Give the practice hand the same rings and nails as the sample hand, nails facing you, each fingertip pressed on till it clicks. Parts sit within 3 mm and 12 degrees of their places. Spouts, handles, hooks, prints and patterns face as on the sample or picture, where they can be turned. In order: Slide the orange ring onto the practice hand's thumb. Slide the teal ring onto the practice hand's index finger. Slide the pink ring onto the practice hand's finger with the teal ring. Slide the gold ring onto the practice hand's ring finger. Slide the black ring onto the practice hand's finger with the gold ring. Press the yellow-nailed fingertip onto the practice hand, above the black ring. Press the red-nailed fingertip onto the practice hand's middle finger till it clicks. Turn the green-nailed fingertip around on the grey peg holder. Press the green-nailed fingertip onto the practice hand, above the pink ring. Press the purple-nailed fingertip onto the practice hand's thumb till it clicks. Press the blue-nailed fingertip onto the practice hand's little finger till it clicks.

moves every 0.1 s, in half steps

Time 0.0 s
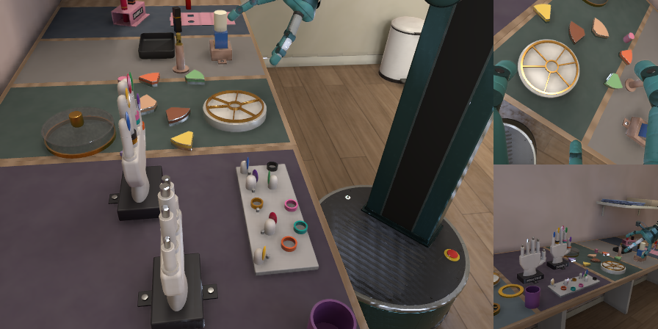C540 R513592465436575482471499596148t500416653i573542653m427542653e603555461

hold
B503500504
B510500514
B519500527
B529501540
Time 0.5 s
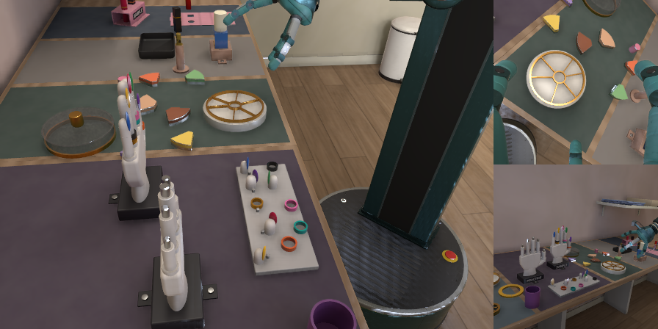C540 R511591458437575479467499595148t500416653i573542653m427542653e600555457

R496502492 B537502552
B544502561
B548503567
R502500497 B551503572
B553504573
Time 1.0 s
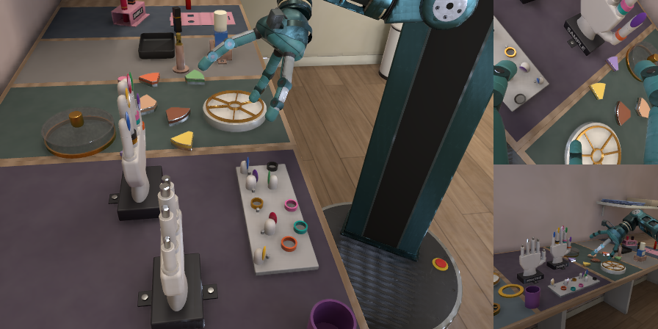C540 R503592410444575465446499584148t500416653i573542653m427542653e590555431

B552504572
B549503568
B546503561
B540502555
B532502545
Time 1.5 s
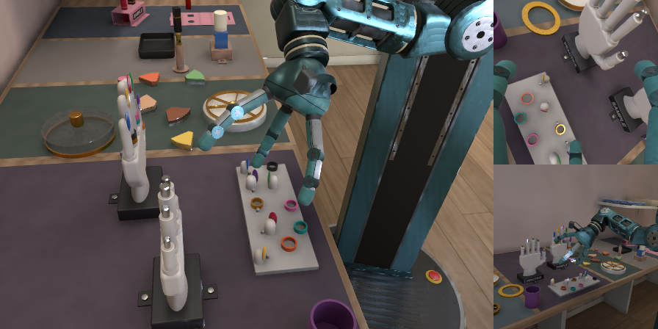C540 R508592355455575452425498567148t500416653i573542653m427542653e586555402

B524501533
R500498507 B515501519
R498498506
R498498506
hold
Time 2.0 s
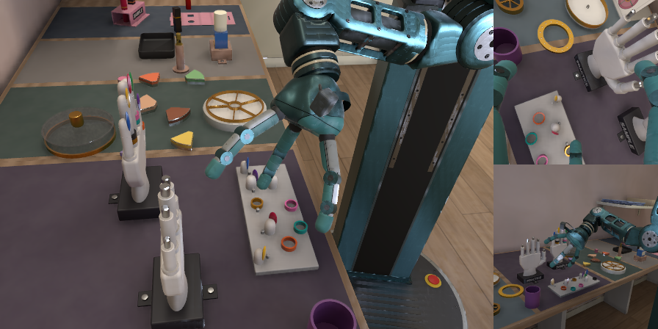C540 R510592346458575449422499563148t500416653i573542653m427542653e586555394

hold
hold
B500500500
hold
hold
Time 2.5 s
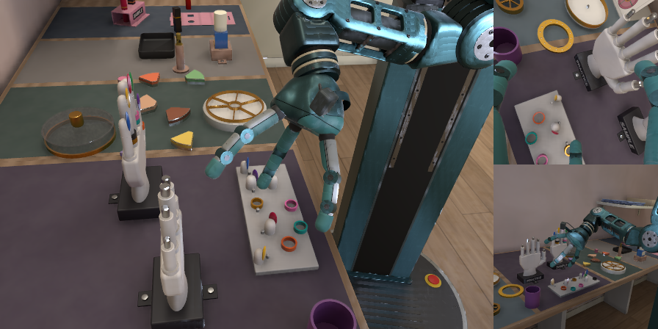C540 R510592346458575449422499563148t500416653i573542653m427542653e586555394

hold
hold
hold
hold
hold
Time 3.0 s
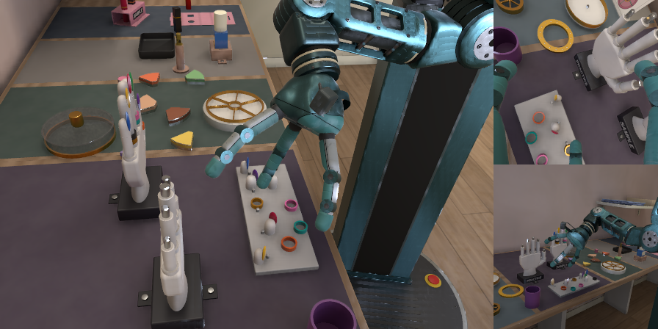C540 R510592346458575449422499563148t500416653i573542653m427542653e586555394

hold
hold
R503502500501506491500t500506500i495497500m505497500
R506504499502512484500t500512500i490494500m510494500
R508506499504516478500t500511500i490494500m510494500
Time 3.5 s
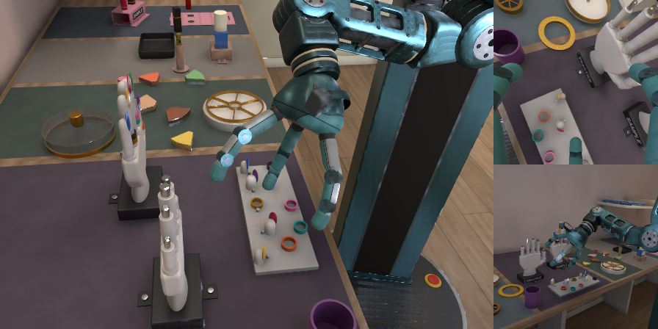C540 R511592346460578452425503566139t500422653i567539653m433539653e586555394

R508506499506520475500t500509500i491495500m509495500
R508506499506522475500t500506500i491495500m509495500
R510506500506522475500t500505500i491495500m509495500
R510506500508522476500t500505500i491495500m509495500
R508508499508522476500t500507500i491495500m509495500
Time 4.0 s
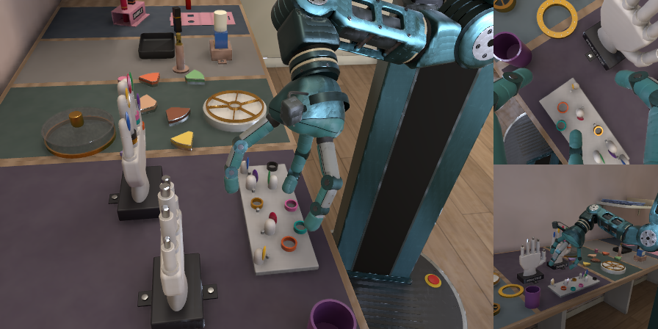C540 R514594346473590465445515582107t500435653i552530653m448530653e584555393

R508508499509524477500t500508500i490494500m510494500
R508508499509524477500t500508500i490494500m510494500
R508506499511524478500t500508499i490494498m510494498
R508506499511524478500t500508500i490494493m510494493
R510506500512526479500t500508500i490494488m510494488
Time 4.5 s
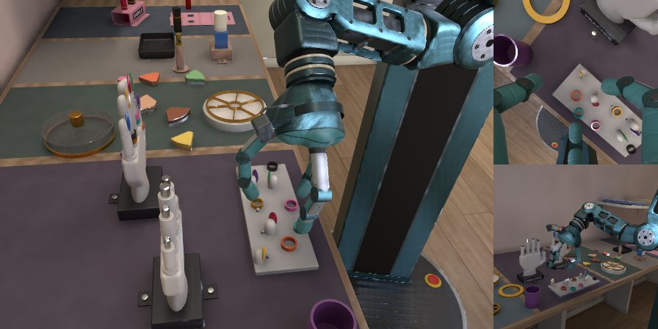C540 R517597346487597479469516594073t500448653i535520648m465520648e582555391

R510510500512526479500t500510499i489494486m511494486
R508516499513526482500t500512493i491495491m509495491
R508524499512524484500t500512489i497498495m503498495
R507544500509520487500t500512486i498499498m502499498
R506562499509514491500t500510491i499499499m501499499
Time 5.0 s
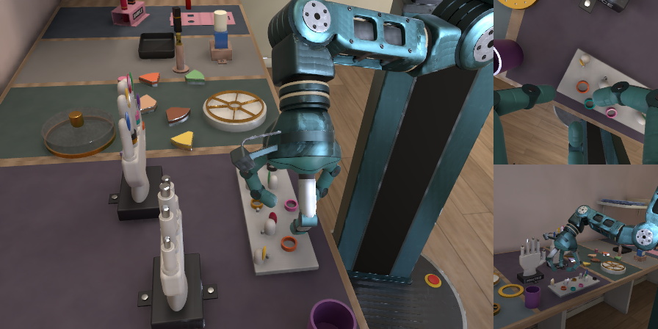C540 R519605347499600491492509599045t500467639i526515636m474515636e581554390

R503558500506508495500t500507500i492496497m508496497
R500540500t500494505i499499500m501499500
R500520500t500498500
R502506501t500501495
Rt500505495
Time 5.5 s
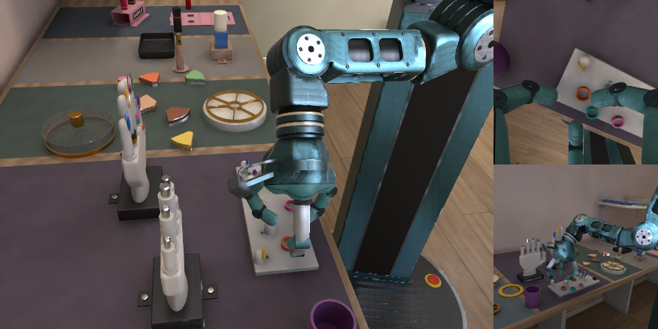C540 R520613347501600493495507600041t500469638i524514636m476514636e581554389

R500500500t500505496i492496496m508496496
Rt500502499i501500500m500500501
Ri502501501m498501501
R500500500
R503508502
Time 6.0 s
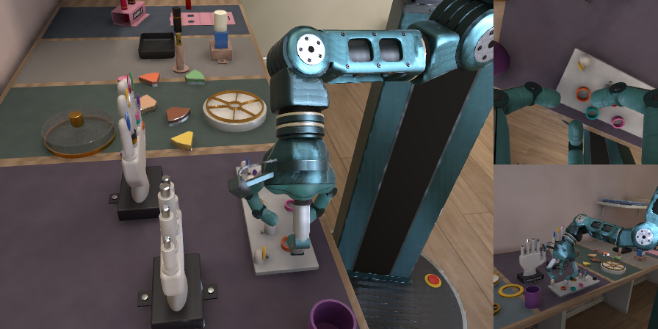C540 R520613347500600493495507600039t500472636i524514636m476514636e581554389

R509516504
R509520504
R509518504
hold
R502504501
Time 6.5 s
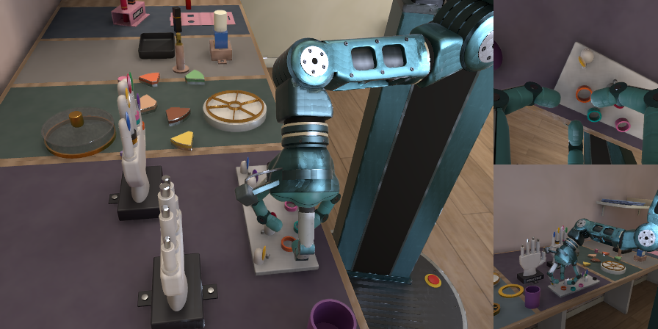C540 R522617348500600493495507600040t500472636i524514636m475514636e583555390

hold
hold
R498510496
R496522495
R498532496
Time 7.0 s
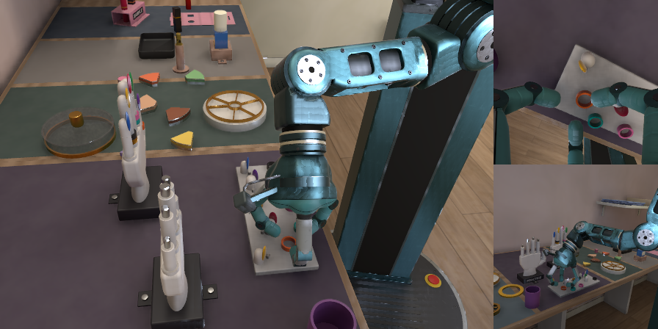C540 R521620347500600493495507600040t500472636i524514636m475514636e582554390

R500536497
R501530498
R500522500
hold
R502504501
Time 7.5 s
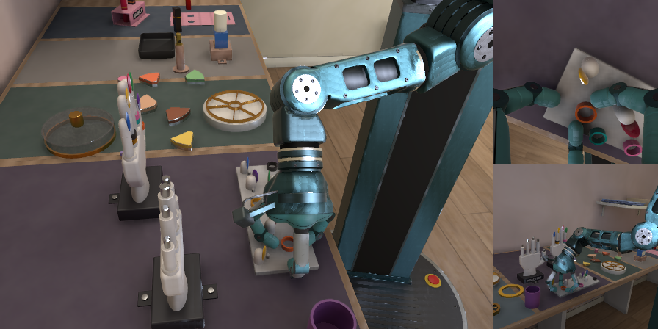C540 R521626347500600493495507600039t500472636i524514636m476514636e581554389

hold
hold
R502502501t500505500i497498501m503498501
R500500500
R500500500i496498501m504498501
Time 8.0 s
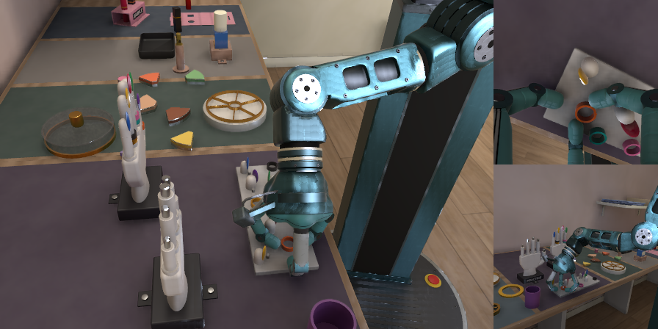C540 R521626347500600493495507600033t500476636i522512636m478513636e581554389

Rt500498500i500500501m500500501
Rt500501500i497498499m503498499
Rt500503499i496497498m504497498
Ri495497497
Rt500503499m504498498
R500494500t500501500i497498499
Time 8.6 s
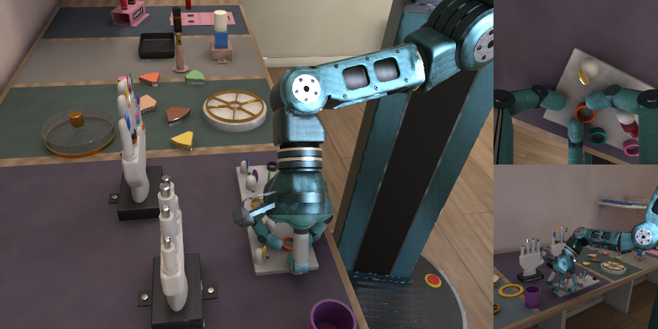C540 R521626347500600493495507600027t500479635i519511636m481511636e581554389

R500478500i496498498
R497460500t500501500
R491438499500504500500
R482422497500508500500
R464414496500514500500
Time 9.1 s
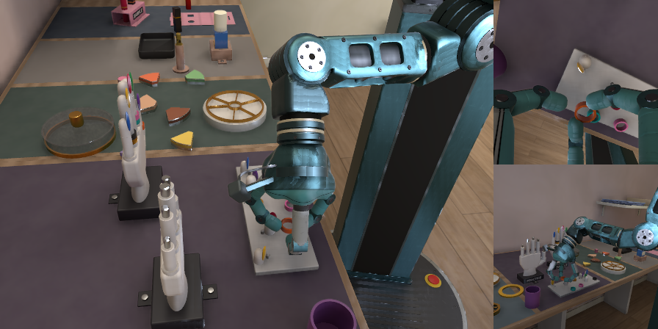C540 R519613347500600493497507600026t500480635i519511636m481511636e581554389

R450410494500518500500
R446408493501520498500
R443408493501520498500
R443408493500520500500
R442410495500520500500
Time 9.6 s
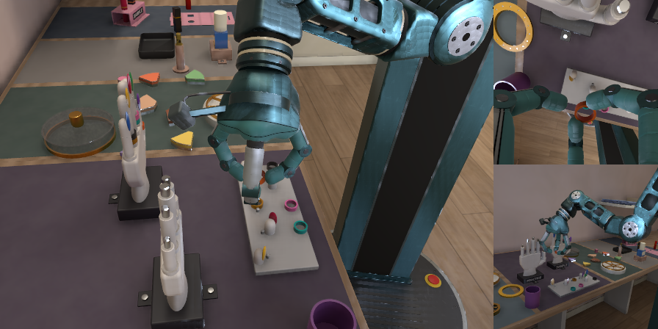C540 R506590345499600493514507599026t500480635i519511636m481511636e568550385

R442410495500520500500
R439412495500520500500
R438414497500520500500
R436426496500520500500
R434460496500520500500
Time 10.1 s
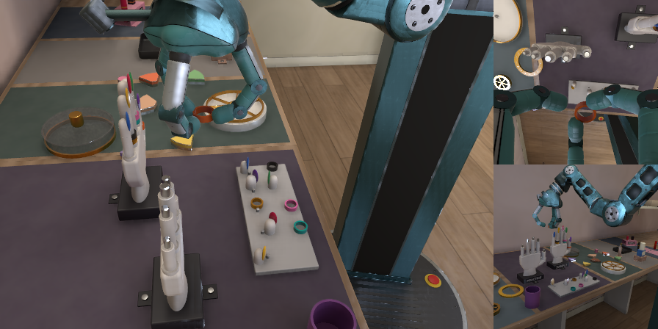C540 R489566344498600493533507594026t500480635i519511636m481511636e550540381

R439500495500520500500
R460542498502514501500
R478570499500506503500
R490578500499502502500
R496576499499502502500
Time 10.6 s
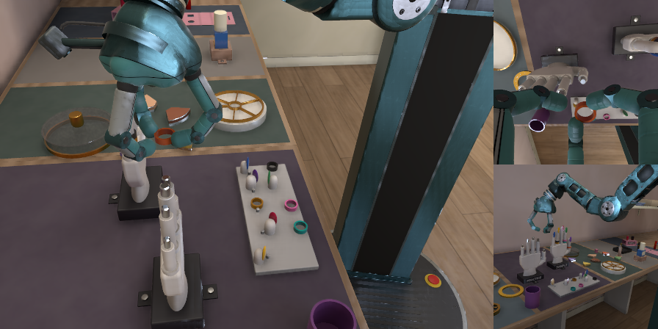C540 R477575344498600494545507589026t500480635i519511636m481511636e547538380

R500572500
R500568500
R500554500
R500538500
R500520500
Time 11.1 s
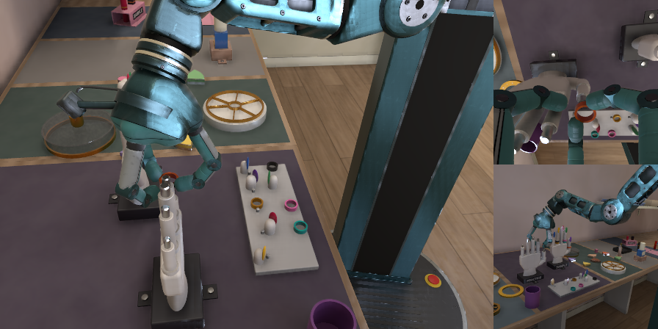C540 R477591343497600494545507589026t500480635i519511636m481511636e550540381

hold
hold
hold
R501506498
R502512497
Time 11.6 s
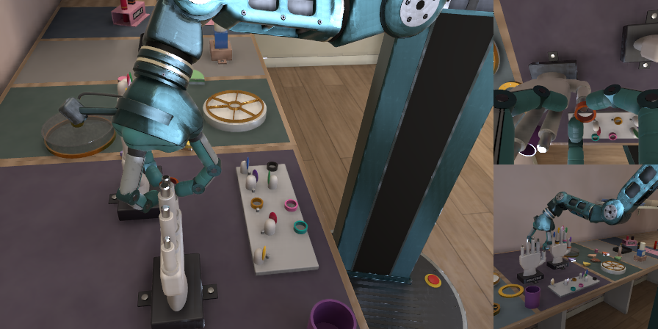C540 R477593343497600494545507589026t500480635i519511636m481511636e550540381

R502516497
R501516498
R500510500
hold
hold
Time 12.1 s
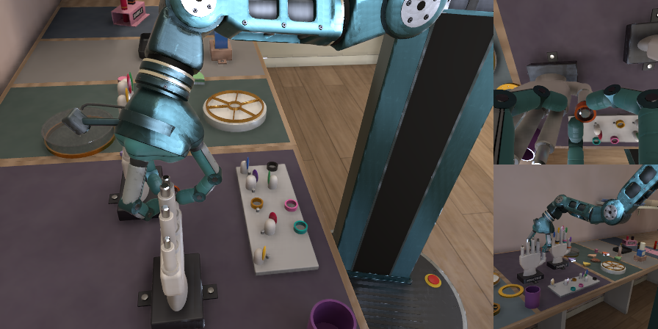C540 R477596343497600494545507589026t500480635i519511636m481511636e550540381

R500504500
R498512499
R498520499
R500524500
R502528501t500499501
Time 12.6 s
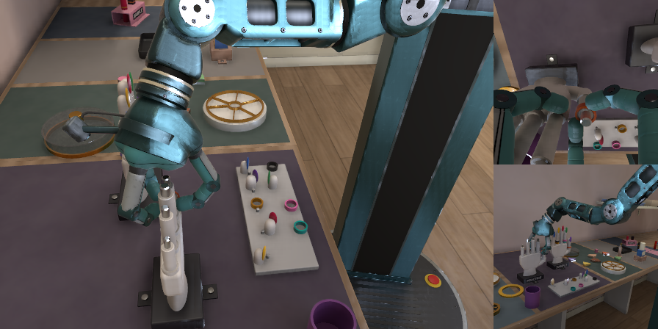C540 R476599343496600493545507589026t500481634i519511635m480512636e549539381

R503532502
R502516501t500498500i499499499m503499498
R502504501t500495501i503501500m499501499
Rt500493502i505503501m496502500
Ri505503501
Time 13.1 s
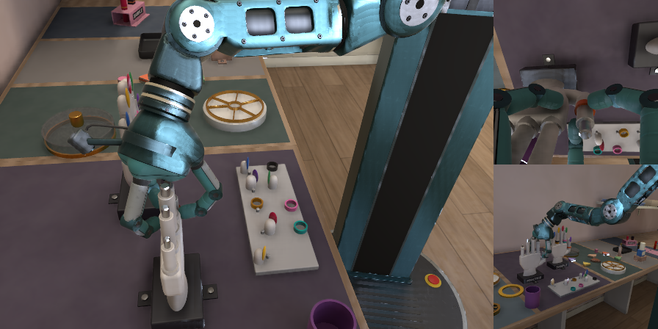C540 R477603343497600494545507589032t500476636i521512636m479512635e549539381

Rt500497501
hold
hold
hold
hold
R501482498
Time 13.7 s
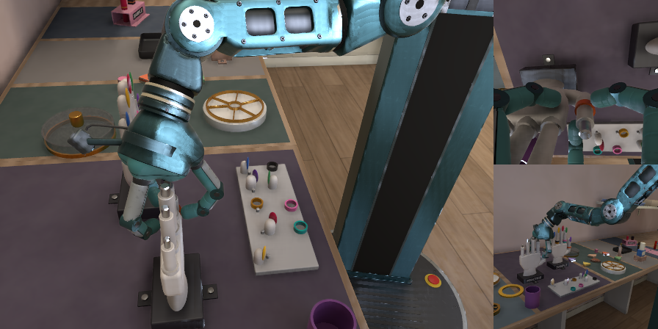C540 R477603343497600494545507589038t500473637i524514636m476514636e549539381

R500462500
R500438500
R500420500
R500412500
R504412501
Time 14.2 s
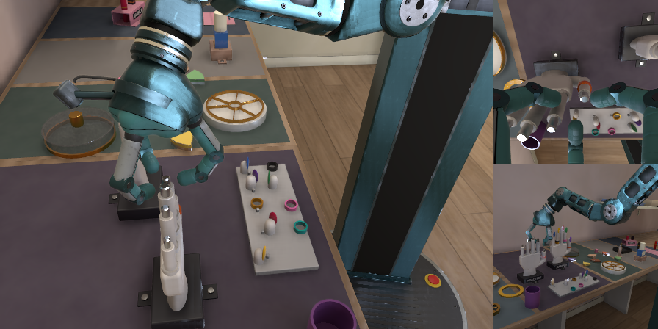C540 R477585343497600493545507589038t500473637i524514636m476514636e549539381

R510410503
R519414504500496500500
R543440509500490500500
R567476517501488498500
R578524519501486498500
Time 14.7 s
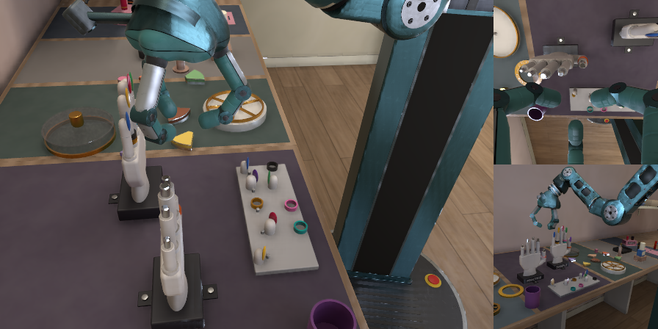C540 R484567345496600493541508591038t500473637i524514636m476514636e552541382

R576560518501486498500
R573578518500486497500
R571580517498486499500
R569582518500486500500
R566582518501486498500
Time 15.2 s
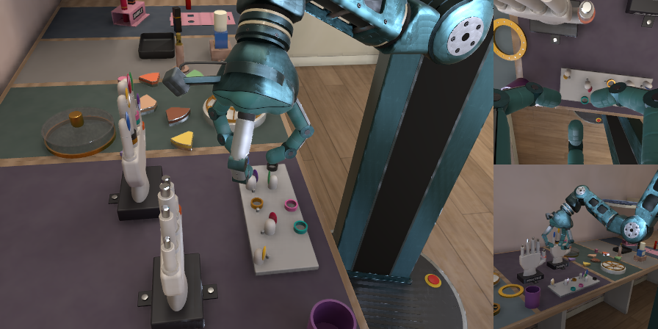C540 R504585350498600493528507596038t500473637i524514636m476514636e573552388

R566584518501486498500
R566584518500486500500
R563582519500486500500
R557580517500486500500
R537564510500490500500
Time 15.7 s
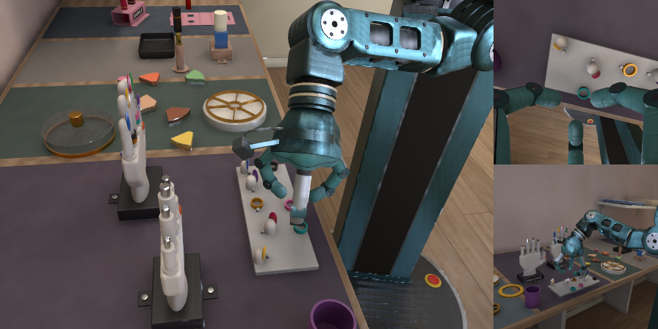C540 R522608354499600493515507599038t500473637i524514636m476514636e591556393

R516544505
R503522502
hold
R500500500
hold
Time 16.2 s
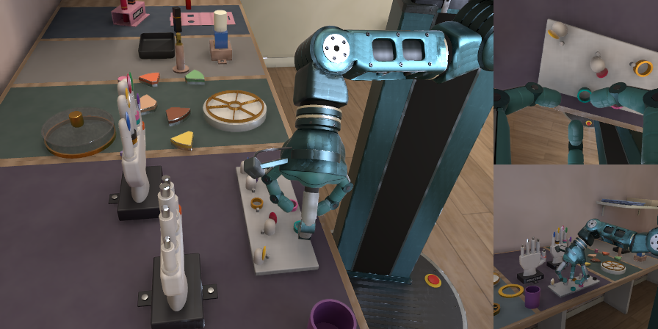C540 R526616355499600493512507599038t500473637i524514636m476514636e592556394

R500502500
R500510500
R499522502
R499534502
R500538500
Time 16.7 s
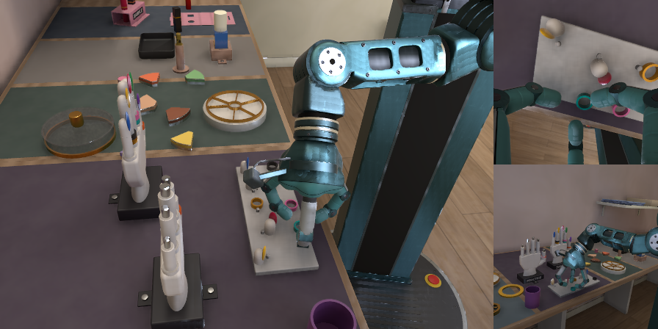C540 R526620356499600493512507599038t500473637i524514636m476514636e592556393

R500532500
R500524500
R500512500
R500504500
hold
Rt500507500i496498501m504498501
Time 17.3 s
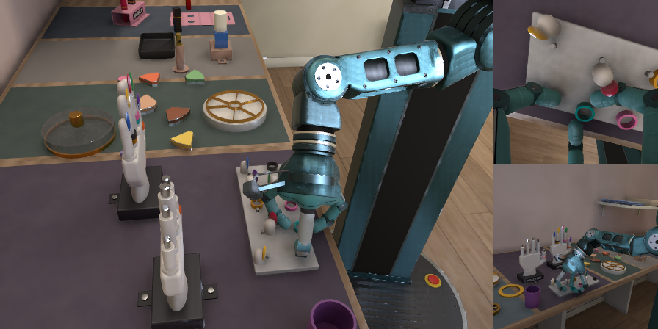C540 R526626356499600493512507599038t500473637i524514636m476514636e591556393

hold
Ri496498500m504498500
Rt500499500i499500500m501500500
Rt500500499i497498499m503498498
Rt500502498i495497498m505497497
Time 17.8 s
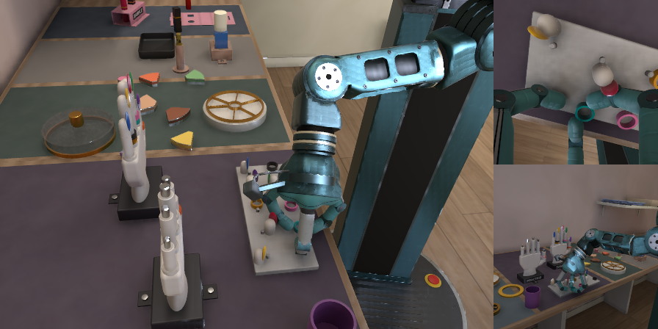C540 R526626356499600493512507599027t500479636i519511636m481511636e591556393

Rt500503498
Rt500503499i496498498m504498498
hold
hold
hold
R500484500i497498498
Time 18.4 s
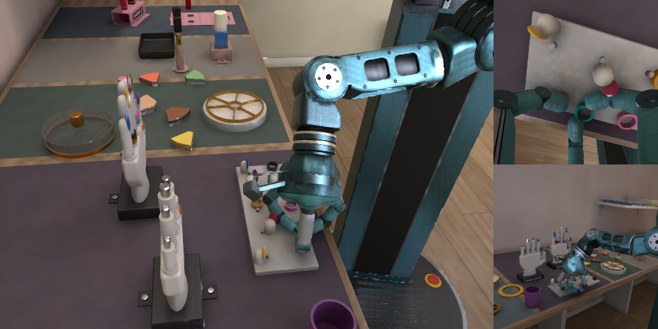C540 R526626356499600493512507599024t500482635i518511636m482511635e591556393

R500464500
R500446500
R500434500
R497430498
R492428497500502500500
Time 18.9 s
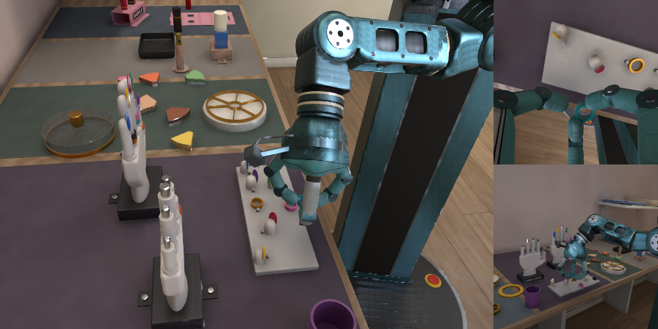C540 R525609355499600493513507599024t500482635i518511636m482510635e592556394

R477428491500506500500
R463430483500510500500
R446434476500516497500
R432440471501520498500i496498498
R423446466500522500500
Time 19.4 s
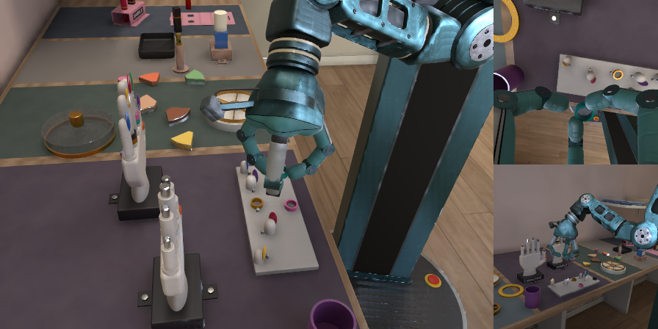C540 R512591350498600494526507596024t500482635i518511636m482510636e580554390

R418450463500522500500
R417452462500524500500
R418450463499524502500
R417450464499524502500
R417454464499524502500
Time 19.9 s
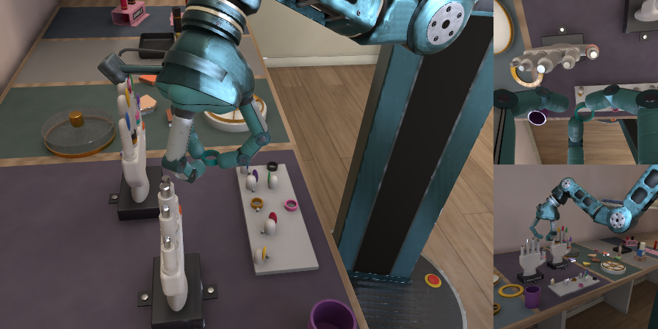C540 R488577340497600494547507588024t500482635i518511636m482510636e559545381

R427470467499520502500
R440492474502518501500
R465516484
R489528495499502502500
R502520501
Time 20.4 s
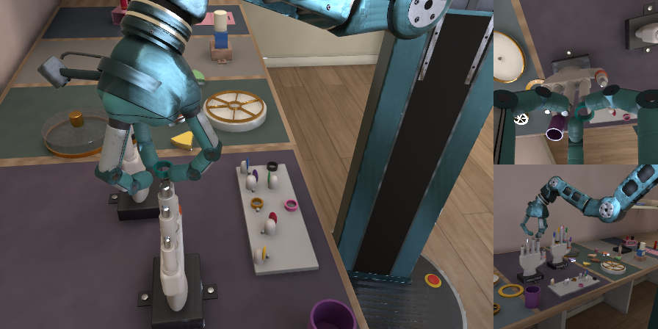C540 R477579335497600494556507582024t500482635i518511636m482510636e549538376

hold
R500500500
hold
R500502500
R500508500
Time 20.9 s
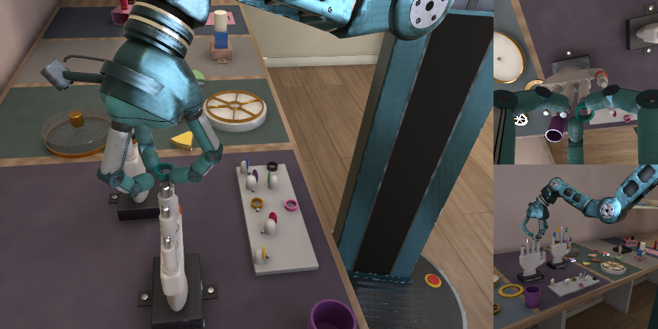C540 R478579335496600494556507582024t500482635i518511636m482510636e550538376

R500514500
R502518501
R503520500
R500518500
R500518500
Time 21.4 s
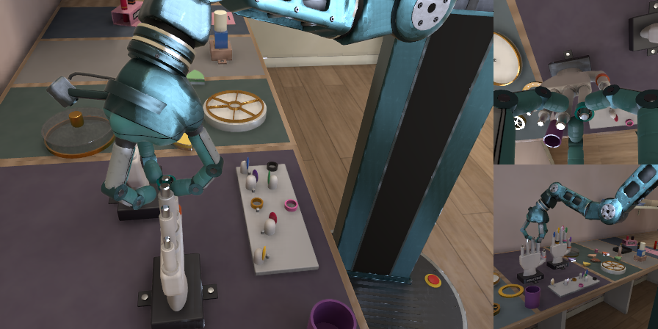C540 R478584335496600494556507583024t500482635i518511636m482510636e550539377

R500526500
R500532500
R501536498
R501536498
R500530500
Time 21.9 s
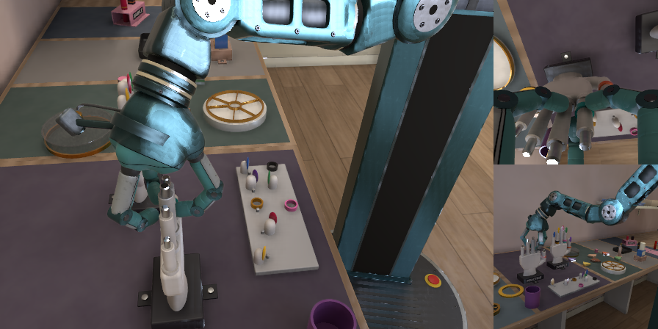C540 R478593335496600494556507583024t500482635i518511636m482510636e551540377

R502522501
R502512501t500498501i498499499m502499499
R500504500t500494501i502501500m498501500
Rt500492502i504502501m496503501
Rt500494501i505503501m495503501
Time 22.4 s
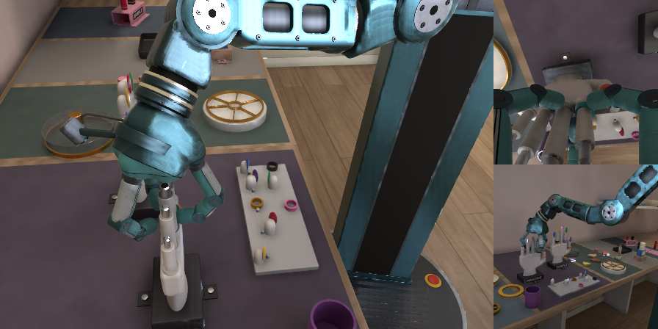C540 R478595335496600494556507582029t500477636i520511636m481511635e551540377

Rm495503502
Ri502501500m498501501
hold
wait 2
R500482500
R500462500
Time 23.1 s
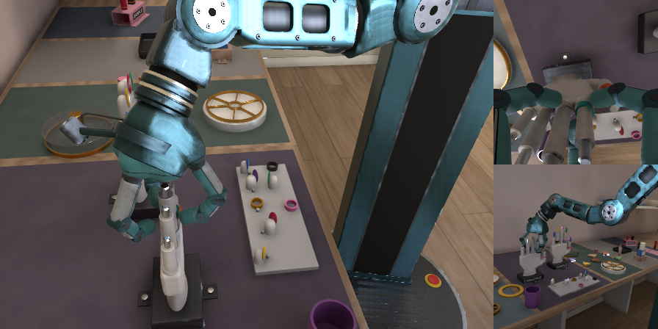C540 R478594335496600494556507583037t500474636i523513637m477513637e551540377

R500438500
R502422501
R506414505
R515420511500496500500
R536452529501488498500
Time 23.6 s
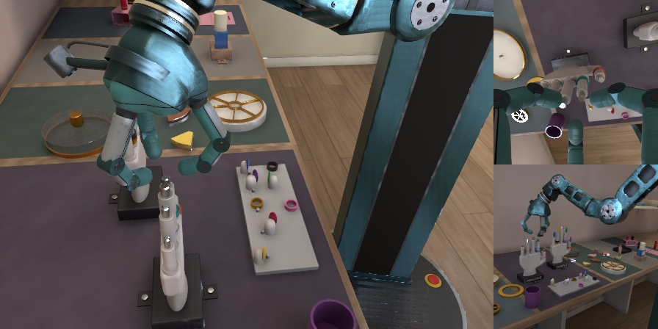C540 R479574336495600494555508583037t500474636i523513637m477513637e550539377

R560492546501482498500
R571530552501480498500
R570556551500480500500
R565568547500480500500
R563572546501480498500
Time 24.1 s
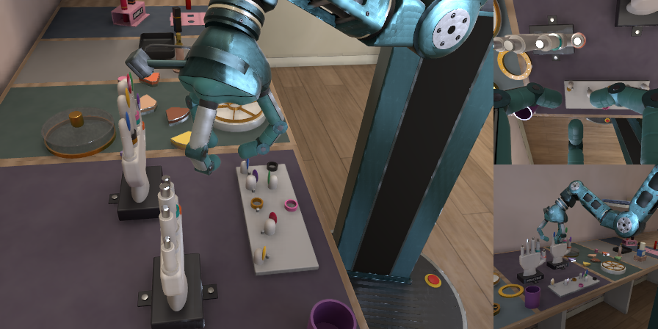C540 R495580348496600493541508591037t500474636i523513637m477513637e566549386

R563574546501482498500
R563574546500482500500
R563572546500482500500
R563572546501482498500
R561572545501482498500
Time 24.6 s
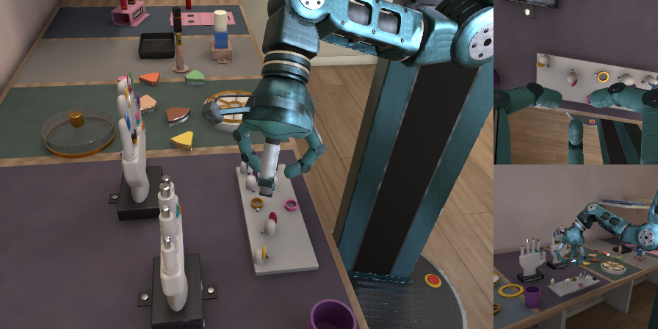C540 R513600361498600493524507597037t500474636i523513637m477513637e584555393

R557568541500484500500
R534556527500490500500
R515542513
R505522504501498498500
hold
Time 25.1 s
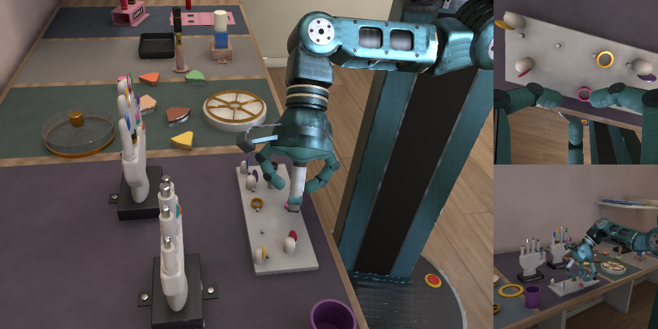C540 R523616368499600493514507599037t500474636i523513637m477513637e592556395

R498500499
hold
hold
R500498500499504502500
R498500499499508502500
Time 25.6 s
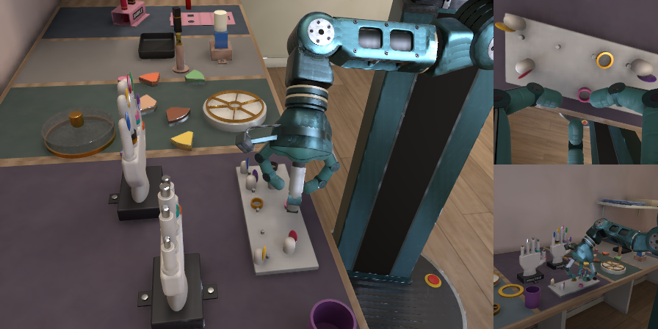C540 R523616368498600493516507598037t500474636i523513637m477513637e592556395

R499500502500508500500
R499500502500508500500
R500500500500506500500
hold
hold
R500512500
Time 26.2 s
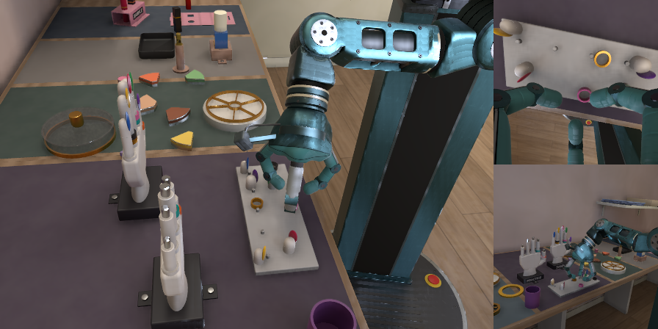C540 R523616368498600493521507598037t500474636i523513637m477513637e593556395

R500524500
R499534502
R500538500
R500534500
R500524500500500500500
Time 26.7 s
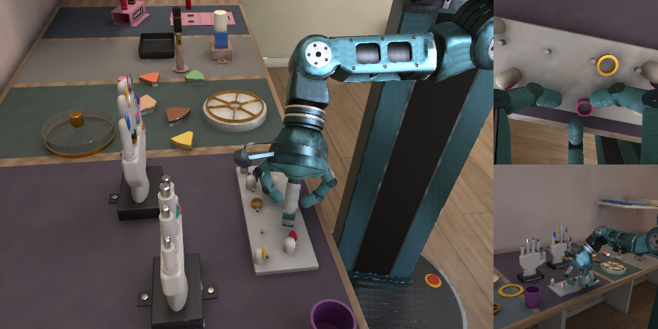C540 R523624368498600493520507598037t500474636i523513637m477513637e592556395

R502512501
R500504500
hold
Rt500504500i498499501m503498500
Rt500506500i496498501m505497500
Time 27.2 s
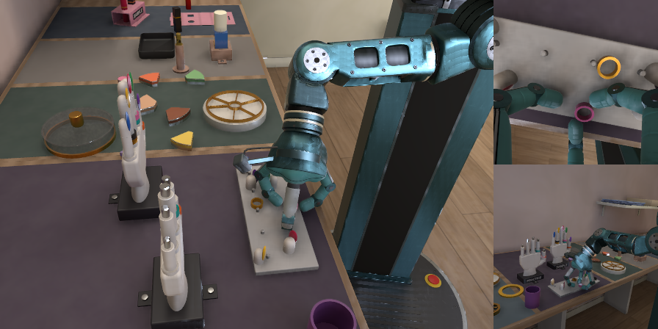C540 R523626368498600493521507598034t500476637i522513636m478513637e592556395

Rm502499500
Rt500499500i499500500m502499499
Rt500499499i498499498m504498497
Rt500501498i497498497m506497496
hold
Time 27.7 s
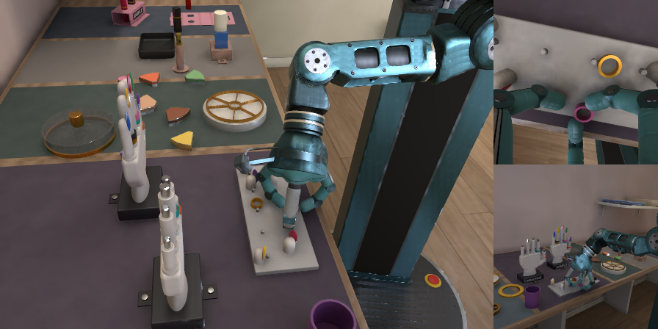C540 R523626368499600493521507598029t500478635i518511635m479512637e592556395

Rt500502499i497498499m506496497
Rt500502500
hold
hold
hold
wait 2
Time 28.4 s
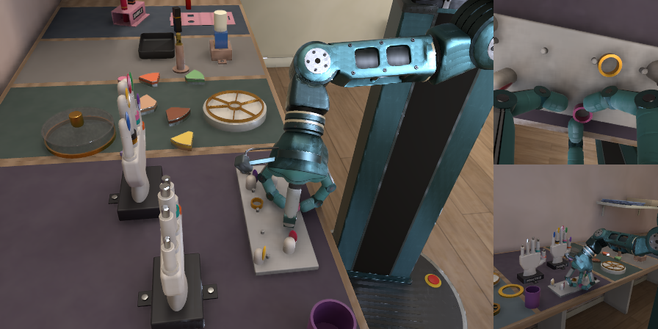C540 R523626368499600493521507598025t500481635i516509634m480512637e592556395

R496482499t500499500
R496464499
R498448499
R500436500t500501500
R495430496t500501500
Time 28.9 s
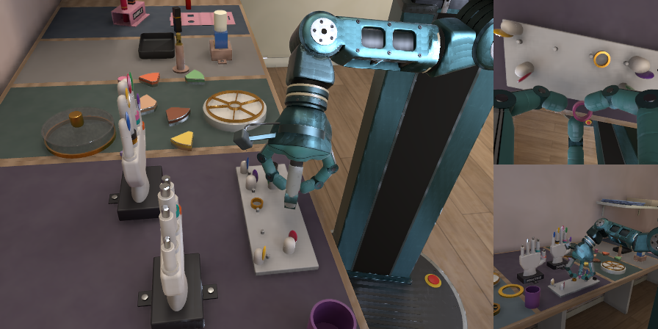C540 R523613368498600493521507598023t500481635i518510635m483510635e593556395

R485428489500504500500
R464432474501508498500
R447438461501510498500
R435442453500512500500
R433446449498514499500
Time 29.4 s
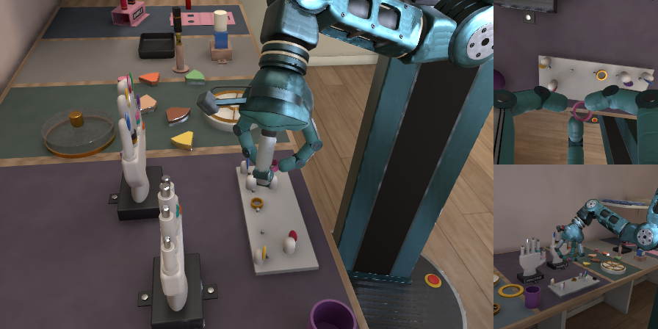C540 R512597360498600494528507596023t500481635i518510635m483510635e582555392

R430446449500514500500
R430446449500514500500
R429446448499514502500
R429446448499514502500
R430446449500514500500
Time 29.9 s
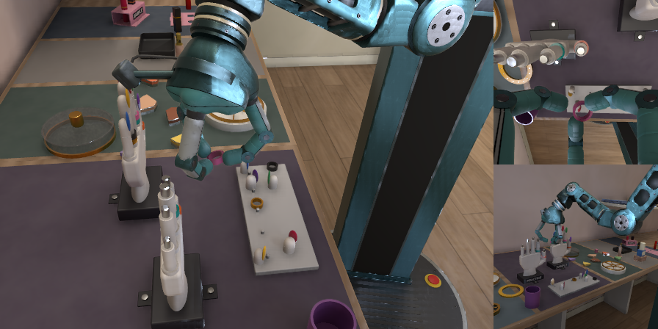C540 R492582346497600494541507591023t500481635i518510635m483510635e561547384

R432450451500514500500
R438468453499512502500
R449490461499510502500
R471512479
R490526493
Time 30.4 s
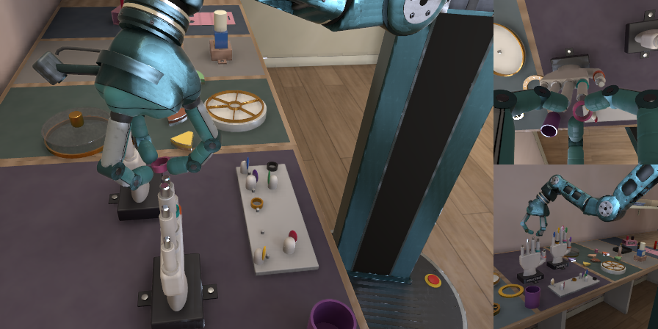C540 R477577335497600494550506587023t500481635i518510635m483510635e548537376

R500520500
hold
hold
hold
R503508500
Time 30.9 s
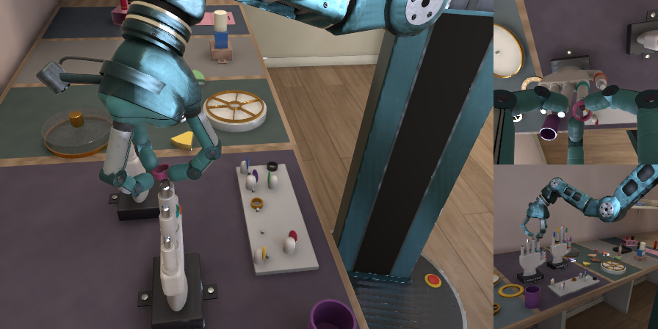C540 R477579335497600494549507587023t500481635i518510635m483510635e548538377

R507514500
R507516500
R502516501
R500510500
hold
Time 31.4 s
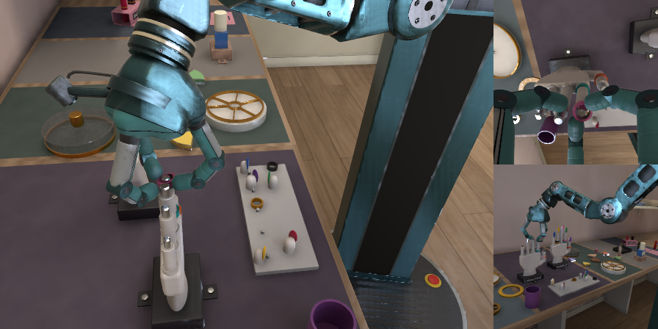C540 R478583336497600494549507587023t500481635i518510635m483510635e550539377

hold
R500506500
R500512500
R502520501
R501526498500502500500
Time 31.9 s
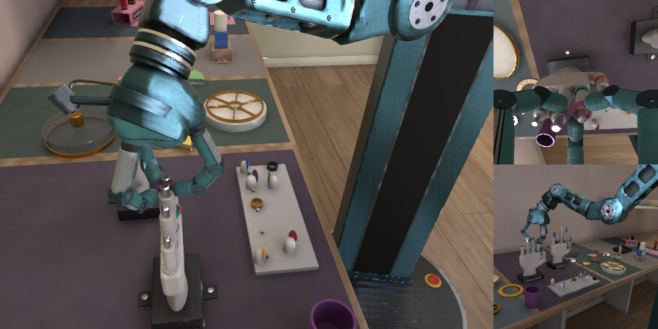C540 R478586336497600494550507587023t500481635i518510635m483510635e550539377

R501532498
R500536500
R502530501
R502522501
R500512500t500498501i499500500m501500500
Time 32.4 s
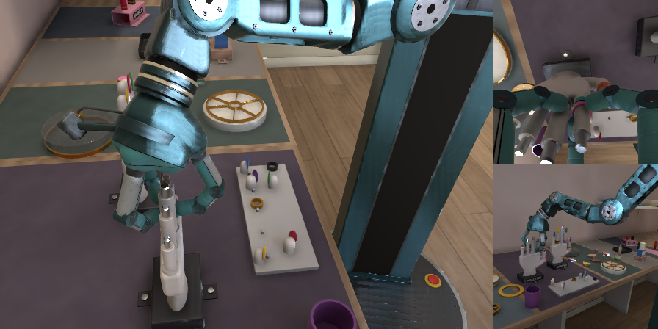C540 R478593336497600494550507586023t500481635i518510635m483510635e551540377

Rt500495501i503502501m497502501
Rt500493501i505503501m495503501
Rt500494501i505503501m495503501
R500500500
hold
hold
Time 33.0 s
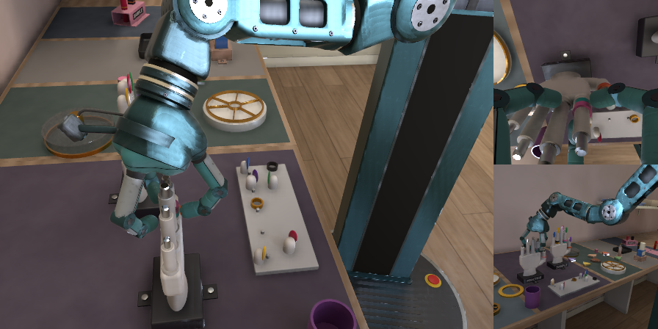C540 R478594336497600494550507586036t500473636i523513636m477513636e551540377

hold
hold
R500484500
R500466500
R500444500
R503426500
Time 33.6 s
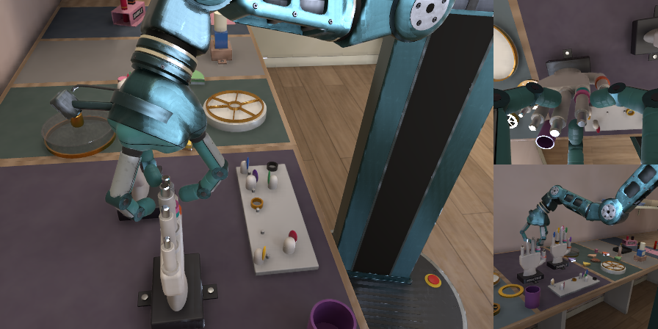C540 R478584336496600494550507586037t500473636i523513636m477513636e551539377

R503416502500498500500
R509422509500494500500
R526450529501486498500
R544486549501478498500
R550526556500474500500
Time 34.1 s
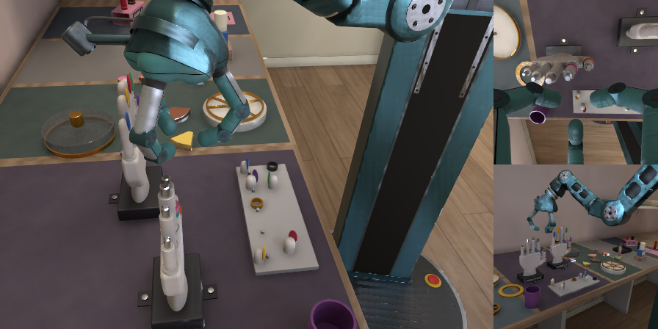C540 R485572343497600493539507592037t500473636i523513636m477513636e551540380

R550554556501472498500
R549570555501474498500
R545574550500476500500
R545576550500476500500
R545576550501476498500
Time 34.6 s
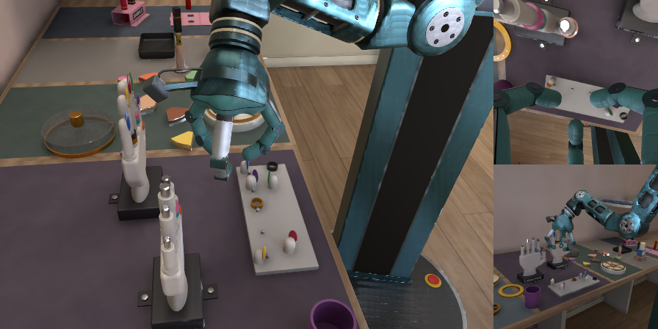C540 R499591358498600493515507599037t500473636i523513636m477513636e565549389

R547576551501476498500
R545576550500476500500
R538576543500480500500
R529574531500486500500
R516558519500492500500
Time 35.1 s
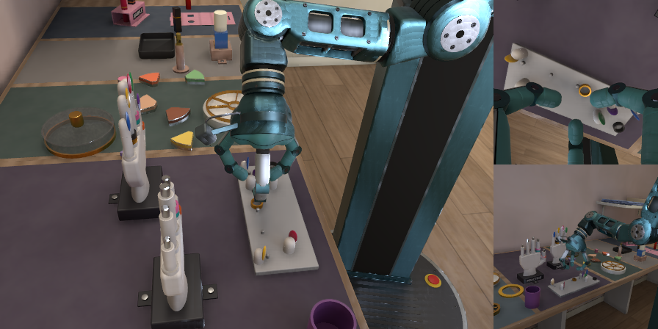C540 R509612369500600493497507600037t500473636i523513636m477513636e574553394

R505540506
R500520500
R500506500
hold
hold
R500510500
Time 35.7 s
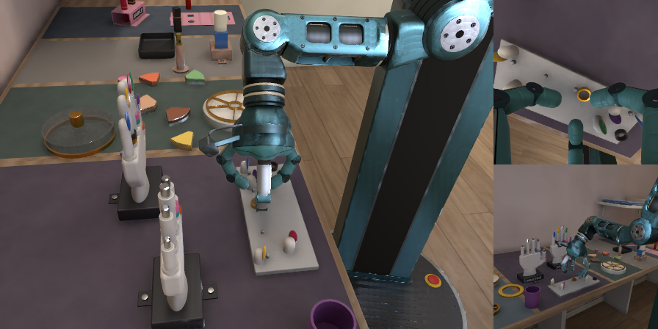C540 R509616369500600493497507600037t500473636i523513636m477513636e574553394

R498524499
R498534499
R500538500
R500534500
R500524500
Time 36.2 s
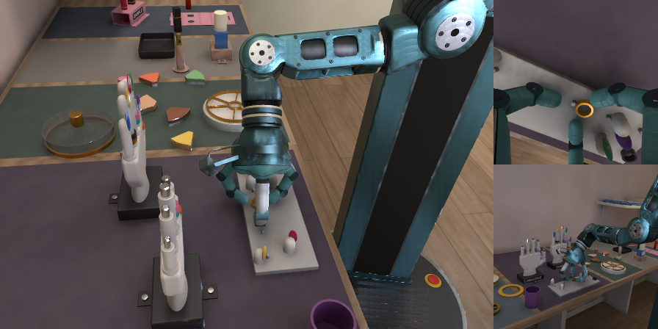C540 R509624369500600493497507600037t500473636i523513636m477513636e572552394

R500512500
hold
hold
Rt500504500i498499500m502499500
Rt500506500i496498500m504498500
hold
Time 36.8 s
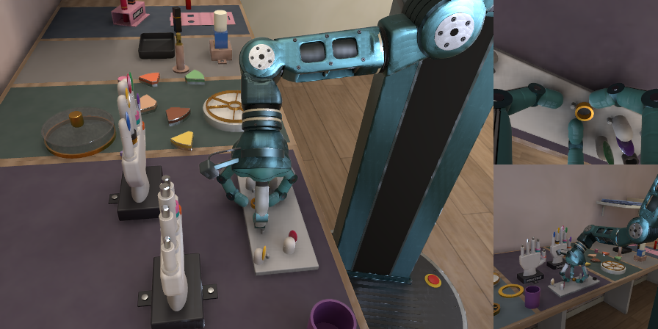C540 R509626369500600493497507600032t500476636i522513636m479512636e572552394

Rt500504500i496498500m504498500
Rt500499500i499499500m501500500
Rt500501498i497498498m503498498
Rt500502498i495497498m505497498
hold
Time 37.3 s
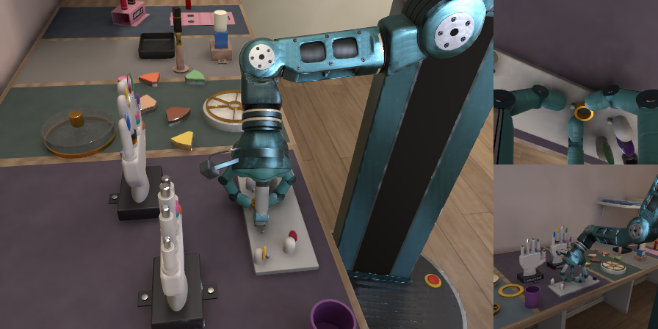C540 R509626369500600493497507600025t500479635i518510635m482510635e572552394

Ri496498498
Rt500501500
hold
hold
R500484500i497498498m503498498
R500466500
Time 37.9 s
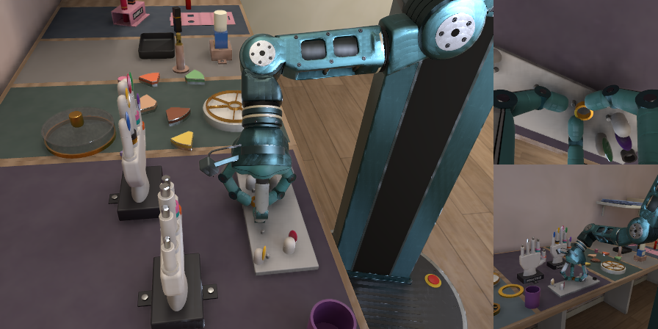C540 R509625369500600493497507600023t500482635i518510636m483510636e573552394

R500450500i496498498
R501436498
R497428493
R490430483501504498500
R476432465501512498500
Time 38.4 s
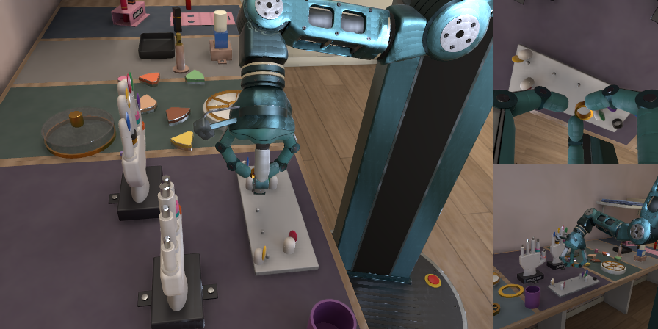C540 R508605366500600493499507600023t500482635i518510636m483510636e574553393

R466436448500518500500
R458440435500522500500
R456444428500524500500
R457446427500524500500
R457446427500524500500
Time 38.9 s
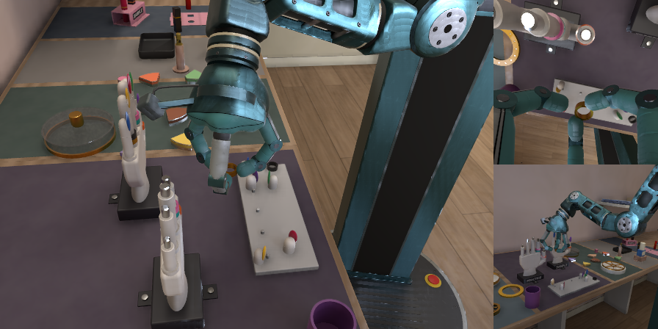C540 R496589348499600494521506598023t500482635i518510636m483510636e564548386

R454444427499524502500
R454444427499522502500
R456446428500522500500
R457450429500524500500
R460466436499522502500
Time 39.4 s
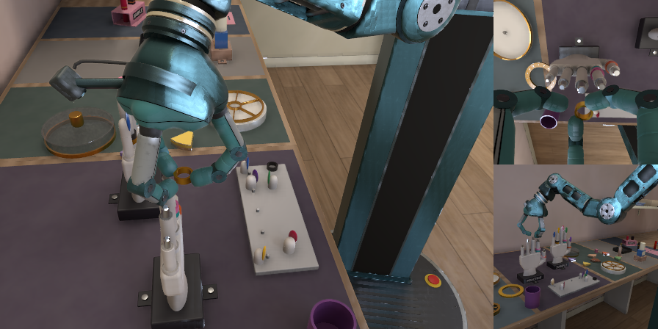C540 R483575328498600494542506591023t500482635i518510636m483510636e551539374

R467488446499518502500
R482512470499510502500
R494526491
R500522500
hold
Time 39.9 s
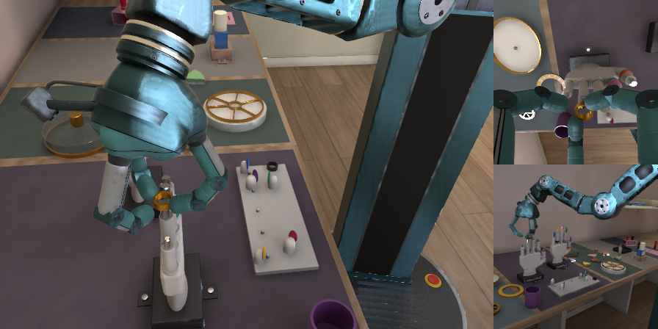C540 R480578323497600494547507588023t500482635i518510636m483510636e548535370

hold
hold
hold
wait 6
R502508501
R502514501
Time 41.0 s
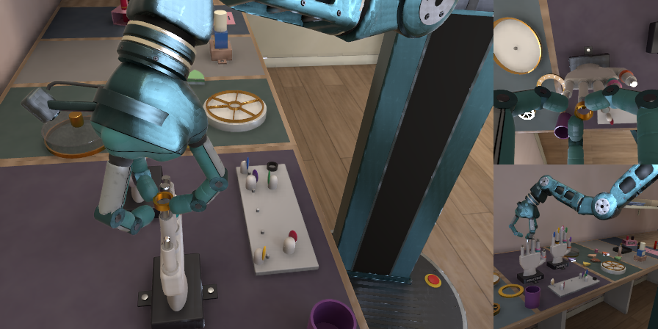C540 R480579323496600494547507588023t500482635i518510636m483510636e548535370

R500518500
R500520500
R500520500
R500520500
R500526500
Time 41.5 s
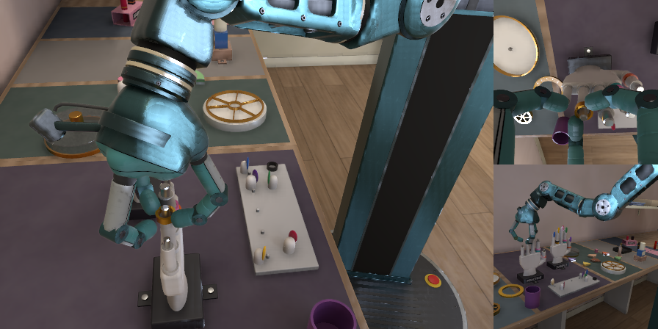C540 R480584323497600494547507588023t500482635i518510636m483510636e549536371

R500534500
R502538501
R502538501
R500530500
R500522500
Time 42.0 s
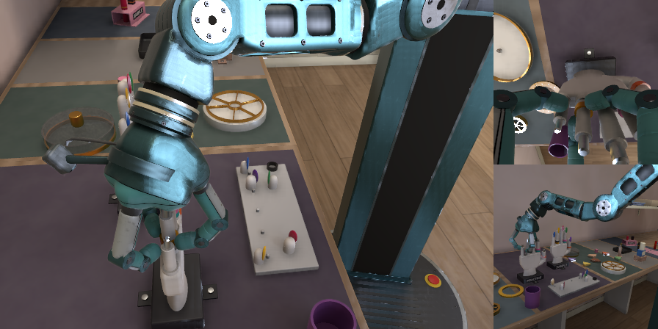C540 R480593323497600494547507588023t500482635i518510636m482510636e549536371

R500512500t500498500i498499498m502499498
Rt500495501i502501500m498501500
Rt500493502i504502501m496503501
Ri505503501m495503501
Ri503502501
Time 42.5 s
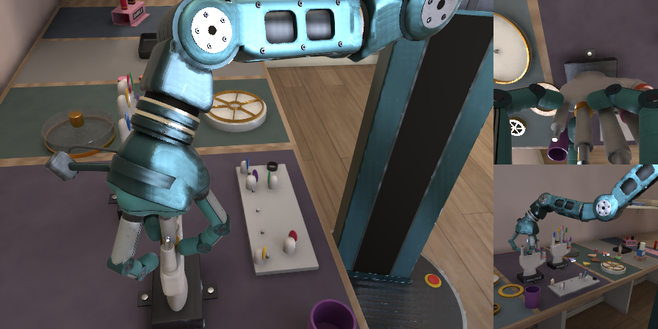C540 R480595323496600494547507588032t500475636i521512636m479512636e549536371

hold
hold
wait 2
R500484500
R500464500
R500442500
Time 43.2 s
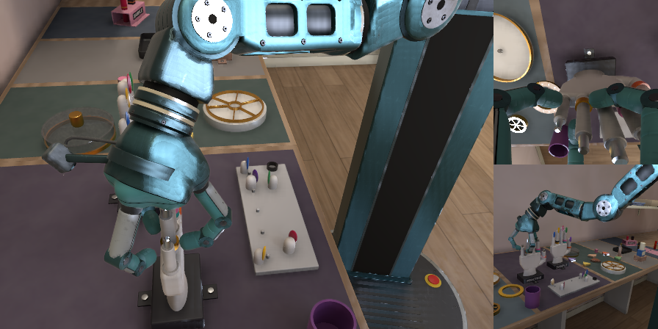C540 R479592323496600494547507588035t500474637i522513637m477513637e549536371

R502426501
R500416503
R501416508500500500500
R507424527499500502500
R512440551499498504500
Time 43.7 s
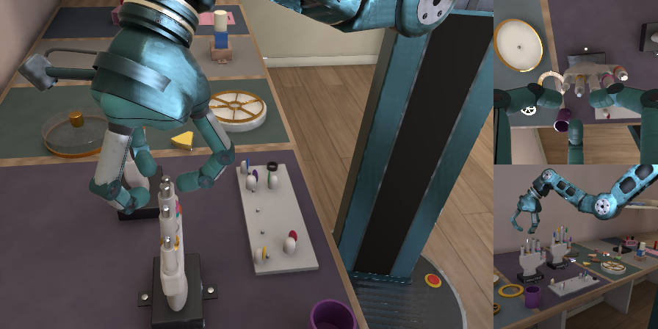C540 R480570325495600493547508588035t500474637i522513637m477513637e548536371

R516480573497498508500
R519518586497498510500
R523540591499500509500
R525548588498502506500
R528552584499504504500
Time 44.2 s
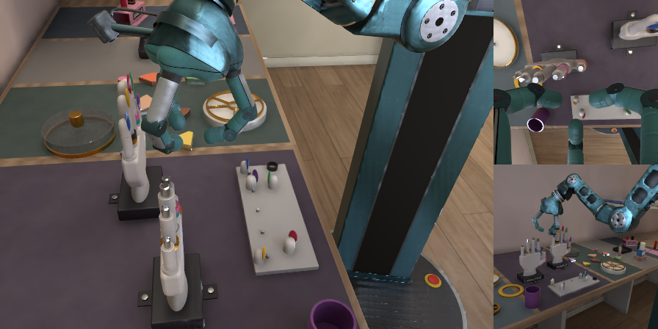C540 R486574348487599491546514588035t500474637i522513637m477513637e560546385

R530552584499508504500
R533552583500510503500
R536552580502512501500
R540554578501516498500
R543554573501520496500
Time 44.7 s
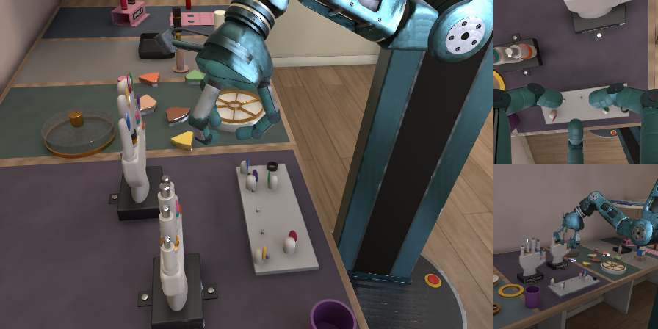C540 R496588371484598492555515582035t500474637i522513637m477513637e577554394

R547554571499524494500
R548554570500526493500
R551556566501528488500
R551556562501530488500
R544558552501528491500
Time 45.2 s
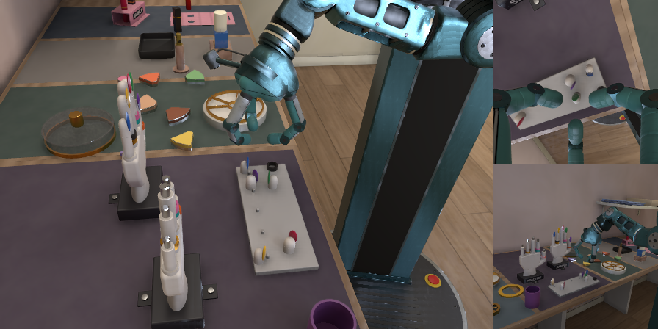C540 R509604389491599494575511565035t500474637i522513637m477513637e593556396

R537560541501522491500
R521554522502512494500
R507540507
R499520502
R500506500
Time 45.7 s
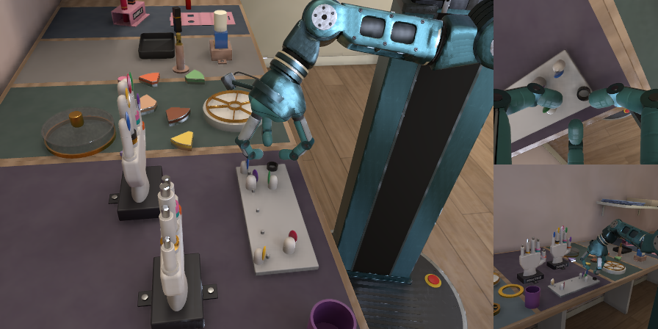C540 R515616395494600496582507557035t500474637i522513637m477513637e597556395

R500500500
hold
R500502500
R498510499
R498522499
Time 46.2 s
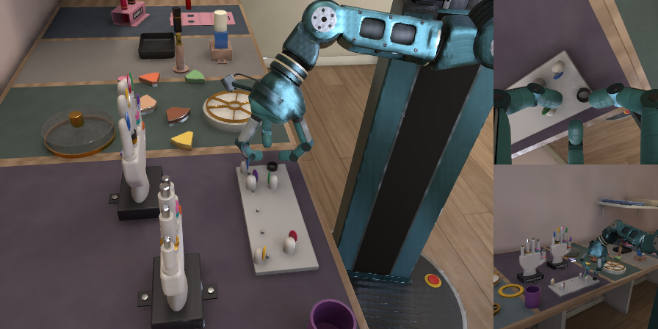C540 R515616395494600496582507557035t500474637i522513637m477513637e597556395

R499534502
R499538502
R500532500
R500524500
R500512500
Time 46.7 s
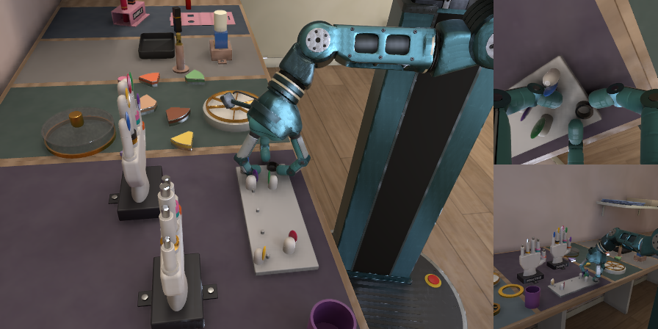C540 R514626395494600496582507557035t500474637i522513637m477513637e596556396

hold
hold
Rt500506500i495497500m504498500
hold
Rm504498500
Rt500500499i499499499m501499499
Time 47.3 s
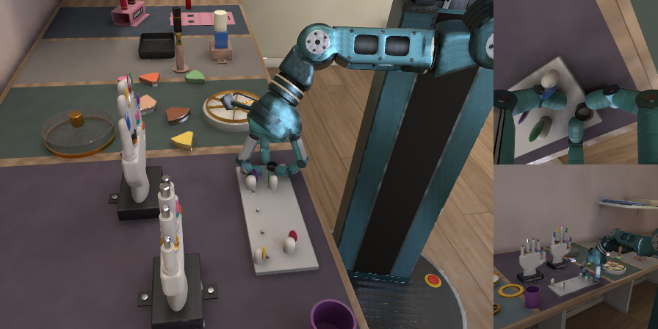C540 R514626395494600496582507558026t500480637i519511637m481511636e596556396

Rt500501498i496498497m503498498
Rt500502498i495497496m504498497
R501500498m504498498
Rt500502500
Rt500501500
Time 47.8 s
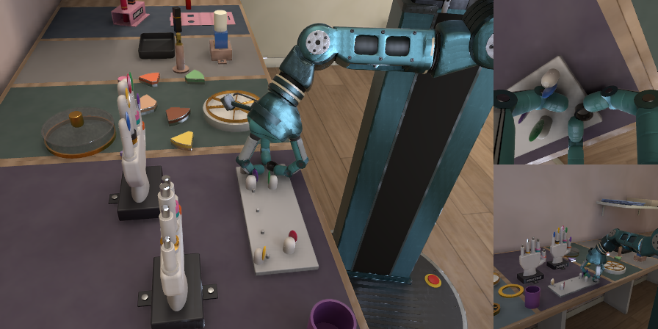C540 R515626395494600496582507557022t500482635i516509635m482510635e596556396

hold
hold
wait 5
R500482500t500499500i498499499m502499499
R498462499t500499500i497498499m503498499
R500442497t500501500
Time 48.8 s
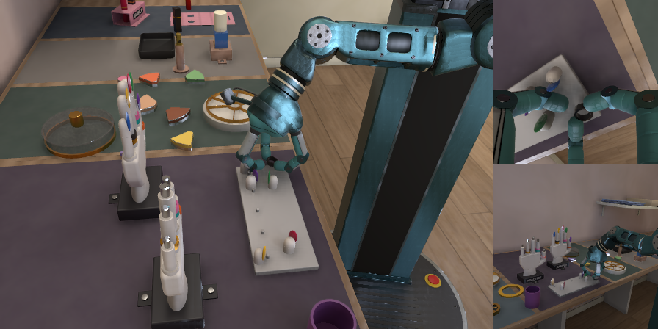C540 R514622395494600496582507557022t500482635i516509635m482510635e597556396

R496430492500498500500t500501500
R485430467500494500500
R471434442500490500500
R464440424500486497500
R460446416500484497500
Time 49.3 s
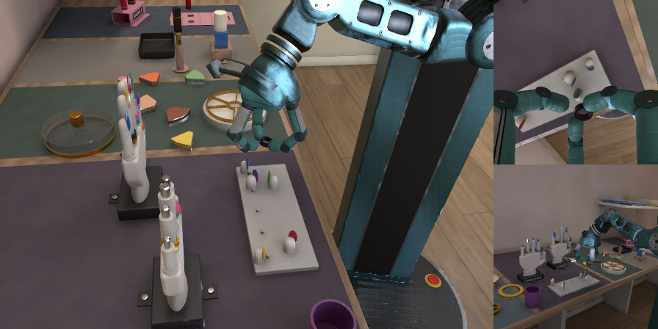C540 R509603384495600496577507563022t500483635i516509635m482510636e591556395

R457448412500482500500
R457446412499482502500
R457446412497482500500
R460448412498484499500
R460446412500484500500
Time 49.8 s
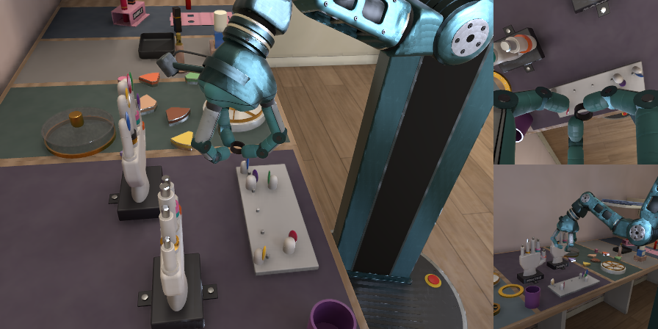C540 R497589359496600495566507575022t500483635i516509635m482510636e573552389

R457446412500482500500
R456448414498482499500
R459446413497484500500
R459446413499484502500
R460452416499484502500
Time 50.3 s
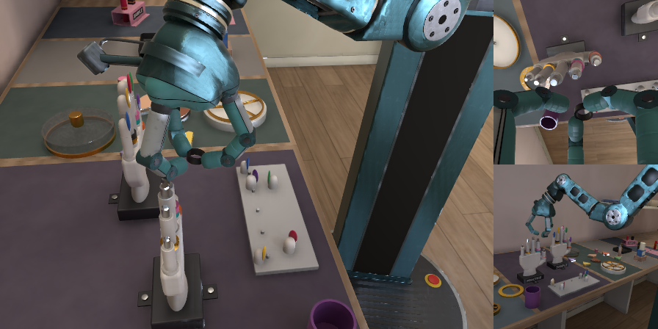C540 R486575338496600494554507584022t500483635i516509635m482510636e554541377

R466482428499486502500
R472516443500488500500
R485536467
R495538489
R502524501
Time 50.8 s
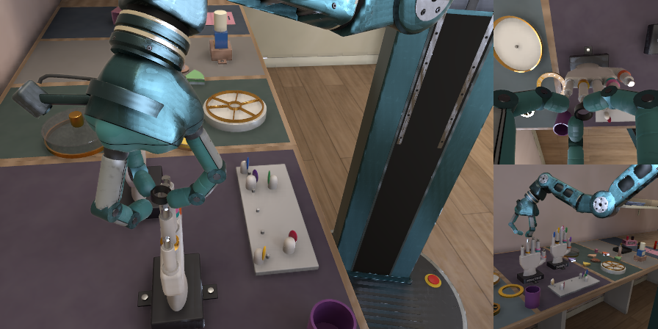C540 R479576322498600495545506589022t500483635i516509635m482510636e547534370

hold
R502500501499500502500
hold
R500502500
hold
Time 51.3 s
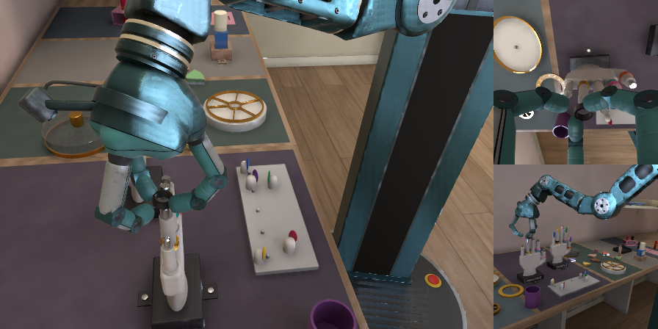C540 R479578323496600494545507589022t500483635i516509635m482510636e548535370

hold
hold
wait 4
R502506501
R502514501
R502518501
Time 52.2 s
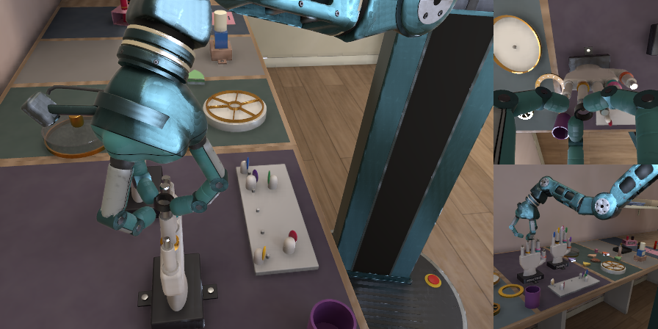C540 R479580323497600494545507589022t500483635i516509635m482510636e548535371

R500518500
R500518500
R500516500
R500520500
R500530500
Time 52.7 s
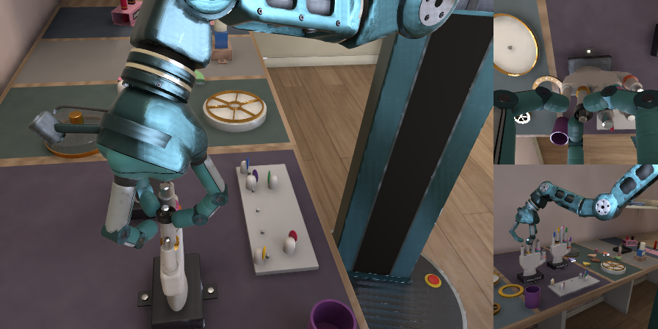C540 R479585323497600494545507589021t500483635i516509635m482510636e548536371

R500534500
R500534500
R500528500
R500520500
R500510500t500498500i499499499m502499498
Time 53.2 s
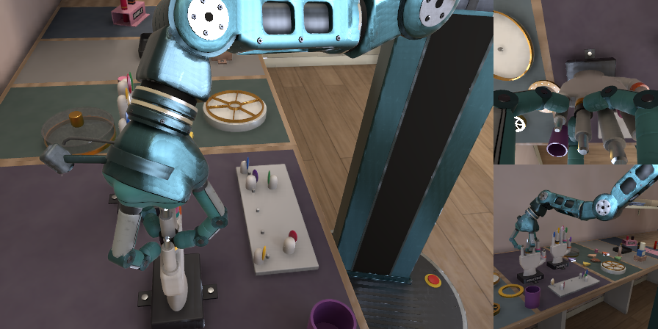C540 R479593323497600494545507589021t500483635i516509635m482510636e549536371

Rt500494501i503502500m498501500
Rt500492502i506503501m496502501
Ri506503501m496502501
Rm497502501
hold
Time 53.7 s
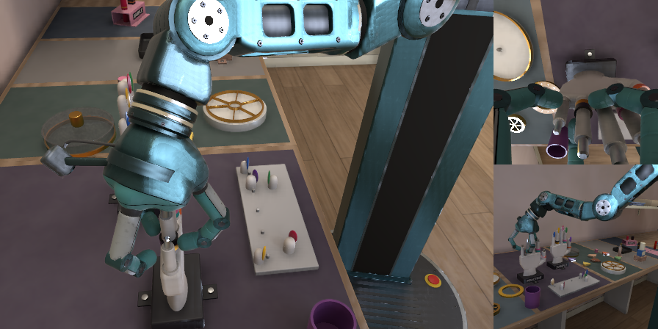C540 R479594323497600494545507589034t500475637i522513636m478513636e549536371

hold
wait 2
R500484500
R500464500
R500442500
R502424501
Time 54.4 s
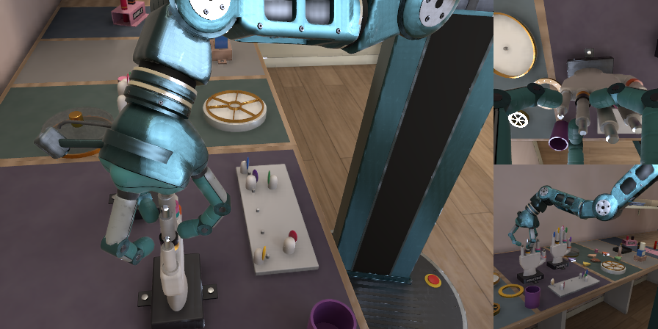C540 R479588323496600494545507589036t500474637i523513636m478513637e549536371

R503416502500498500500
R506420505
R505450504501498498500
hold
R500500500
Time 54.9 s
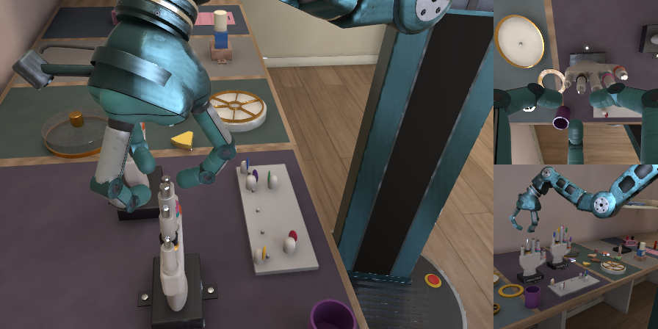C540 R480570324496600494544507590036t500474637i523513636m478513637e547534370

hold
hold
Rt500493506i506503506m494503506
Rt500477514i521512515m479512515
Rt500459516i534520516m466520516
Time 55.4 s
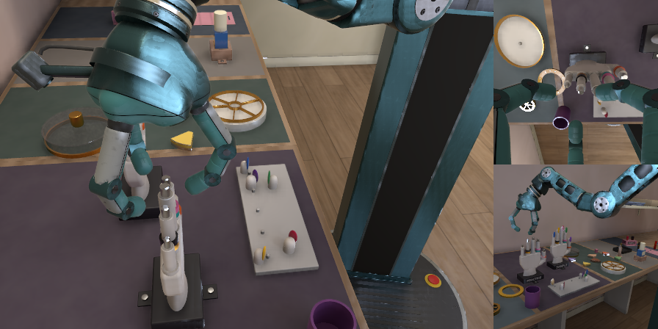C540 R480571324497600494544507590053t500465644i530517644m470517644e547534370

Rt500456510i539522510m461522510
Rt500467502m473516502
Rt500481498i518510498m482510498
hold
hold
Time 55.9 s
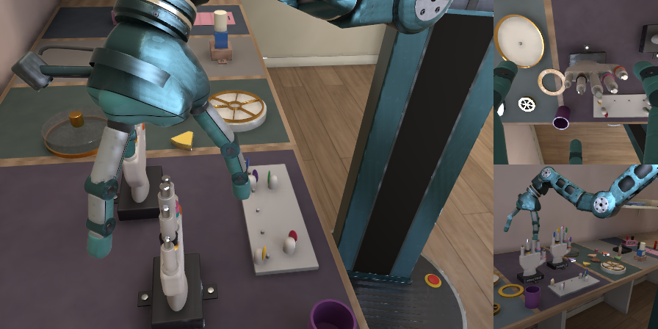C540 R480571323497600494544507590148t500416653i572542653m428542653e547534370

hold
R517494510500492500500t500512500i496497500m504498500
R534488522503486500500t500515500i490495500m509495500
R539492528503484500500i490494500m510494500
R540500527503484500500t500506499i490495499m509495499
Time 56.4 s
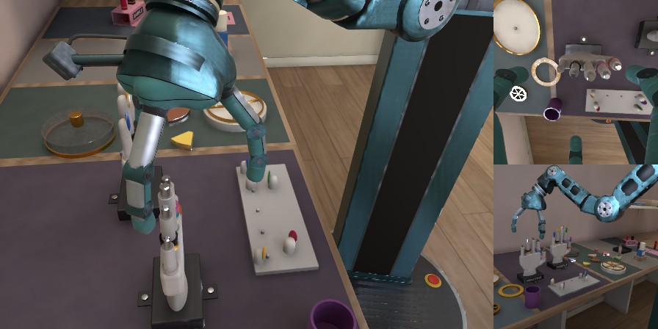C540 R486569327497600495536506593129t500430653i564537653m436537653e550537372

R539516528503482500500t500504500i490494500m509495500
R538528525504482498500t500504500i490494500m509495500
R537534524504484498500t500505500i489494500m510494500
R534536525501486498500t500506500i490494500m510494500
R532536524501486498500t500507500i490494500m510494500
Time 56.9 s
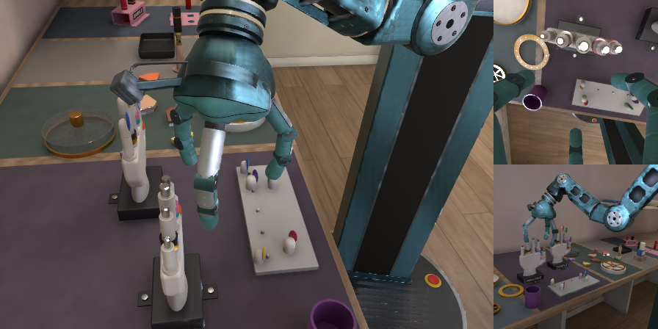C540 R497577335498600497520503598099t500438653i547527652m451528653e558544378

R531534522503486500500t500508500i490494500m510494500
R528536520503488500500t500508500i490494500m510494500
R525538516501490498500t500508500i490494500m510494500
R521536512501490498500t500508500i490494500m511494500
R518534513501492498500t500511500i489494500m511494500
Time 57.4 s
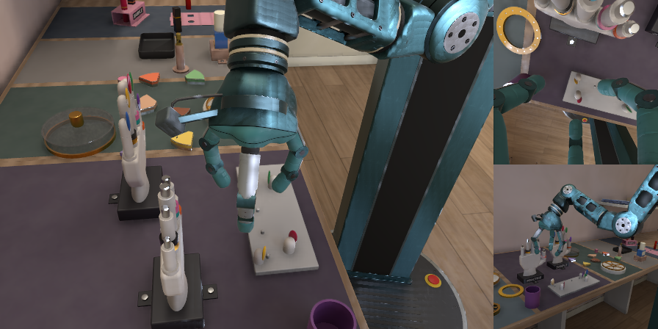C540 R504586339499600499510501600070t500450653i534519653m465520653e565548381

R515534511501494498500t500512500i489494500m511494500
R513534509500494500500t500512500i489494500m511494500
R511534508500496500500t500512500i495497500m505497500
R508532506502498501500t500512500i495497500m505497500
R506530505503496500500t500512500m504498500
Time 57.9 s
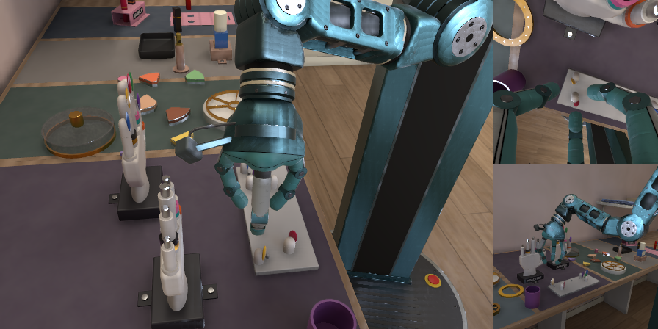C540 R507596342499600499505501600038t500469653i522512653m477513653e569550384

R506528505t500503499i493496498m507496498
R503526502t500511495i483490491m518490491
R503526502t500502500i499500500m501499500
R503524502500498500500t500508498i495497497m506496497
R502522501t500496502i509505504m491505504
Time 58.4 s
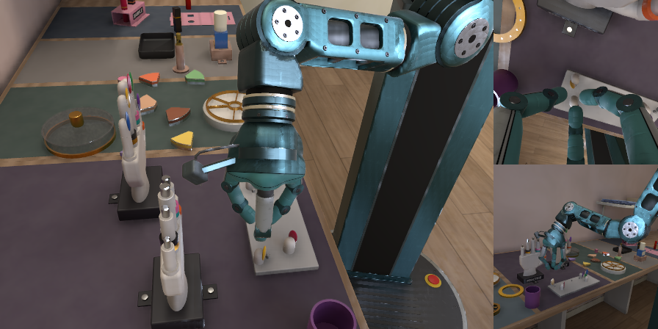C540 R508604343500600500503500600015t500480650i512507649m488507649e570551384

R502522501t500498502i507504503
R502520501
R502516501t500500501
R500510500
R501508498
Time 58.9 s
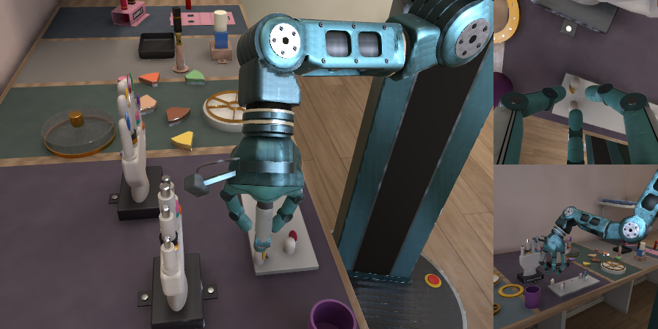C540 R509608343500600500503500600028t500477653i519511653m481511652e571551384

R501508498
R500508500
R500508500
R500506500
R500506500
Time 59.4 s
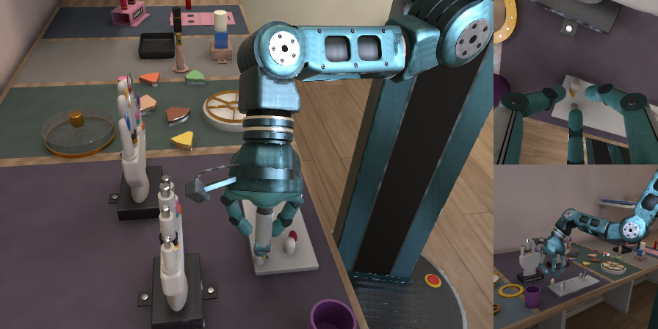C540 R509610343500600500503500600028t500477653i519511653m481511652e571551384

hold
R500504500
hold
hold
hold
R500510500
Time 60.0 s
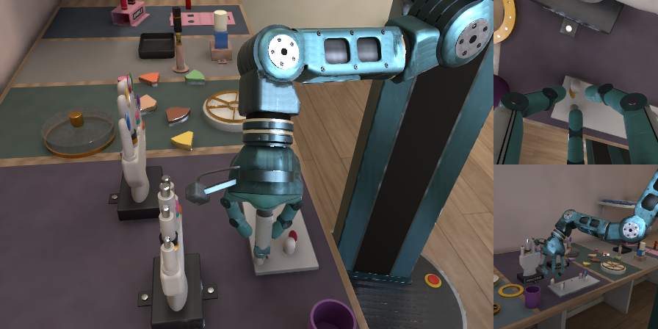C540 R509611343500600500503500600028t500477653i519511653m481511652e571551384

R502518501
R502526501
R500530500499498502500
R500528500
R500522500500500500500
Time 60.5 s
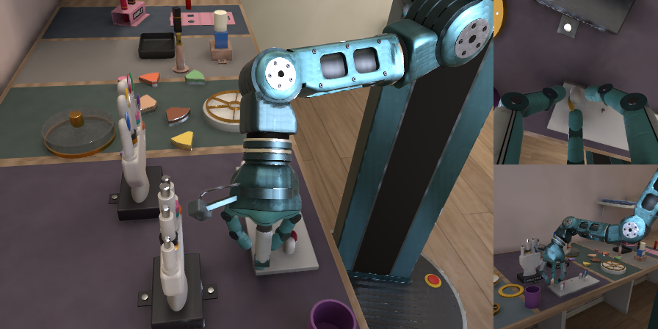C540 R509618343500600500502500600028t500477653i519511653m481511652e570551384

R500512500
hold
hold
Rt500504500i497499500m502499500
Rt500506500i496497500m504498500
Rt500506500i495497500
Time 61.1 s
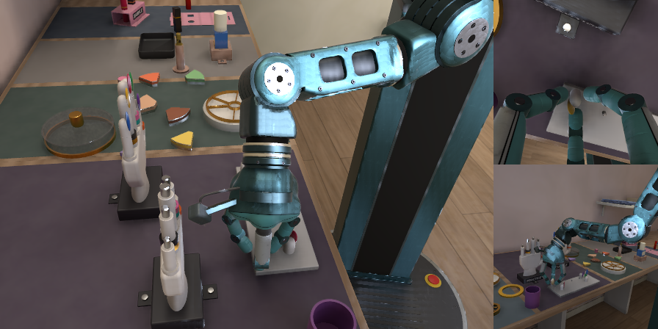C540 R509619343500600500502500600022t500482653i516510653m483510652e570551384

Rt500506500i495497500m504498500
Rt500506500i495497500m504498500
Rt500506500i495497500m504498500
Rt500501500i497498500m501500500
Rt500504497i495497497m505497497
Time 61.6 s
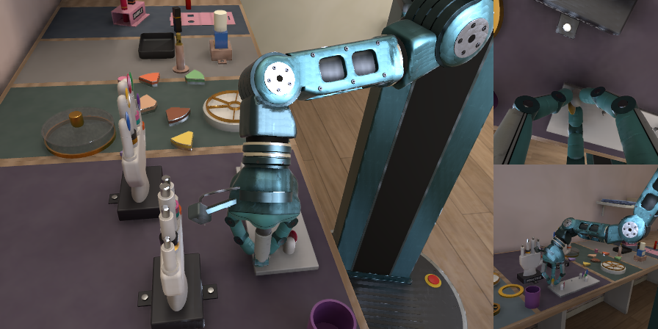C540 R509619343500600500502500600013t500487654i512507654m485508653e570551384

Rt500507496i491495495m509495495
hold
Ri493496495
hold
Ri493496496
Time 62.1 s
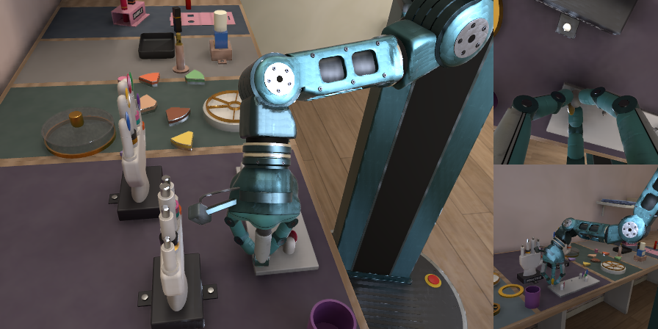C540 R509619343500600500502500600012t500487653i511507652m486508652e570551384

hold
hold
R500484500
R500464500
R500446500
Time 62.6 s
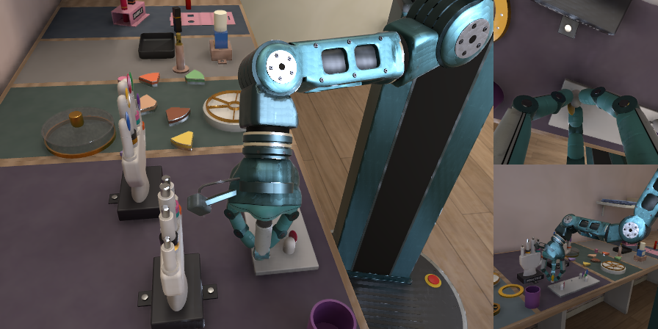C540 R509615343500600500502500600012t500487653i512507652m486508652e571551384

R500436500
R500430500t500508496i491495495m509495495
R498428499500498500500i490494495m510494495
R492424494500496500500t500509495i490494494m510493494
R485424489501492498500
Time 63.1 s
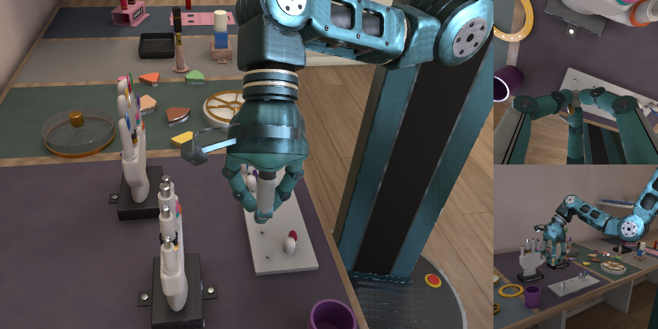C540 R508596342499600500501500600011t500487652i511507652m487508652e569550384

R475424484501486498500
R465428477500482500500t500509496i490494495
R452434468500476500500
R443440463501472498500
R436448459501468498500
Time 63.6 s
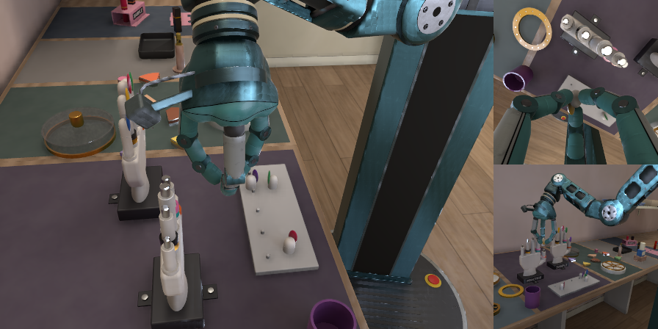C540 R495575334500600500479500598011t500487652i511506652m487508652e552540376

R435456457498466499500
R435460457498466499500
R442466460499470502500
R464494474499480502500
R487520491
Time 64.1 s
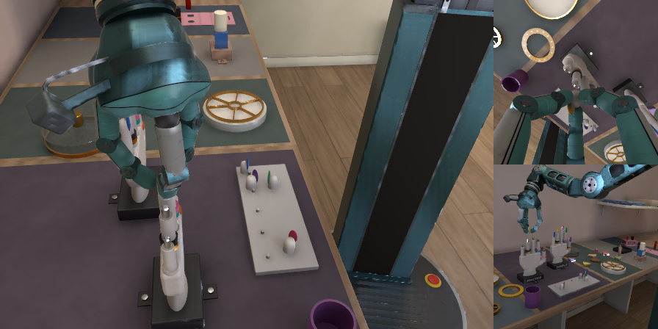C540 R481569325501600500454500589011t500487652i511506652m487508652e534519367

R498518499m509493495
R500506500
hold
Rm509493495
Rm509493495
R499504502499496502500m509493495
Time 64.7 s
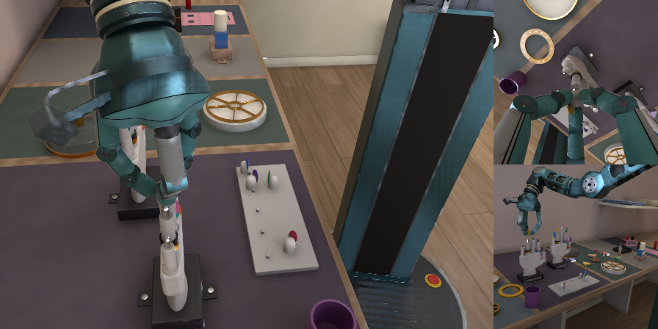C540 R481571325500600500455500589011t500487652i511506652m487508652e533519367

R499506502496494502500m509493495
R500510500494494501500m509493495
R500512500494494501500m509493495
R499512502m509493495
R500510500m509493495
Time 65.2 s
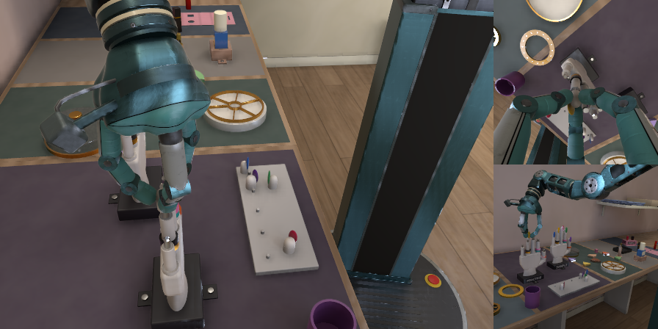C540 R481574325499600496450503587011t500487652i511506652m487508652e533519368

R500510500m509493495
R502510501i491494494m509493495
Ri491494494m509493495
Ri491494495m509493495
Ri491494495m509492495
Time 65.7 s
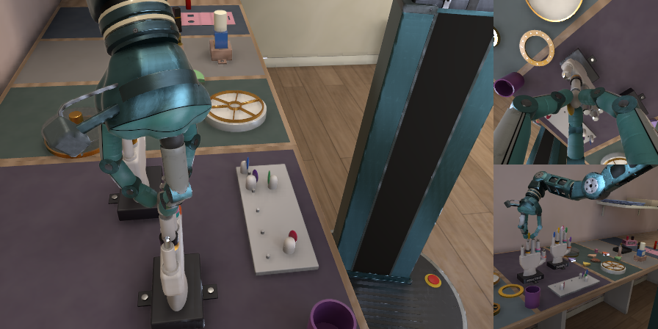C540 R481575325499600495450503587011t500487652i511506652m487508652e534520368

Ri491494495m509492495
Rt500512494i488492493m512490493
R502510501t500521488i477486484m523485484
R502516501t500529481i468481473m531480474
R503518502i469481473m531480473
R503520502t500529480i470482474m530480474
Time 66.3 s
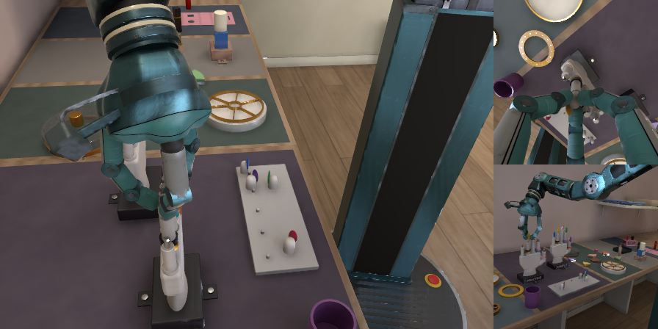C540 R481576325498600495450503587008t500487652i509505651m488507651e534520368

R505524504i471482475m530480475
R505528504t500529481i471482476m529480476
R505528504i471482475m529480475
R506530505i469482473m532482474
hold
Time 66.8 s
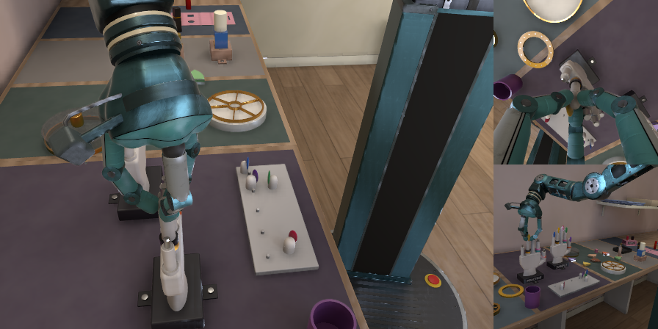C540 R481577325498600494450504587008t500488652i509505651m488507651e534520368

hold
R505522504
R503514502
R502506501
R500498500t500522487i475486481m525486482
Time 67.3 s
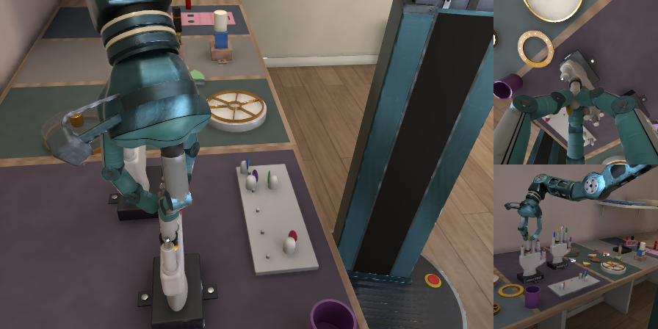C540 R481577325499600495450504587008t500487652i509505651m488507651e533520368

R500498500t500508496i491495495m509495495
Rt500499500i501500500m500500499
Rt500499500m499500500
Rt500499500i501501500m499500500
Rt500499499i501501499m499501499
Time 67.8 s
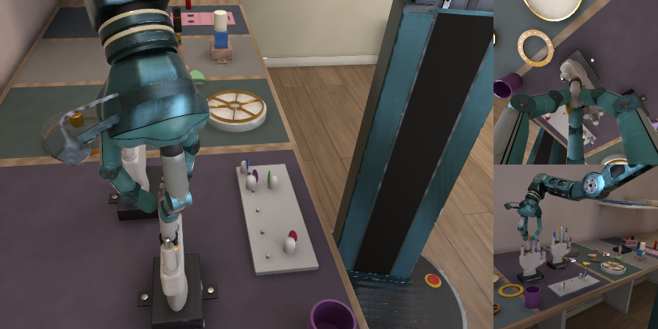C540 R480577325499600496450503587013t500485653i511507651m486508651e533519368

Rt500495499i505503500m496502500
Rt500494500i506504501m494503501
hold
Ri503502501m498501501
hold
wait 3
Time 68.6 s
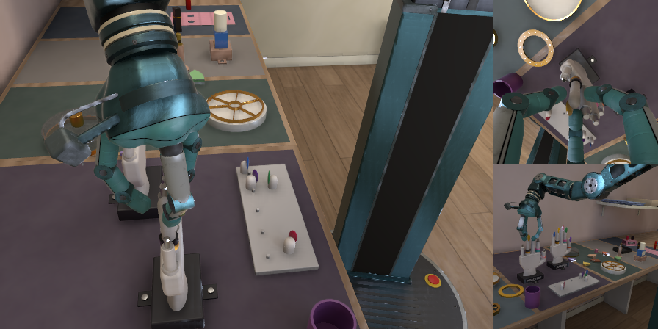C540 R480577325499600496450503587026t500478652i518510652m481511652e533519368

R500480500
R502460501
R511446505500502500500
R525448513500504500500t500498500i503502500m498501500
R546494526501510498500
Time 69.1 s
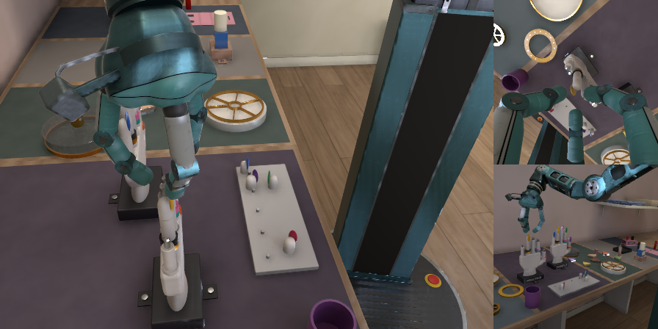C540 R483567326498600496451503587027t500478652i518511652m481511652e535522369

R562546537502516497500i502501500
R570574543502518497500
R573578543503516500500
R571576542503516500500
R569576541503518500500
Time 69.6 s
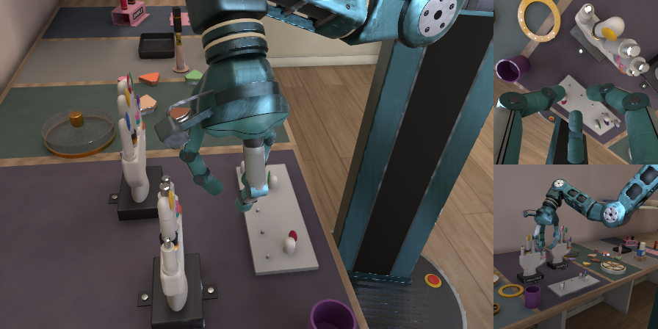C540 R502584337499600498466502594031t500476652i520512652m479512652e556543378

R570576543503518500500
R568576542501516498500
R563578536501514498500
R552576530503512500500
R529564518503508500500
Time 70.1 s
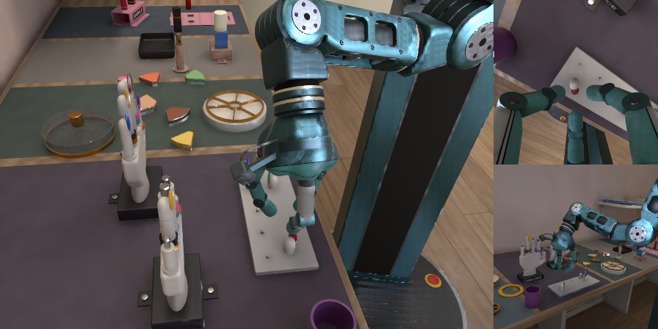C540 R519605348500600500480500598031t500476652i520512652m479512652e578553388

R510546507
R500524500
R498508499
hold
hold
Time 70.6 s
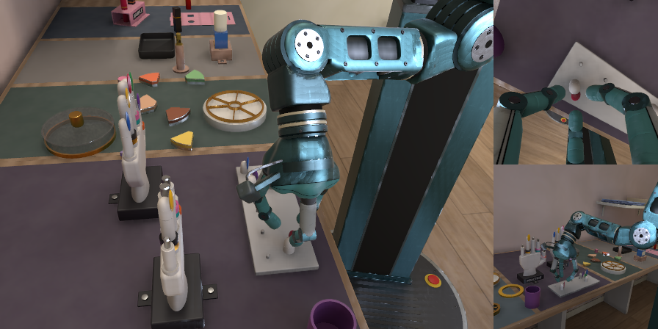C540 R520611348500600500481500598031t500476652i520512652m479512652e579554388

R501508498
R501518498
R501526498
R500530500
R500526500
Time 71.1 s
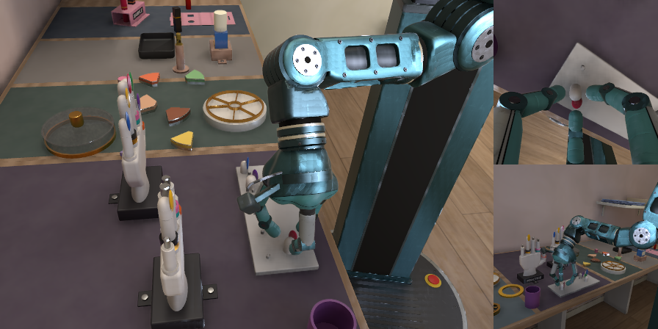C540 R520617348500600500481500598031t500476652i520512652m479512652e579554388

R500520500
R502510501
hold
R500500500
Rt500503500i498499500m502499500
Rt500505500i496498500m504498500
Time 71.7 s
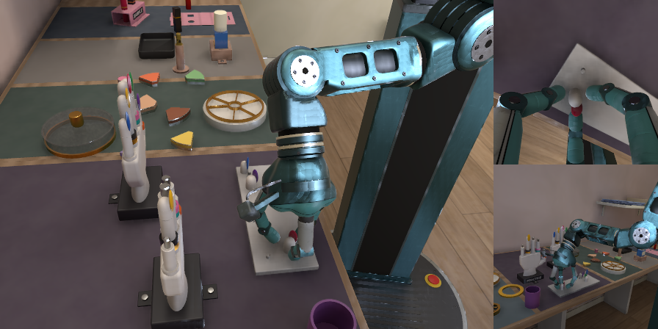C540 R520619348500600500481500598030t500477652i520512652m480512652e579554388

Rt500505500
Rt500505500i496498500m504498500
Rt500505500i496498500m504498500
Rt500505500i496498500m504498500
Rt500505500i496498500m504498500
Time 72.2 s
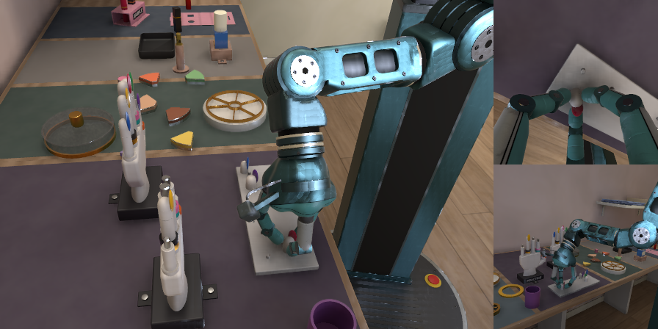C540 R520619348500600500481500598017t500485653i515508652m485509653e579554388

Rt500499500i496498500m500500499
Rt500503498i496498498m504497498
Rt500507496i493496495m509495495
hold
Rm508495496
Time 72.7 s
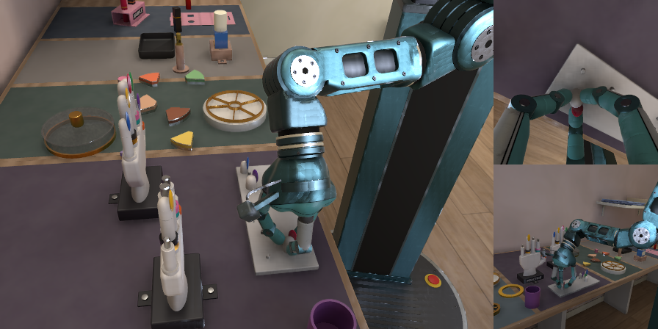C540 R520619348500600500481500598014t500486652i513508652m486508652e579554388

Ri494496497
hold
hold
R500484500
R500466500
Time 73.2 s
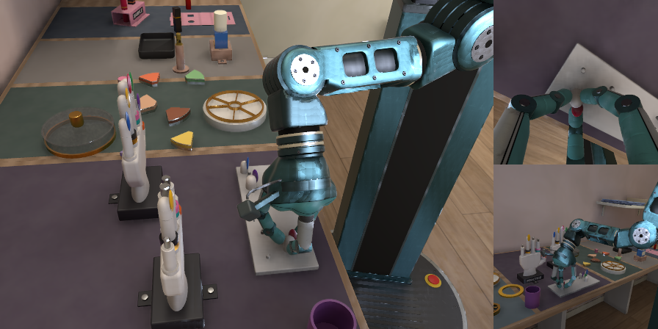C540 R520618348500600500481500598014t500486652i513508652m486508652e579554388

R500450500
R500436500
R494428498500504500500
R485428494500508500500
R468432486500518500500t500507497i493496496m508495496
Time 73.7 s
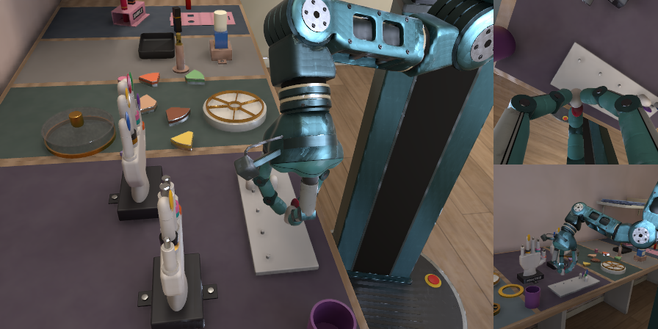C540 R519601348499600500484500599014t500486652i513508652m486508652e578553388

R454438479498526499500i492495496m509494496
R444444474498530499500
R442448475501532498500
R442450475500534500500
R442450475500534500500
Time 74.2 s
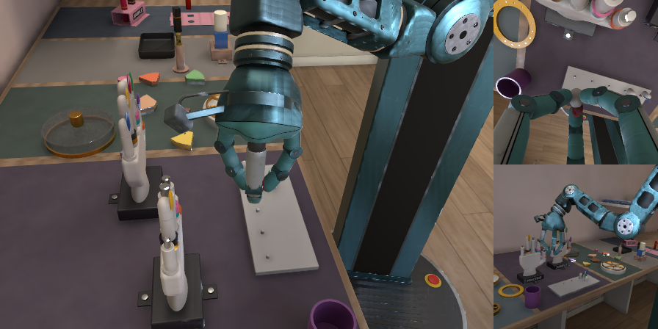C540 R504585341500600500513500599014t500486652i513507652m486508652e565548382

R443450476502534501500
R443450476500532503500
R442452475499532502500
R442450475500534500500
R443452476500532500500
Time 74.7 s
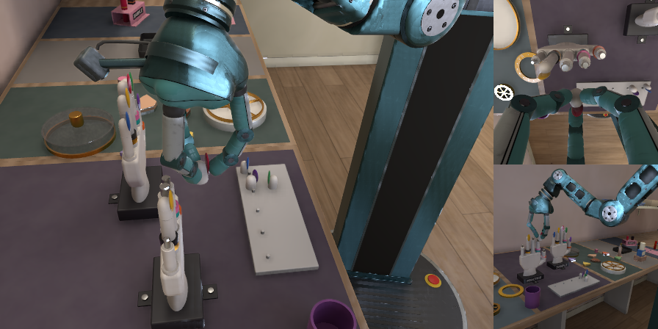C540 R490573335500600500541500591014t500486652i513507652m486508652e551539375

R448458477499530502500
R466488485500520500500
R487516493502508501500
R498518499
R500508500499500502500m509494495
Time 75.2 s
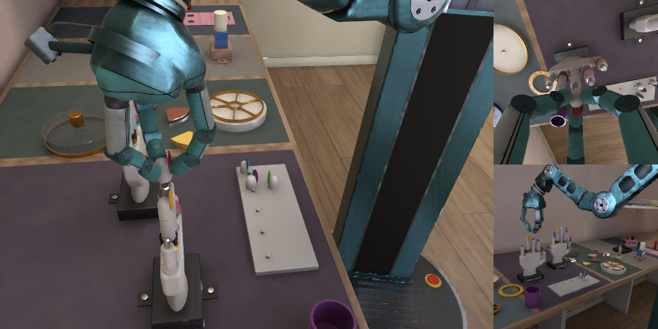C540 R480569331500600500557500582014t500486652i513507652m486508652e546534371

hold
hold
R500504500500498500500
R501508498497496500500
R503510500i493495496m509494495
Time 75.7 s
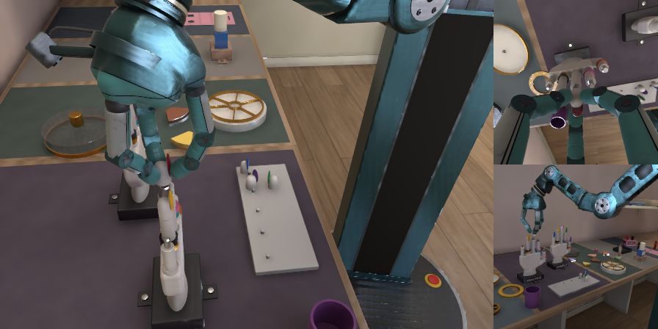C540 R480570331500600499556501583014t500486652i513507652m486508652e547535372

R502510501498498499500m509493495
R500508500m509493495
R498508499i493495496m509493495
R500510500t500508496i492495496m509493495
R502508501i492495496m509493495
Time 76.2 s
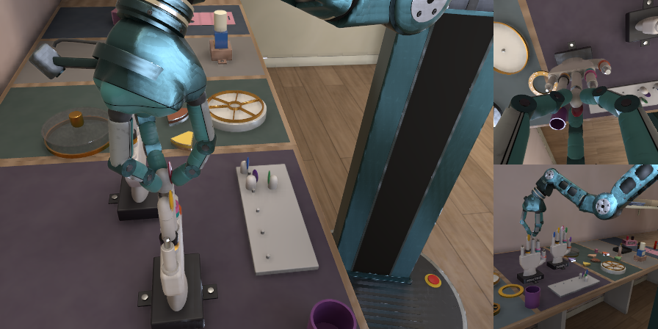C540 R480572331500600498555502583014t500486652i513507652m486508652e547535372

Rt500509496i491494496m510492494
R502506501m510492494
Rt500508496m510492494
Ri491494495m510492494
R502506501t500511495i488492493m513490492
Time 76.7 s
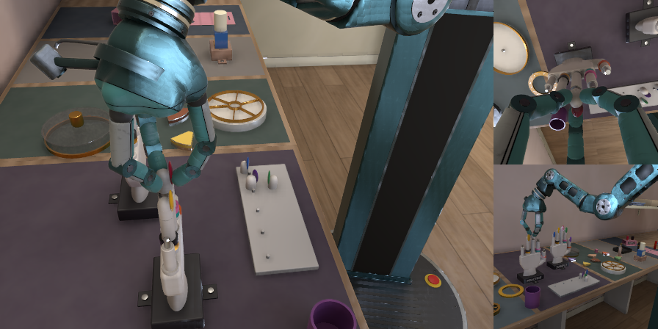C540 R480573331500600498555502583013t500486652i513507652m486508652e547536373

R502510501t500520489i477486484m524485483
R503516502t500528482i469481474m532480473
R503520502i469481474m532480473
R503522502m532480473
R505526504m532480473
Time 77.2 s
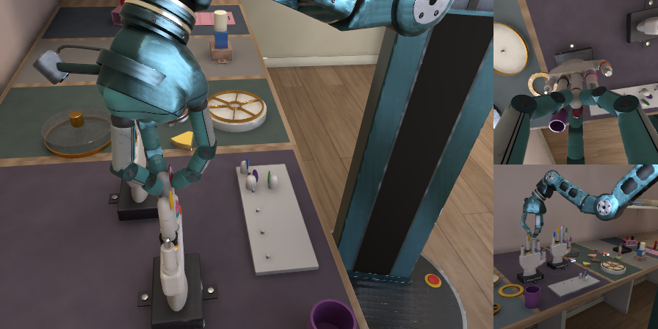C540 R480574331499600497555503583011t500487651i512507651m487508651e548536373

R506530505m532480473
R506534505i470482475m532480474
R506534505i469482474
R506530505
hold
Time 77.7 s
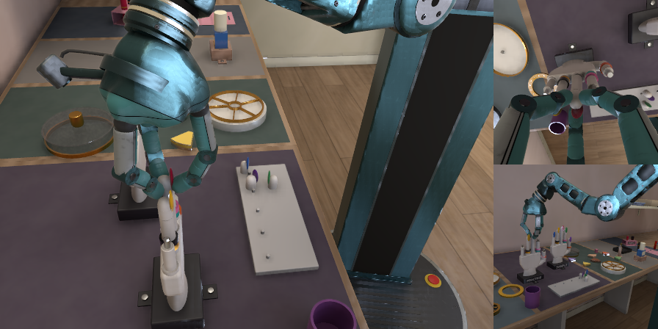C540 R480575331498600497555504583011t500487651i512507650m487508651e549537373

hold
R505522504
R503512502
R502504501
R499498502t500521488i475486483m526485482
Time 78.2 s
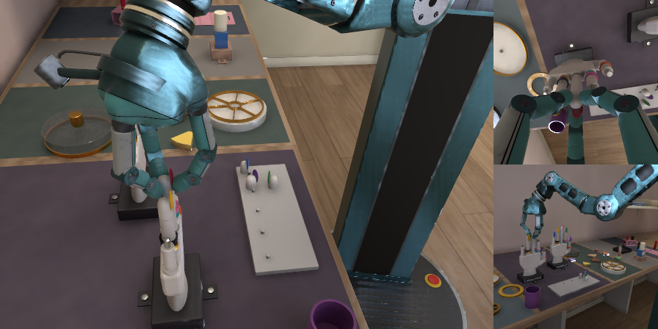C540 R480575331500600498555502583011t500487651i512507650m487508651e548536373

R499498502t500507496i491495495m510494495
Rt500499500i500500499m500500499
Rt500499500i501500500m499500500
Rt500499500i501501500
Rt500498500i501501500m499501500
Rt500495500i504502500m497502500
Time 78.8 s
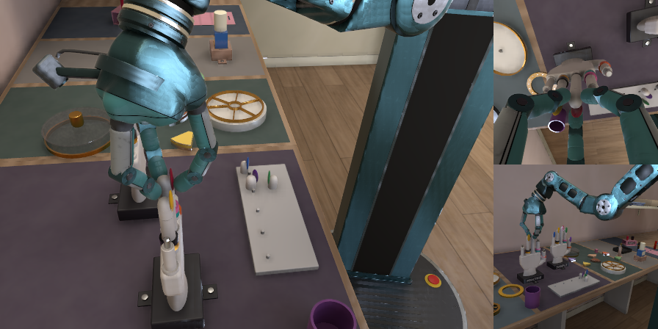C540 R480575331500600498555501583018t500483652i514508651m484509652e548536373

Rt500494500i505503501m495503500
Rm496502500
Rm499501500
hold
hold
Ri501501500
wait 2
R500482500
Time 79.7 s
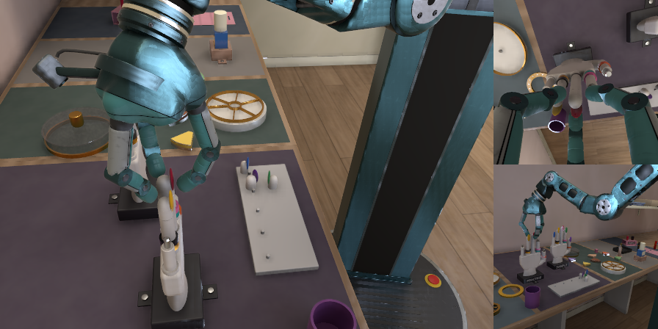C540 R480574332501600498555501583028t500478652i520511652m481511652e548536373

R502462501
R504442505500498500500
R511438515500496500500
R528476540500490500500
R543524563500482500500
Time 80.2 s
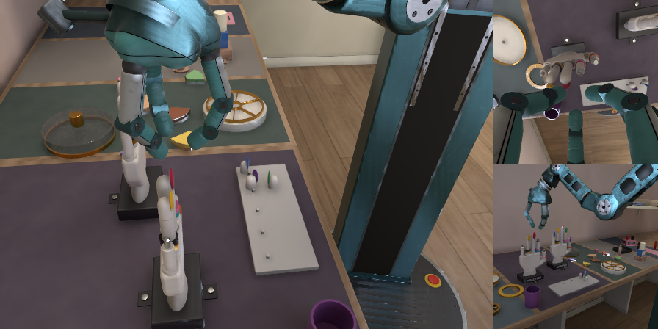C540 R483563336500600498552502585028t500478652i520511652m481511652e547536374

R550550574500480500500
R552556575503480500500
R550558574503480500500
R550558574501480498500
R549558572501480498500
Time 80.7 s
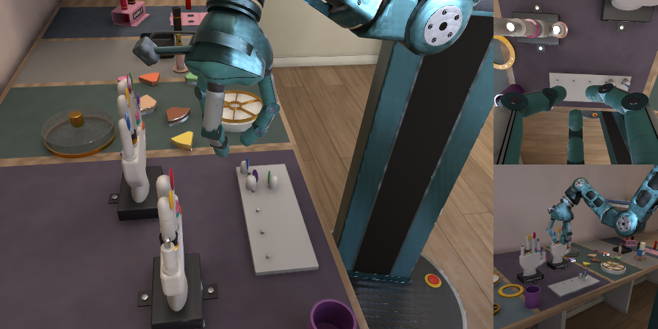C540 R497578356500600499534501594028t500478652i520511652m481511652e562548387

R549556572501480498500
R550556574500480500500
R549558572502480501500
R549558572503480500500
R545558567501482498500
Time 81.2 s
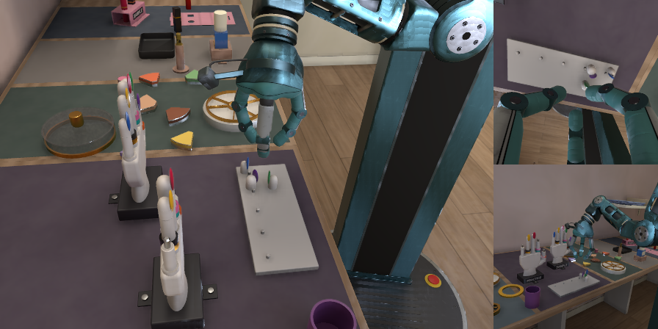C540 R511594376499600499516501599028t500478652i520511652m481511652e578554395

R535566550501486498500
R520572530503492500500
R509560514
R502542504500498500500
R500522500
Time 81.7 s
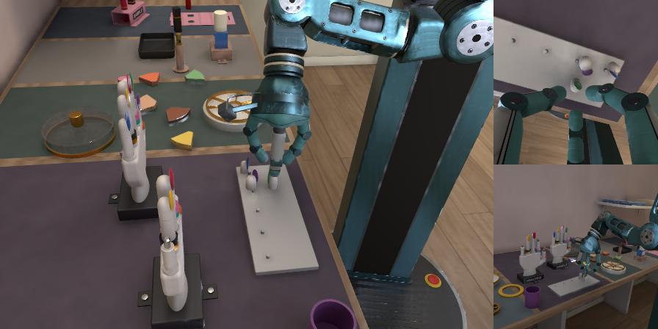C540 R516611384500600500508500600028t500478652i520511652m481511652e584555396

hold
hold
hold
R500508500
R500518500
R500526500
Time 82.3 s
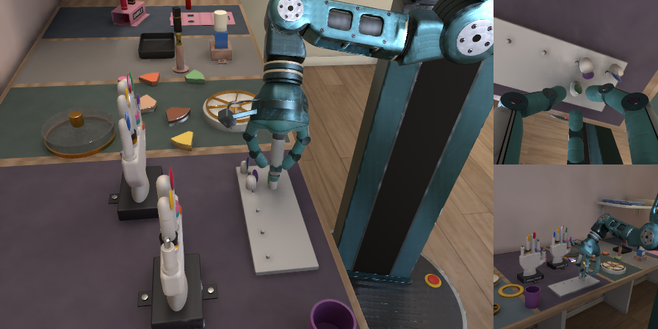C540 R516614384500600500508500600028t500478652i520511652m481511652e584555396

R500530500500498500500
R500526500
R500520500
R500512500
hold
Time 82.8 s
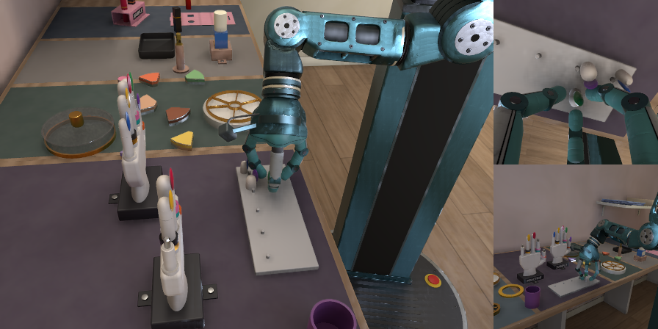C540 R516619384500600500507500600028t500478652i520511652m481511652e583555396

hold
Rt500502500i498499500m501499500
Rt500504500i497498500m503498500
hold
Rt500504500i496498500m503498500
Rt500504500i496498500m503498500
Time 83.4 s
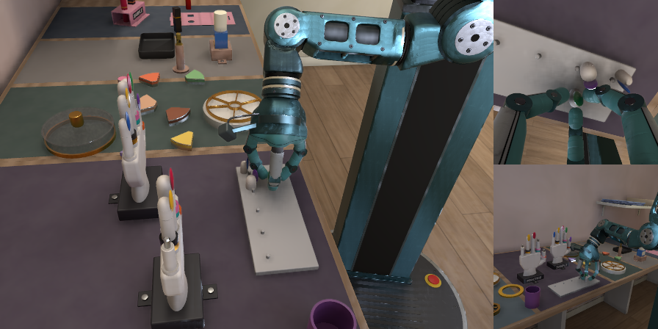C540 R516619384500600500507500600021t500482652i516510652m484510652e583555396

Rt500504500m503498500
Rt500504500i496498500m503498500
Rt500502500i496498500m504498500
Rt500501499i497499499m502499499
Rt500505497i494496496m506496496
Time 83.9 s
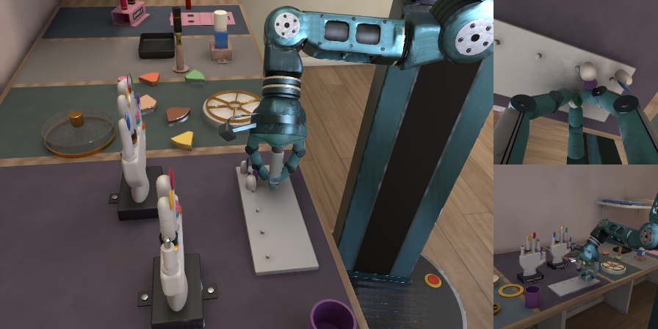C540 R516619384500600500507500600015t500485652i513508653m486508653e583555396

Rt500508496i490494494m510494494
hold
hold
hold
R500498500500512500500
R500496500500526500500
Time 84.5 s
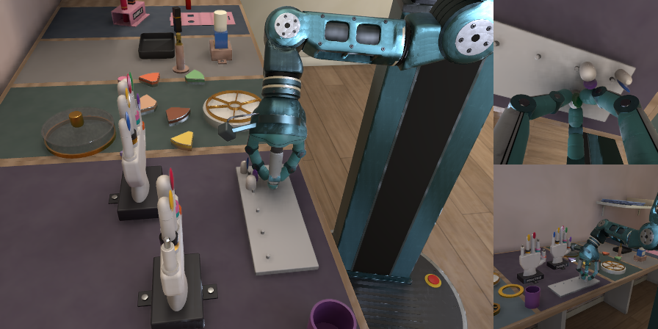C540 R516619384500600500511500599013t500486652i513507652m487508652e584555396

R501496498500542500500
R501498498502556501500
R500500500502564501500
R500500500500566500500
R500500500500564500500
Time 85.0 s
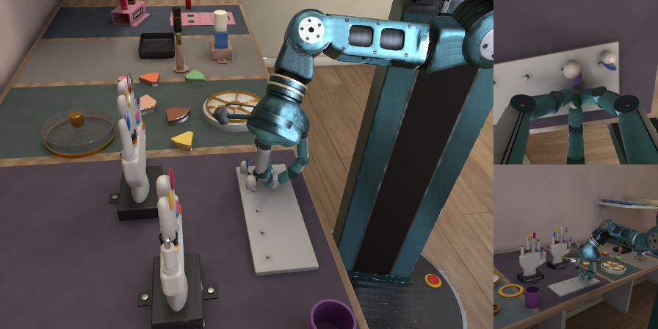C540 R516619384500600500559500581013t500486652i513507652m487508652e592556395

R500500500500560500500
R500502500499548502500
R501504498499532502500t500505497i493496496m507495496
R501502498500516500500t500502499i498499499m502498499
Rt500499500i501500500m499500500
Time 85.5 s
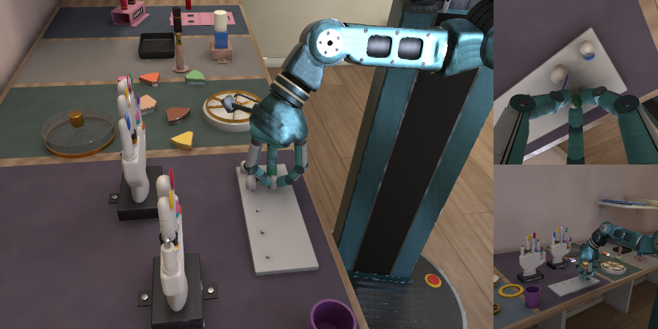C540 R516619384500600499585500552013t500486652i513507652m486508652e597556395

Rt500499500i501501500m499501500
Rt500498500i501501500m498501500
Rt500498500i502501500m498501500
Rt500494500i505503500m495503500
Rt500494500m496502500
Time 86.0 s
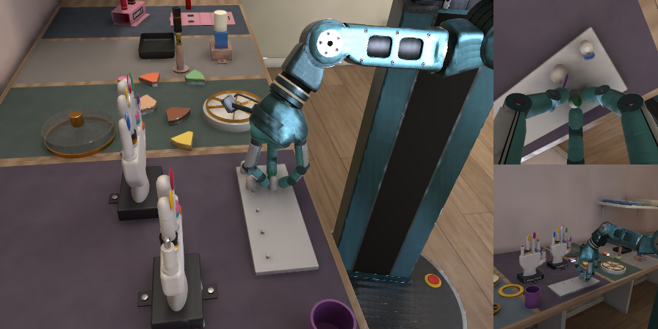C540 R516619384500600500585500553023t500481652i517510652m482510652e597556395

hold
hold
Ri501501500
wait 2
R500500500502488501500
R501500498502474501500
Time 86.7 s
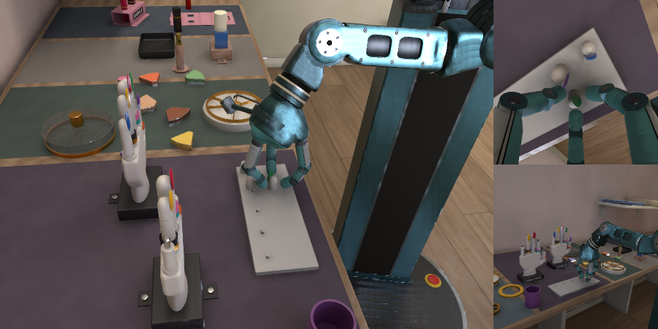C540 R516619384500600500583500556029t500478652i520511652m481511652e597556395

R500500497500460500500
R500500497498450499500
R500500500500442500500
R500500500500436500500
R500500500500438500500
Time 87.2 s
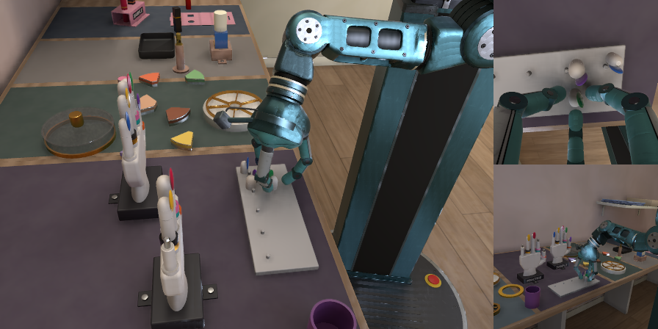C540 R516619383500600500547500588029t500478652i520511652m481511652e591556396

R500500500500444500500
R499500502501456498500
R497500500501470498500
R500500500498484499500
hold
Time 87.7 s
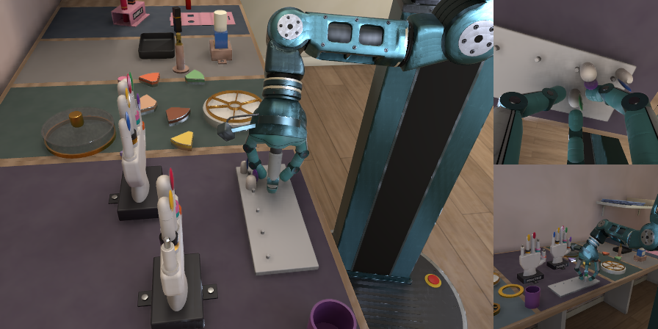C540 R516619383500600500512500599029t500478652i520511652m481511652e584555396

hold
hold
hold
R500500500500504500500
R500500500500506500500
R501500498
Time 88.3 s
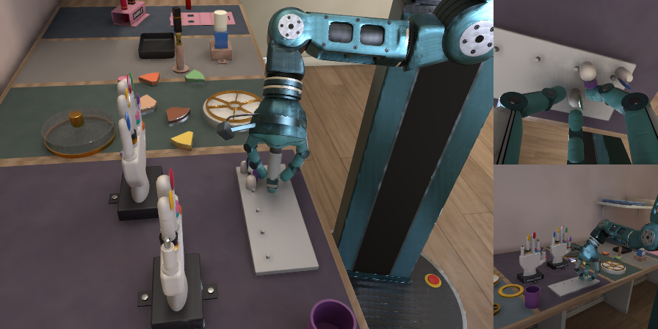C540 R516619384500600500515500599029t500478652i520511652m481511652e585555396

R501500498502502501500
hold
hold
Rt500501500i498499500m502499500
Rt500504500i496498500m504498500
hold
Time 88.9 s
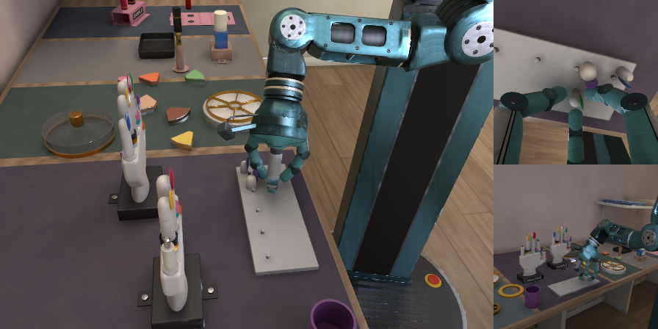C540 R517619383500600500515500599026t500479652i518511652m482510652e585555396

Rt500504500i496498500m504498500
Rt500504500i496498500m504498500
Ri496498500m504498500
Rt500504500i496498500m504498500
Rt500499500i500500501m504498500
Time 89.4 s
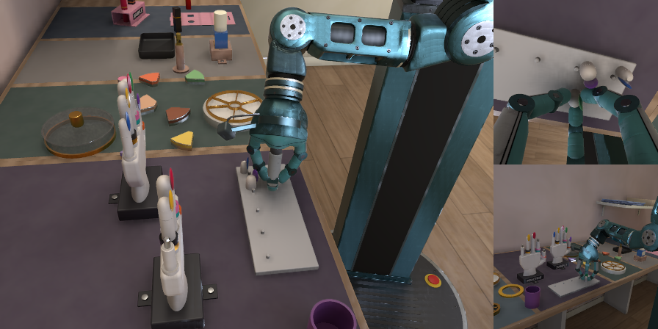C540 R516619383499600500515500599015t500484652i514508653m487508653e585555396

Rt500501499i497498498m503498498
Rt500505498i492495496m507496496
Rt500508497i490494494m508495495
Rt500506498i493496496m506497497
hold
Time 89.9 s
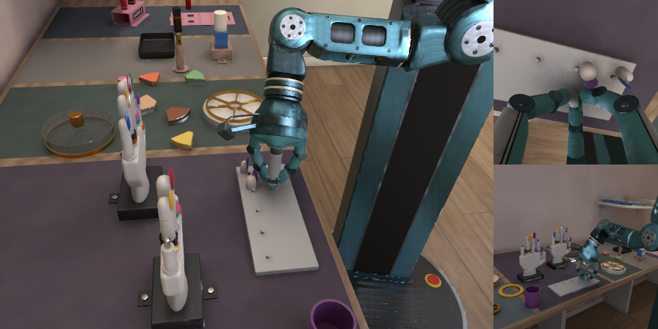C540 R516619383500600500515500599013t500485652i513507652m488507652e585555396

Ri493496496m506496496
Ri493495496
Rt500506497
Ri493495496
R500500500500502500500i492495496m507496497
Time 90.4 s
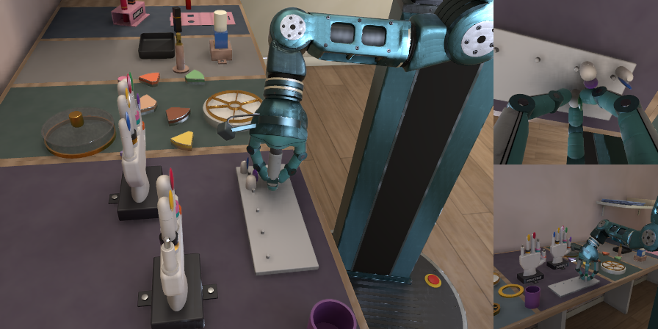C540 R516619383500600500515500599013t500485652i513507652m488507651e585555396

R500498500500512500500
R500496500500526500500i492494495m507495496
R500498500500542500500m508495496
R500498500500556500500t500507497i491494496
R502500501500566500500
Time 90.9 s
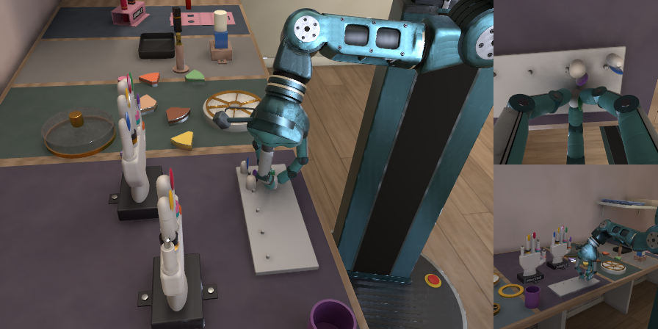C540 R516619383500600500551500586013t500485652i513507652m488507652e590556396

R500500500500570500500t500508496i491494495m509494495
R500500500500570500500i491493494m509494495
R501500498500564500500i491493494m508494495
R501502498500548503500i491493494m508494495
R498502499500532503500t500506497i493495496m506496496
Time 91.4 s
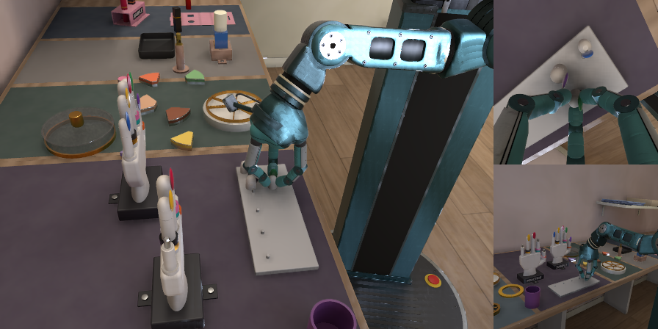C540 R516619383500600500587500549012t500485652i513507652m488507652e598556395

R500502500500516500500t500502499i498498499m502499499
Rt500499500i501500500m499500500
Rt500499500m499501500
R501500498500500500500t500498500i501501500m498501500
Rt500498500i502501500m498501500
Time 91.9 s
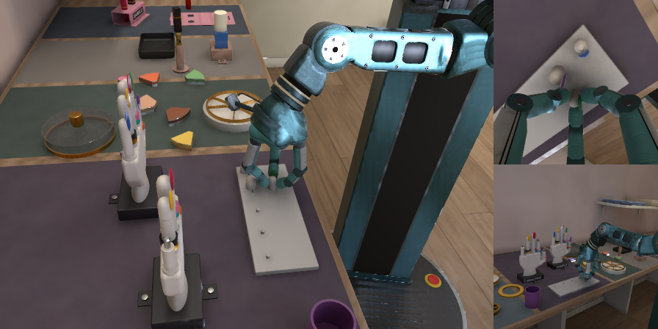C540 R516619383500600500591500542017t500483652i514508652m486508652e598556395

Rt500495500i505503500m495503500
Ri505503500m495503500
hold
Rt500498500
Rm498501500
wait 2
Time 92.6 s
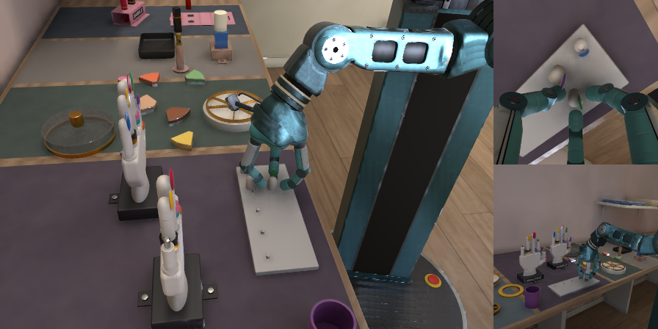C540 R516619383500600500591500542029t500477652i520511652m480511652e598556395

hold
R500500500500488500500
R498500499500476500500
R497500500500466500500
R498500499498460499500
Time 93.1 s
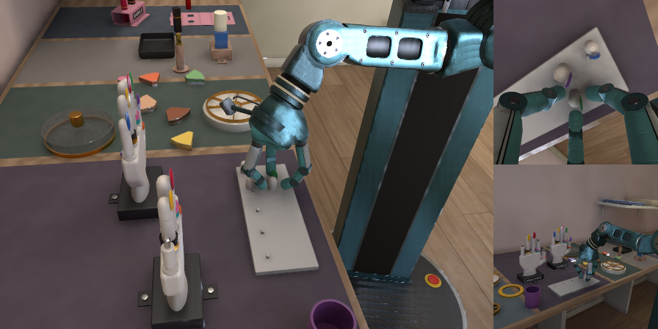C540 R516619383500600500580500560029t500477652i520511652m480512652e597556395

R500500500500454500500
R500500500500452500500
R500500500501454498500
R499500502500456500500
R500500500498464499500
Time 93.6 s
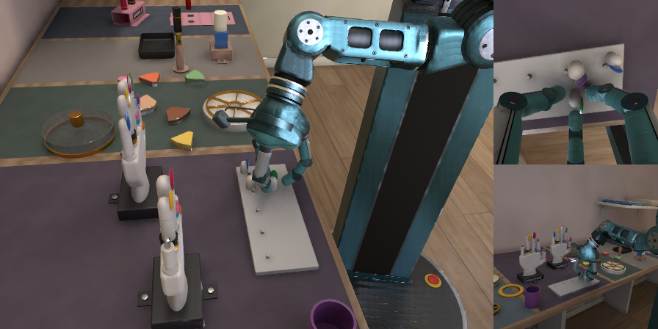C540 R516619383500600500548500588029t500477652i520511652m480512652e591556395

R500500500500472500500
R500500500500484500500
hold
hold
hold
R500500500500498500500
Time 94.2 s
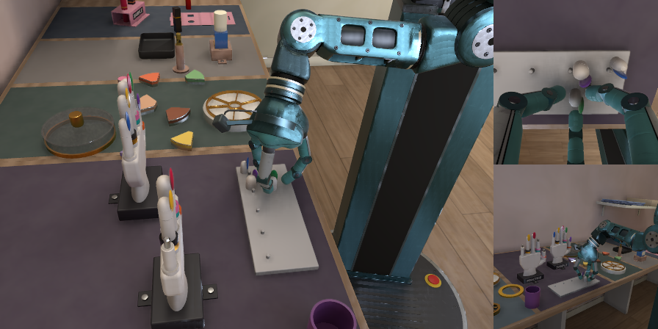C540 R516619383500600500539500592029t500477652i520511652m480512652e589556396

R500500500500494500500
R500500500500492500500
R500500500501494498500
hold
R500500500500498500500
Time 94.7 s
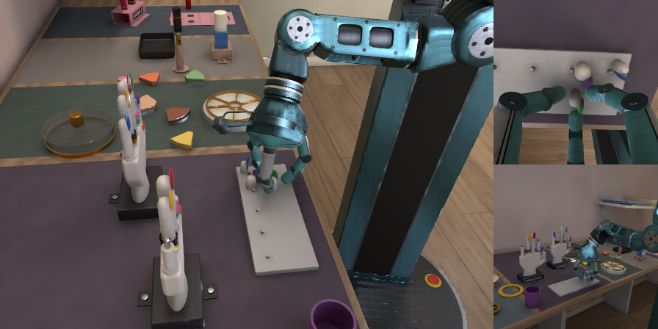C540 R516619383501600500534499594029t500477652i520511652m480512652e588556396

hold
Rt500504500i496498500m503498500
hold
Rt500504500i496498500
Rt500504500i496498500m503498500
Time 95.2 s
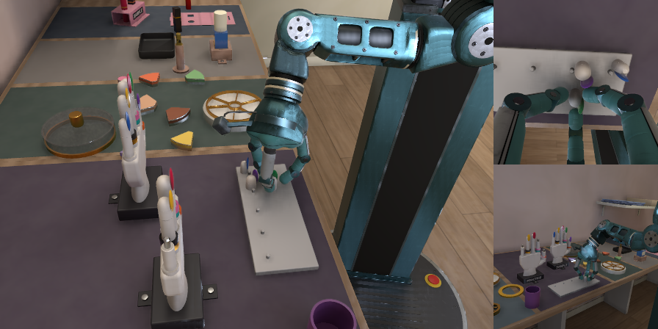C540 R516619383500600500534500594022t500481652i516509652m482510652e588556396

Rt500504500i496498500
Rt500504500i496498500m503498500
Rt500504500i496498500m503498500
Rt500502500i498499500m503498500
Rt500502499i496498498m503498499
Rt500504497i492495495m507496496
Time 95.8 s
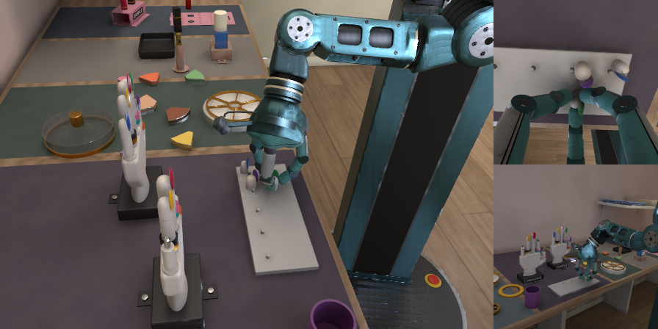C540 R516619383500600500534500594014t500486652i513507653m485509653e588556396

Rt500507496i489493493m510494494
hold
hold
hold
R500498500500512500500
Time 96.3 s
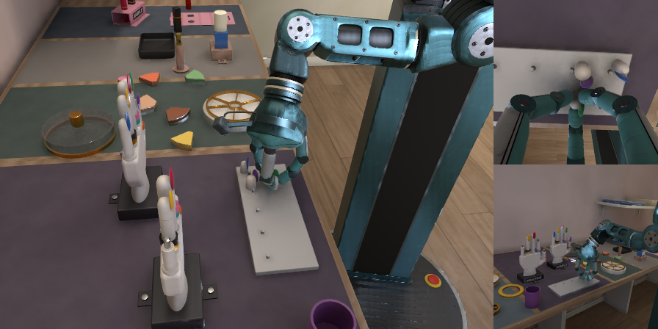C540 R516619383500600500535500594012t500487651i511506652m486508652e588556396

R500496500500524500500
R501498498500534500500
R500498500500538500500
R500500500500540500500
R500500500502540501500
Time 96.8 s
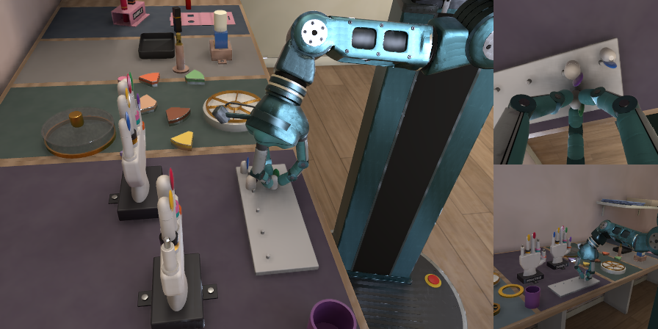C540 R516619383501600500565500576012t500487651i511506652m486508652e592556395

R501502498502534501500
R500502500500528500500t500504498i493496496m507496496
R500502500500516500500t500501500i497499499m503499499
Rt500499500i501500500m499500500
Rt500499500i501501500
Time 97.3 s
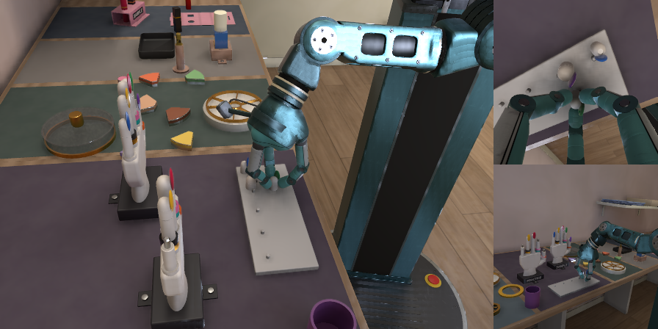C540 R516619383501600500577499564014t500486652i512507652m485509652e595556395

Rt500498500i501501500m499501500
Rt500497500i502501500m498501500
Rt500494500i506503500m495503500
Rt500494500
Rt500495501i505503500m498501500
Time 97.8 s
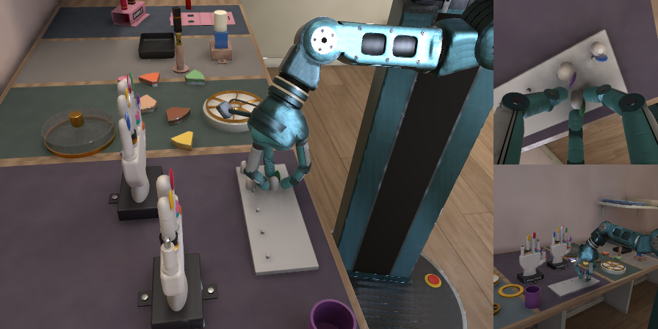C540 R516619383500600500576499565026t500479651i518510652m480511652e595556395

Rm499500500
hold
Rt500499500
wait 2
R502500501499488502500
R504500501499474502500
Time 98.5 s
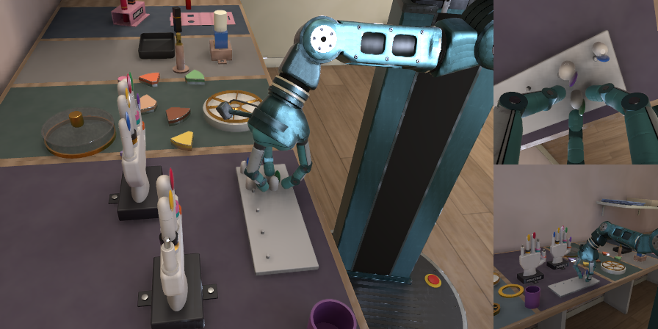C540 R516619383500600500574500567029t500477652i520511652m480511652e595556395

R503500502500456500500
R502500501500440500500
R500500500500434500500
R500500500500436500500
R497498500500450500500
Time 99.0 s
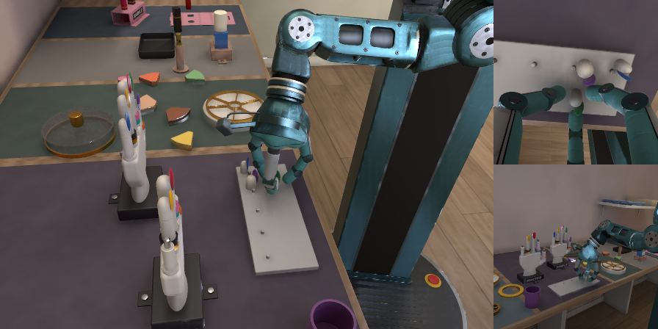C540 R517619383499600500529500596029t500477652i520511652m480511652e588556396

R499498502501468498500
R500500500501484498500
R500500500500494500500
hold
R500500500
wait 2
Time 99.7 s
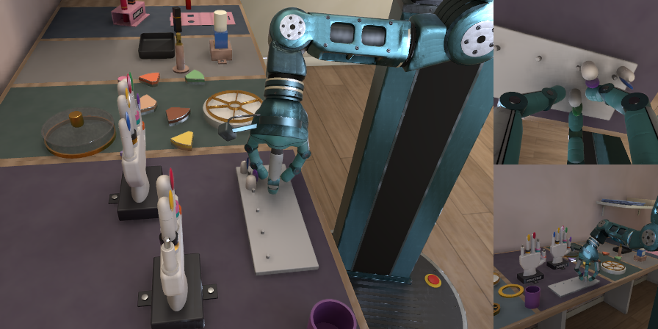C540 R517619383500600500514500599029t500477652i520511652m480511652e585555396

R500500500498502499500t500502500i498499500m502499500
Rt500504500i496498500m504498500
Rt500504500
Rt500504500i496498500m504498500
Rt500504500i496498500m504498500
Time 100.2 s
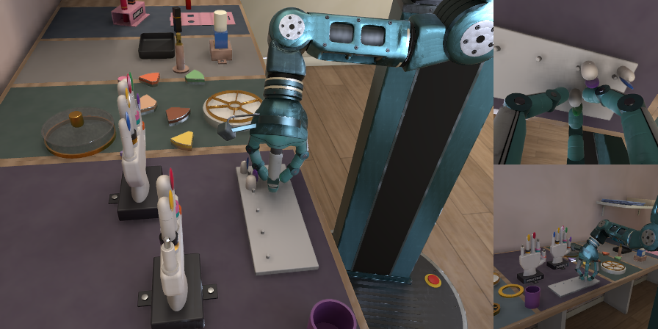C540 R517619383500600500515500599020t500482652i516509652m484509652e585555396

Rt500504500i496498500m504498500
Rt500504500i496498500m504498500
Rt500500501i498499500m502499500
Rt500502499i496498498m504498498
Rt500506496i492495495m508495495
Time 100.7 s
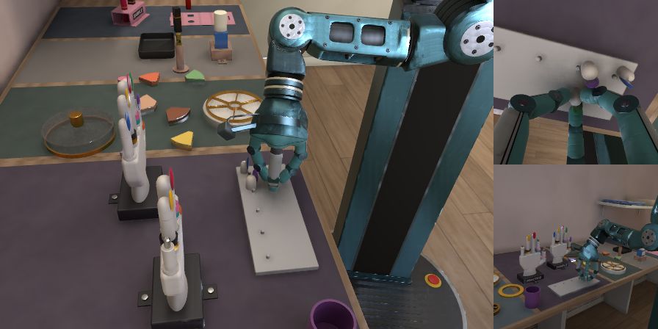C540 R517619383500600500515500599015t500484653i513508653m487508653e585555396

Rt500509495i489494493m511494493
Ri490494494m510494494
hold
Rm509495495
hold
R500498500
R500484500
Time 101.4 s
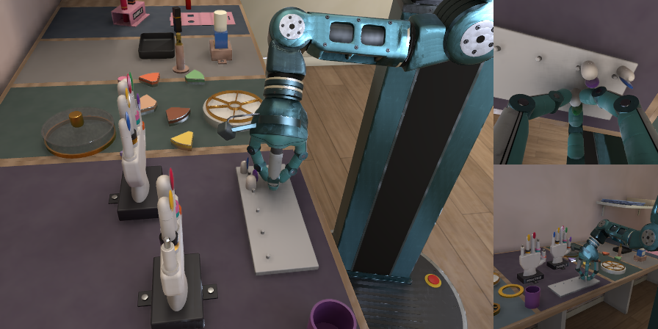C540 R517619383500600500515500599012t500485652i512507652m488507652e585555396

R498468496
R486452482500506500500
R471440464500514500500
R459436451500518500500
R452438440500522500500
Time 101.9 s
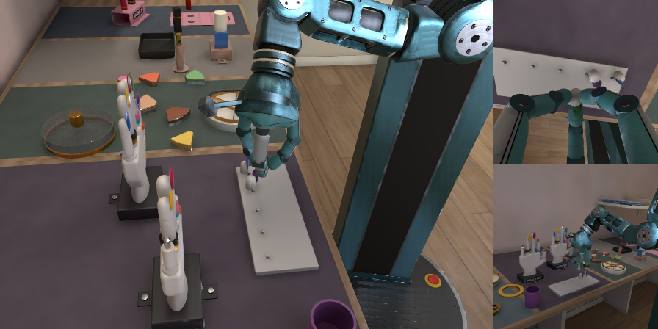C540 R511606376500600500523500597012t500485652i512507652m488507652e581554395

R450440439500524500500
R449438438500524500500
R450438439500524500500
R451438438500524500500
R451438438500522500500
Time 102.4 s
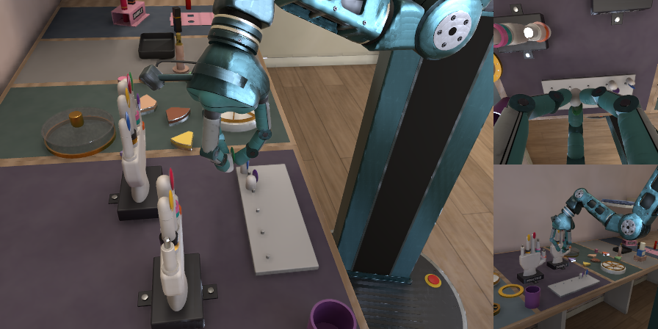C540 R497589359500600500545499589012t500485652i512507652m488507652e567550388

R450438439499522502500
R450440439499524502500
R450440439499524502500
R452442440500522500500
R457450447500520500500
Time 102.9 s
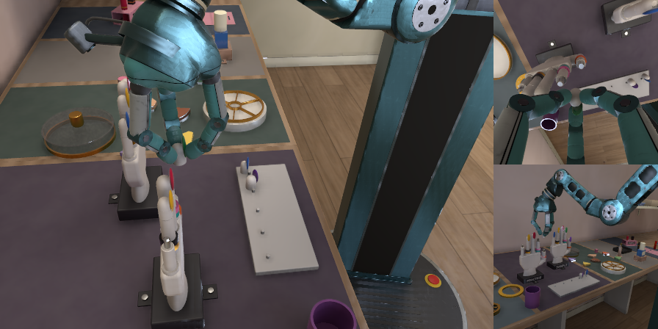C540 R483572342500600500564500577012t500485652i512507652m488507652e551540377

R473482466499514502500
R491514486
R500518497
hold
hold
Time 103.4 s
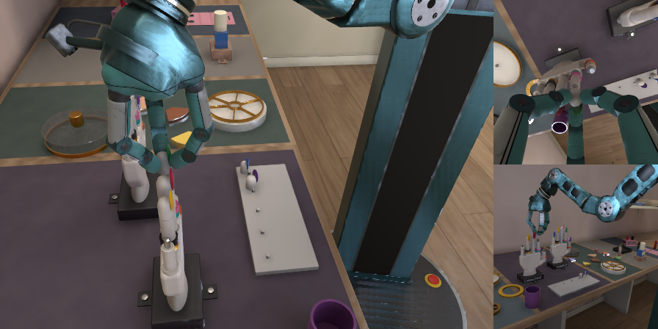C540 R479572338500600500568500573012t500485652i512507652m488507652e549537375

R500504500499498502500
R500508500496496502500
R502510501496496502500
R502510501
R502510501i491494495m508494495
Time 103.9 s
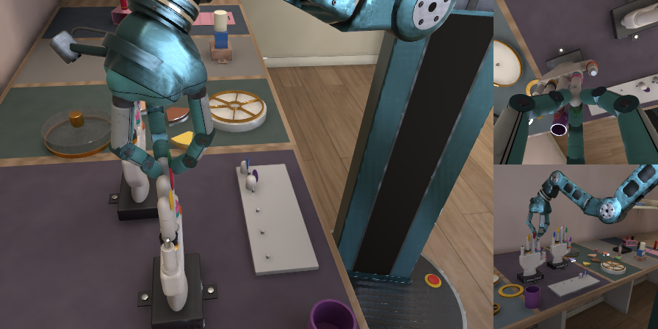C540 R479574338498600498566503575012t500485652i512507652m488507652e550538376

R502510501i491494495m508494495
R500510500i491494495m508494495
R502510501i491494495m508494496
R502506501i491494495m508494496
Ri491494495m508494496
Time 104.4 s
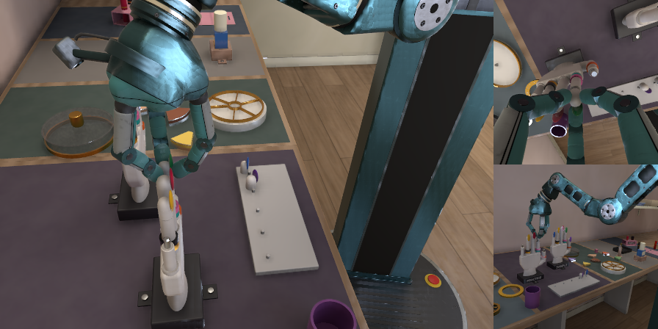C540 R480575338498600497566503575012t500485652i512507652m488507651e551539376

Ri491494495m508494496
Ri491494495m508494496
R502506501t500510495i488492493m512492493
R502510501t500519489i478486484m522486484
R502516501t500526483i469481474m531481475
R503520502t500526483i469481474m531481475
R505522504i469481474m530481475
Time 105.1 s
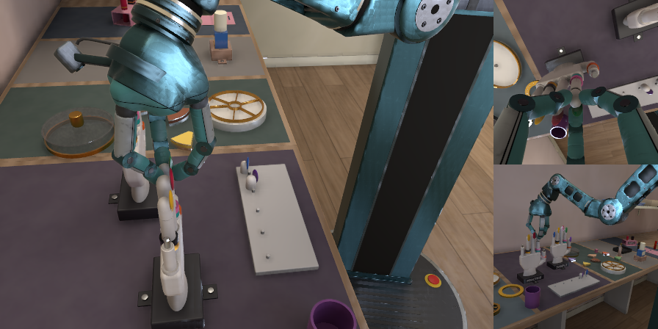C540 R480576338497600497566504575010t500487651i511507651m488507651e551539376

R505526504i469481474m530481475
R505530504i469481475m530481476
R506534505i470481475m530481476
R508530506i469482474m531482474
hold
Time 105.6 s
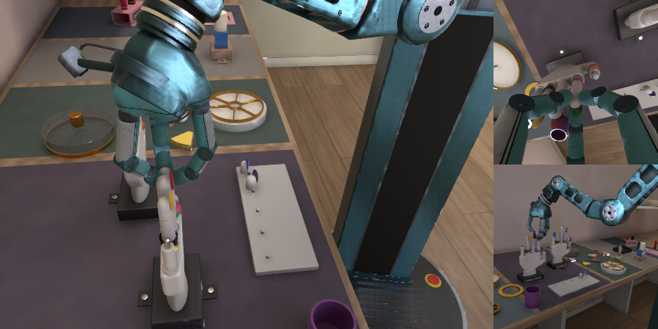C540 R480578338496600496566505575010t500486651i511506650m489507650e552540376

R506530505
hold
hold
R505522504
R502514504
R500506503
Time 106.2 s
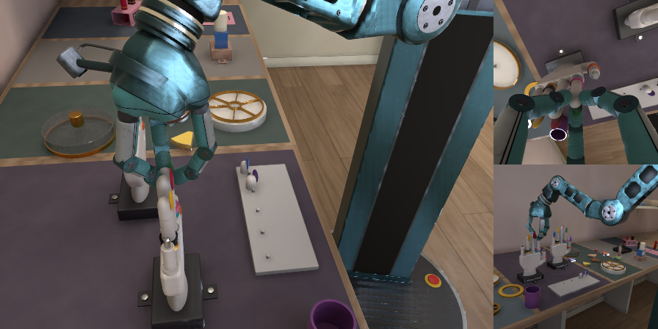C540 R480578338497600497566504575010t500486651i511506650m489507650e552540376

R499498502t500520489i476486483m525486483
R499498502t500507497i491495495m509495495
R499498502t500499500i500500499m500500499
Rt500499500i501500500m500500499
Rt500499499i501501499m499500499
Rt500498499m499500499
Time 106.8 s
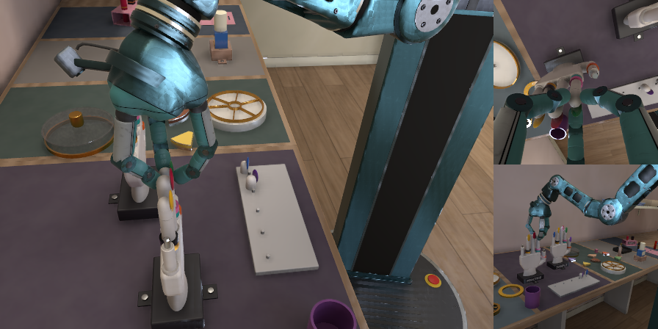C540 R480577338498600498566503575016t500483651i513508650m486508651e551539376

Ri502501500m499501500
Rt500498500m499500500
Rt500499500
Rt500501500
Rt500501500
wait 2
R500482500
R502464501500498500500
R505444506500496500500t500498501i502501501m498501501
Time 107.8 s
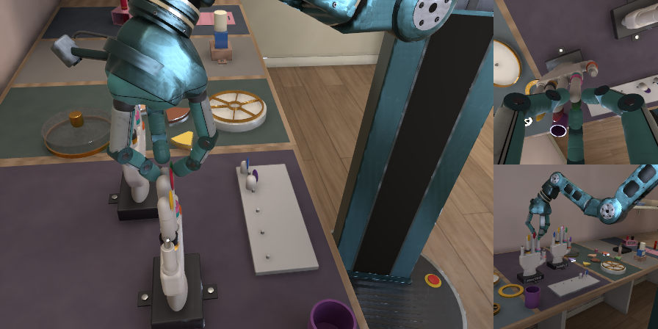C540 R480573338498600498566503575018t500482651i515508651m485509651e550539376

R510438517500494500500t500497501i503502501m497502501
R524480542500484500500t500497501i503502501
R538532567503474500500t500495501i505503501m496502501
R544558576503472500500
R544562576501472498500
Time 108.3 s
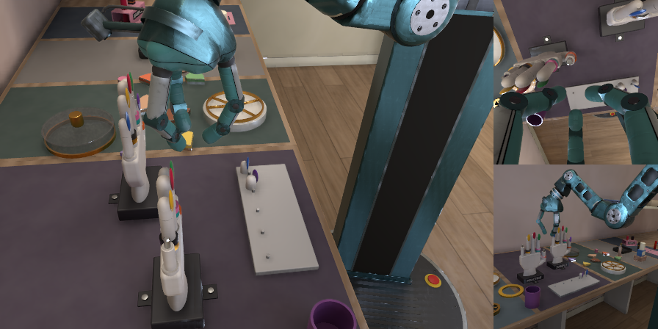C540 R487573351498600498552503585029t500477652i520511652m481511652e555544383

R545564575501472498500
R543564573501470498500
R543562573502470497500
R543562573501472498500
R543564573503472500500
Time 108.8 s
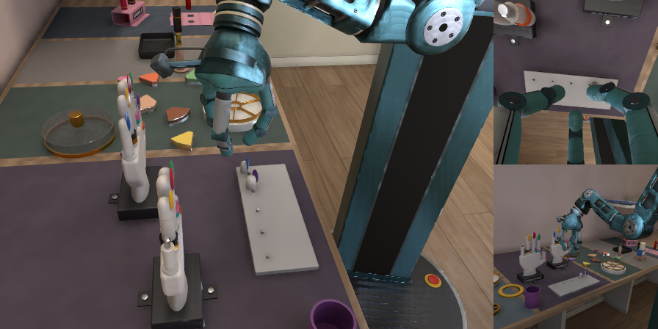C540 R499590371499600499527501596031t500476652i521512652m480512652e568551393

R541564569503474500500
R530570551501480498500
R518572530501488498500
R507560515
R501544506
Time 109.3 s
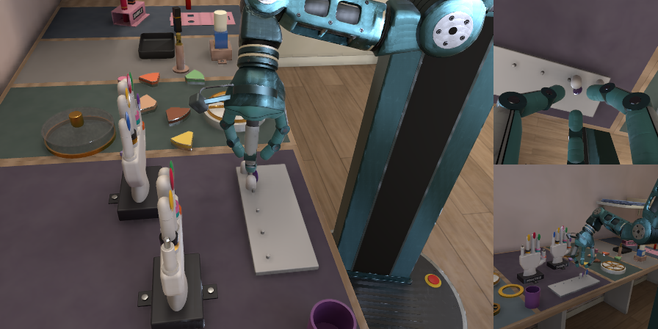C540 R507608383500600500511500599031t500476652i521512652m480512652e574553397

R500524500
hold
hold
R500498500500498500500
hold
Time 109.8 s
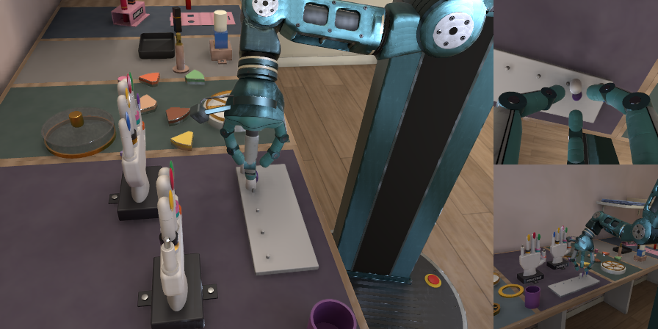C540 R507611383500600500511500599031t500476652i521512652m480512652e574553397

hold
R500508500
R502518501500498500500
R502526501500496500500
R499530502
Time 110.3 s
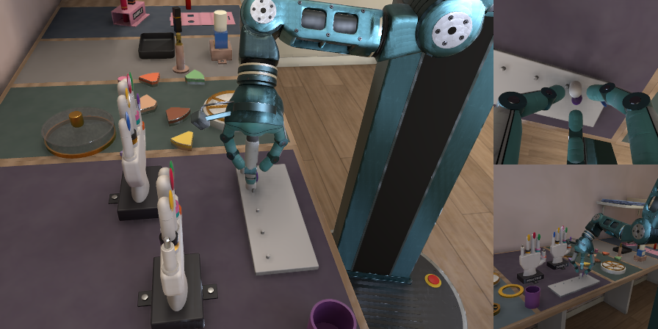C540 R507614384500600500509500600031t500476652i521512652m480512652e574553397

R499528502
R500522500
R500512500
hold
hold
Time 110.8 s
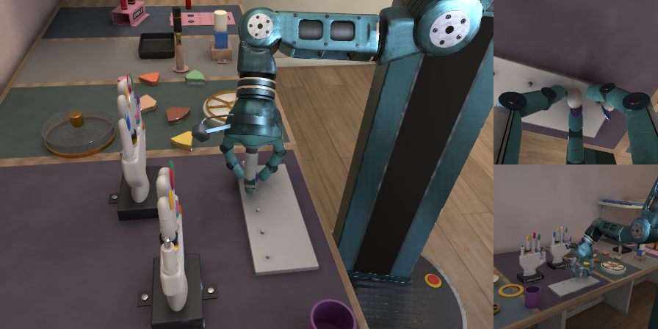C540 R507620384500600500509500600031t500476652i521512652m480512652e573552397

Rt500502500i498499500m502499500
Rt500505500i496498500m504498500
hold
Rt500505500i496498500m504498500
Rt500505500i496498500m504498500
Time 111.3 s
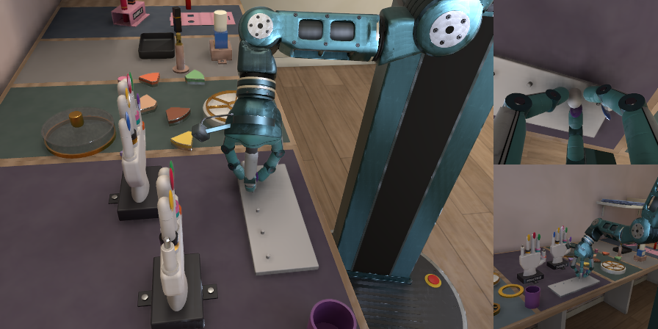C540 R507620384500600500509500600021t500482652i517510652m484509652e573552397

Rt500505500i496498500m504498500
Rt500500501i496498500m501500500
Rt500499500i496498500
Rt500502499i499499499m502499499
Rt500507497i496498497m507496497
Rt500509496i494496496m510494495
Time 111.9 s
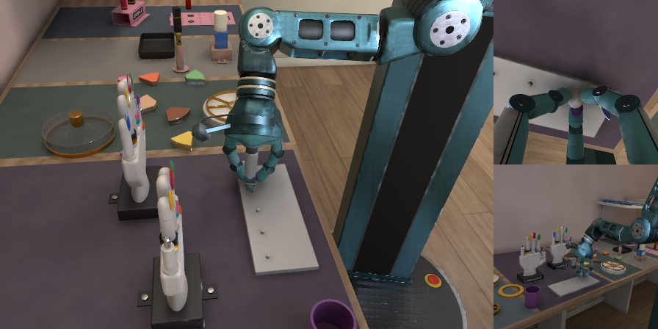C540 R507620384500600500509500600016t500484652i514508652m485509653e573552397

Rt500507497
Ri493496497
Rm508495496
Rt500507497m508495496
hold
hold
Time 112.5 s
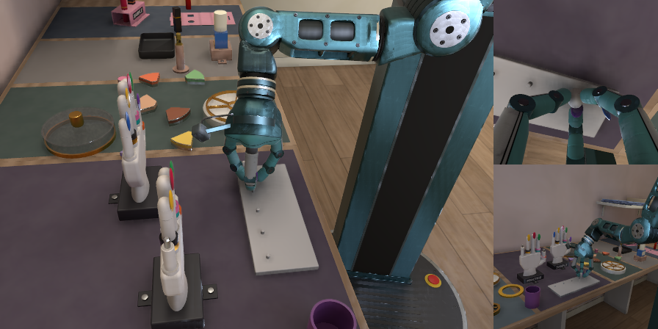C540 R507620384500600500509500600015t500485652i513508652m486508652e573552397

R500484500
R500466497
R496448492500502500500
R488434486500506500500
R472428470500514500500
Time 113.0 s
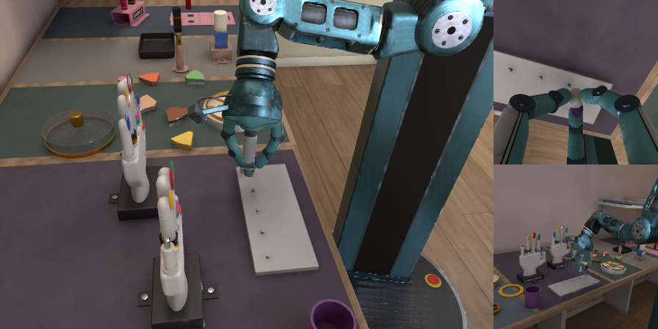C540 R505609382500600500511500599015t500485652i513508652m486508652e573552396

R460430453500522500500
R454430444500526500500
R452432440500526500500
R455432440500524500500
R455432440500524500500
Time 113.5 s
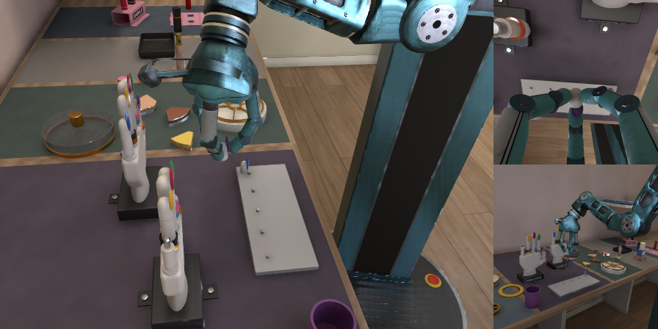C540 R493590367500600500533500594015t500485652i513508652m486508652e563548391

R456434438500524500500
R457438434500524500500
R455450433499524502500
R458468435499524502500
R471508454500518500500
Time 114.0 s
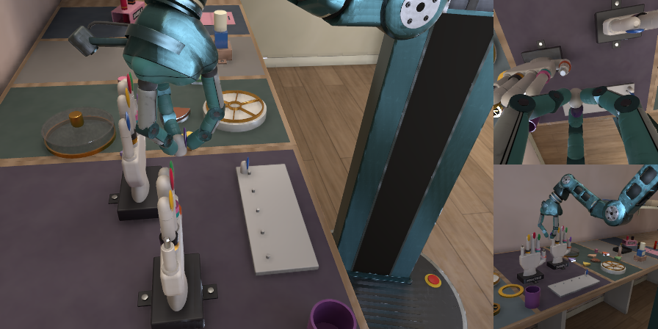C540 R482575351500600500552500586015t500485652i513508652m486508652e550540381

R483546475500508500500i493495496m509494496
R494554491499504502500t500508497i492495496m510493495
R500540497t500509496i490494495m511492494
R502522501m511492494
Rm511492494
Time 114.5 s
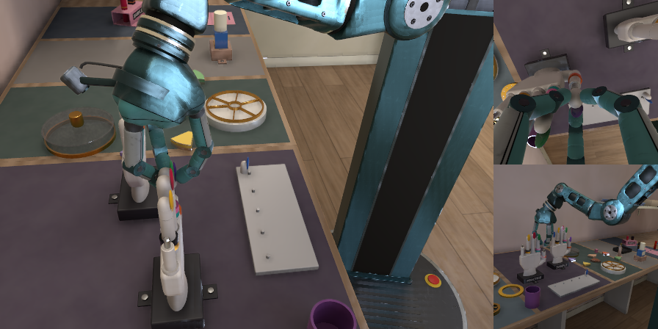C540 R478585346500600500558500582015t500485652i513507652m486508652e551540380

Rm511492494
Rt500508496i492495496m509493495
Rt500507497i494496497m507494496
R500504500498502499500m507494496
R500506500496502499500m507494496
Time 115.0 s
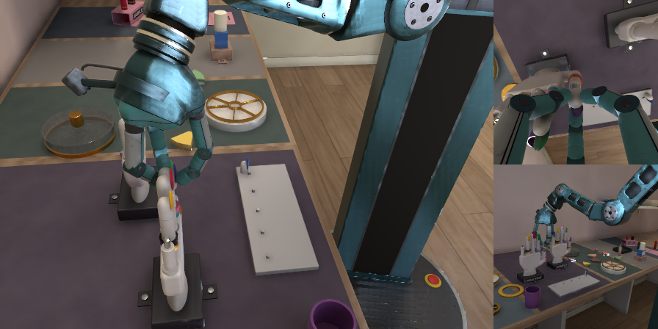C540 R478586346500600500558500581015t500485652i513508652m486508653e551540380

R500510500494502501500m508494496
R500512500m508494496
R500510500498502499500m507494496
R500508500m507494496
R502510501m507494496
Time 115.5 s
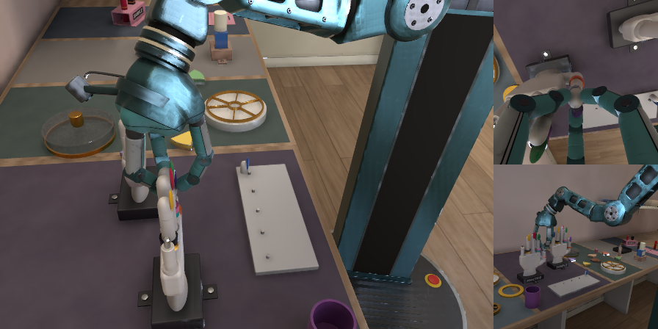C540 R478588346500600497559503580015t500485652i513508652m486508652e551541381

R502510501m507493496
Ri493495496m508493496
Rt500508496i492495495m509492495
Rt500509496i491494495m511492494
Ri491494495m511492494
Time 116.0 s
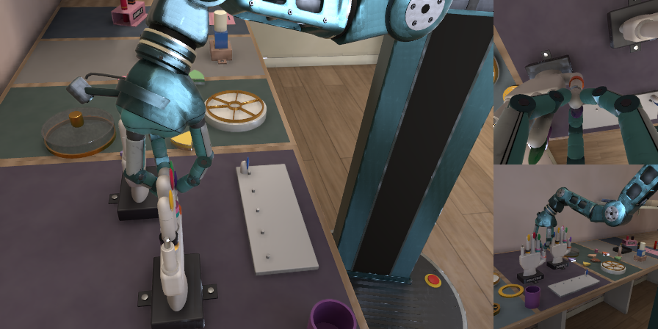C540 R478589346500600496559503580014t500485652i513507652m486508652e551541381

R502506501t500512494i487492493m514490492
R503510502t500521489i477486485m524484483
R503516502t500528482i468481474m533479472
R504520501t500528482m533479472
R506524502m533479473
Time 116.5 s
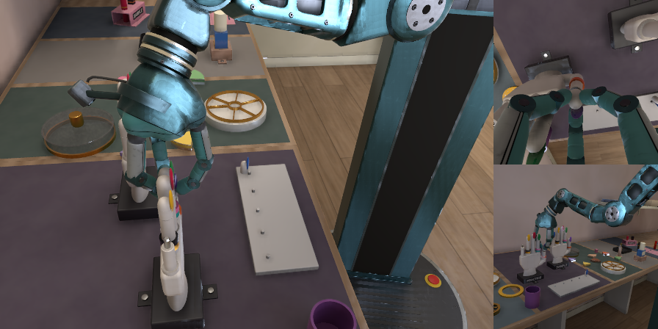C540 R478590346499600496560503580013t500486652i512507651m487508651e552541381

R508526503m533479473
R508530503m533479473
R508534503
R508538503502500497500
hold
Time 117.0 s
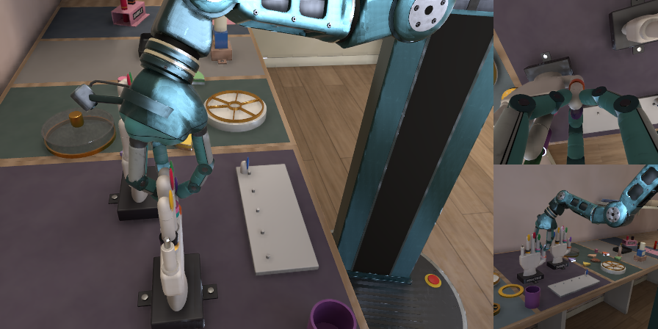C540 R478591346498600495560505580012t500486652i512507651m487508651e552541381

R509530504
hold
hold
R505522504
R503512502
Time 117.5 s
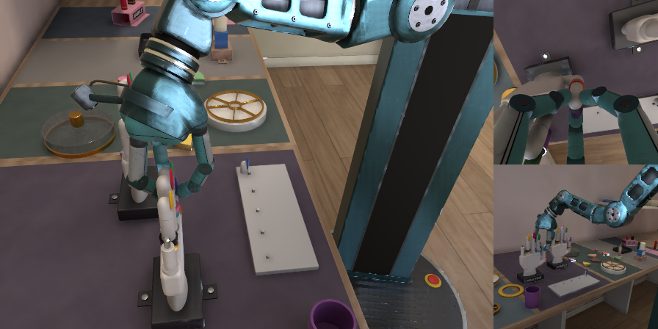C540 R478591346498600496559504580012t500486652i512507651m487508651e552541381

R502504501
R500498500t500522487i475486482m527485481
R500496500t500508496i491495495m510494495
Rt500499500i501500500m501500500
Rt500499500m499500500
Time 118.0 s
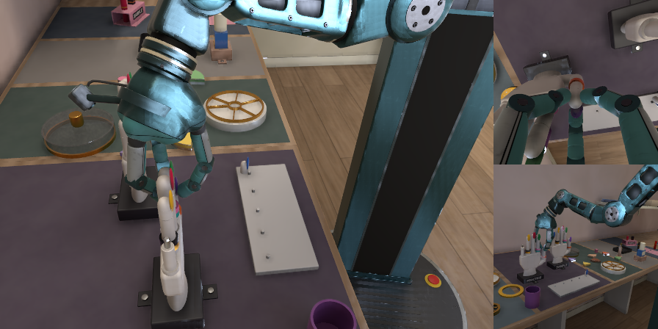C540 R478591346500600497560503580016t500484652i513508651m485509653e552541381

Rt500499499i501500499m499501499
Rt500498499i501501499m499501499
Rt500495500i504502500m496502499
Rt500495501i505503501m495503500
Rt500496501m497502501
Ri503502501
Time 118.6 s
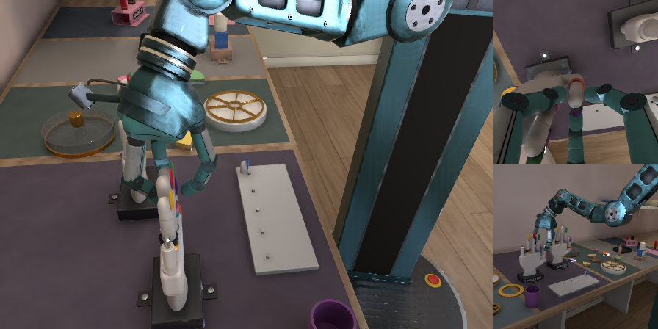C540 R478591346500600497560503580028t500478652i518510652m480511652e552541381

hold
hold
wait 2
R500484500
R502464501
R504442508500498500500
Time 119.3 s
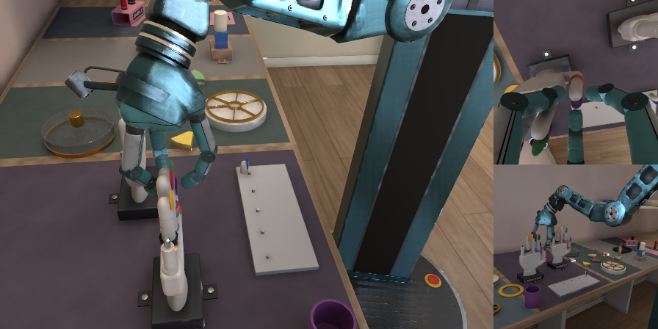C540 R479585346500600497559503580029t500477653i520511652m480512653e551541381

R508436520
R519472549500496500500
R532520575503492500500
R538546587503490500500
R538552587501490498500
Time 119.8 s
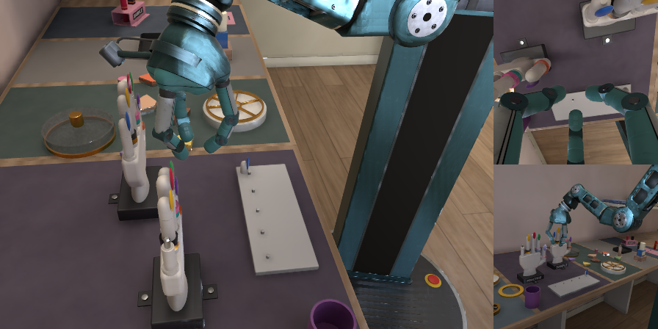C540 R485584361499600498555502584029t500477653i520511652m480512653e557545388

R539554585501490498500
R542556582503490500500
R544556579503488500500
R546556576503488500500
R546556576503490500500
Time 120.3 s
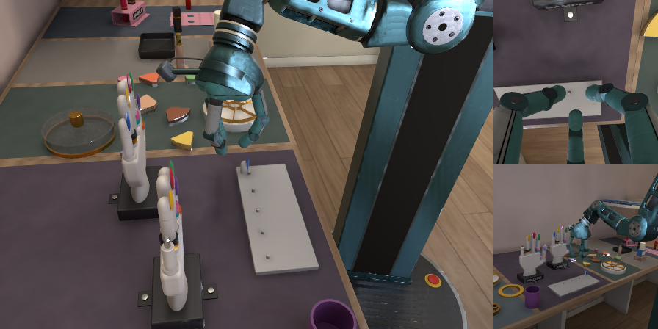C540 R498601386500600499545501589029t500477653i520511652m480512653e570551397

R545556570503492500500
R530548544503494500500
R514538518
R504522505
hold
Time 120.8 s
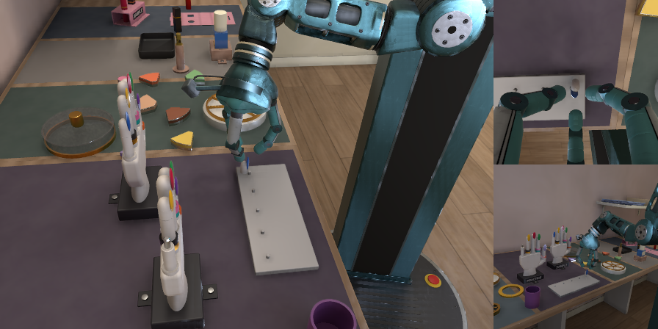C540 R504611394500600500542500591029t500477653i520511652m480512653e576553399

hold
hold
hold
R498506499500496500500
R498516499500492500500
R500526500
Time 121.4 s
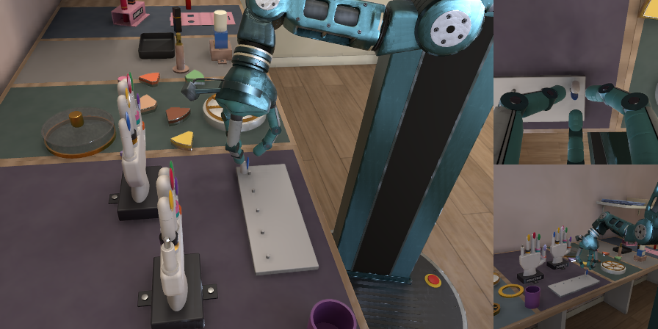C540 R504612394500600501540499592029t500477653i520511652m480512653e576553399

R499532502
R499528502
R500520500
R500512500
hold
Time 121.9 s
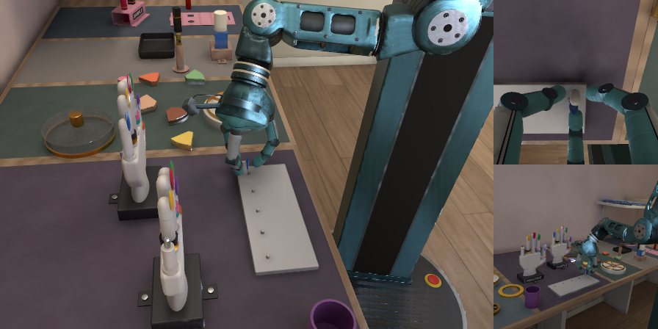C540 R503619394500600501538499592029t500477653i520511652m480512653e575553399

hold
Rt500503500i498499500m503498500
R503500500t500505500i496498500m505497500
Rt500505500
Rt500505500i496498500m505497500
Rt500505500i496498500m505497500
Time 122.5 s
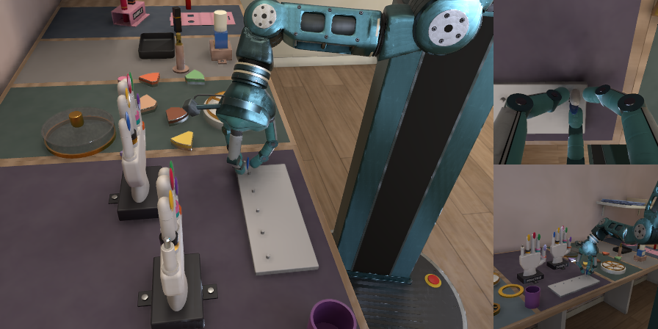C540 R504619394500600500538499592020t500482653i516510652m484509653e575553399

Rt500505500i496498500m505497500
Rt500505500i496498500m505497500
Rt500503500i496498500
Rt500503498i496498498m505497497
Rt500506496i492496495m509495494
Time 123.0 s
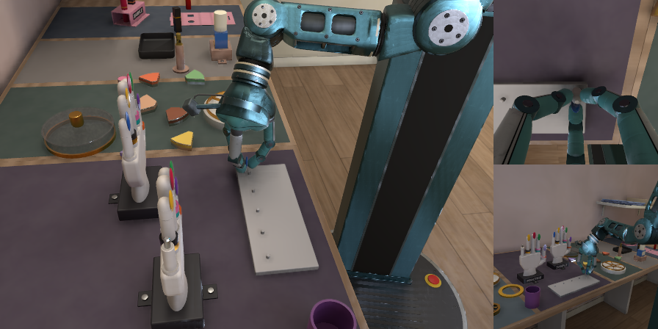C540 R504619394500600500538500592011t500487653i513508653m489507654e575553399

Rt500509495i489494493m512493492
hold
Rm510494494
hold
hold
R500484500
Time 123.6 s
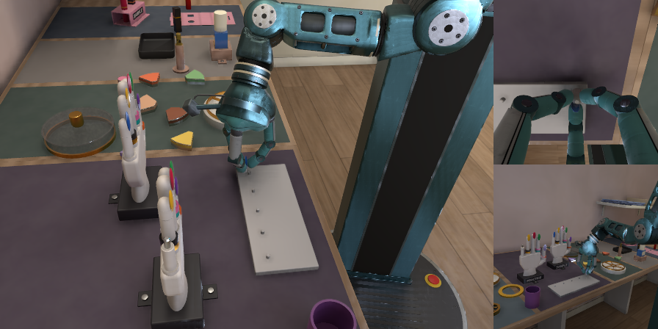C540 R504619394500600500538499592009t500488652i512507652m490506652e575553399

R498464499500498500500
R495446489
R493432475500498500500
R486432451500496500500
R480436429498492499500
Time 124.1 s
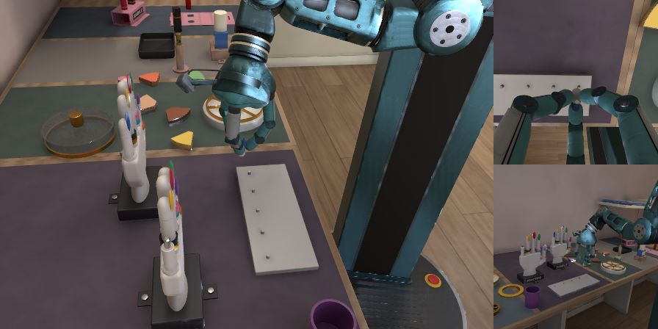C540 R502606390500600501537500593009t500488652i512507652m490506652e574553398

R478438418498490499500
R477438416500492500500
R477440419500492500500
R477440419498492499500
R478438418498492499500
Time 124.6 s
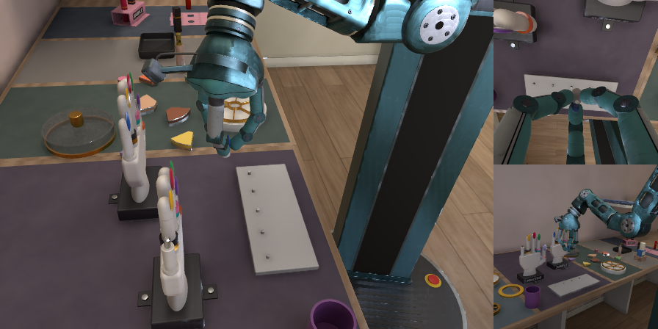C540 R495587366500600501529499596009t500488652i512507652m490506652e563548390

R478438418500490500500
R477440419500490500500
R477440419497492500500
R477440419497492500500
R478440418500492500500
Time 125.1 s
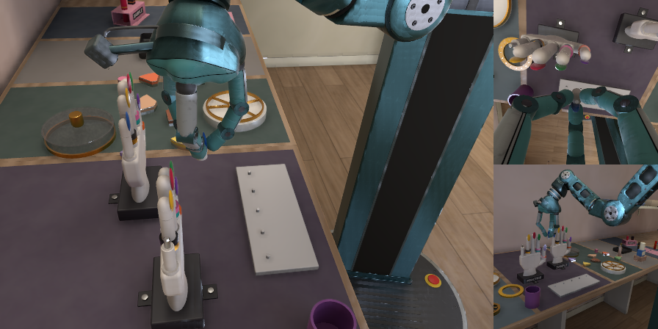C540 R489570343500600500520500598009t500488652i512507652m490506652e550539379

R478442418500492500500
R477452419500492500500
R478484425499492502500
R483520435499494502500
R491550459499496502500
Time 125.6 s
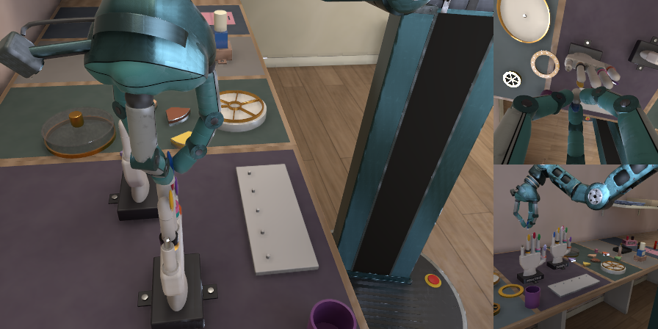C540 R483563322500600501513499599009t500488652i512507652m490506652e541527367

R494562481
R498558496
R500542500
R502522501
hold
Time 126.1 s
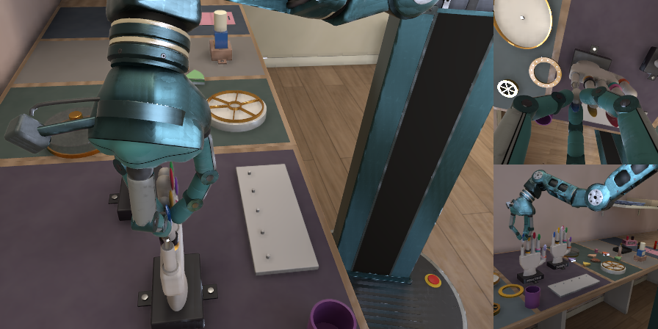C540 R482576319500600500512500599009t500488652i512507652m490506652e543529366

R500500500500498500500
hold
hold
R500502500498500503500i490493494
R502506501495498506500
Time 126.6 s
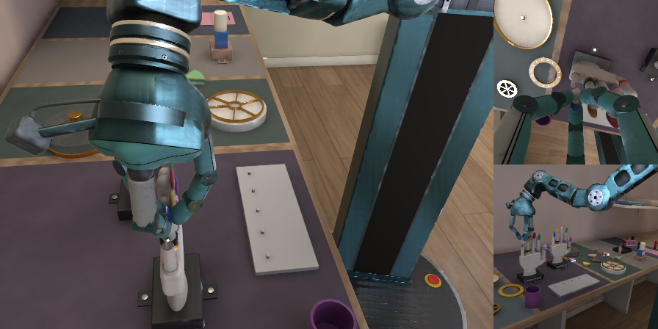C540 R482576319499600500512500599009t500488652i512507652m490506652e543529367

R504508501497496508500
R503510500498498506500
R503512500499498504500i490493494m510495495
R500510500i490493494
R500510500i490493494
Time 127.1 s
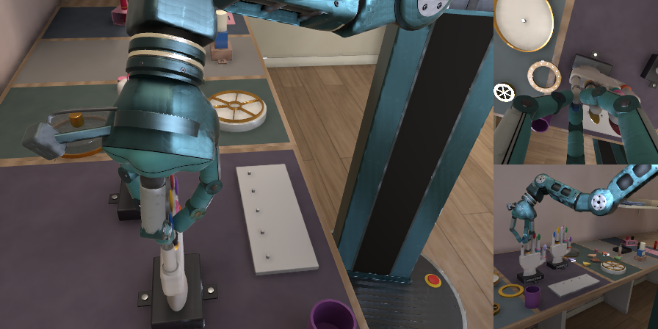C540 R482579319494600498509503600009t500488652i512507652m490506652e546532368

R502510501i490493494
Ri490493494
Ri490493494
Ri490493494
Ri490493494
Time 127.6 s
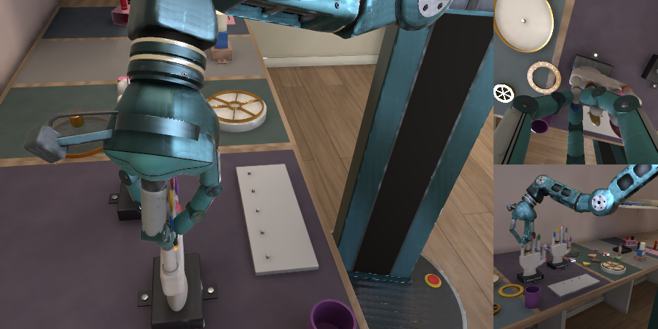C540 R483579319494600498509503600009t500488652i512507652m490506652e546532368

R502506501t500510495i487491492m514493492
R502510501t500519489i476485483m524487483
R502516501t500527482i468480472m533482472
R503520502i468480471
R505524504i467480471
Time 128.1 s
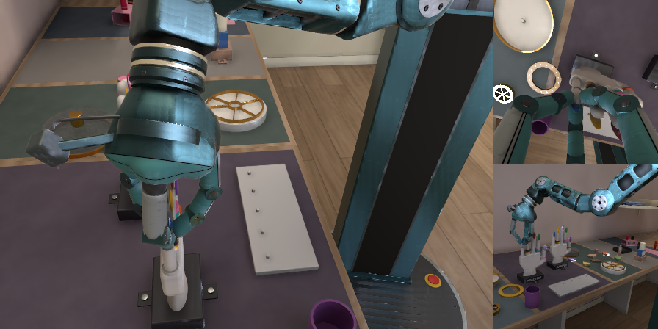C540 R483581319493600497509503600007t500489651i512507651m491505651e546533368

R505526504i468480472m531483474
R505530504i468480472m531483474
R505534504i467480472m531483474
R505536504i467481473m531482472
R504530505
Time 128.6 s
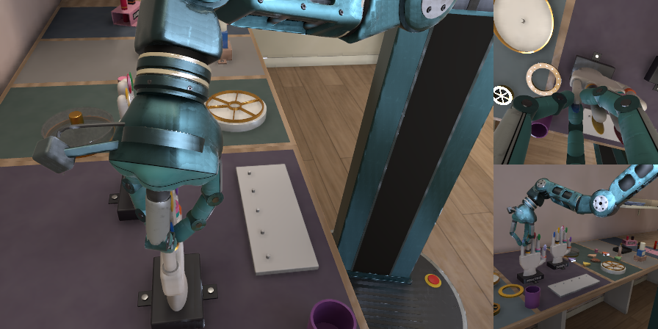C540 R483582319492600497509504600007t500490651i513507651m492505651e547533368

hold
hold
R502520504
R499510502
R497502500
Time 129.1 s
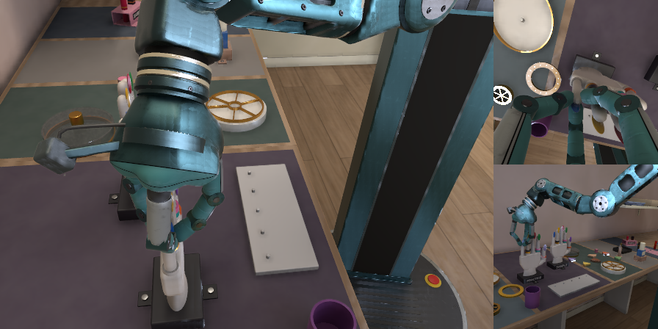C540 R483582319493600497509504600006t500489651i513508651m493504650e547533368

R494496501t500520488i473485482m524486482
R494496501t500507497i490494495m509495495
R497496500t500499500i501500500m500500499
R497498500t500499500m500500499
Rt500499499i501501499m500500499
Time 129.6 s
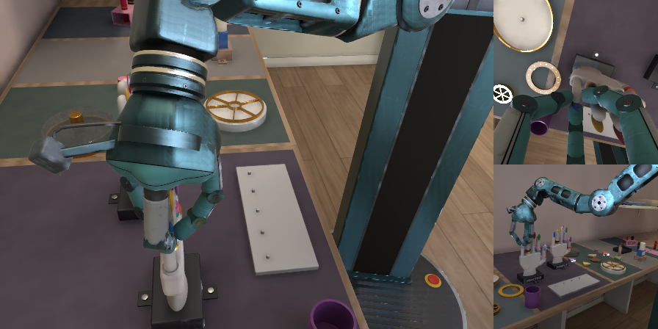C540 R483582319494600498509503600011t500487652i515508652m490506651e546533368

Rt500498499i501501499m499500499
Rt500495500i504502500m496503500
Rt500494501m494504500
Rt500495501i502501501m493504501
Rm496502501
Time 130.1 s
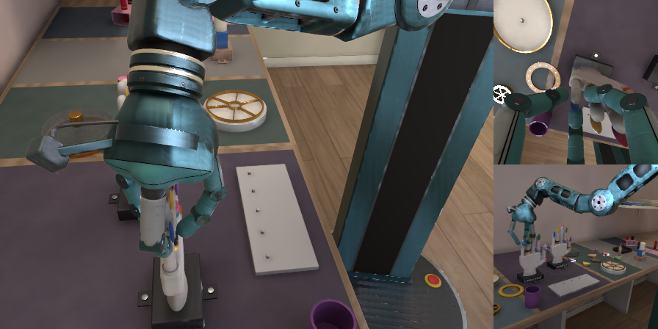C540 R482582319494600498509503600021t500482652i518510652m485509651e546532368

hold
hold
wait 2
R500486500
R500468500
R502446501
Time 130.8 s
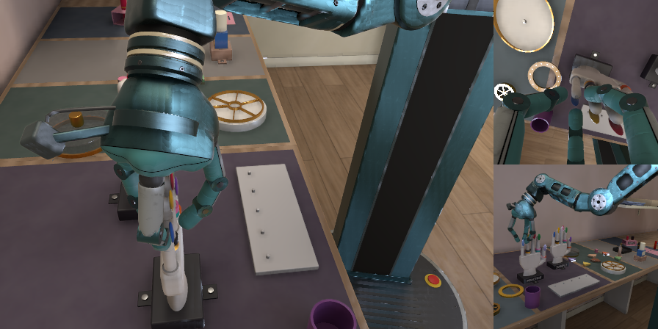C540 R482578319494600498509503600025t500480652i518510652m482510652e545532368

R506432505496500502500
R519438514492500511500
R537458527486500519500
R548478532482500524500
R551488532481500526500
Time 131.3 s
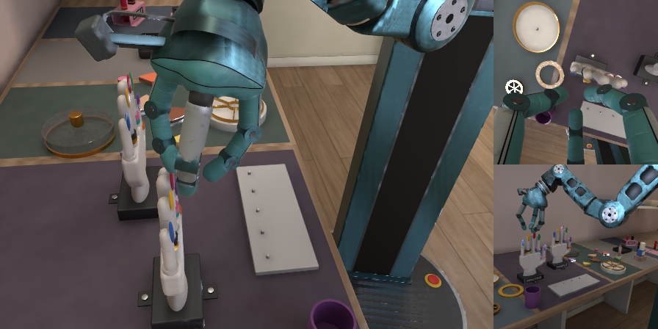C540 R490564324478597486508516598025t500480652i518510652m482510652e555541374

R551492532482500524500
R550494534482500524500
R548496532481500526500
R546496531484500525500
R538494525488500521500
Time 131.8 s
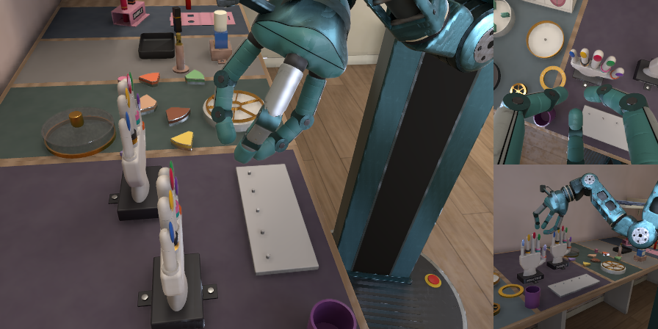C540 R503562333456585471502533594025t500480652i518510652m482510652e578553387

R527496517491500513500
R511500508495500506500
hold
hold
hold
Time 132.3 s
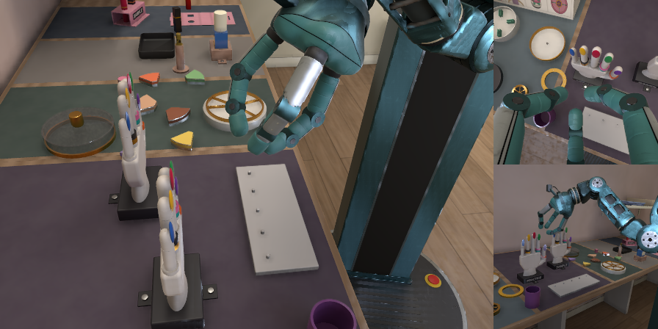C540 R505562334452582468500536593025t500480652i518510652m482510652e586555390

hold
hold
hold
hold
hold
hold
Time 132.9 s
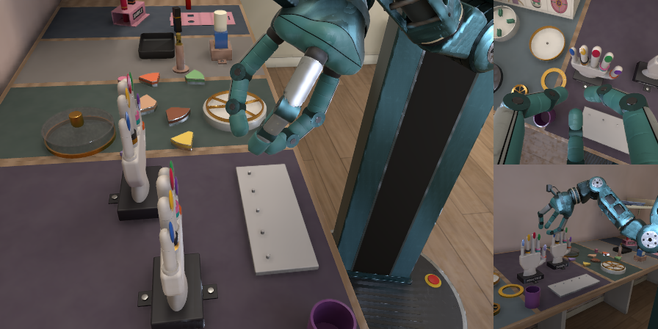C540 R505562334452582469500536593025t500480652i518510652m482510652e585555390

hold
hold
hold
hold
hold
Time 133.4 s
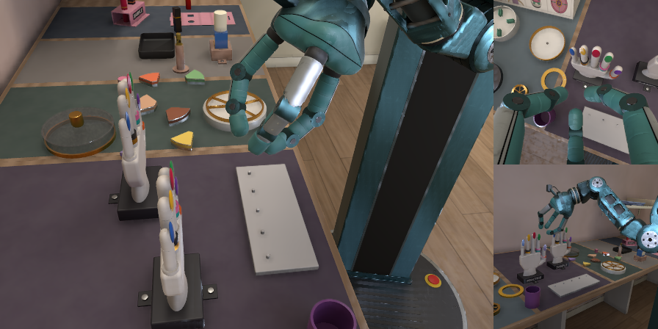C540 R505562334452582469500536593025t500480652i518510652m482510652e585555390

hold
hold
hold
hold
hold
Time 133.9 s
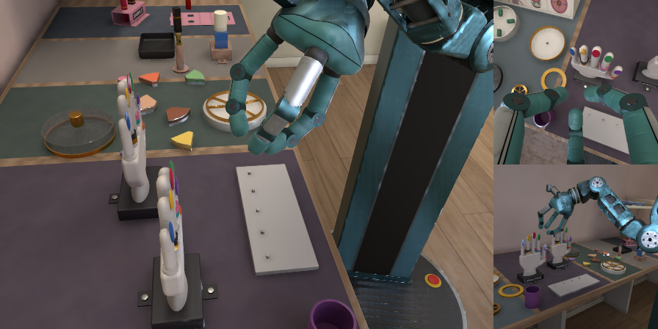C540 R505562334452582469500536593025t500480652i518510652m482510652e585555390

done
